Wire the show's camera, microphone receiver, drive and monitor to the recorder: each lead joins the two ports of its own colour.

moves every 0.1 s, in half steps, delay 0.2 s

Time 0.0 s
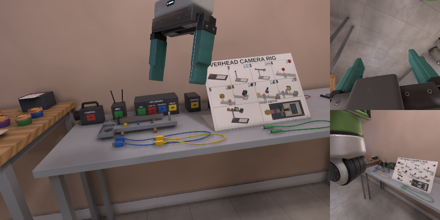C519 R500516330481596482564499423094e525461259

hold
E510502
E536508
E566515
E589520
E590521
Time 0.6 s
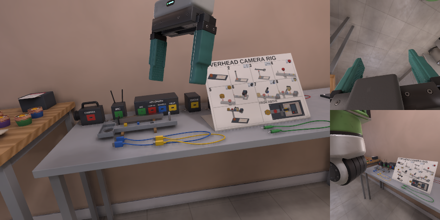C519 R500516330481596482564499423094e525461259

E570516
hold
hold
hold
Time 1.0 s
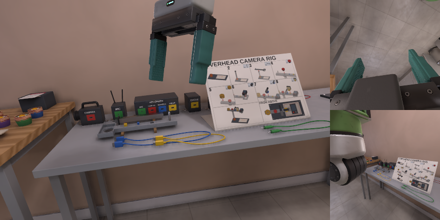C519 R500516330481596482564499423094e525461259

hold
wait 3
R500494500
R500482500e500482500
R500464500e500464500
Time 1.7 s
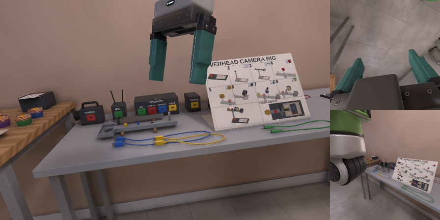C519 R500516330481596482564498423094e525461259

R500454500e500454500
R500454500e500456500
R500458500e500458500
R502470500e498468500
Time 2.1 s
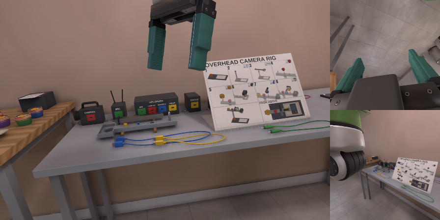C519 R500508330481596482564499423094e525453259

hold
hold
hold
hold
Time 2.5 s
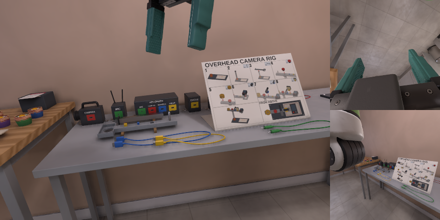C519 R500503330481596482564499423094e525449259

hold
hold
B503500500
B510501500
B519502500
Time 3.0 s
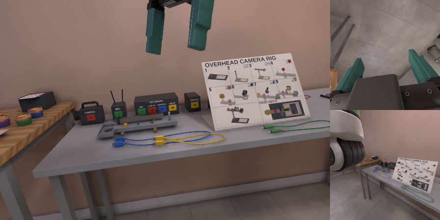C519 R500503330481596482564499423094e525449259

B526503501
B532504501
B536505501
B538505500
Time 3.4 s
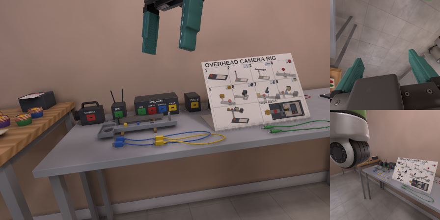C519 R496503340481596482564499423094e521449269

B539505500
B538504501
B535504501
B530503500
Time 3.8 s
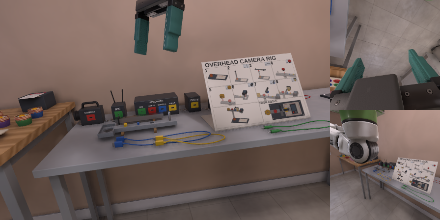C519 R490503356481596482564498423094e515449285

B524503500
B516502501
hold
hold
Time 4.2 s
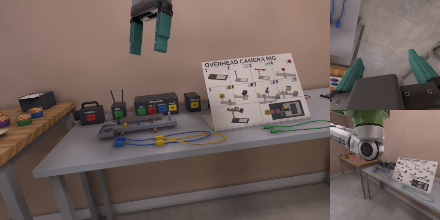C519 R486503366481596482564498423094e511449295

hold
hold
R500500500
hold
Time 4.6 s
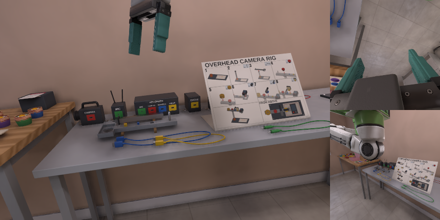C519 R486503365481596482564499423094e511449295

hold
R498514496500496500500
R496530492502492498494
R495552488504484496500
R490572490506476496486e490542490
R486590503508462494500e482550501
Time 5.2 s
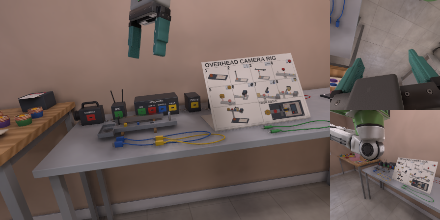C519 R485508364482597482567499426094e510453293

R481600521512450495489
R476598549516440495500
R473588573520434495493
R472572595520430495500e463562562
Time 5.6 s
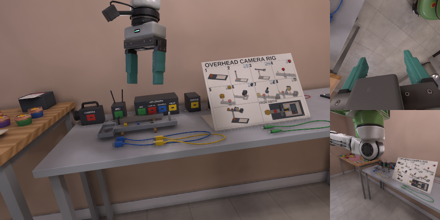C519 R482527367491599485586500449071e505466296

R473560609520428497495e465556577
R471552619520428501500e468572579
R469550619522430503495e476590579
R467548619522430505500e485580575
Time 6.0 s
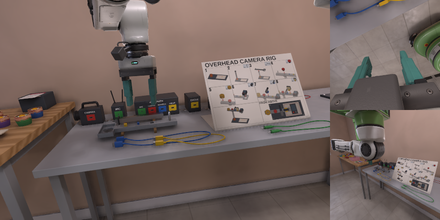C519 R476542387499600497600501498059e497480311

R467546619522428507496e490576584
R465546621520428509500e496566588
R465548619520428511500e500548590
R463546616517428515500e502526598
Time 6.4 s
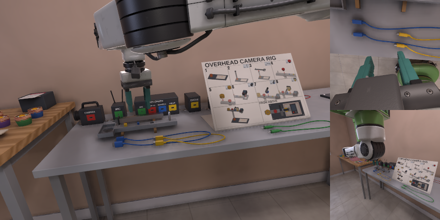C519 R469552412494599510588501548050e495496329

R461544614515428517493e507518606
R461544614515428519500e515516617
R463538612515430519500e524514625
R471524609513432519500e534504632
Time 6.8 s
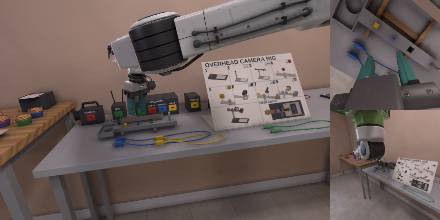C519 R462563436479597513553500585043e497501351

R479508603509436518500e546490638
R492486588507448516500e547480624
R501472572505460514500e546472600
R504466550504472510500e537476572
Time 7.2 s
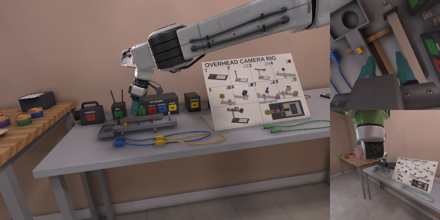C519 R457568457462592506508497600043e506500379

R507474532502484506500
R503484514500492502500
hold
hold
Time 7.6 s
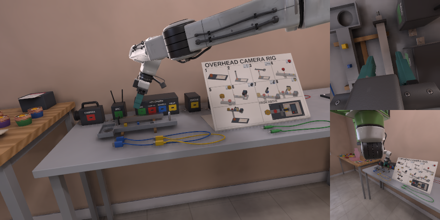C519 R458563466456590501490495599043e512497390

R500500500
hold
hold
R496508498
R492522498
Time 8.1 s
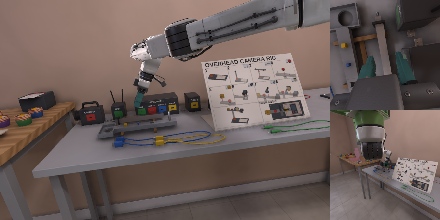C519 R458563467456590500490495599043e512497390

R490536498
R490544498
R490548496
R494546496
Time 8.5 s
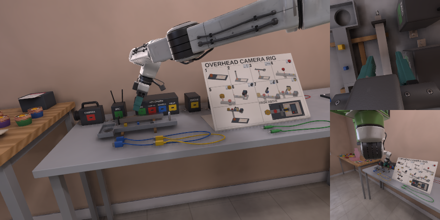C519 R456570466456590500490495599043e514500392

R498536500
R500528500
R500514500
hold
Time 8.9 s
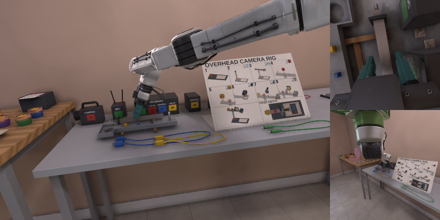C519 R455578466456590500490495599043e517504395

hold
R500498498500500502460
R500498498500500502460
R500500500500500500460
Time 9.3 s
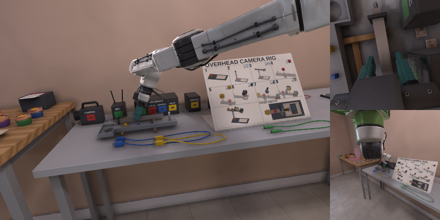C519 R455578466456590500490495599043e517504394

hold
R500500500500500500461
hold
hold
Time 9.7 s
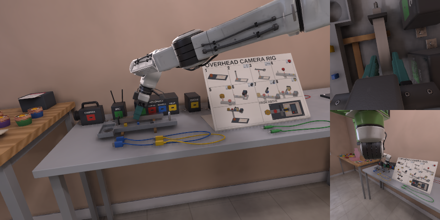C519 R455579466456590500490495599022e517504395

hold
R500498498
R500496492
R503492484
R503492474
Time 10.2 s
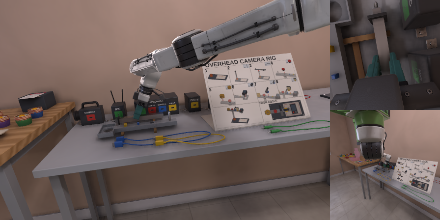C519 R455578466456590500490495599021e516504393

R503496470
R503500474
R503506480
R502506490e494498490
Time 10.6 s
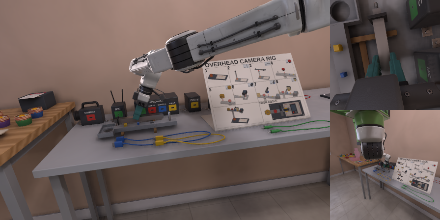C519 R455578461456590500490495599023e510505385

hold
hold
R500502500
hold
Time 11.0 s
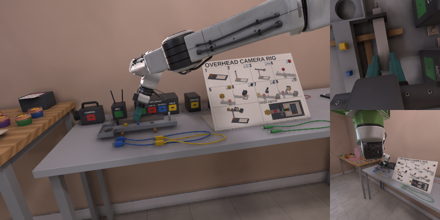C519 R456578459456590500490495599021e509505383

R500498500
hold
hold
hold
R500500500500500500515
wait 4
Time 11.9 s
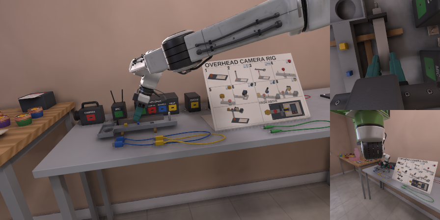C519 R456578459456590500490495599031e510505383

hold
R500494500
R500480500
R498464494502500500500
R497448484504500500500
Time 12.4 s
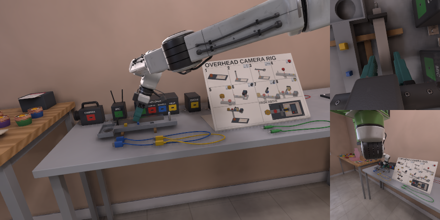C519 R456577459456590500490495599036e509504383

R496446466508500500486
R495462442512500503500
R492482418518502503500e454500372
R489494397524502503500
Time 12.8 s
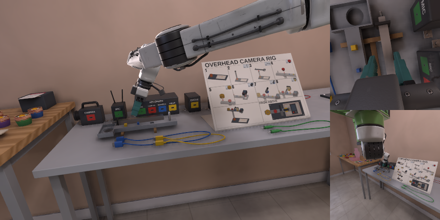C519 R455568454455589504490491599036e502501370

R487498385526500503500
R489500381526500503500
R491502389526502503500e511528344
R490500403522502503500e520522369
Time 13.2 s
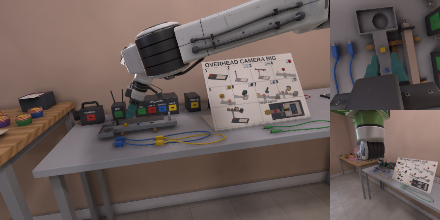C519 R453566432453586519491474596022e497506336

R493500424516500503500e522518401
R494500446512500503500e519514431
R496500466508500502500
R499500484
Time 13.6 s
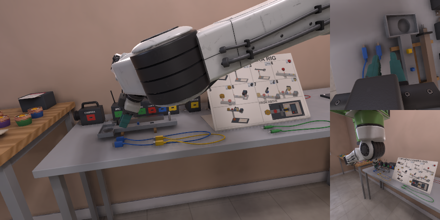C519 R451566414451581531493460591022e501510314

hold
hold
R490512506
R481528511
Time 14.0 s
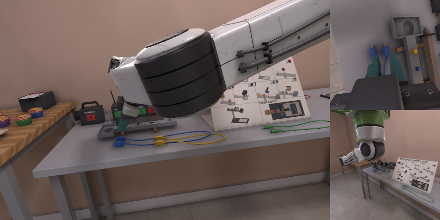C519 R451566411450580534493458590022e502510311

R477544515
R475552515500502500500
R481548511e501518524
R494538506
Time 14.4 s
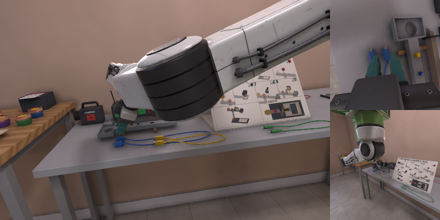C519 R447573413450580533493458590022e502515316

R500524500
R500518500
R500514504
R500510508
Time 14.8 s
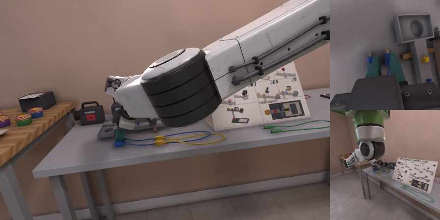C519 R445579414450580534494457590021e502517318

R499506512
R499508516
R499510512
R500512504496500498500
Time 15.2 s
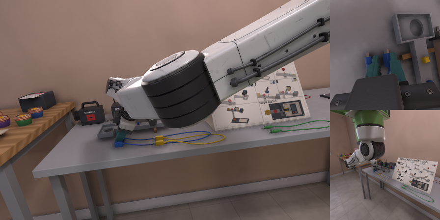C519 R445580417450580534494457590023e502517320

R500512490482500497500
R501508482466500498500
R501504480458500498500e478456553
R503504484458500496500
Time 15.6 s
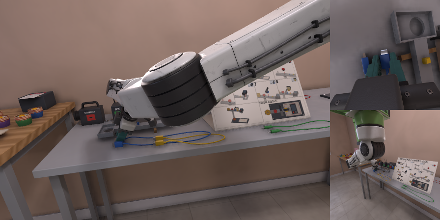C519 R445582417451583528494465593022e500515325

R504504490460498496500
R506506498464500498500
R506502502478500499500
R508500500
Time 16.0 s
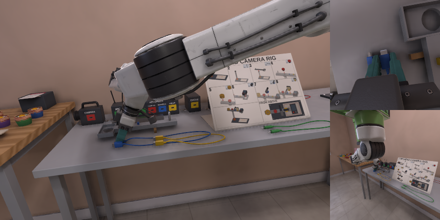C519 R445583414453588503493493600022e498509338

R504500498
R502504500500500500478
hold
hold
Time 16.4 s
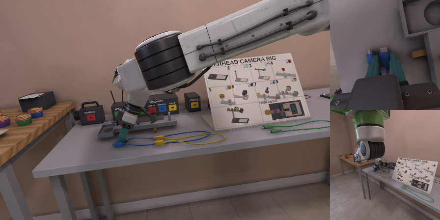C519 R446584414453588497493500600022e498508340

hold
hold
hold
R502488502
R504470502500502500500
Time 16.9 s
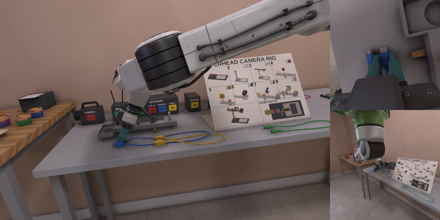C519 R446584414453588497493500600020e498508340

R512446503500510500500e491466484
R528432507500520500500
R554430512500538500500
R575438521500554498500
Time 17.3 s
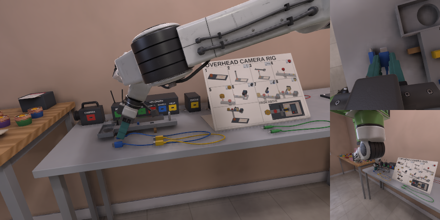C519 R449574415453588500500500600020e496503337

R580452536500566498500e498472462
R576468551500570498500e497474482
R559484573500572498500
R538496594500572500500
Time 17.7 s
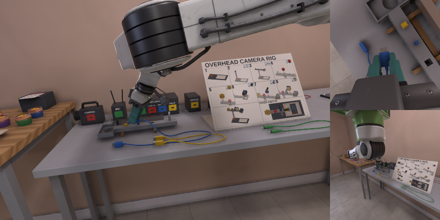C519 R465564422458588520543500590020e495496329

R521506615500572500500
R510512627500572500500
R506514624500570500500e510524597
R505514614500564500500
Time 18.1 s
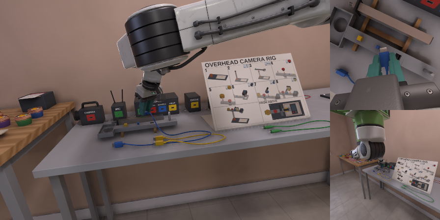C519 R471565445474589537582500557020e496500341

R504512596502554500500
R505512576502544500500
R502508554500532500500
R500504536500520500500
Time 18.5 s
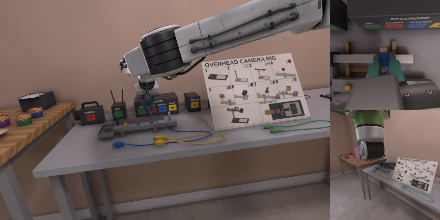C519 R472567465491589545598500520020e500505360

R501502516500510500500
hold
R500500500
hold
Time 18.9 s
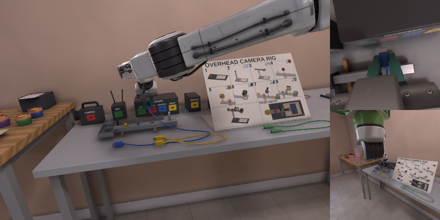C519 R472568470496589545599500510020e502506366

hold
R514502501
R530504503
R548506504e496496490
R556508504e496496492
R556516506e500504496
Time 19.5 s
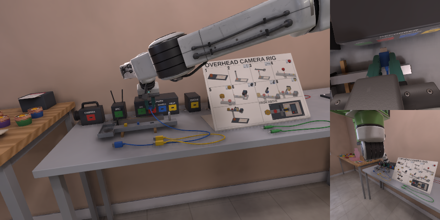C519 R476569470496589545599500510020e501506365

R552524508e504512500
R536526512e506510508
R519524515
R507516516
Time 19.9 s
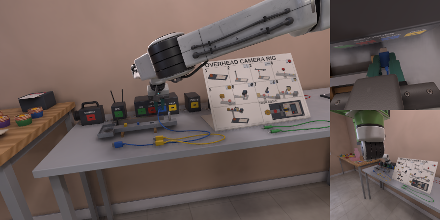C519 R487573472496589545599500510020e502508365

R501506516
R499500514
R499498512
R500498510
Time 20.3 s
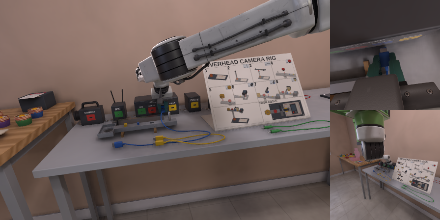C519 R488575475496589545599500510020e503509369

R500498508
R500500508
R500500510
R499500514
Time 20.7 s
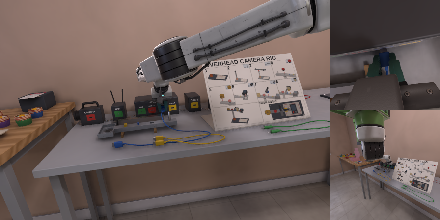C519 R488575477496589545599500510020e504509370

R497500516502500502500
R497500516
R497500518
hold
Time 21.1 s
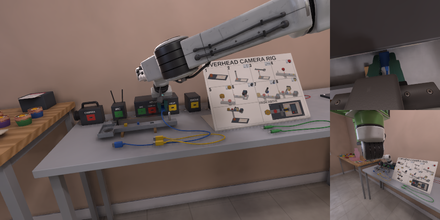C519 R488575478496589544600500510020e505509372

hold
R500500504
R500500496
hold
R500500496
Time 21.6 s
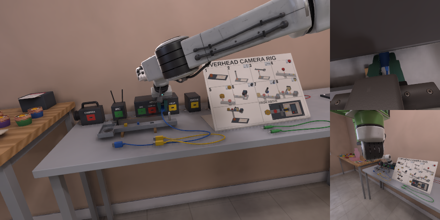C519 R488575479495589545600500510020e505509372

hold
hold
R500500498
R500500500498500500511
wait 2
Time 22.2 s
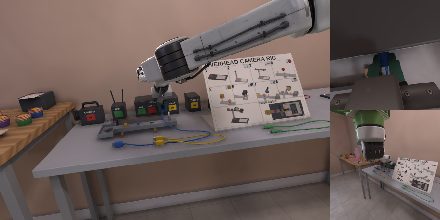C519 R488575479495589546599500510020e505509372

hold
R500496500
R500482498
R502466494
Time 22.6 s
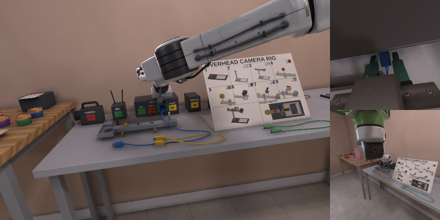C519 R488575479495589545599500510031e505509372

R507448484500496500500e483468477
R513440471500492500500e476458463
R526446447500484498500e471458443
R539462424498476498500e471462429
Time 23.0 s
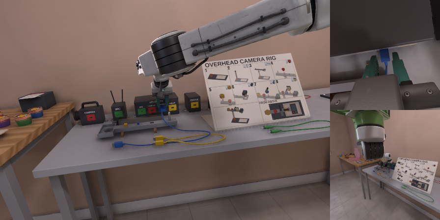C519 R489566476494589545599501513031e501503367

R550468404498468498500
R561472395496462498494e482488417
R569474393496458498500e489500429
R577476397496456498500e492494446
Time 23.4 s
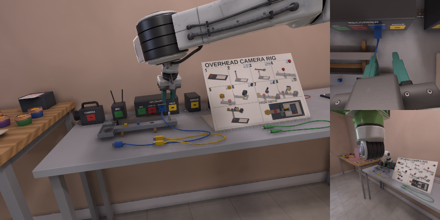C519 R499559457485590542594500534031e496497351

R588482406496452498500
R600488416496446498500
R611494433496444496500
R617500443496442496500e513522571
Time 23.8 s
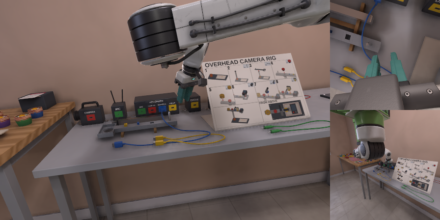C519 R517555437473590533577499564025e495496344

R622506453496442496500e520516599
R626508460498440496500e528486625
R630510462498440496500e540462644
R630510464496442496500e554466647
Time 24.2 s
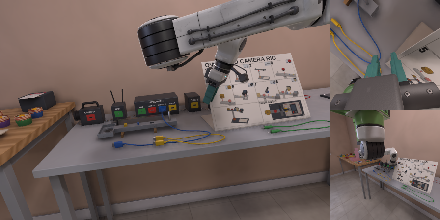C519 R542556427465592519544498590025e499498362

R630512466496444496500e570468645
R629516470496446496500e584466640
R627524478498456496500e595496622
R621532487498466496500e594522600
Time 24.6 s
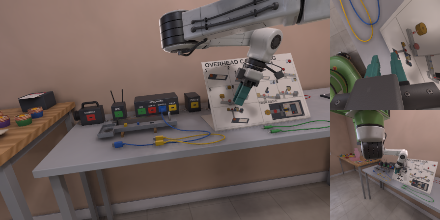C519 R568558419463593503506499600025e513490392

R606536499498478498500e585564572
R588534506500488498500e570610535
R564528507e552604512
R540520506500498500500e536564506
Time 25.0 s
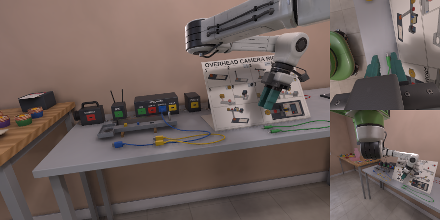C519 R590565418464593496488500599025e530503408

R520510505e520526505
hold
hold
hold
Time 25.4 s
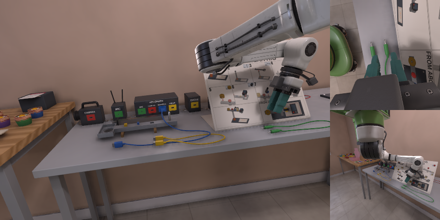C519 R596568419464593495487500599025e536511409

R496512500
R490526500e492492498
R484542499e488486497
R482550501500502500500e488496493
R488550499e494514490
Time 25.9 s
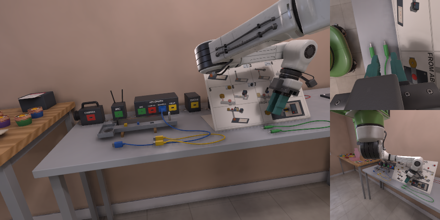C519 R595572419464593495487500599025e534510408

R494542500e498520490
R496534500e500514494
R498526500
R500514498
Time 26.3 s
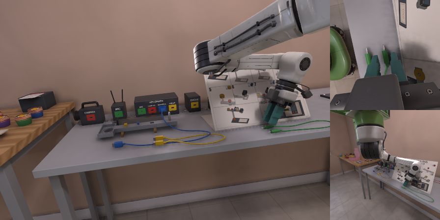C519 R592581419464593495488500599025e533513407

hold
R500500500
R502500500500500500475
hold
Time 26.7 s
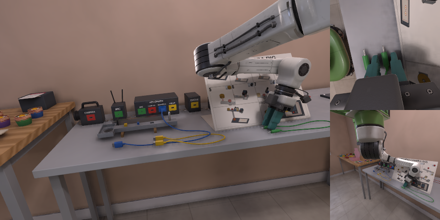C519 R592584419464593496488500599025e533514406

R500498500
hold
hold
hold
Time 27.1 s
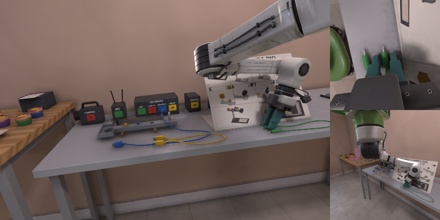C519 R592584419464593496488500599013e533514406

hold
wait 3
R494486500
R486472497
R470456497500504500500
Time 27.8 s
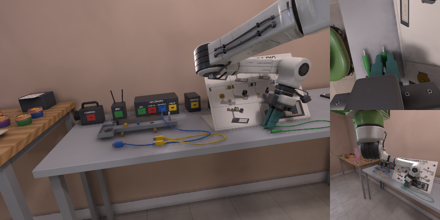C519 R592584419464593496488500599010e533514406

R452448496500510500500
R428450493500518500500e436442461
R408460490500524502500e424436445
R396470489500528502500e417434426
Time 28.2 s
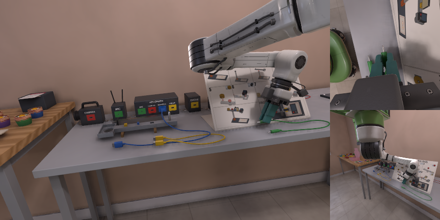C519 R584575419464593498493500600010e524505401

R392476489500530500500e418438408
R392476491500534500500e421464386
R392478495500538502500e428502365
R394478501500542502500e440518355
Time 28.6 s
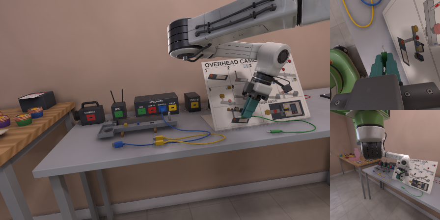C519 R563569417464593505514500599010e506494382

R394478505500546502500e453514352
R393478509500552502500e464502354
R393480515500556500500e482514361
R399482520500560500500e492510376
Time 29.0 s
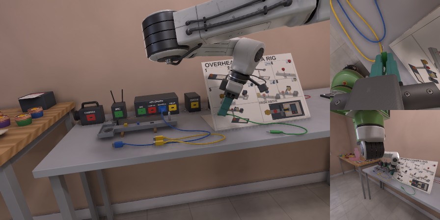C519 R540564417467593516544500590010e496496352

R409486520500560502500
R423488519502552502500e501486432
R437490517502544500500e506510448
R455492514500532500500e505520466
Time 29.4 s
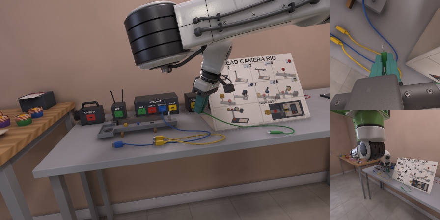C519 R520561421476593528576500565010e495496331

R472494509500522502500e503508482
R486496505500512502500e500498494
Re498494496
R500500500
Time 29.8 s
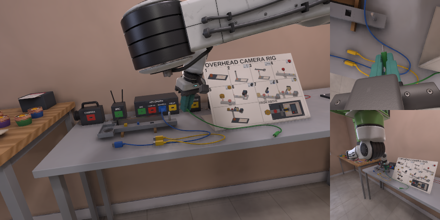C519 R512559424482593533588500547010e496498326

hold
hold
hold
hold
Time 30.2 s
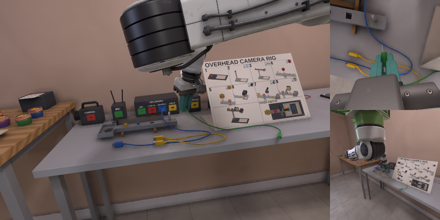C519 R511559424482593533588500547010e496497326

hold
hold
hold
B502502500
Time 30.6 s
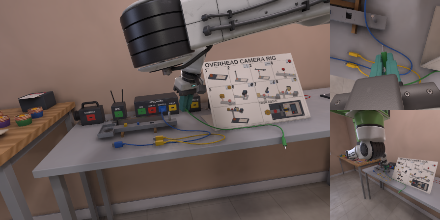C519 R511559424482593533588500547010e496497326

B508509500
B516518500
B524527500
B531534501
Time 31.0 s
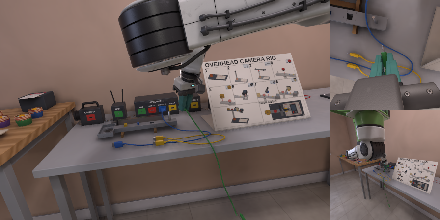C519 R508559425482593533588501547010e491497329

B535538501
B536540500
B535539500
B532536501
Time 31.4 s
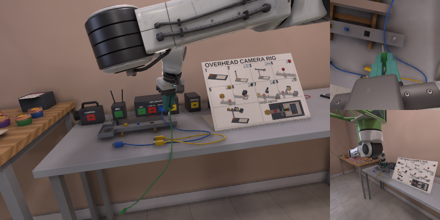C519 R490559435482593533588500547010e472497339

B527530501
B520523500
B512514500
R500498498502500500500
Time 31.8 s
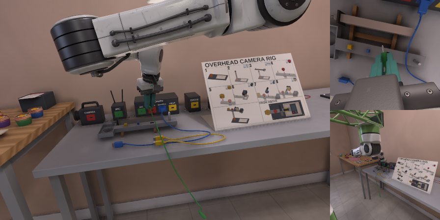C519 R472559443482593533588500547010e456497346

hold
hold
hold
hold
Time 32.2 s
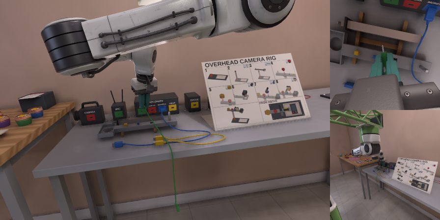C519 R470559444482592534588500547010e454498346

hold
hold
hold
hold
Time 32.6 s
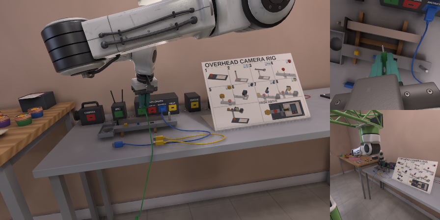C519 R469559445482593534588500547010e454498347

hold
hold
hold
hold
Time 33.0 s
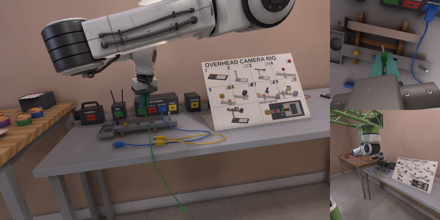C519 R470559445482593534588500547010e454498347

hold
hold
hold
hold
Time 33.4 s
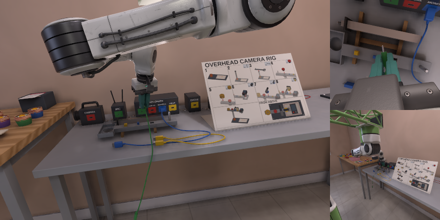C519 R470559445482593534588500547010e454498347

hold
hold
hold
hold
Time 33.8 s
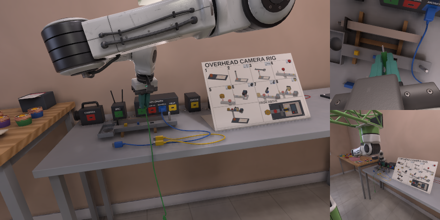C519 R470559445482593534588500547010e454498347

hold
hold
hold
hold
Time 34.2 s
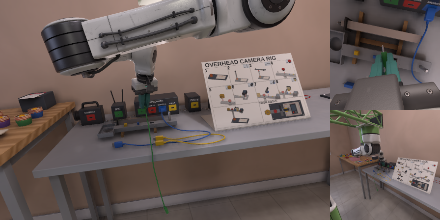C519 R470559445482593534588500547010e454498347

hold
hold
hold
hold
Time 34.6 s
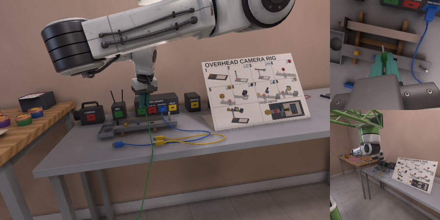C519 R470559445482593534588500547010e454498347

hold
hold
hold
hold
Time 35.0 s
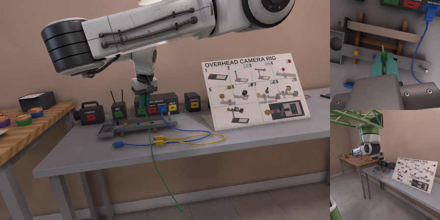C519 R470559445482593534588500547010e454498347

hold
hold
hold
hold
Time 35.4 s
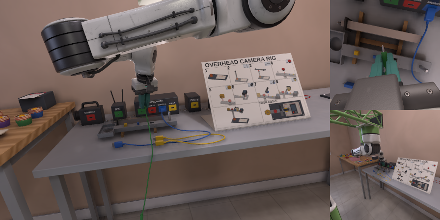C519 R470559445482593534588500547010e454498347

hold
hold
hold
hold
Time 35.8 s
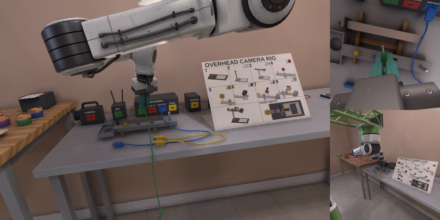C519 R470559445482593534588500547010e454498347

hold
hold
hold
hold
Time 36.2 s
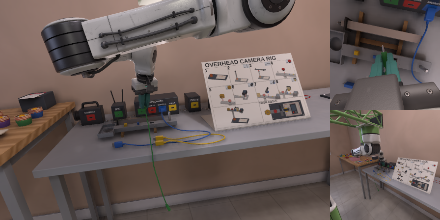C519 R470559445482593534588500547010e454498347

hold
hold
hold
hold
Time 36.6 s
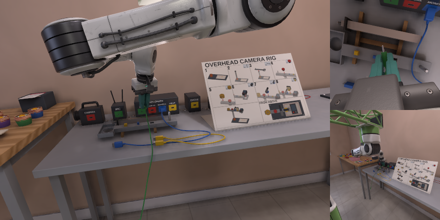C519 R470559445482593534588500547010e454498347

hold
hold
hold
hold
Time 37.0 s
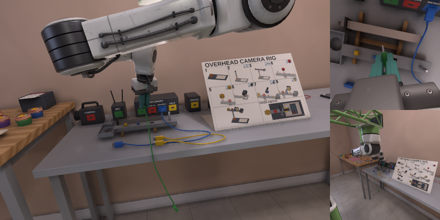C519 R470559445482593534588500547010e454498347

hold
hold
hold
hold
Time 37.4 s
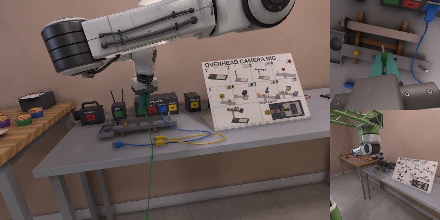C519 R470559445482593534588500547010e454498347

hold
hold
hold
hold
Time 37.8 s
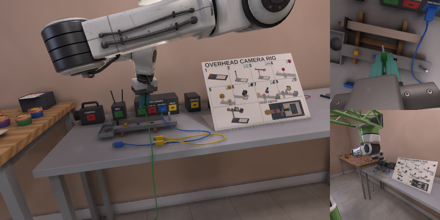C519 R470559445482593534588500547010e454498347

hold
hold
hold
hold
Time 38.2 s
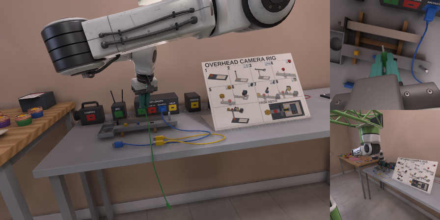C519 R470559445482593534588500547010e454498347

hold
hold
hold
hold
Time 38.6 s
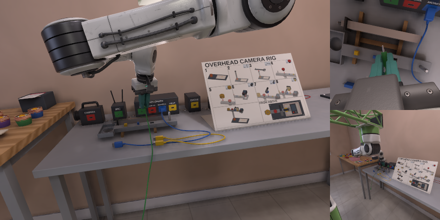C519 R470559445482593534588500547010e454498347

hold
hold
hold
hold
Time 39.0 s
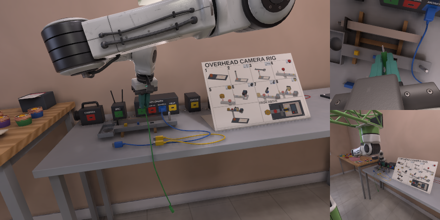C519 R470559445482593534588500547010e454498347

hold
hold
hold
hold
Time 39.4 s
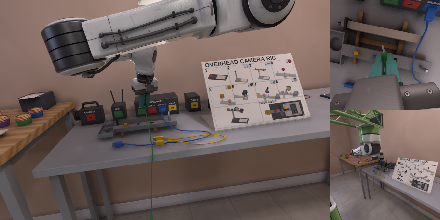C519 R470559445482593534588500547010e454498347

hold
hold
hold
hold
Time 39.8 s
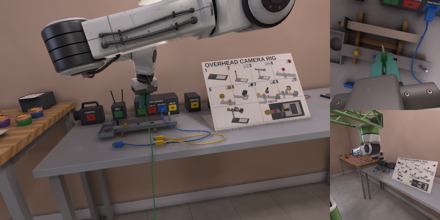C519 R470559445482593534588500547010e454498347

hold
hold
hold
hold
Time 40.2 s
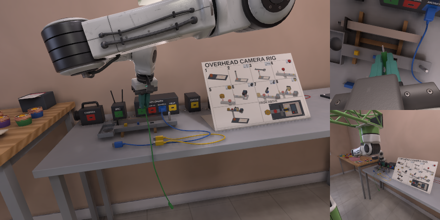C519 R470559445482593534588500547010e454498347

hold
hold
hold
hold
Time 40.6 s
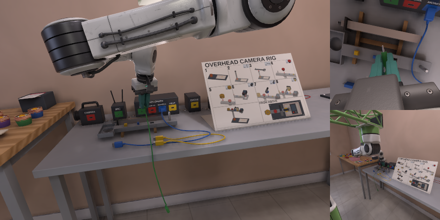C519 R470559445482593534588500547010e454498347

hold
hold
hold
hold
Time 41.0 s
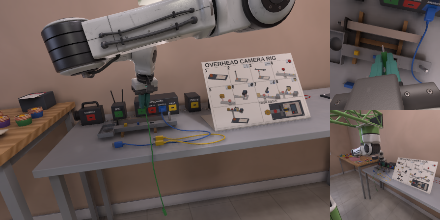C519 R470559445482593534588500547010e454498347

hold
hold
hold
hold
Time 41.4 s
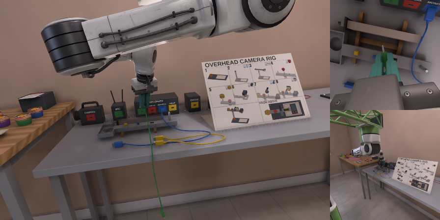C519 R470559445482593534588500547010e454498347

hold
hold
hold
hold
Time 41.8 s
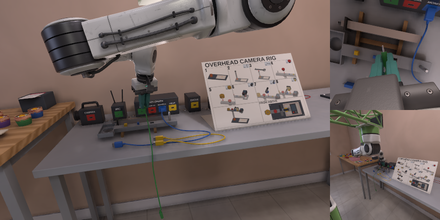C519 R470559445482593534588500547010e454498347

hold
hold
hold
hold
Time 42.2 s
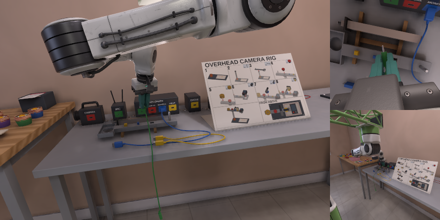C519 R470559445482593534588500547010e454498347

hold
hold
hold
hold
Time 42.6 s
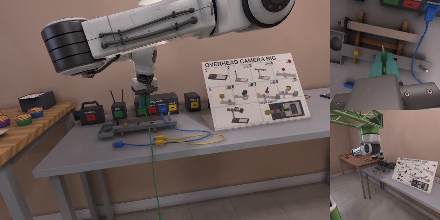C519 R470559445482593534588500547010e454498347

hold
hold
hold
hold
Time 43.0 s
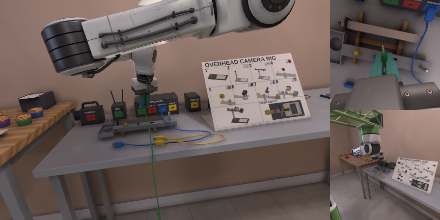C519 R470559445482593534588500547010e454498347

hold
hold
Re504518498
Re510548494
Re518574493
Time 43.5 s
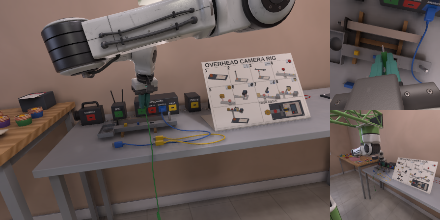C519 R470559445482593534588500547010e455499346

Re522582495
Re526582499
Re530580503
Re534578506
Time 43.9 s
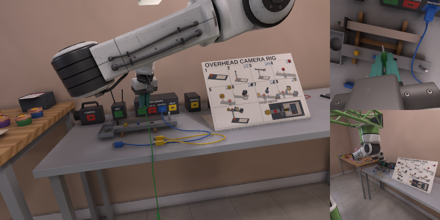C519 R470559445482593534588500547010e459515345

Re536572510
Re535570514
Re537566518
Re541566520
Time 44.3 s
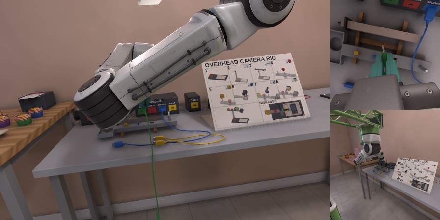C519 R469559444482593534588500547010e466530347

Re543562522
Re545558524
Re545552526
R496498500e539544524
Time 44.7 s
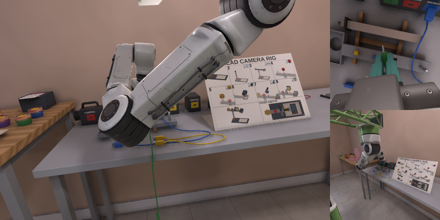C519 R469559444482593534588500547010e475543351

R484492497502498502500e519522513
R466484494502496502500
R442474489504494502500
R425464486506492504500
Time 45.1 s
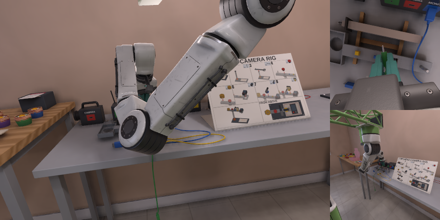C519 R467558444482592534588500548010e480549354

R413458486506490504500
R407456486506490504500
R404454489508490504500e469460488
R406448492508490506500
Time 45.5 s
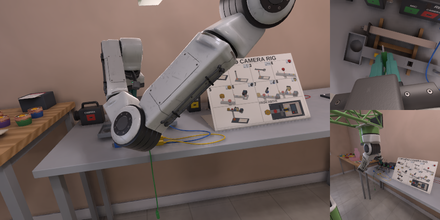C519 R451551442477591536585500553010e475543352

R408444496508490506500
R410442502510490506500
R410438506510488508500
R413436510510488508500
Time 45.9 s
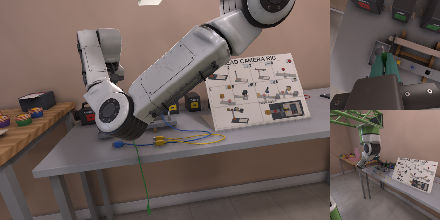C519 R432540440472588539581500559010e468534352

R417434514510490508500e469446515
R421432518510490508500
R427428525510492510500
R436426535510494510500
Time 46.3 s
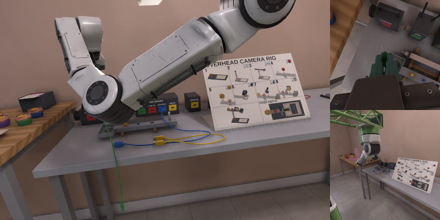C519 R413527443464583542576500565010e462523355

R448426544510496508500
R460428550508496506500
R469430557506498506500
R477432561506500506500
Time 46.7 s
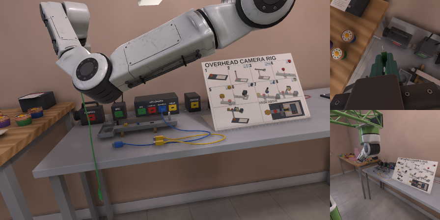C519 R401512451458578546574500568010e457511364

R483432561506502506500e492438548
R487434561506502506500
R491432566506502506500
R501438566506504504500e507454562
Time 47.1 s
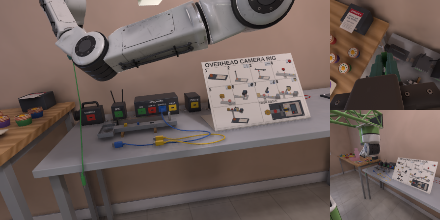C519 R396498463455575549574500568010e455498375

R523446561504506504500e511472557
R547460554502510502500e514492549
R572478543502512502500
R593496532500514500500
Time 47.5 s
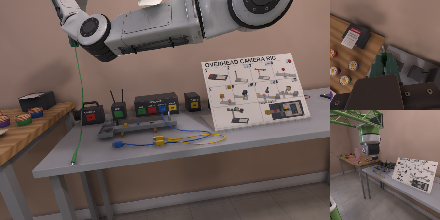C519 R398486476455572553576500565010e457491387

R603510525498514498500
R605514519496516498500
R607522513496518496500
R608532509494518496500
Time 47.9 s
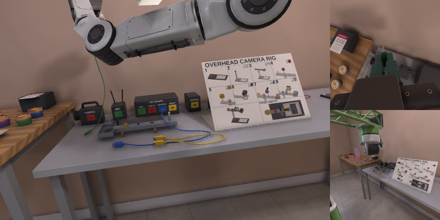C519 R418485483460572557582501557010e459498389

R606552501490518496500e508542496
R603568491488520495500
R591586478486522493500
R582600470486522493500
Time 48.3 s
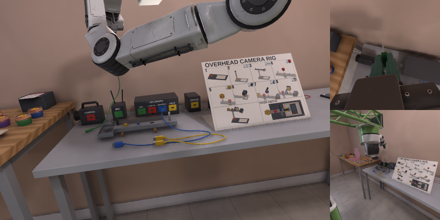C519 R440493484469575558589501546010e461507389

R572610461484520493500
R570614457482520493500
R564614459482518493500e514554455
R560614463482518493500e512546451
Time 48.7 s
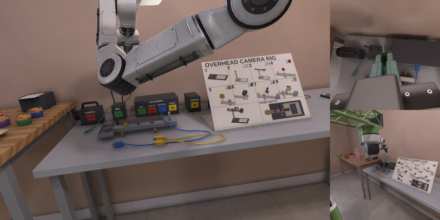C519 R456514478480582554595502532010e466523383

R552612468482516493500e520550461
R545614476484516493500e529558473
R537610484484514495500e531554479
R529606489486512497500e531546483
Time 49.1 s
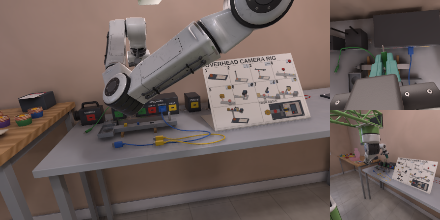C519 R468538471490589545598501520010e470534375

R522598495488510499500
R516588497488508499500
R510566498492504498500
R508542500494502498500
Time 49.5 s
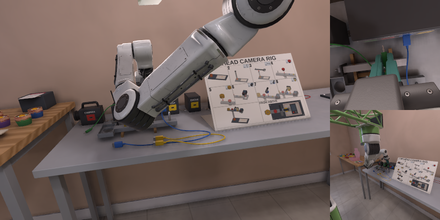C519 R474560468495593537599500512010e476543372

R502520500498502500500
R502506500
hold
hold
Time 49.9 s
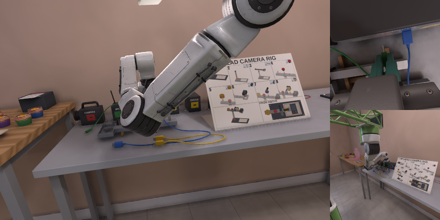C519 R475568469497594534600500510010e478545372

R498498500
R484502499
R470506499
R454512498
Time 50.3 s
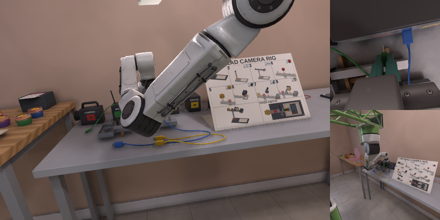C519 R474568468497594534600500510010e478545372

R448518500
R454528502
R470532505
R483522513
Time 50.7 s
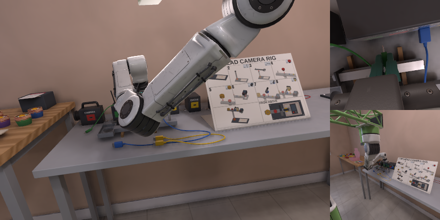C519 R464572468497594534600500510010e477544371

R493508520
R497500518e491488514
R499500512
R500500508
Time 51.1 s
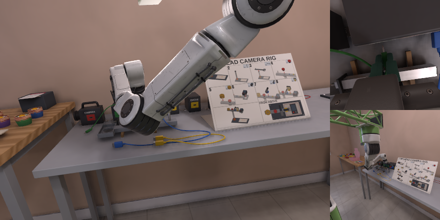C519 R462575472497594534600500510010e476543373

R500500510
R500498510
R501498512
R501500512
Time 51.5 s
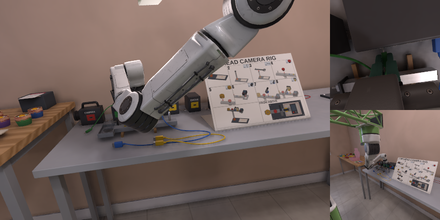C519 R462575473497594534600500510010e476542374

R499500516
R499500516
R499500518
R499500520
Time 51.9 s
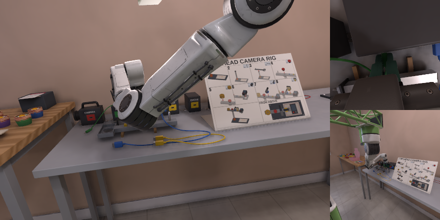C519 R461575475497595532600500510010e475541376

R499500522
R499500522
hold
hold
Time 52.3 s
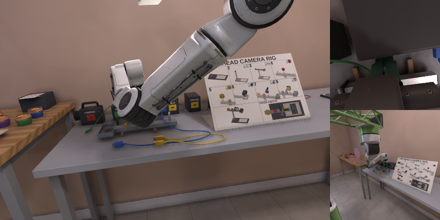C519 R461575476497595531600500510010e475540378

R502500506
R502500498
R502498496
hold
R504498498
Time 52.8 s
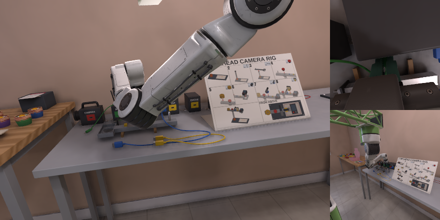C519 R461576476496594534599500510010e476542377

hold
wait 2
R502498500498502500511
hold
hold
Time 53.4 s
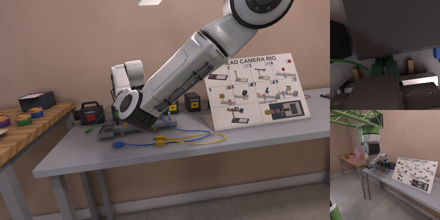C519 R461576476496594534600501510010e476541377

hold
hold
hold
R500496500
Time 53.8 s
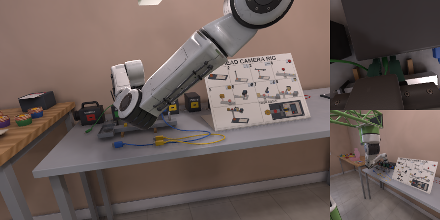C519 R462575476496594533600501509021e476541377

R500484498
R500466494500498500500
R497448484500490498500
R489438469500480498500
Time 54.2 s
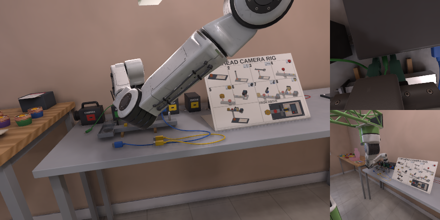C519 R462572475496594533600500510021e475540377

R479444447498460498500
R467456432496442496500e490496465
R453468434494432494500
R440476449494428494500
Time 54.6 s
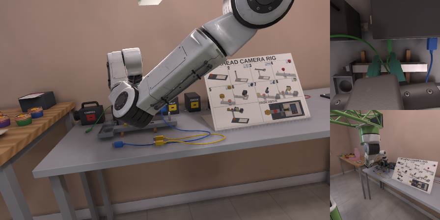C519 R458561466490595531593499536021e473539372

R427486474496426494500
R414492498498424494500
R407494514498426494500
R403494519498426494500e481450553
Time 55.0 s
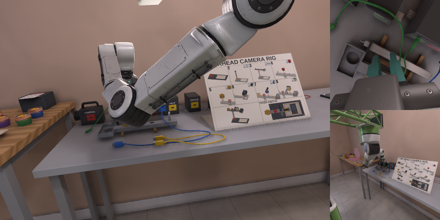C519 R442558459481596520562496578021e471536374

R403496523500424494500e481442559
R401496523502424494500
R403496525502426494500
R405494523504426496500
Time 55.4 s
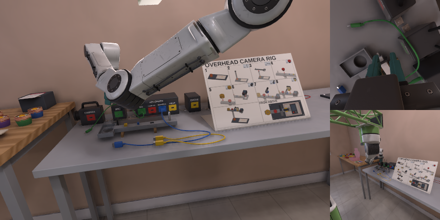C519 R422557464478597508512494599021e467524386

R419498518504434496500
R433500511504440498500e505424564
R448502505504446498500e511430557
R466506498504454498500e508442538
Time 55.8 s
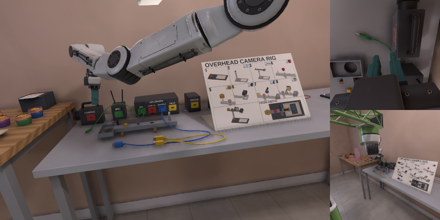C519 R405556467481598500463493593021e467507401

R476510491504458500500
R475510485504458502500e501440518
R487514481504458500500e500472508
R499520474504456498500e497534484
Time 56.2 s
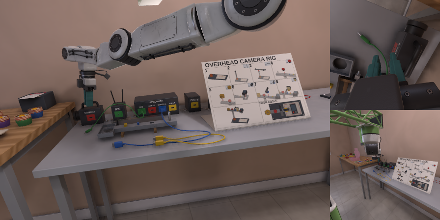C519 R399558466482598496435491576021e468495408

R506528464504452498500e492570468
R510526458504450498500
R518528455504450498500
R518526461504458500500
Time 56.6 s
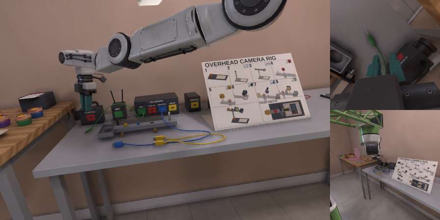C519 R399563459485599494413490549021e467505403

R513518471504470500500
R509510482502484500500
R504504492500494498500
hold
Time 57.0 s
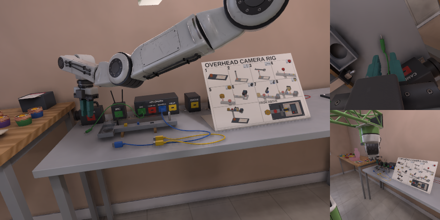C519 R402568452487599493404489528021e468517396

R500498500500500500500
R500500500
hold
R500502500
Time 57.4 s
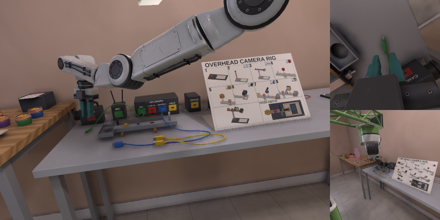C519 R402568452487599493404490527021e467517396

R498514498500502500500
R494530496500506500500
R492546492498510500500
R492554492498510500500
R494550494
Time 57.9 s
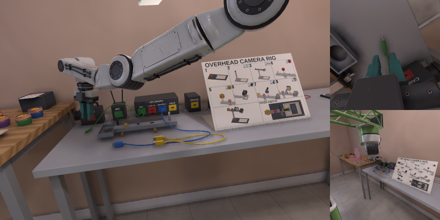C519 R402572452487599493405490530021e468517396

R496542498500504502500
R500532500
R502526500
R500512500
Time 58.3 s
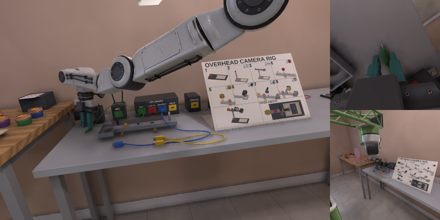C519 R401582451486599493407490534021e469519396

hold
hold
R500498500500500500478
hold
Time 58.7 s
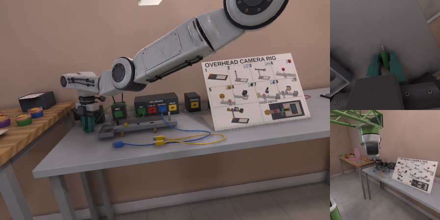C519 R401584451486599493407489534021e469519397

hold
hold
hold
hold
hold
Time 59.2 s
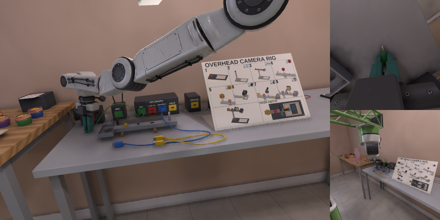C519 R401584451486599493407489534010e469518397

hold
R500484498
R500464496500504500500
R501446484500514498500
R504438468500528498500
R505438444498546498500e489534431
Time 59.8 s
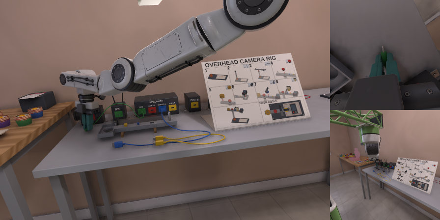C519 R401580450486599493407489536010e468520394

R509444428498564498500e490538417
R510452418496574496500e492532414
R512454418496576496500e494524418
R512458424496576496500e494512424
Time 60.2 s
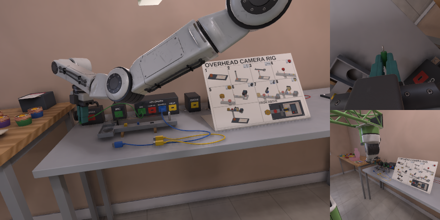C519 R402567438485599498427490567010e467528378

R513462435498576496500
R514470457498576498500
R515478477496576498500
R518488499496576500500
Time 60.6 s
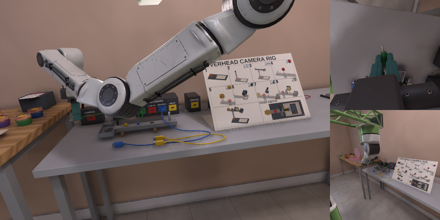C519 R404559424487599504473493596010e466530364

R520492511496574500500
R523498525496574500500
R522500533498576500500e492486502
R524506543498576500500e492484510
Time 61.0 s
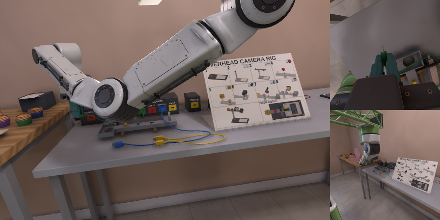C519 R408557424490599507526496596010e465529362

R524510547498576500500
R523514559498576502500
R519518569498574502500
R512526585498568502500
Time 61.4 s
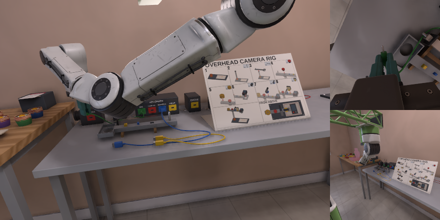C519 R413558433495599509573497568010e464526366

R507532596498560502500
R504532592500550502500
R500528578500538502500
R499520558500526502500
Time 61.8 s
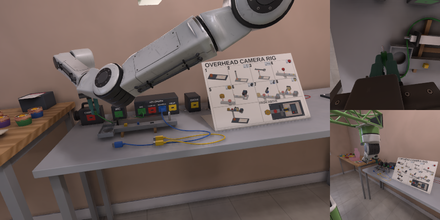C519 R416564451499600509596499527010e463520381

R500514540500516502500
R499506518
R500502506
hold
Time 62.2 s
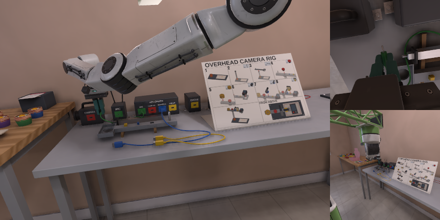C519 R416568462499600509599500510010e465516390

hold
hold
R514502501
R532504504
R548508504
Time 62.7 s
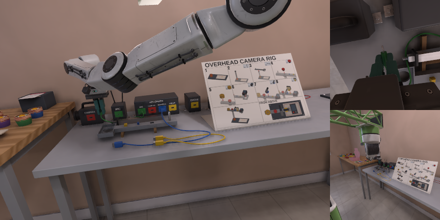C519 R416568462499600509599500510010e465516389

R554508505e507532478
R558516507
R554520509
R537526512
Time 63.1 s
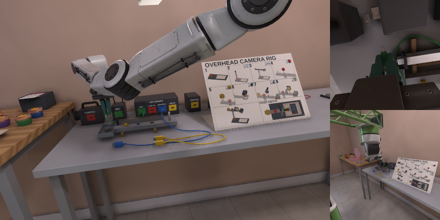C519 R426570463498600509599501510010e466523386

R519526513
R507518516
R501506518
R501500516
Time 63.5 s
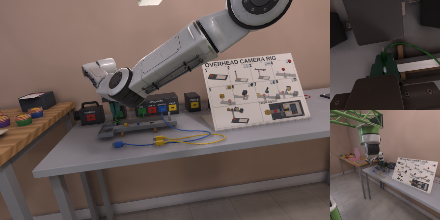C519 R432575466499600509599500511010e469527387

R499500512
R498500508
R500498510
R500498510
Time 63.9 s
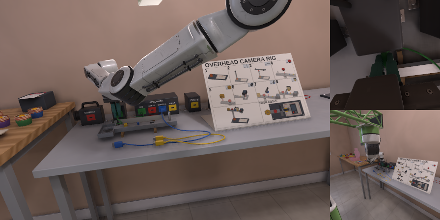C519 R432576469499600509599500510010e469525389

R500500510
R499498512502502500500
R499498514
R499498516
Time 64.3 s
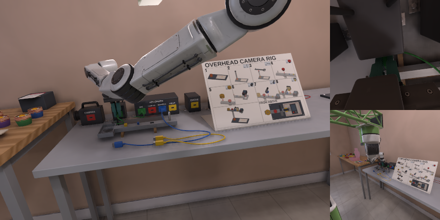C519 R432576470499600508599500510010e469524391

R499498516
R499500520
R499500522
hold
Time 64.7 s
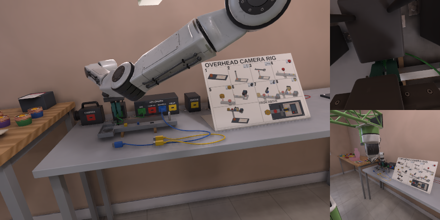C519 R432576471500600507600499510010e469523393

R499498518
R499498516
hold
hold
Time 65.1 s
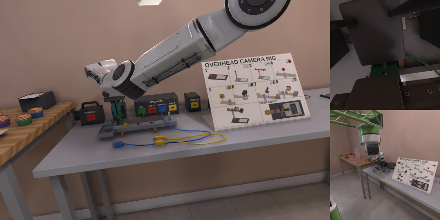C519 R432576472500600507600499510010e470522394

R502498506
R502498498
R502498496
hold
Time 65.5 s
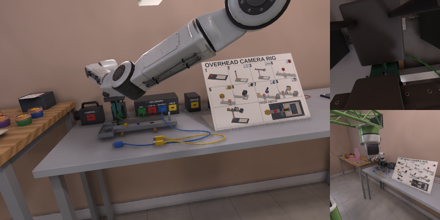C519 R432576472499600509600500510010e470524393

hold
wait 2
Re490484494
Re482472489
Re479466489
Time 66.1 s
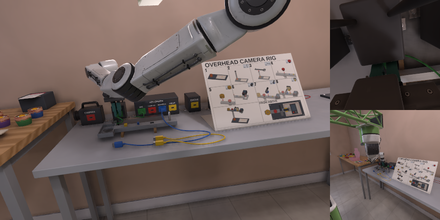C519 R432576472499600510600500510010e469523392

Re481468489
Re482466491
Re482464493
Re484464495
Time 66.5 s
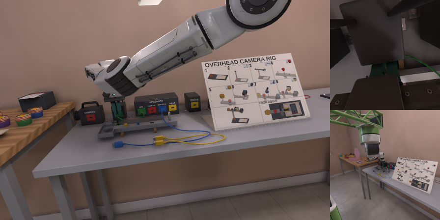C519 R432576472499600510600500510010e465516390

Re486464495
Re486462497
Re488464497
Re490464500
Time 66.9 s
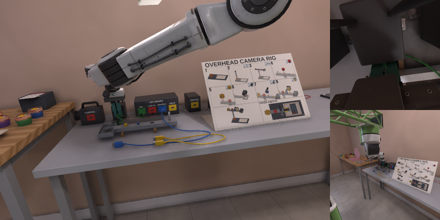C519 R432576472499600510600500510010e462509390

hold
hold
hold
E492500
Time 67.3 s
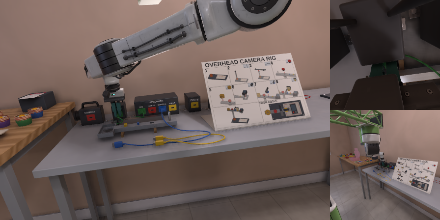C519 R432576472499600510600500510010e461504390

E471500
E446500
E434500
E443500
hold
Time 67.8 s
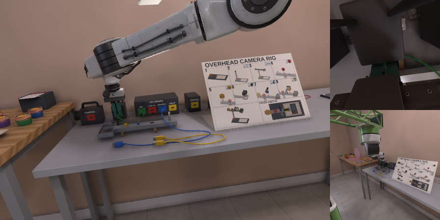C519 R432576472499600510600500510010e461504390

hold
hold
hold
hold
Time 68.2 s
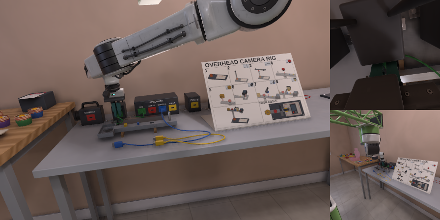C519 R432576472499600510600500510010e461504390

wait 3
R501498496498500500511
hold
hold
R503498495500500498500
hold
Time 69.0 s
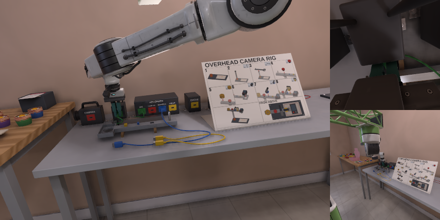C519 R432576472498600509599501510010e461504390

hold
R500496500500500500504
R500484498
R500466494
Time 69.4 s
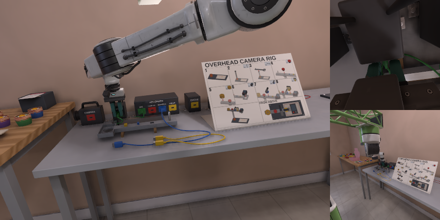C519 R432576472499600509599500510025e461504390

R507448486502502500500e484474471
R519436477503506497500e478468456
R536438456505514495500e476478430
R555446439508522492503e478492405
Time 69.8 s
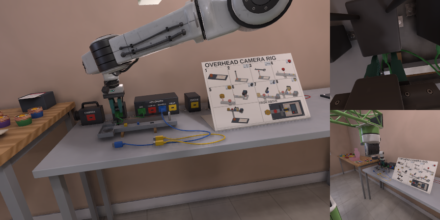C519 R433568470499599510600500509025e458499384

R572452426514526488500e482502389
R585452422515532486507e490508387
R603452435517540479500e499520407
R618456451518546475510e505530433
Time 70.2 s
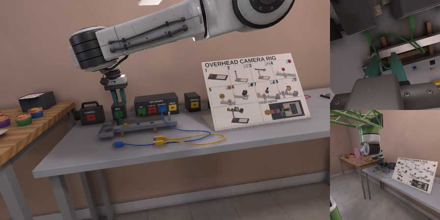C519 R445557457507598517600494493025e454499363

R628462476517552469500e510538465
R635464494518558464504e510542499
R638466506515560463500
R639466510513558462500
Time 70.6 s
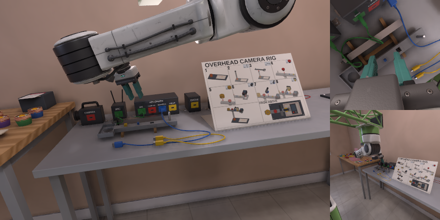C519 R469548448531592523589480459040e456506354

R639466510507556461500e514542563
R636468507502554460500e515534575
R627468505498550461500e519528582
R616472503495546466500e523528583
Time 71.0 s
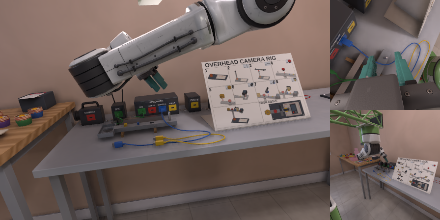C519 R498541450562578509557464426040e458514366

R598474502495540472500e523522575
R579480503494532477500e522518562
R554484503496522483500e518512545
R537490501497514488500
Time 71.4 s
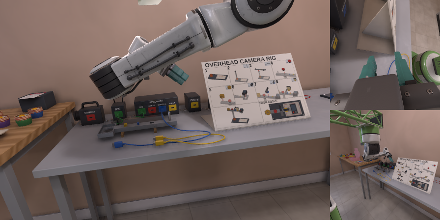C519 R521535450577562485522452415040e463518381

R518494499500508494500
hold
R500500500500500500500
hold
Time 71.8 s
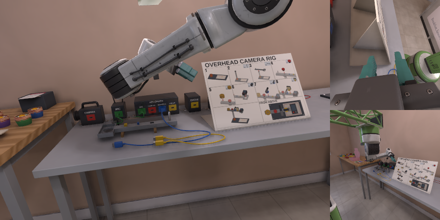C519 R527533451579556476510450414040e465520386

hold
R512504499
R527508499
R539514498
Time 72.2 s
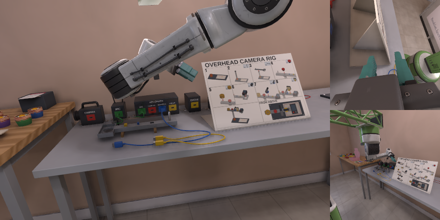C519 R528534451579556477510450414040e465520386

R545516497
R548518496e510514506
R547516496e508512506
R541512498e508512506
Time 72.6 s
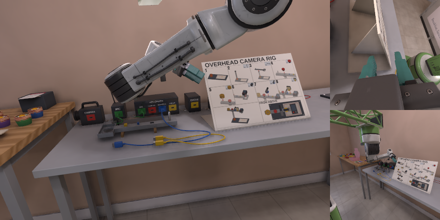C519 R537537450579556476510450414040e467524387

R532510498e508512506
hold
R506502499
hold
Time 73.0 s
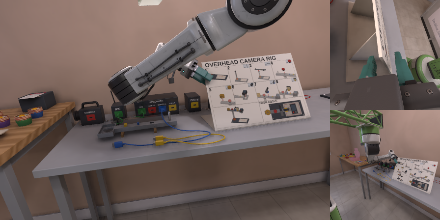C519 R544539450579556476510450414040e469526388

R500500500500500500496
hold
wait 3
R500498500500500500496
hold
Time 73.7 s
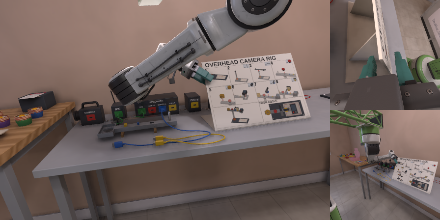C519 R544539450579556476510450414036e469526388

R500500500500500500496
hold
R500500500500500500496
hold
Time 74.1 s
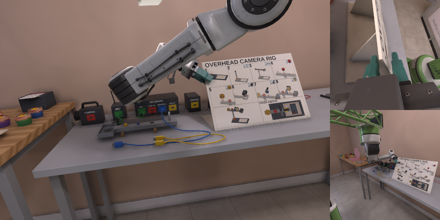C519 R544539450579556476510450414028e469526388

R500498498500500500496
hold
R500500500500500500496
hold
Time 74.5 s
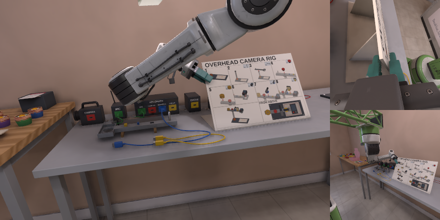C519 R544539450579556476510450414020e469526388

R502500500500500500496
hold
R500500500500500500497
hold
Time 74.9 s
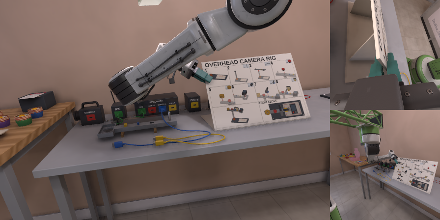C519 R544539450579556476510450414012e469526388

R500500500500500500497
hold
hold
R508500498
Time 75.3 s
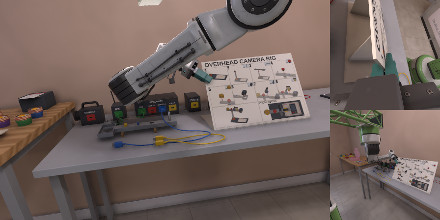C519 R544539450580556477510450414007e469526388

R521500495
R538500488
R552500485
R560500483e509508510
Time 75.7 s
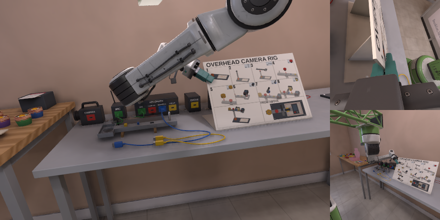C519 R548539449580556477510450414007e469527389

R562500482
R559500481
R560500483
R560500483
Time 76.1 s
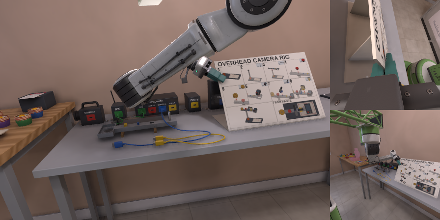C519 R560539445580556477510450414007e472529391

R560500483e513504519
R560500483
R560500483
R560500483
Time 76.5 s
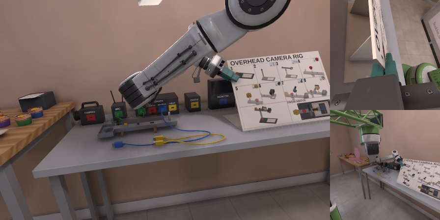C519 R572539441580556477510450414007e475531395

R559500481
R559500481
R560500483e518500530
R560500483
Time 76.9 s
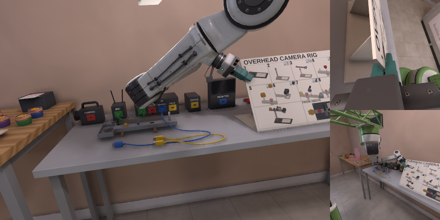C519 R585539438580556477510450414007e479533400

R560500483
R554500484
R544500487
R529500491
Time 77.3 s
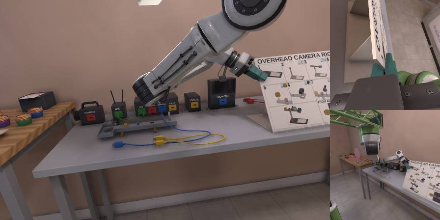C519 R597539434580556477510450414007e484533406

hold
hold
hold
R500500500500500500523
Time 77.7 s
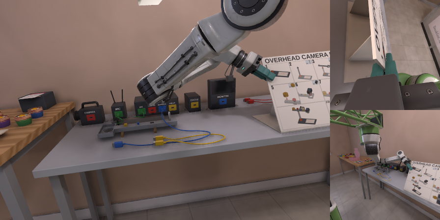C519 R601539433580556477510450414007e486533408

hold
hold
hold
hold
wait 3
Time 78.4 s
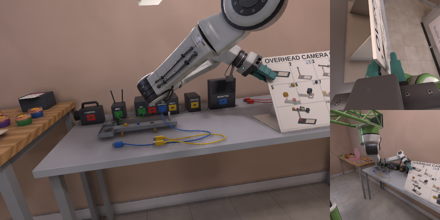C519 R601539433580556477510450414030e486533408

R492496500
R478492502
R460484504
R441478505e466484472
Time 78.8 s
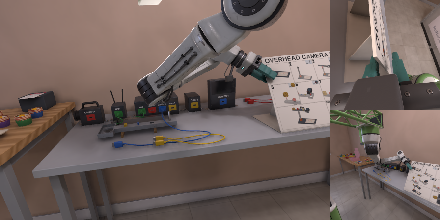C519 R599539433580556477510450414030e485533407

R425478507500496500500e456482456
R415482507499486502500
R403494508499470504500
R393510509498450507500
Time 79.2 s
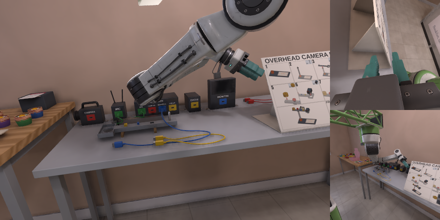C519 R584535435580556480514450415030e476530398

R383520511498436507500e454506345
R377524513498430507500e467500337
R373526512496428509493
R371526510494428508500
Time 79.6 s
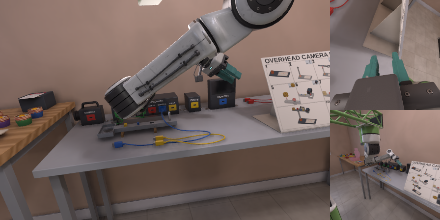C519 R560538437579560514550450429030e467531367

R368526509494428508500
R366526509493426506500e518492376
R366526507493426506500
R363526506491426506500
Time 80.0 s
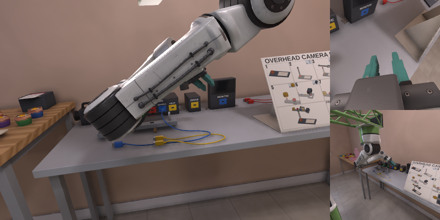C519 R533544439559565548581451467023e469531338

R366526499491428504500
R370526492490428502500
R379528477492426502500
R387528461492426500500
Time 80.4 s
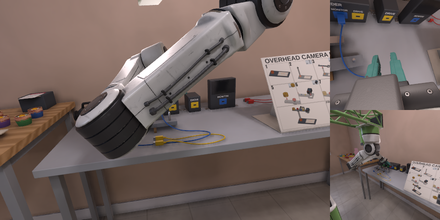C519 R504549439526570567587453516023e474531322

R394530442491426498500
R400530431491426498500e552514445
R406530423491426496500
R409530418490428494500
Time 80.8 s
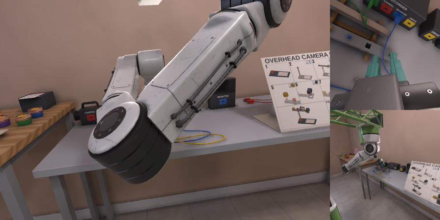C519 R482556429490573567565454560023e485534309

R411532417492428494500
R416530420494430493500
R426526430496438493500
R440522441497450495500
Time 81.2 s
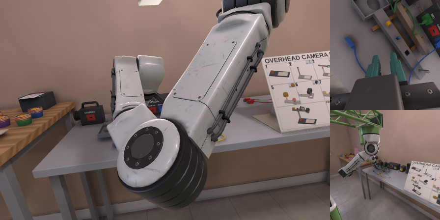C519 R463562412462578550524456586023e496540303

R455516454497462497500
R469512467497472497500
R483506482498484499500
R492502494
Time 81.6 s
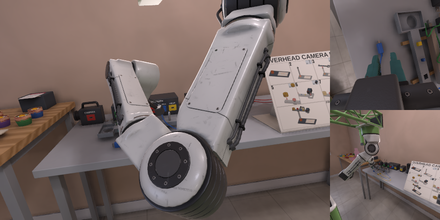C519 R452566401452580536496457590023e501543303

R500500498498498500500
R500500500
R500500500500500500500
hold
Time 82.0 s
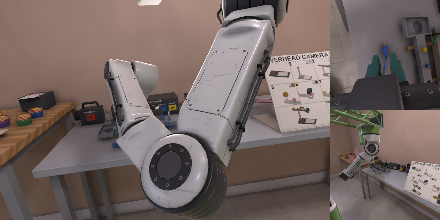C519 R452566401451580533493458590023e500544304

hold
R493512504
R482528511
R475544515500502500500e500506508
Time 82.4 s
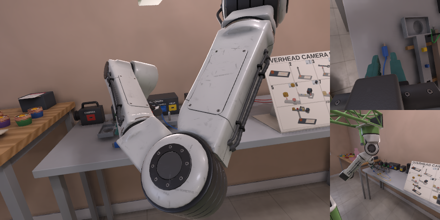C519 R451567401451580534493458590023e501544304

R474552513e502506508
R484548508
R495540503
R498526500
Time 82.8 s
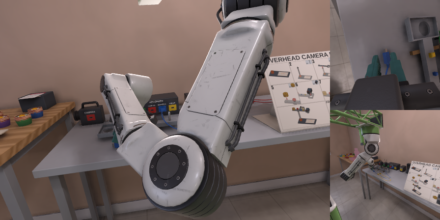C519 R446577403451580534494458590023e501546306

R498516500
R500506506
R501504512
R500504516
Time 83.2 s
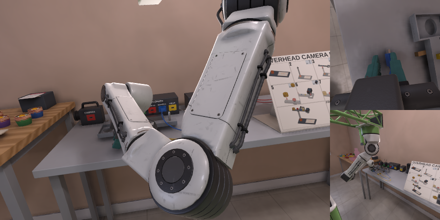C519 R446580404451580534494457590023e503547306

R500508516
R499510513
R500512508496500499500
R500512502481500497500
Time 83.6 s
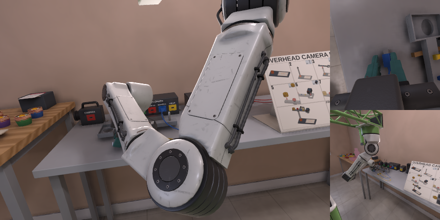C519 R446580407451580535494457590024e501548309

R500508500466500496500
R500504502458500496500
R500504502458500496500
R503504503460500498500e432474559
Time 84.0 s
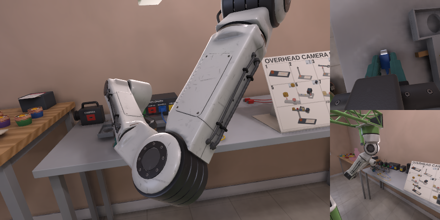C519 R446583407452586518493476597023e492546316

R505504503465500499500
R507504502479500499500
R506500500492500500477
hold
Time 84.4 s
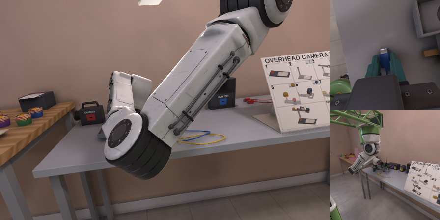C519 R446584408454589498493499600023e481542327

R502500501
R502500500
hold
hold
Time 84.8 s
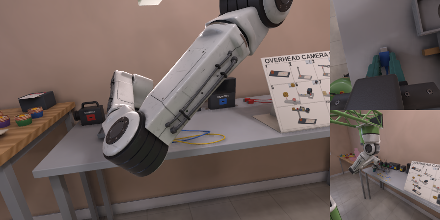C519 R447583408453588497493500600020e481542327

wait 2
R500484500
R500464502
R501438506500504500500
R505418511500510500500e463460509
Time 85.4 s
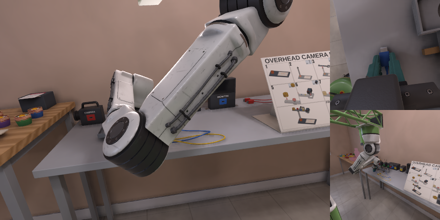C519 R447581408453588497493500600020e480541327

R510398522500518500500e433414511
R517388535500528500500e413368516
R528384546498536499500e410340521
R538388552498542499500e427334529
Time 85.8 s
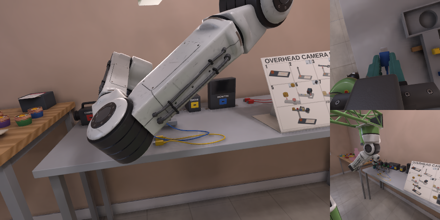C519 R449563411453588502503500600020e467525330

R559406555498544499500e450370540
R580430556500546498500e466394546
R603460554500546498500e478436561
R618484550500544500500
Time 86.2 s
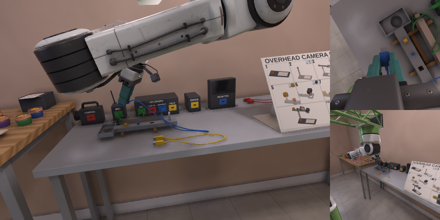C519 R459542422456589514532501595020e456496338

R626500550500544500500
R628508548498542500500
R628510548498542500500
R628510548498542500500e509510624
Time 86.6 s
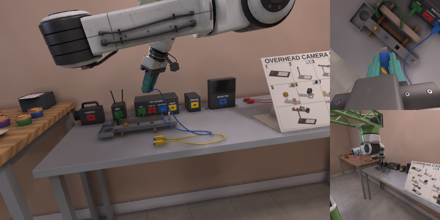C519 R483539433462589527561502580020e453495356

R626514550500542498500e515492624
R623520555500540498500e526498627
R619528561500540500500e538510626
R613536564498538500500e550520622
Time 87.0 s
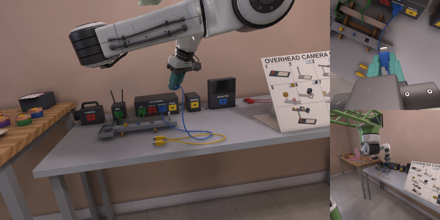C519 R510542443472589536581503558020e457495383

R607544570500536500500e554528606
R599552574500534500500e554532591
R590560576500532500500e557534578
R579564577500528500500e554530567
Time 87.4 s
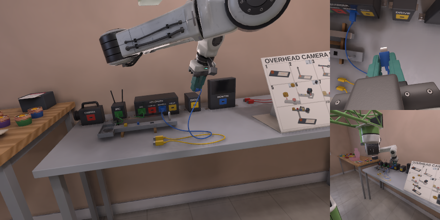C519 R533550457481589541594504534020e468500406

R563560571500524500500e547538548
R550550559500520500500e539542531
R536536543502514500500
R524524529502508500500
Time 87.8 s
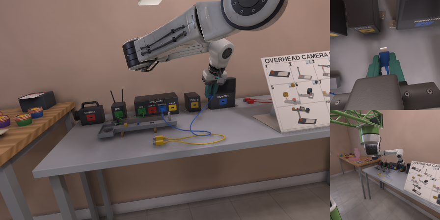C519 R549563472489590543599505515020e479508418

R510512516
hold
hold
hold
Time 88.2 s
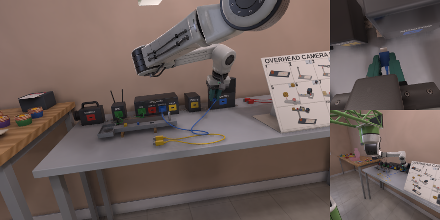C519 R553567477491589544599504510020e482510420

hold
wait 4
R513500503
R530504505
R547508507
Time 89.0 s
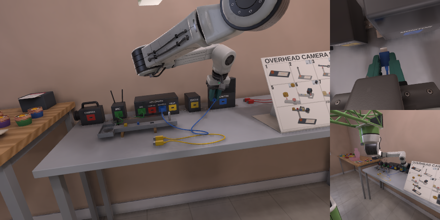C519 R554567478492589544599504510020e482510420

R554510509e544508536
R556516510e546508536
R552522511
R536526513
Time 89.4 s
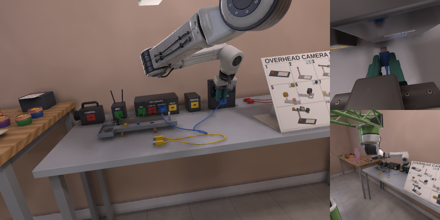C519 R565570479491589544599505510020e491512427

R520524515
R508516516
R500506516
R500500515
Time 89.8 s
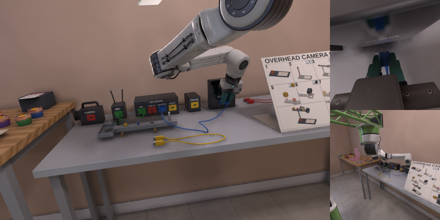C519 R570575483491589544599504510020e496515430

R499498511
R500498508
R498498509
R499498511
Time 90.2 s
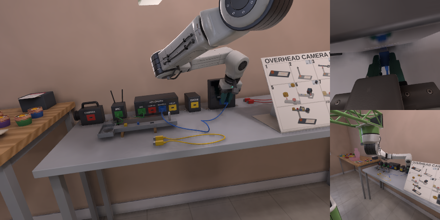C519 R570575485492589544599504510020e497515430

R499498513
R498498515
R496498516
R496498517
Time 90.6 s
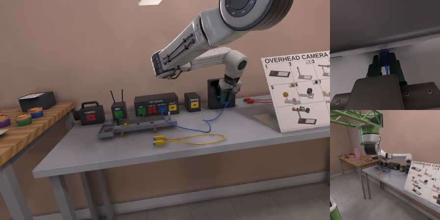C519 R570575486492590543599504510020e498515431

R495498522
hold
hold
hold
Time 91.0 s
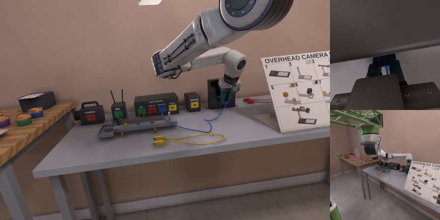C519 R570575487492590542599504510020e498515431

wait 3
R497498505
R498498499e493496498
R497498497e494494500
hold
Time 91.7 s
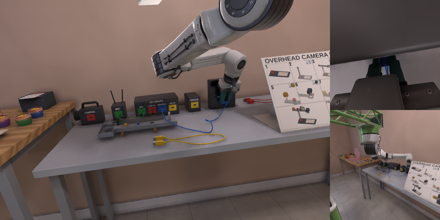C519 R570575487492590543599504510020e498515431

R499498496500500500500
hold
hold
R498498499
R498498499498500500511
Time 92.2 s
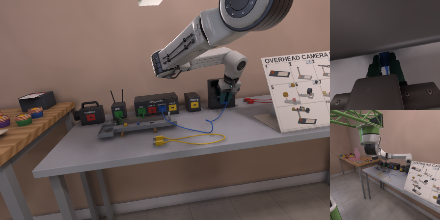C519 R570575487492589545599504510020e497515431

hold
hold
hold
hold
R500498500
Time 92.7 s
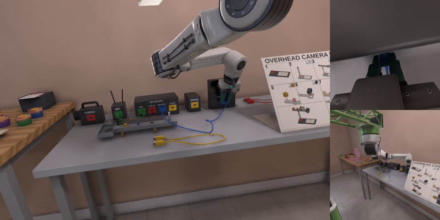C519 R570575487493589544600504509021e497515431

R500496500
R501482498
R500466494
R494450485500496502500
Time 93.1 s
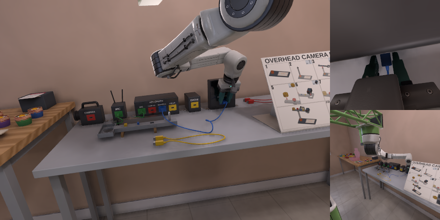C519 R569574487492590544599504509031e497514431

R481442474500494502500
R458448455500490502500e465470484
R435462438499484504488
R416470422498478507500
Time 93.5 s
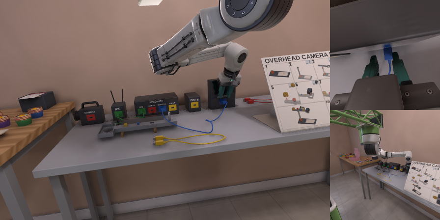C519 R567564483490589544599505512031e493509430

R405472413498476507500e436488444
R401472410498474507500e430458444
R398476408496470507500e431422449
R394484407494462508500e441400453
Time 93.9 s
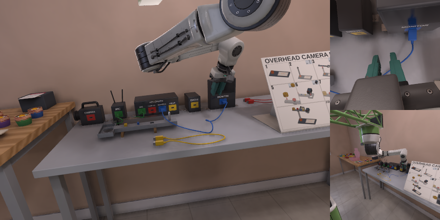C519 R549557467480589541596509527019e479504419

R390492408490454511500e445428448
R387502411488444511500e457484437
R387512413485436512500e457520428
R390522419483428513500e467528434
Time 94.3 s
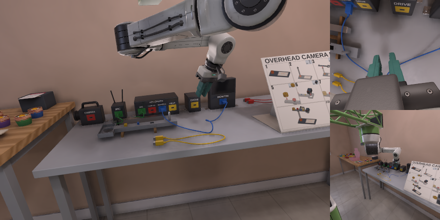C519 R527554448465589529584516552019e467491408

R397530427483426513500e474512445
R407534435482426511500e479508452
R417534443482428511500e481502459
R432532451484436510500e488504470
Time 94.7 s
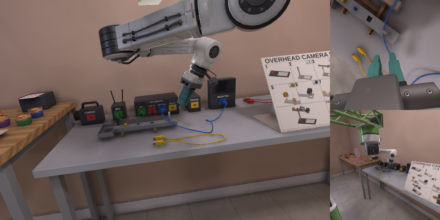C519 R505559432450587497547529584019e461495395

R445526462488446509500e492504477
R460520473491462506500e495510481
R475512482493474504500e497508486
R487506491
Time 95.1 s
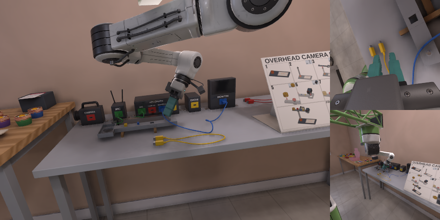C519 R491566423453582467505540592019e459496389

hold
R500500500500500500500
hold
hold
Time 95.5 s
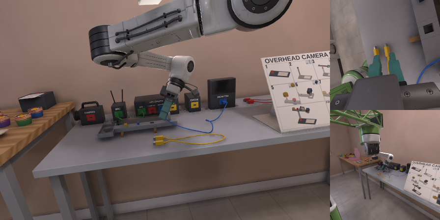C519 R489567421455580461497542591019e459496388

hold
hold
hold
R502500501
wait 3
R492512494e497492497
R484526486e495494489
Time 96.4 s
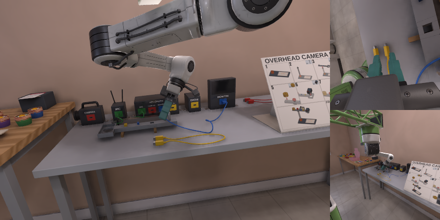C519 R489567421455580461497542591019e459497389

R477544481e494498485
R477552481e497502488
R484548487e500500500
R492538494e501500506
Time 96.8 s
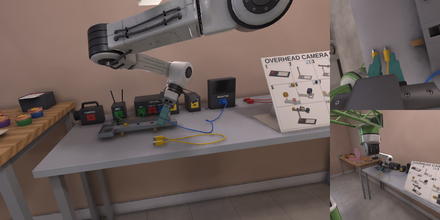C519 R485575418455580461497542591019e458496386

R498526499e503508505
R500516498
R503508495
R501504489
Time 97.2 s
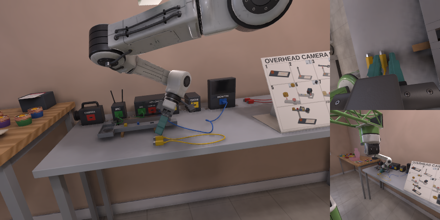C519 R484581417455580461497542591019e458497387

R502504485
R500506485
R501508489
R500508494504500501500
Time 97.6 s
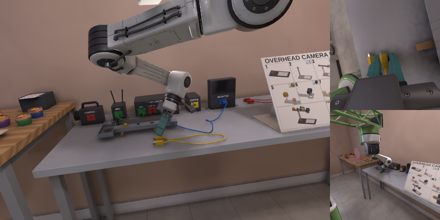C519 R484581415455580461497543590020e458497386

R501506498519500501500
R501504498535500499500
R500502498543500499500e483500424
R500504498542500502500
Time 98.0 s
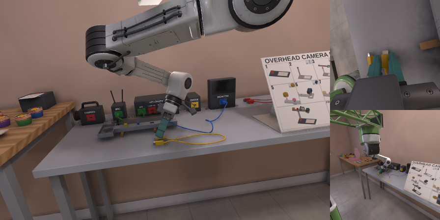C519 R484582414454584471497532595019e456497380

R501504498540500502500
R506504499535500501500
R508502500523500500500
R508500500508500500491
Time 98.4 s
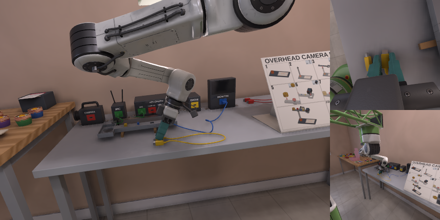C519 R484583414454588496497503600019e454498366

R504500499500500500491
R502500500500500500491
hold
R502500500500500500482
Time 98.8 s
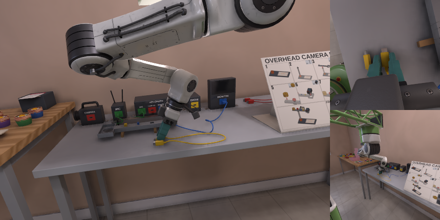C519 R485583414453589499497500600018e454499365

hold
hold
hold
hold
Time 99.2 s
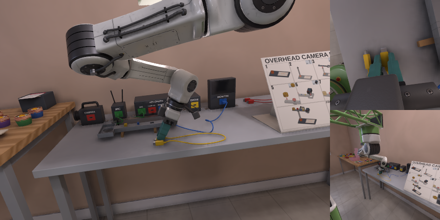C519 R485583414453588499497500600016e454499365

hold
R500484500
R500466502500502500500e499494488
R499446511500508500500e499502473
R499430521500516500500e498494476
R498418542500530502500e498492486
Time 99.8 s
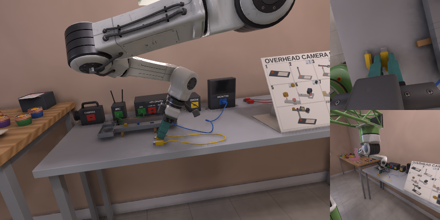C519 R486579414454589500499500600016e454499362

R500416564501546504500e499494496
R507424583501560504500e500496508
R516436595501570504500e501496518
R532460599503572503500e501500529
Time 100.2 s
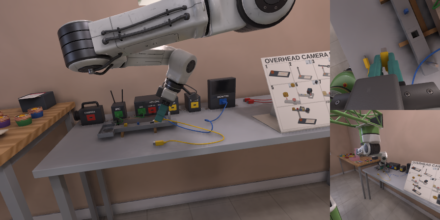C519 R486562424454588512524500597016e454497361

R548482599505572503500
R563500600505574503500
R575512599505572503500
R586524594503566503500e513502577
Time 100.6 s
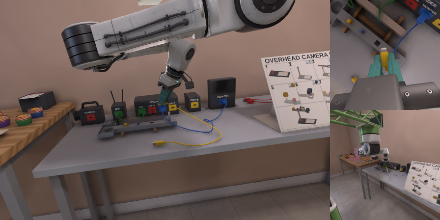C519 R493555445464587535569499573016e454496369

R596532587503560503500e520510586
R604536575502548501500e527520590
R607542564502536500500e536532592
R608544553502526500500e547538593
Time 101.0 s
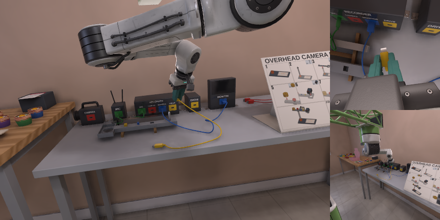C519 R512560464482585549594500534016e459498387

R605546546502522500500e551540586
R592540538502518500500e550534574
R576532530502514500500e544526559
R555522521502508500500
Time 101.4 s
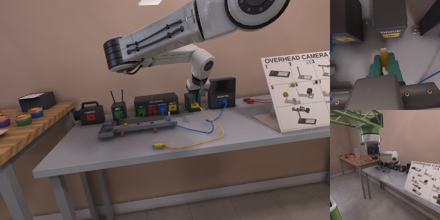C519 R534569475491585552599500516016e469506405

R536514513500506500500
R518508506
R507502502
hold
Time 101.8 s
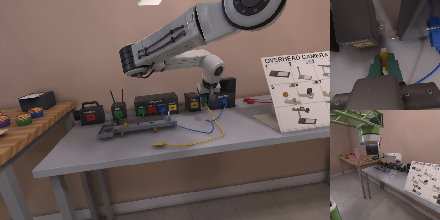C519 R544574479495584553600500510016e474509411

hold
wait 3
R498498499
hold
hold
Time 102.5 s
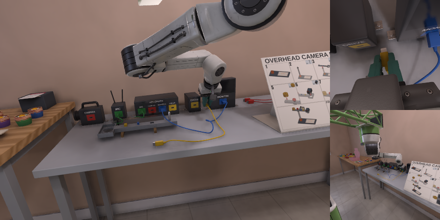C519 R544574479495584553600500510016e474509411

hold
R483502498
R467502498
R451504496
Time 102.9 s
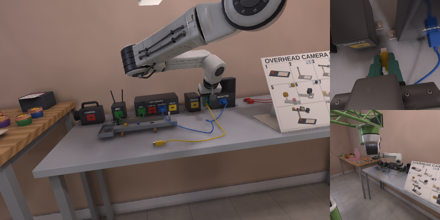C519 R543574479495585553600500510016e473509410

R448504497e472486462
R458502505e479488472
R474502511e489490488
R488502511
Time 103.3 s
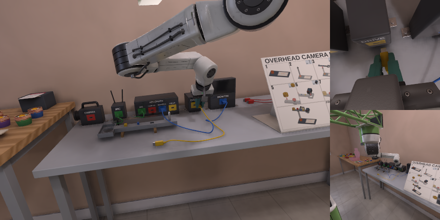C519 R533575479495584553600500510016e468507403

R495500512
R501498510
R501498510
R499500511
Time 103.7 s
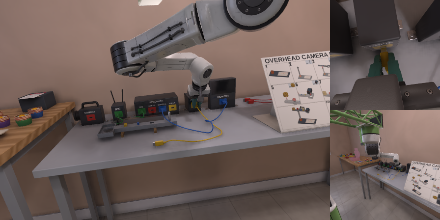C519 R532575481495585553600500510016e468506404

R499500511
R499500513
R498500517
R499500519
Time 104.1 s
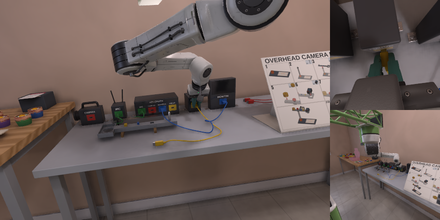C519 R531575482495585553599500510016e469506405

R497500521
hold
hold
R499500504
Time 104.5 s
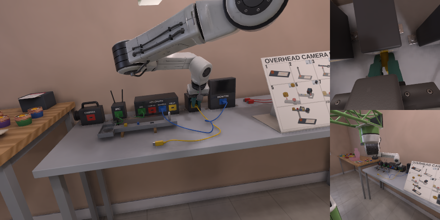C519 R531575483495585552599500510016e469506405

R501500498
R501500496
hold
hold
R501500498
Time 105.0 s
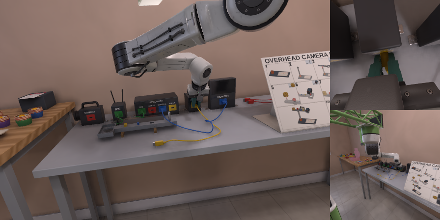C519 R531575483495584554599500510016e469507405

R502500500500500500511
hold
R500500500
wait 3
R500496500
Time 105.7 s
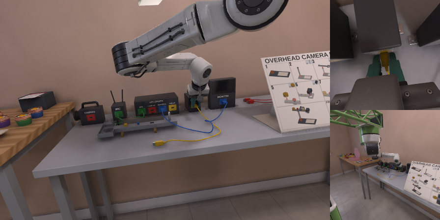C519 R531575483495584554599500510027e469507405

R500482498
R499466494e492472500
R494448483498496500500
R484436471499488502500
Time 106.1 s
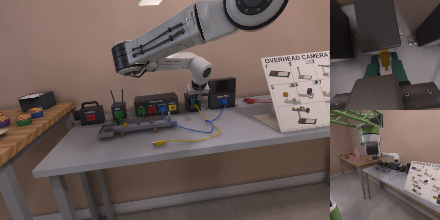C519 R531573483494584554599500510027e468504405

R462440450497476505500
R441452430494464510492e479466472
R418468414490452511500e478470464
R404482407486442512500e478478460
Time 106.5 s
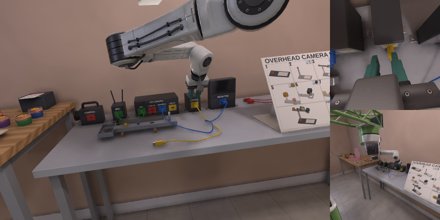C519 R526561475486585551598503522027e464497400

R395494403485436512500e478488456
R391500404483432513500e482502453
R390502402480432511500e481516443
R394504401480432511500e483516442
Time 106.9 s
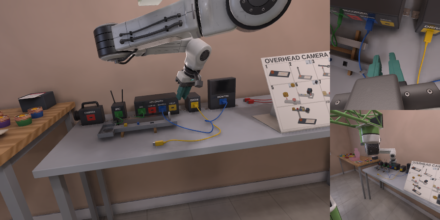C519 R506557456462587532580514558019e459494391

R406508398480432511500e486498452
R422512396480430511500e490500459
R457520397481434507500e496502474
R494528403483442504500e499506490
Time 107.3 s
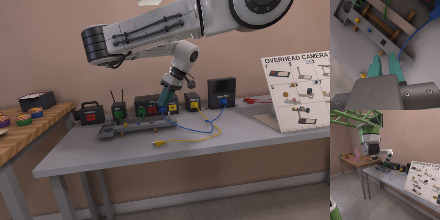C519 R485559435448585498543528586019e456496379

R522530418484452504500e502502510
R537530433488464503500e504504517
R538524453492476500500e504504517
R529516470496484499500e503502514
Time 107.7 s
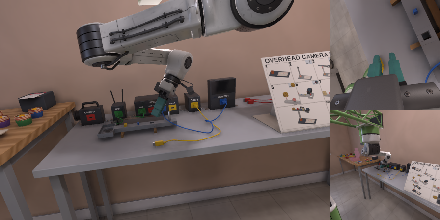C519 R484564417451581468506539592019e456496380

R517508485e502498510
hold
hold
hold
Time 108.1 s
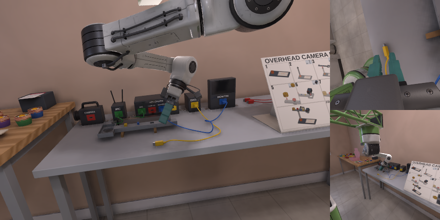C519 R489567411454580462498542591019e457496381

R495508495500498500500
R489516490500494500500
R482528486500492500500e496500484
R477536483500490500500e496498483
R479542483500490500500e498506484
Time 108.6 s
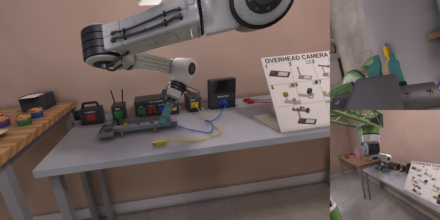C519 R488569410456580460495542591019e456497379

R486540487e500506494
R492534494500498500500e502498508
R498526499500498500500e502494514
R500520500e502502510
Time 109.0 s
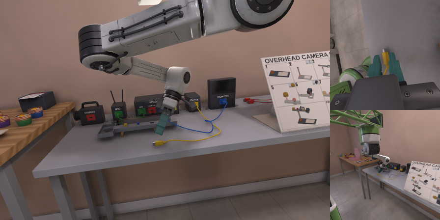C519 R484578407458580458490542590019e456497378

R500514500e501504504
R501508496
R501506489
R502506483
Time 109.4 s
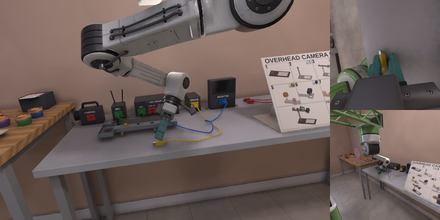C519 R484581407458580457489542590019e456497380

R502508483
R501510489
R501510496504500499500
R500510498519500501500
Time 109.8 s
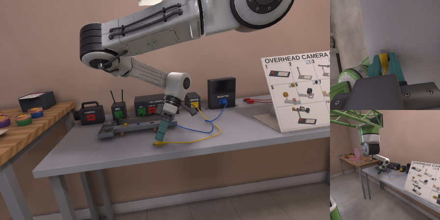C519 R484581404458580457489543590020e456497378

R501506498534500504500e491506440
R501504496543500506500
R501504498543500506500
R501504498540500504500
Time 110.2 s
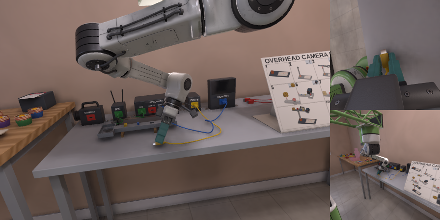C519 R484583404457585470489528595019e454498368

R504504499534500504500e499514432
R508502498521500503500
R508502500509500502481
R504500501
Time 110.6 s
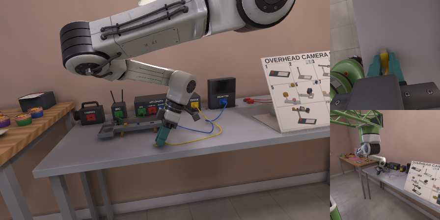C519 R485584403454589493488502599019e454500356

hold
hold
hold
hold
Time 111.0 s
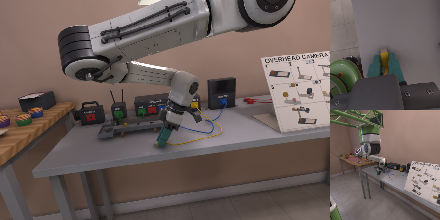C519 R486584403454588495488499599019e454501356

hold
hold
R500502500500500492508
R502502500500500485500
R502504500502500483500
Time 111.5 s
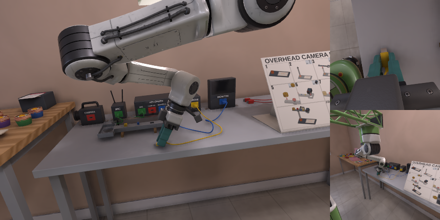C519 R486584403454589495488500599017e454500355

R500504500502500485500
R498502500501500489500
hold
R500500500
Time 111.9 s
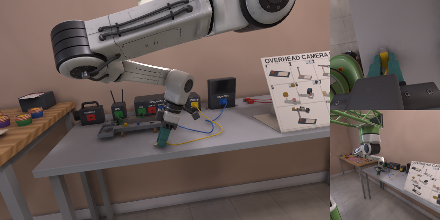C519 R486584403464593496488500599017e454499349

hold
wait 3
R502484500500502500490
R503466503
R508444515502510500500e501488496
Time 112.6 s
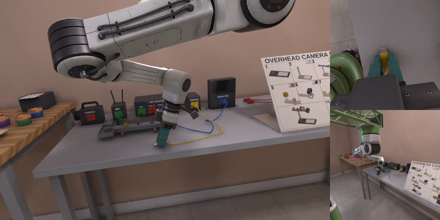C519 R486584403465594496489500599017e454498349

R514430530502522500500e500498494
R526430553502540501500e501510520
R538438577500558502500e498514550
R549448595502570501500e498502573
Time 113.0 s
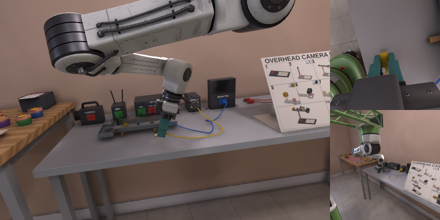C519 R488572407465594501500499600017e454497349

R553458602502574501500e497498577
R552470608504576501500e501492576
R550484615504576499500e506500571
R548500622504576499500e510502572
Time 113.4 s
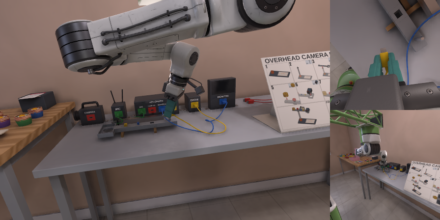C519 R498562427469593518548499588016e454497365

R546514624504574499500
R541522620504570499500
R535526613504562499500
R529526596502552500500e516506556
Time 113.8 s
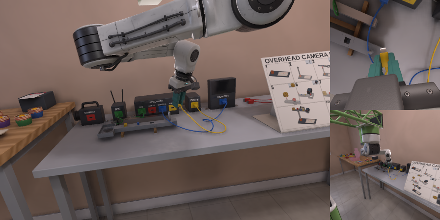C519 R508563452484593533586497551016e456497380

R524522577502544500500e516502547
R516514554502532500500e513500534
R511510536502520500500e507502521
R504506517502510500500
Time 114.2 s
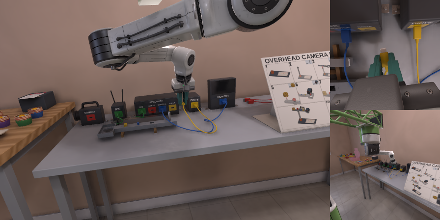C519 R514567471497593538599497516016e460498391

R501502506
hold
hold
R485502498
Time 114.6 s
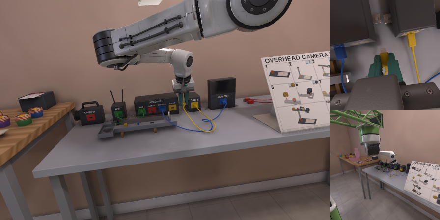C519 R515568474500592539599496510016e460499392

R468508498
R454514497
R448520497
R454528499
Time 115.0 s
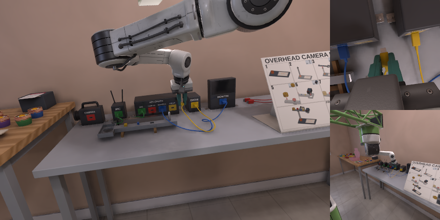C519 R511570474500592539599496510016e459499388

R470532505e499512490
R485522514e504506507
R493508520
R498502517
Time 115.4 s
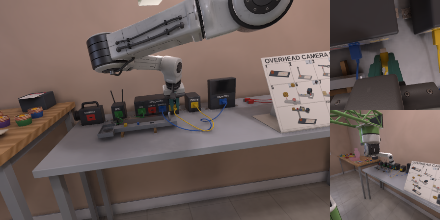C519 R503575475500592539599496510016e459502385

R499498513
R500498508
R500500508
R498500509
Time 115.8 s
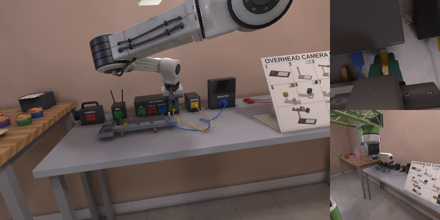C519 R502576478500592539599496510016e459502388

R499500511
R500500515
R500500516
R500500516
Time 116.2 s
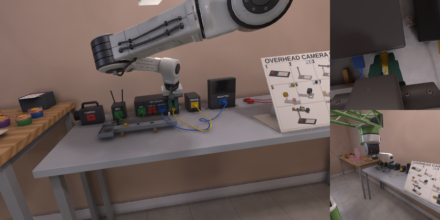C519 R502576479500592538599496510016e460502389

R500500516
R500500515
hold
hold
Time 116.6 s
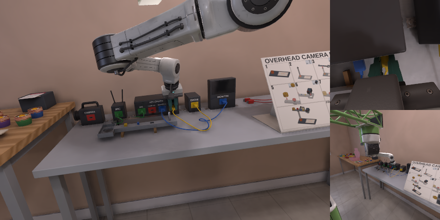C519 R502576480499593537599497510016e460502390

R501500506504500499500
R501500498
R503500495
hold
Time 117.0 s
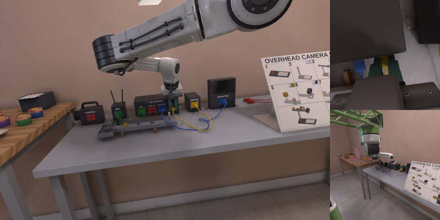C519 R502576480500592538599496510016e460502389

hold
R504500499
R502500501500502498511
hold
hold
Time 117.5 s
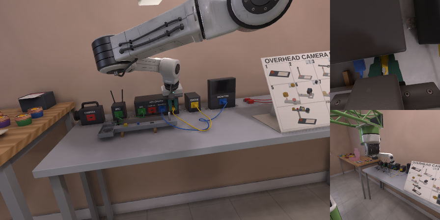C519 R502576480500592539599496510016e460503389

hold
R500496498
R500482498
R501466496e494470500
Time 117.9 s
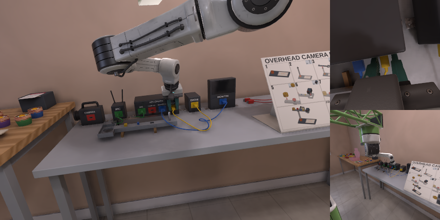C519 R502576480501592539599495509027e460503389

R510450489500496502500e492460500
R522440482500492502496
R549446473500486502500
R572458465500480502500e508494525
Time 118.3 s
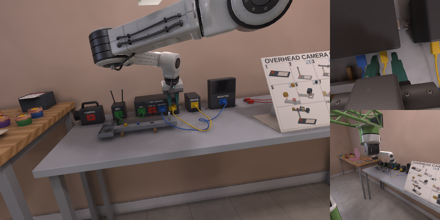C519 R504566478499592539599496512027e459496389

R592466458501474504500e517508543
R600468454503470503500e526506560
R604468453503470503500e539500579
R600470454501470504500e548496591
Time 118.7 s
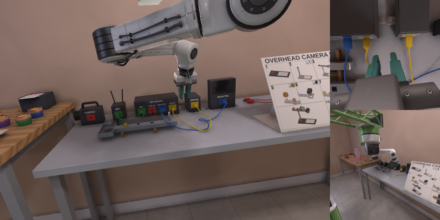C519 R522558470490591539596498529023e462496397

R590472456501474504500
R576476464503478503500
R555482474502484501500
R537490482500488502500
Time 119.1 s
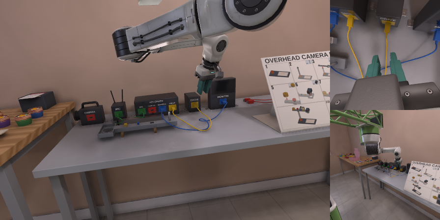C519 R540552461481590538589499546023e472496414

R518494491
hold
R500500500
hold
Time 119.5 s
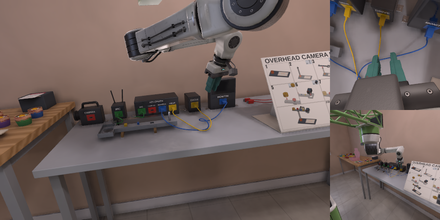C519 R545551459478590538586500551023e477497420

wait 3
B506500500
B514500500
B522500500
B526500500
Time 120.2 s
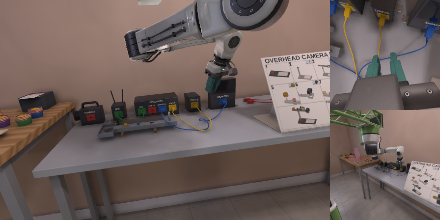C519 R545551460478590538586500551023e477497422

B525500500
B519500500
B510500500
hold
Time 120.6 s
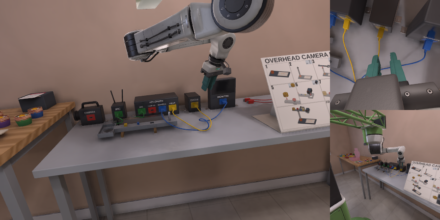C519 R542551471478590537586500551023e474497432

hold
hold
hold
R513502503501496498500e514486515
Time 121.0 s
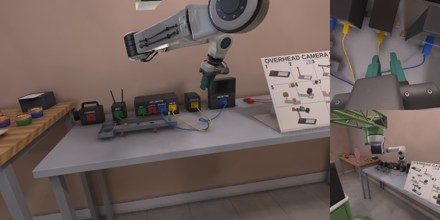C519 R542551472478590537586500551023e474497433

R529504507501490498500e527476534
R549506514503484495500e546480550
R567508518504478493500e565484562
R586508523508470490500e587480573
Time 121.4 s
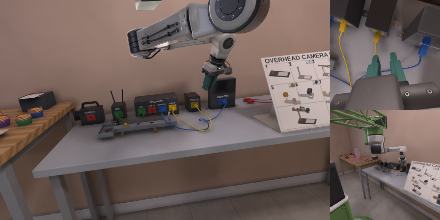C519 R547552473477590537583498556023e479494439

R604508527510464489500e609488578
R615506530510462489500e624494574
R619502531512462489500e630490564
R619496531514460488500e626500550
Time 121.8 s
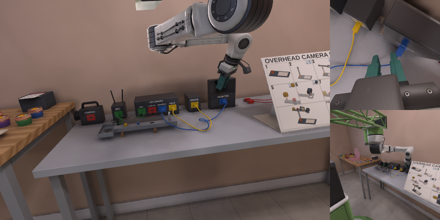C519 R568554479475590536566488574023e501491454

R619494531514460488500e627510538
R619498530514458490500e629520527
R618504532516456492500e633518518
R603522532518452491500e628524507
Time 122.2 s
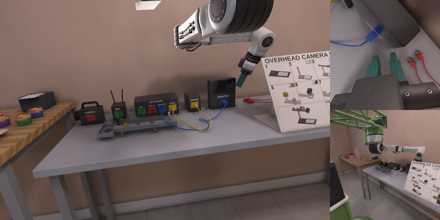C519 R593553486470588537540477589023e528492463

R587538532521452493500
R563546527519456493500
R543546522516462496500
R525538516512472497500e546538486
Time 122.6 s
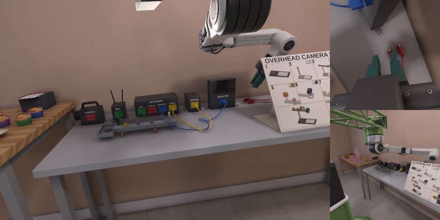C519 R612560492462585536507464593023e552498463

R515528511510482498500e521542486
R506514507e508530492
hold
hold
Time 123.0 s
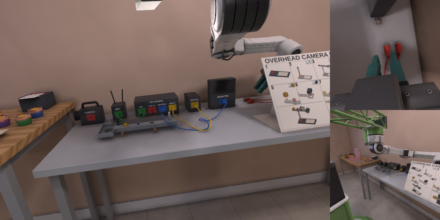C519 R616566494458583535493458590023e559506460

hold
R491512506
R485528514
R478546520500502500500
R476554520
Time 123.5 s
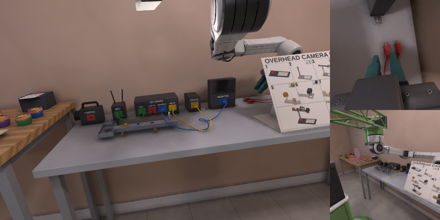C519 R615568495458583536493458590023e558507460

R483550515
R494538508
R500526500
R500516500
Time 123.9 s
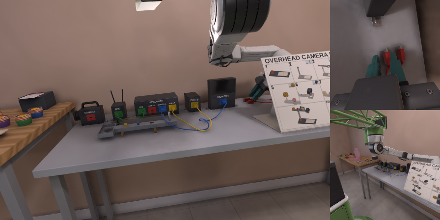C519 R611578499458583536494458590023e557513458

R500506506e502494501
R499504513
R498504517
R498508515
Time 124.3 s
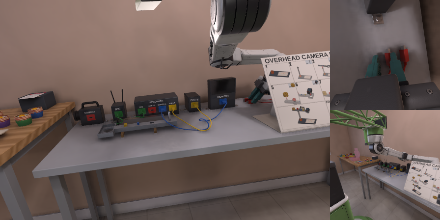C519 R611580500458583537494457590023e557512458

R499510511
R500512502496500499500
R501512489481500499500
R501508481467500498500
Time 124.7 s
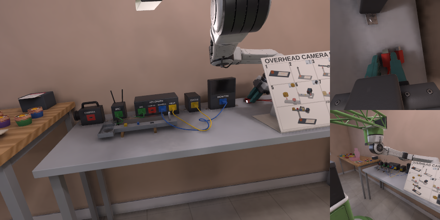C519 R611581503458583537494457590024e558512458

R502504475458500496500
R503504470458500496500
R504506476460500498500
R506506484464500497500
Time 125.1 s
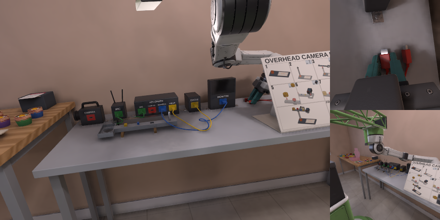C519 R611583499460590516493479598023e560514457

R508502492477500498500
R508500498492500500477
hold
hold
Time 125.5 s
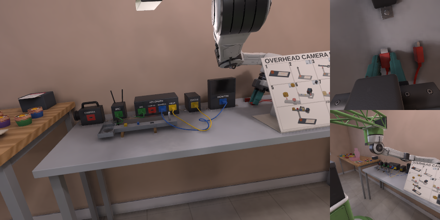C519 R612584496461592497493501600023e566514456

hold
hold
hold
hold
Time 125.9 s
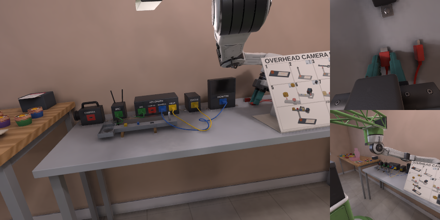C519 R613584496461592497493500600020e566514456

hold
R500484500
R500466498
R498444490500502500500e476476512
R492434477e465474515
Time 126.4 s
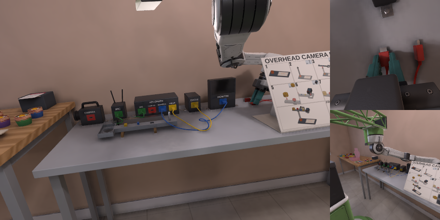C519 R613582496461592497493500600020e565512457

R482432453500504500500e446482516
R471442433498506500500e431490513
R451456428498512500500e420498510
R430466437498516500500e408502505
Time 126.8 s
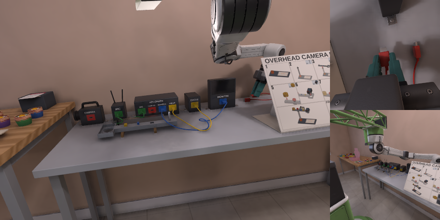C519 R610569489461592499496499600020e554509460

R407478451498522500500e390502499
R390486466498528500500e381498493
R380490475499534502500e372494485
R377490478499536502500e370488475
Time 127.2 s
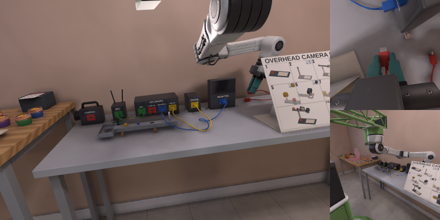C519 R594563477462592504510499600020e532509460

R375492478498540500500e365482464
R376494482498544500500e362472455
R376498484500550500500e361466441
R379500486500556500500e361462424
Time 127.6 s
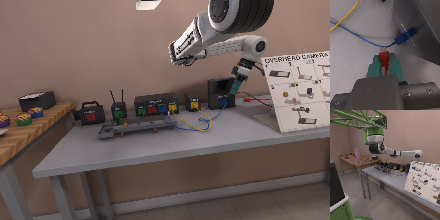C519 R569561473464592514536500593020e504505453

R379502488498562500500e360460406
R380504491498564500500e364450388
R378506492498564500500
R379508494500560500500e385490341
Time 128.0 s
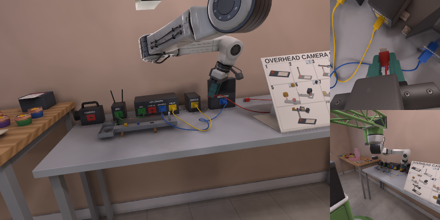C519 R543561470473592527571500570020e475496434

R379510496500554500500e405514330
R380512500500548500500e430528332
R381514504500540500500e452512353
R386516504500532500500e473514379
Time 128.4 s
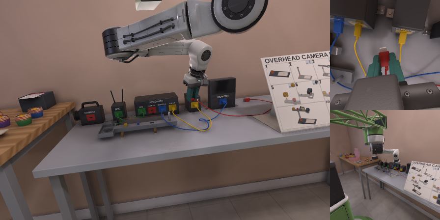C519 R518563469487592536594500535020e455496401

R398516505500524502500e486522406
R417514507500518500500e493518434
R440510507500512500500
R460506504
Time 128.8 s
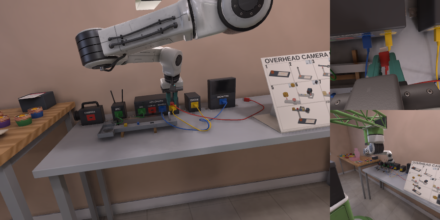C519 R496567470495592538599500515020e451500380

R480504501500502502500
hold
hold
hold
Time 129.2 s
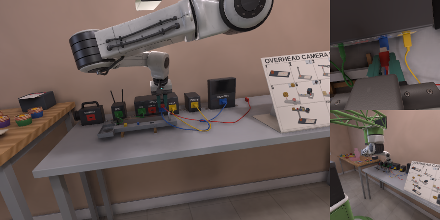C519 R488568471496592538599500511020e451499378

hold
hold
R502498500
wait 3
R485504500500502500500
R469508500
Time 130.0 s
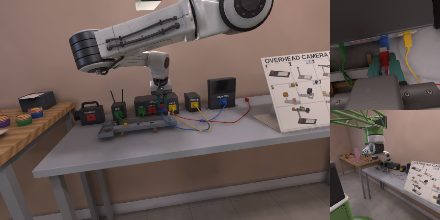C519 R488568471496592538599500511020e451499378

R454514497
R448520497
R455528501
R468530506
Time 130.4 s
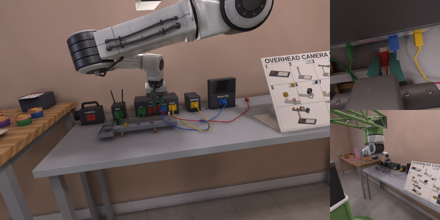C519 R480571471496592538600500510020e451501374

R485522514500500500500e501504512
R492510518e501500520
R498502517
R499500513
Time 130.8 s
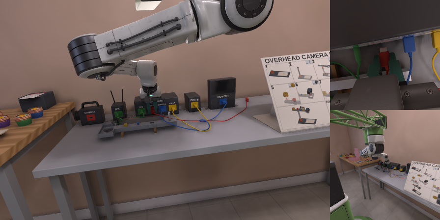C519 R476575473496592538600500510020e451502375

R501498510
R500498508
R499500511
R500500515
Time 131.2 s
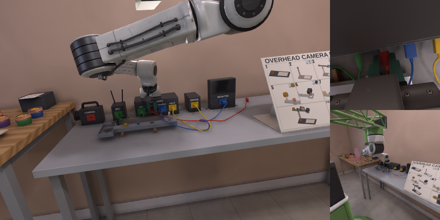C519 R475575475496593538600500510020e451503377

R500500515
R500500516
R501500518
R499500521
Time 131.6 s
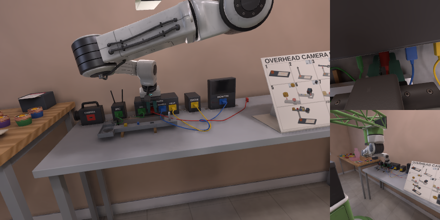C519 R475575476496593537599500510020e452503379

hold
hold
R501500506
R503500497
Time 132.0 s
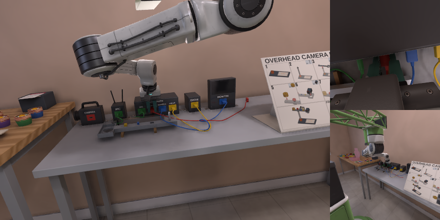C519 R475575477496593536600500510020e452503379

R503500495
hold
hold
R504500499
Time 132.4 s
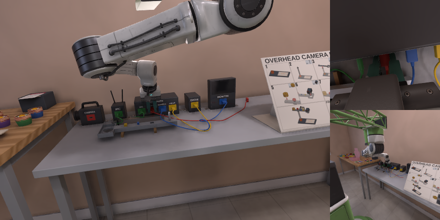C519 R475575477496592538599500510020e452503378

R504500501498502499511
hold
hold
R504500499500500500500
hold
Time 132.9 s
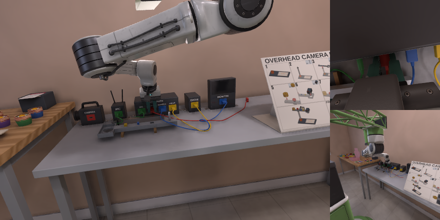C519 R475576477496593538600500510028e452503379

hold
R500496500
R500484498
R501468496
R511452495e493468498
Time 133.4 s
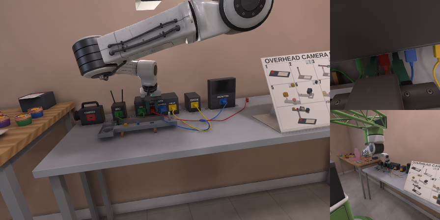C519 R475575477496593538600500510031e452503378

R524446496e492462502
R549454498
R574468500
R601478501
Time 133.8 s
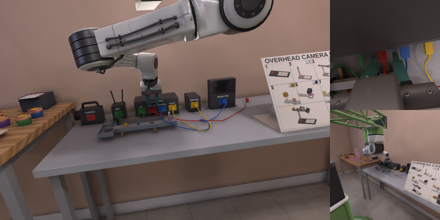C519 R479565476496592538600500510031e451496379

R616480503500500500492e509494566
R625482503e514498579
R625484503e521500590
R627484503e529504598
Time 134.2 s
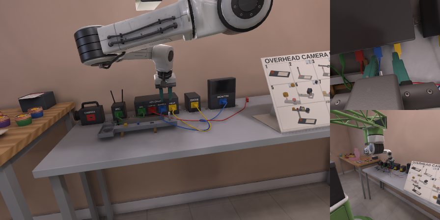C519 R500561477496592538600500510031e452495392

R627484505e539508606
R627488505e551510611
R627490505e562508614
R625490505e572508612
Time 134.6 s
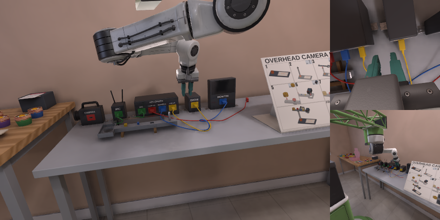C519 R527557477496593538600500510023e461497414

R627492505e583512609
R627492505e595512604
R628494507e603510597
R625498512500504502500e612504589
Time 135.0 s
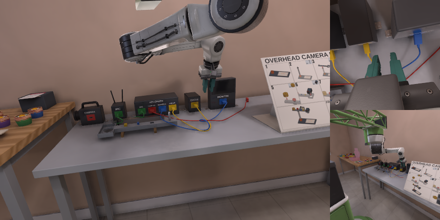C519 R553556478496593538600500510023e478499437

R623502520501506506500e620502581
R621508529503510512500e626496573
R617514538504514516500e636492562
R611518548505518521500e635490550
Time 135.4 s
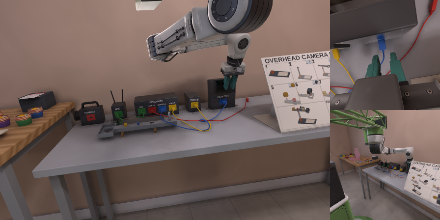C519 R579556481494592538600503507023e504499454

R604522558506522525500e634486538
R595526566507526529500e633488526
R584526569508528531500e626486515
R568526563507526529500
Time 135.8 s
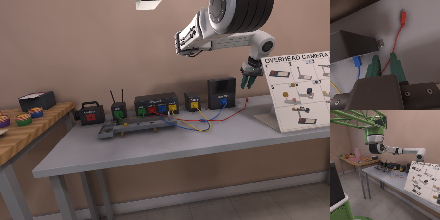C519 R602560492485589543598519494023e532497463

R551520555508522523500
R535516541506516517500
R521510528503510512500
R510506516501506506500
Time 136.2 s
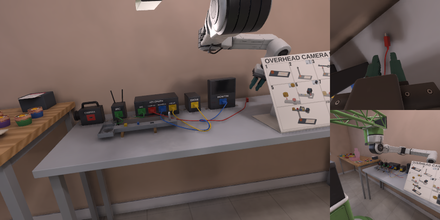C519 R616565504476583550590538480023e551496463

hold
hold
hold
hold
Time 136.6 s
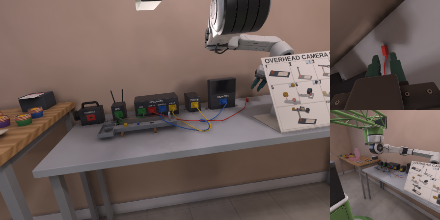C519 R618566507475582552588542477023e554496463

hold
hold
R498498499
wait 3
R496512509
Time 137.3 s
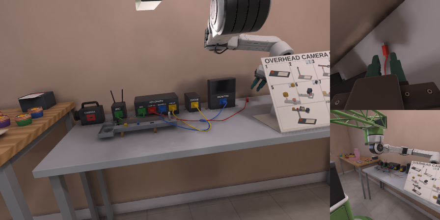C519 R617566507475582552588542477023e553496463

R493528520
R487546528
R487554528e503524495
R491550521
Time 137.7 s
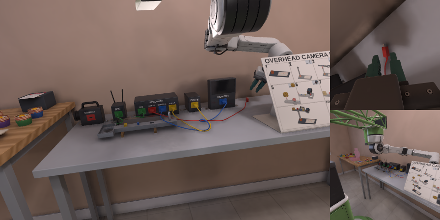C519 R616570510475582552588542477023e553499462

R496538509
R498526500
R498516500
R494506501
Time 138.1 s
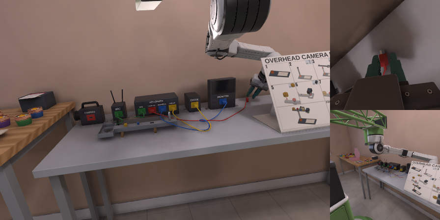C519 R615580513475582552588542477023e555504461

R488506503
R481506505
R479508505
R484512504
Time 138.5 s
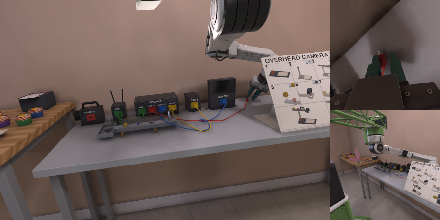C519 R614580513475581552588542477023e553504461

R494516501499500496500
R506514499496500483500
R512508497492500467500
R514504497490500459500e437516497
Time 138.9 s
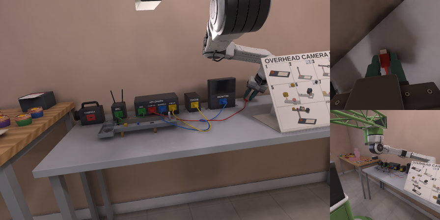C519 R611582514475582552588541477022e550505461

R516506496490500459500e439518495
R515506494490500461500
R508506492491500465500
R502502491495500479500
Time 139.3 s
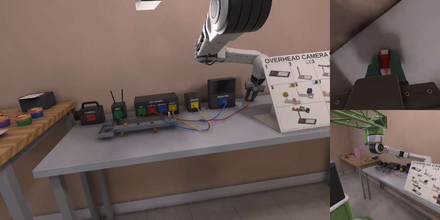C519 R614583513499589546596514475023e538510460

R500500492498500492490
R501498496500502498490
R498500499500500500490
R498500500500500500490
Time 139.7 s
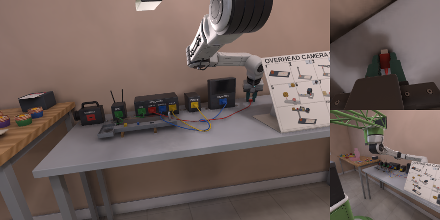C519 R615584511511590543597500475023e532512459

R501500498500500500490
R500500500500500500490
R500500500500500500490
R500500500
hold
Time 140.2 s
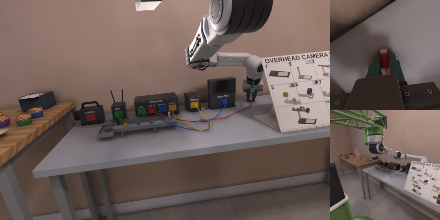C519 R615584511511590543597500475020e532512459

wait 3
R500484500
R500466498
R496442491e485468508
R493426479e477458508
R480420455e464458505
R468424432e448464499
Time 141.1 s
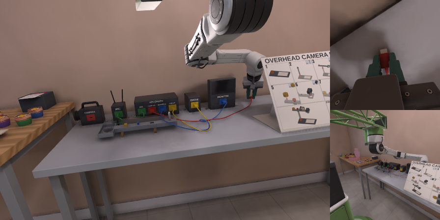C519 R614575510511590543597500475020e529507460

R455434412e438468493
R445444405e433470488
R427456409500496500500e423476480
R409464420500494500500e408482470
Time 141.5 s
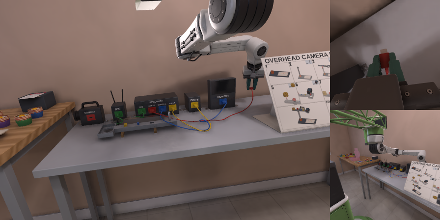C519 R607560495512590543597500475020e516500459

R393474437500494500500e400486457
R382482450502492500500e391490443
R376488457502490501500e388486434
R375490462502490501500e385488420
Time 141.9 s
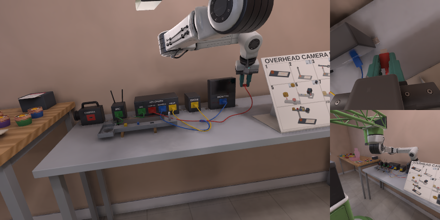C519 R587554480510589544598500478020e496496451

R375492464502492500500e387484405
R376494466502492500500e390484392
R374494468502492500500
R373496471502490501500e409516360
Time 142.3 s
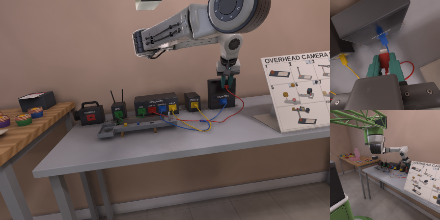C519 R561551472508588547599500484020e472493431

R373500473502490501500e420520349
R374502474502492500500e435526335
R372504477502492500500e453526332
R371506481504492501500e470514341
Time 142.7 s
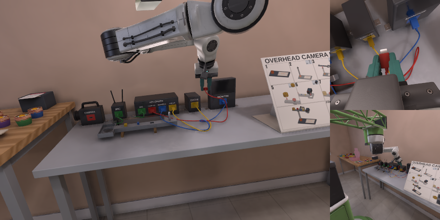C519 R535551466504587549600500491020e455496400

R372508483504490501500e482490356
R372508483502490501500
R372508483502492500500
R372510483502492500500
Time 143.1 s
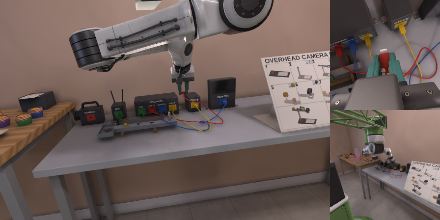C519 R508552462502586551600500497020e450496369

R370508484504492501500e512488410
R372510485504492501500e514492426
R371510488502492501500e512496443
R371512489502492501500e512504458
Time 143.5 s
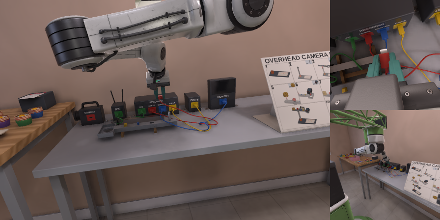C519 R481554459499585553600500502020e452494350

R373516495502494500500e508510475
R374518499502494500500e506520490
R373522505502496501500e502526508
R374524509502496501500e499530521
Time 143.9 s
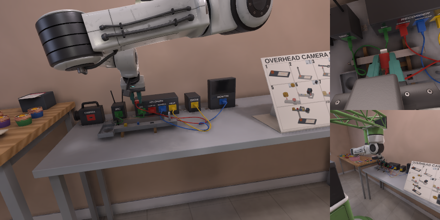C519 R454557457496584554600500507020e454496344

R378528517e497534536
R384530521e496538549
R398528522500498502500e495532553
R416524519e496524550
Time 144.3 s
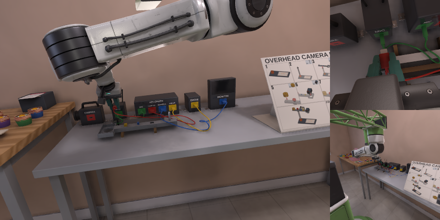C519 R428563460495584555600499510020e454504351

R440518515e498516540
R462512512
R483506506
R495500503
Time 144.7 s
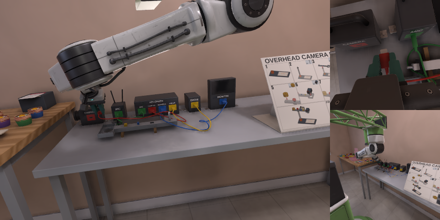C519 R412568463495584555599500510020e453508359

hold
hold
hold
R485502500
R468506498
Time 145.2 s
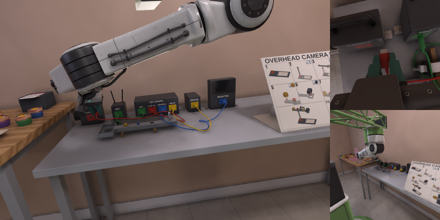C519 R410568464494583555599500510020e453508360

R453512495500502500500
R450518496
R457528501
R470532505
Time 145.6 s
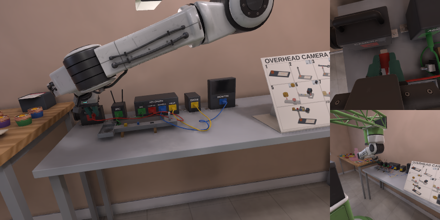C519 R403570463495583555600500509020e454511366

R483522513
R493510520
R496500517
R499498513
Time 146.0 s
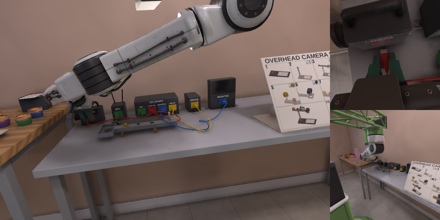C519 R397575465495583555600500509020e454513372

R498498509
R501500510
R501498510
R501498510
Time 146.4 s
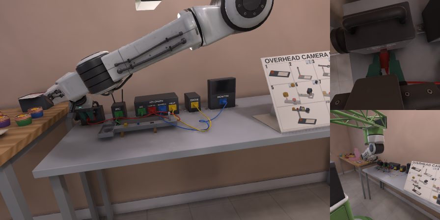C519 R397576468495584555600500510020e454513375

R500498515
R500498516
R499498519
R499498519
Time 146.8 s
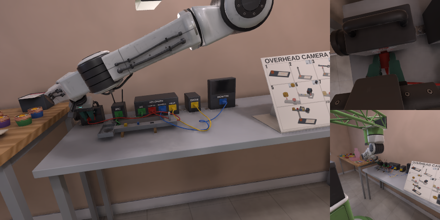C519 R397576469495584554600500510020e454513377

R500498516
hold
hold
R501498506e499496496
R501498498
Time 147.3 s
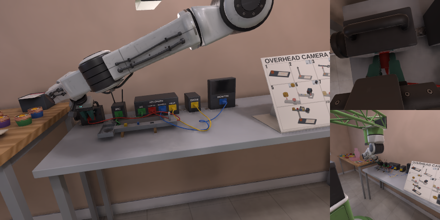C519 R397576470495584553600500510020e454513378

R503498495
hold
hold
R502496501
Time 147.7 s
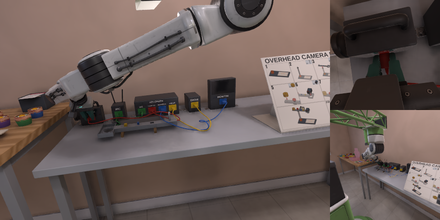C519 R397576470494583555599501510020e454512377

R502498501500502498511
hold
hold
hold
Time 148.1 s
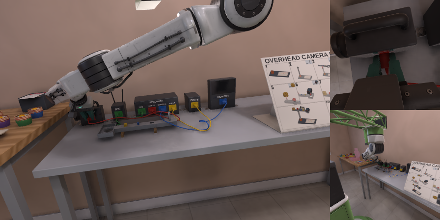C519 R397576470495584555600500510020e454512377

hold
R500498500
R500496500
R501484498
R502466493
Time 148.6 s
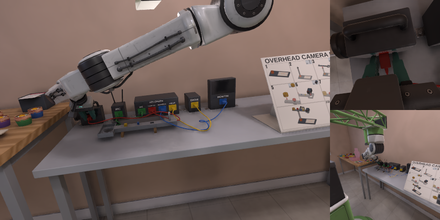C519 R397575470495584555600500509031e454512377

R509446487
R522434480
R544434464e492460420
R570442449e499462399
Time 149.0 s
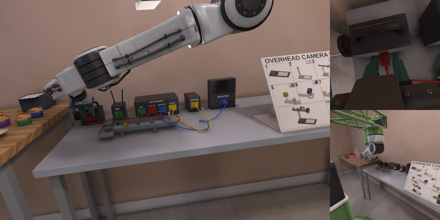C519 R398567468495584555600500509031e453507370

R587446438e507464391
R598446438501502498500e515468395
R607452442501508496500e519468404
R617458449500514494509
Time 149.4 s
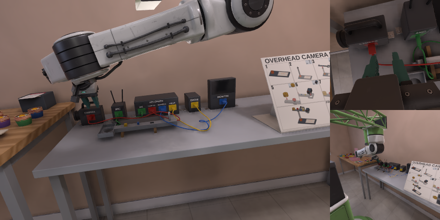C519 R413555458494583555600500510031e453499349

R626466462502520491500
R631472471503526489500e522500447
R636480482502532485500e516506465
R638484490502536485500e510514483
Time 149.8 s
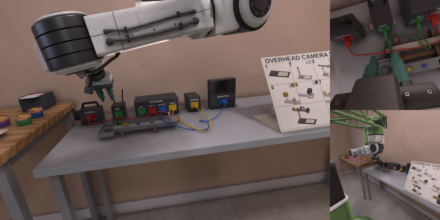C519 R438547448503583556600496499031e458497334

R641488495502538483500e507524494
R641488495504540483500e504526501
R641488495504540483500e502526508
R641488493502538483500e498526517
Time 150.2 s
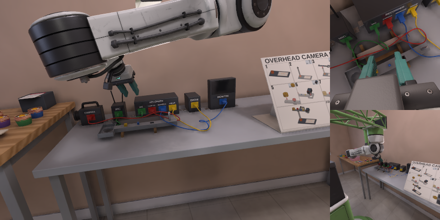C519 R466544445526581553596486475040e460500332

R641488493502538483500e494524526
R638488492500538484500e490524534
R638488490498538486500e485520547
R638488490498538486500e483516562
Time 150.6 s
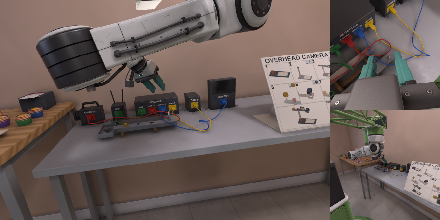C519 R495541443548575545583477450040e459504336

R636488490496536484500e481518573
R635488488494536485500e482520585
R635488488494536485500e484518601
R633488487493536487500e488516615
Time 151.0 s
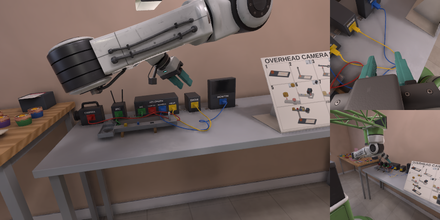C519 R524539441565571528564468431040e455508351

R633488487493536487500e496518629
R633486487493536487500e507520641
R629488488492534485500e522526643
R623488487493532487500e531524639
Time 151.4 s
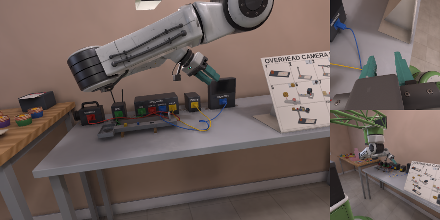C519 R552536438576565505541459418040e454511378

R606488487493528489500e540520624
R586490490494524491500e540516601
R561494495496516493500e534514570
R542496495499510494500e523510544
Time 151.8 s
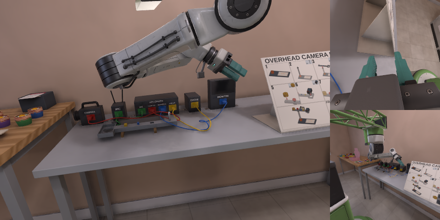C519 R576534436580558484518452414040e462515404

R522496497500506498500e512506524
Re504502509
R500500502500500500500
R498500500
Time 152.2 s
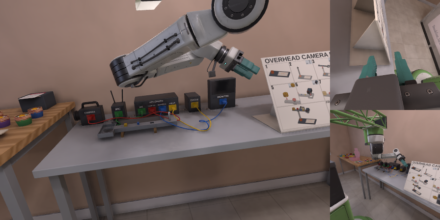C519 R584533435580556477511450414040e465517411

hold
R506502499
R518506497
R532512496
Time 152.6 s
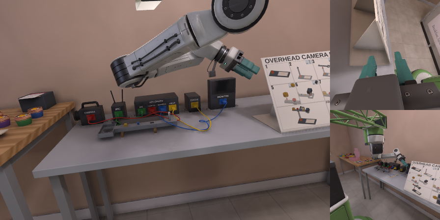C519 R584533435580556478511450414040e465517411

R542516495
R547516496e522504538
R547516496e524502539
R542514495
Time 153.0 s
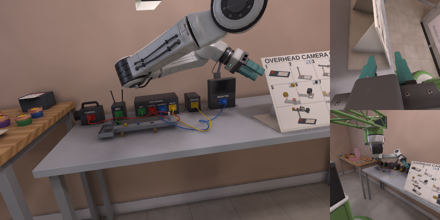C519 R591536434580556477511450414040e470519417

R536512497
R524508498
hold
hold
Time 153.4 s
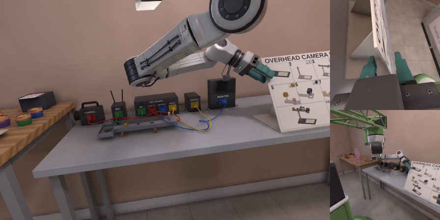C519 R599539433580556477511450414040e474520423

R500498500
R500498500500500500496
hold
hold
hold
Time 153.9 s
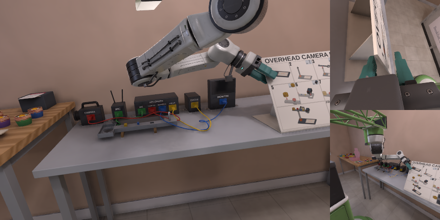C519 R600539433580556477511450414040e475520423

R500500500500500500496
hold
R500500500500500500496
hold
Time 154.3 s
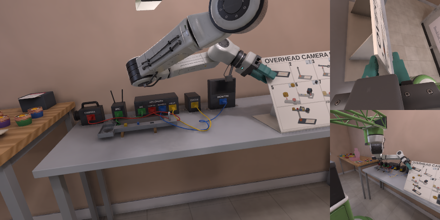C519 R600539433580556477511450414032e475520423

R500500500500500500496
hold
R501498498500500500496
hold
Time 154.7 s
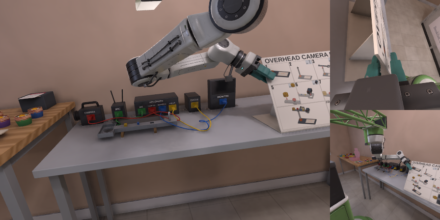C519 R600539434580556477511450414024e475520423

R500500500500500500496
hold
R500500500500500500496
hold
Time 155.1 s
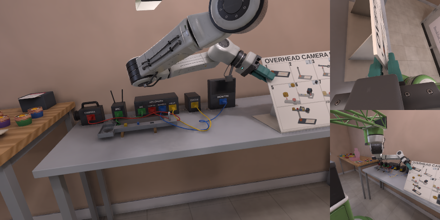C519 R600539433580556477511450414016e475520423

R500498500500500500497
hold
R500500500500500500497
hold
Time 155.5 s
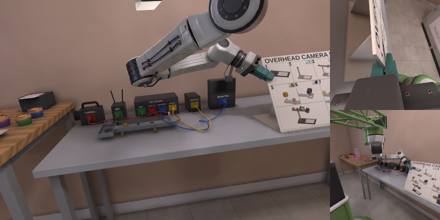C519 R600539433580556477511450414008e475520423

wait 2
R492500502
R476500504
R459500508
R445500512e467498451
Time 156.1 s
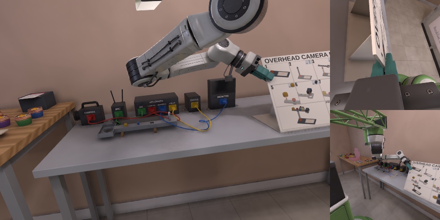C519 R599539434580556477511450414007e473520422

R438500516e463496445
R434500517
R434500517
R436500514
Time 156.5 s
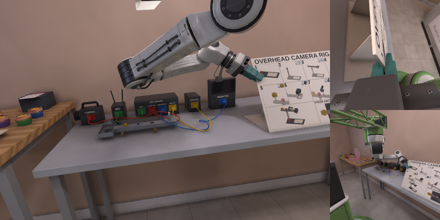C519 R587539436580556477511450414007e467519411

R436500514
R436500514e478494454
R436500516e479490458
R436500516e481490459
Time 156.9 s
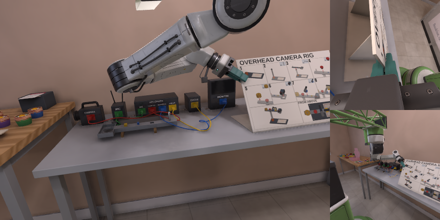C519 R573539439580556477511450414007e462519401

R436500514
R436500514
R444500514
R453500512
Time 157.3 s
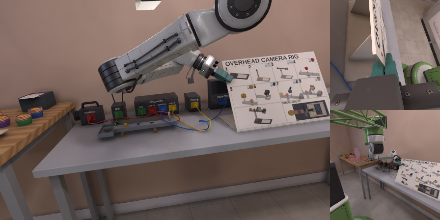C519 R559539443580556477511450414007e459518393

R469500508
hold
R498500500
hold
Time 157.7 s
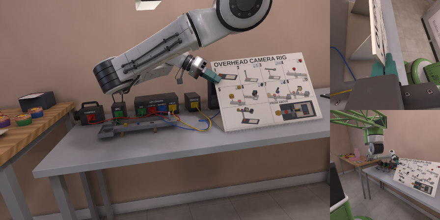C519 R551539445580556477511450414007e458517390

hold
R502500500500498500523
hold
hold
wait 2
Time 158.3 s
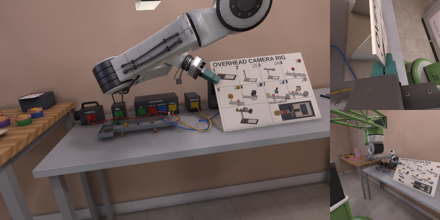C519 R551539445580556478511450414010e458518390

hold
hold
hold
R492496500
R480492501e494488491
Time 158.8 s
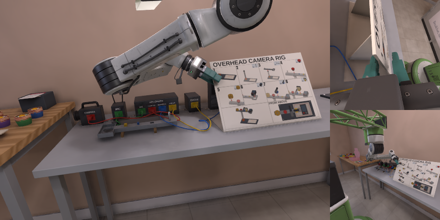C519 R551539445580556478511450414030e458518390

R464486503e490482486
R447482503e489480480
R438476501e487478474
R435470496e486474470
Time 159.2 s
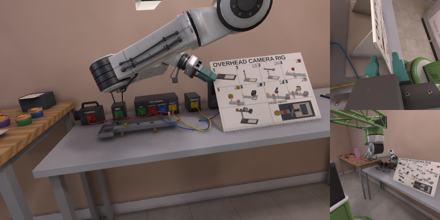C519 R544537445580556478511450414030e456515387

R440462482500500500510
R451454463
R462446448
R468442440e491472440
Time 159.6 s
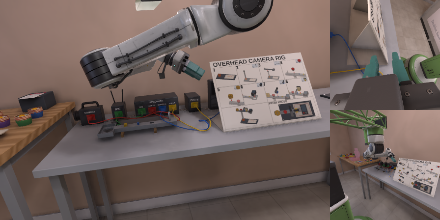C519 R532529442580556478512450414030e453510379

R470444440e493470440
R474448445e494470446
R478456456e497476455
R485468467
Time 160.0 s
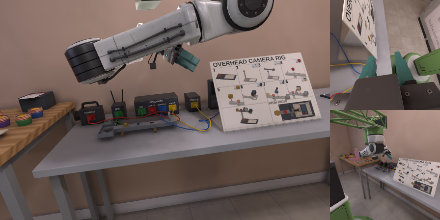C519 R525518430580556479512450414040e452504366

R491482480
R496492493
hold
hold
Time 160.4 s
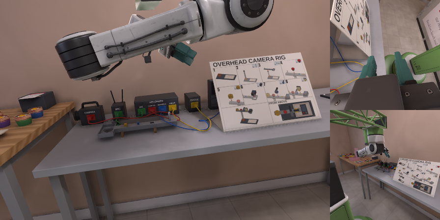C519 R523513425580556478512450414040e452502361

hold
hold
hold
hold
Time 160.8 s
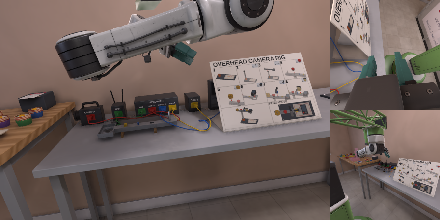C519 R523513425580556478511450414040e452502361

hold
hold
hold
hold
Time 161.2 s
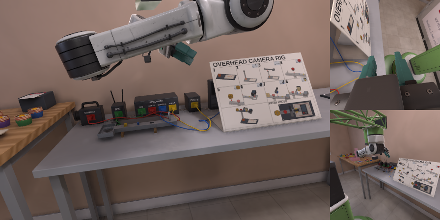C519 R523513425580556478511450414040e452502361

done
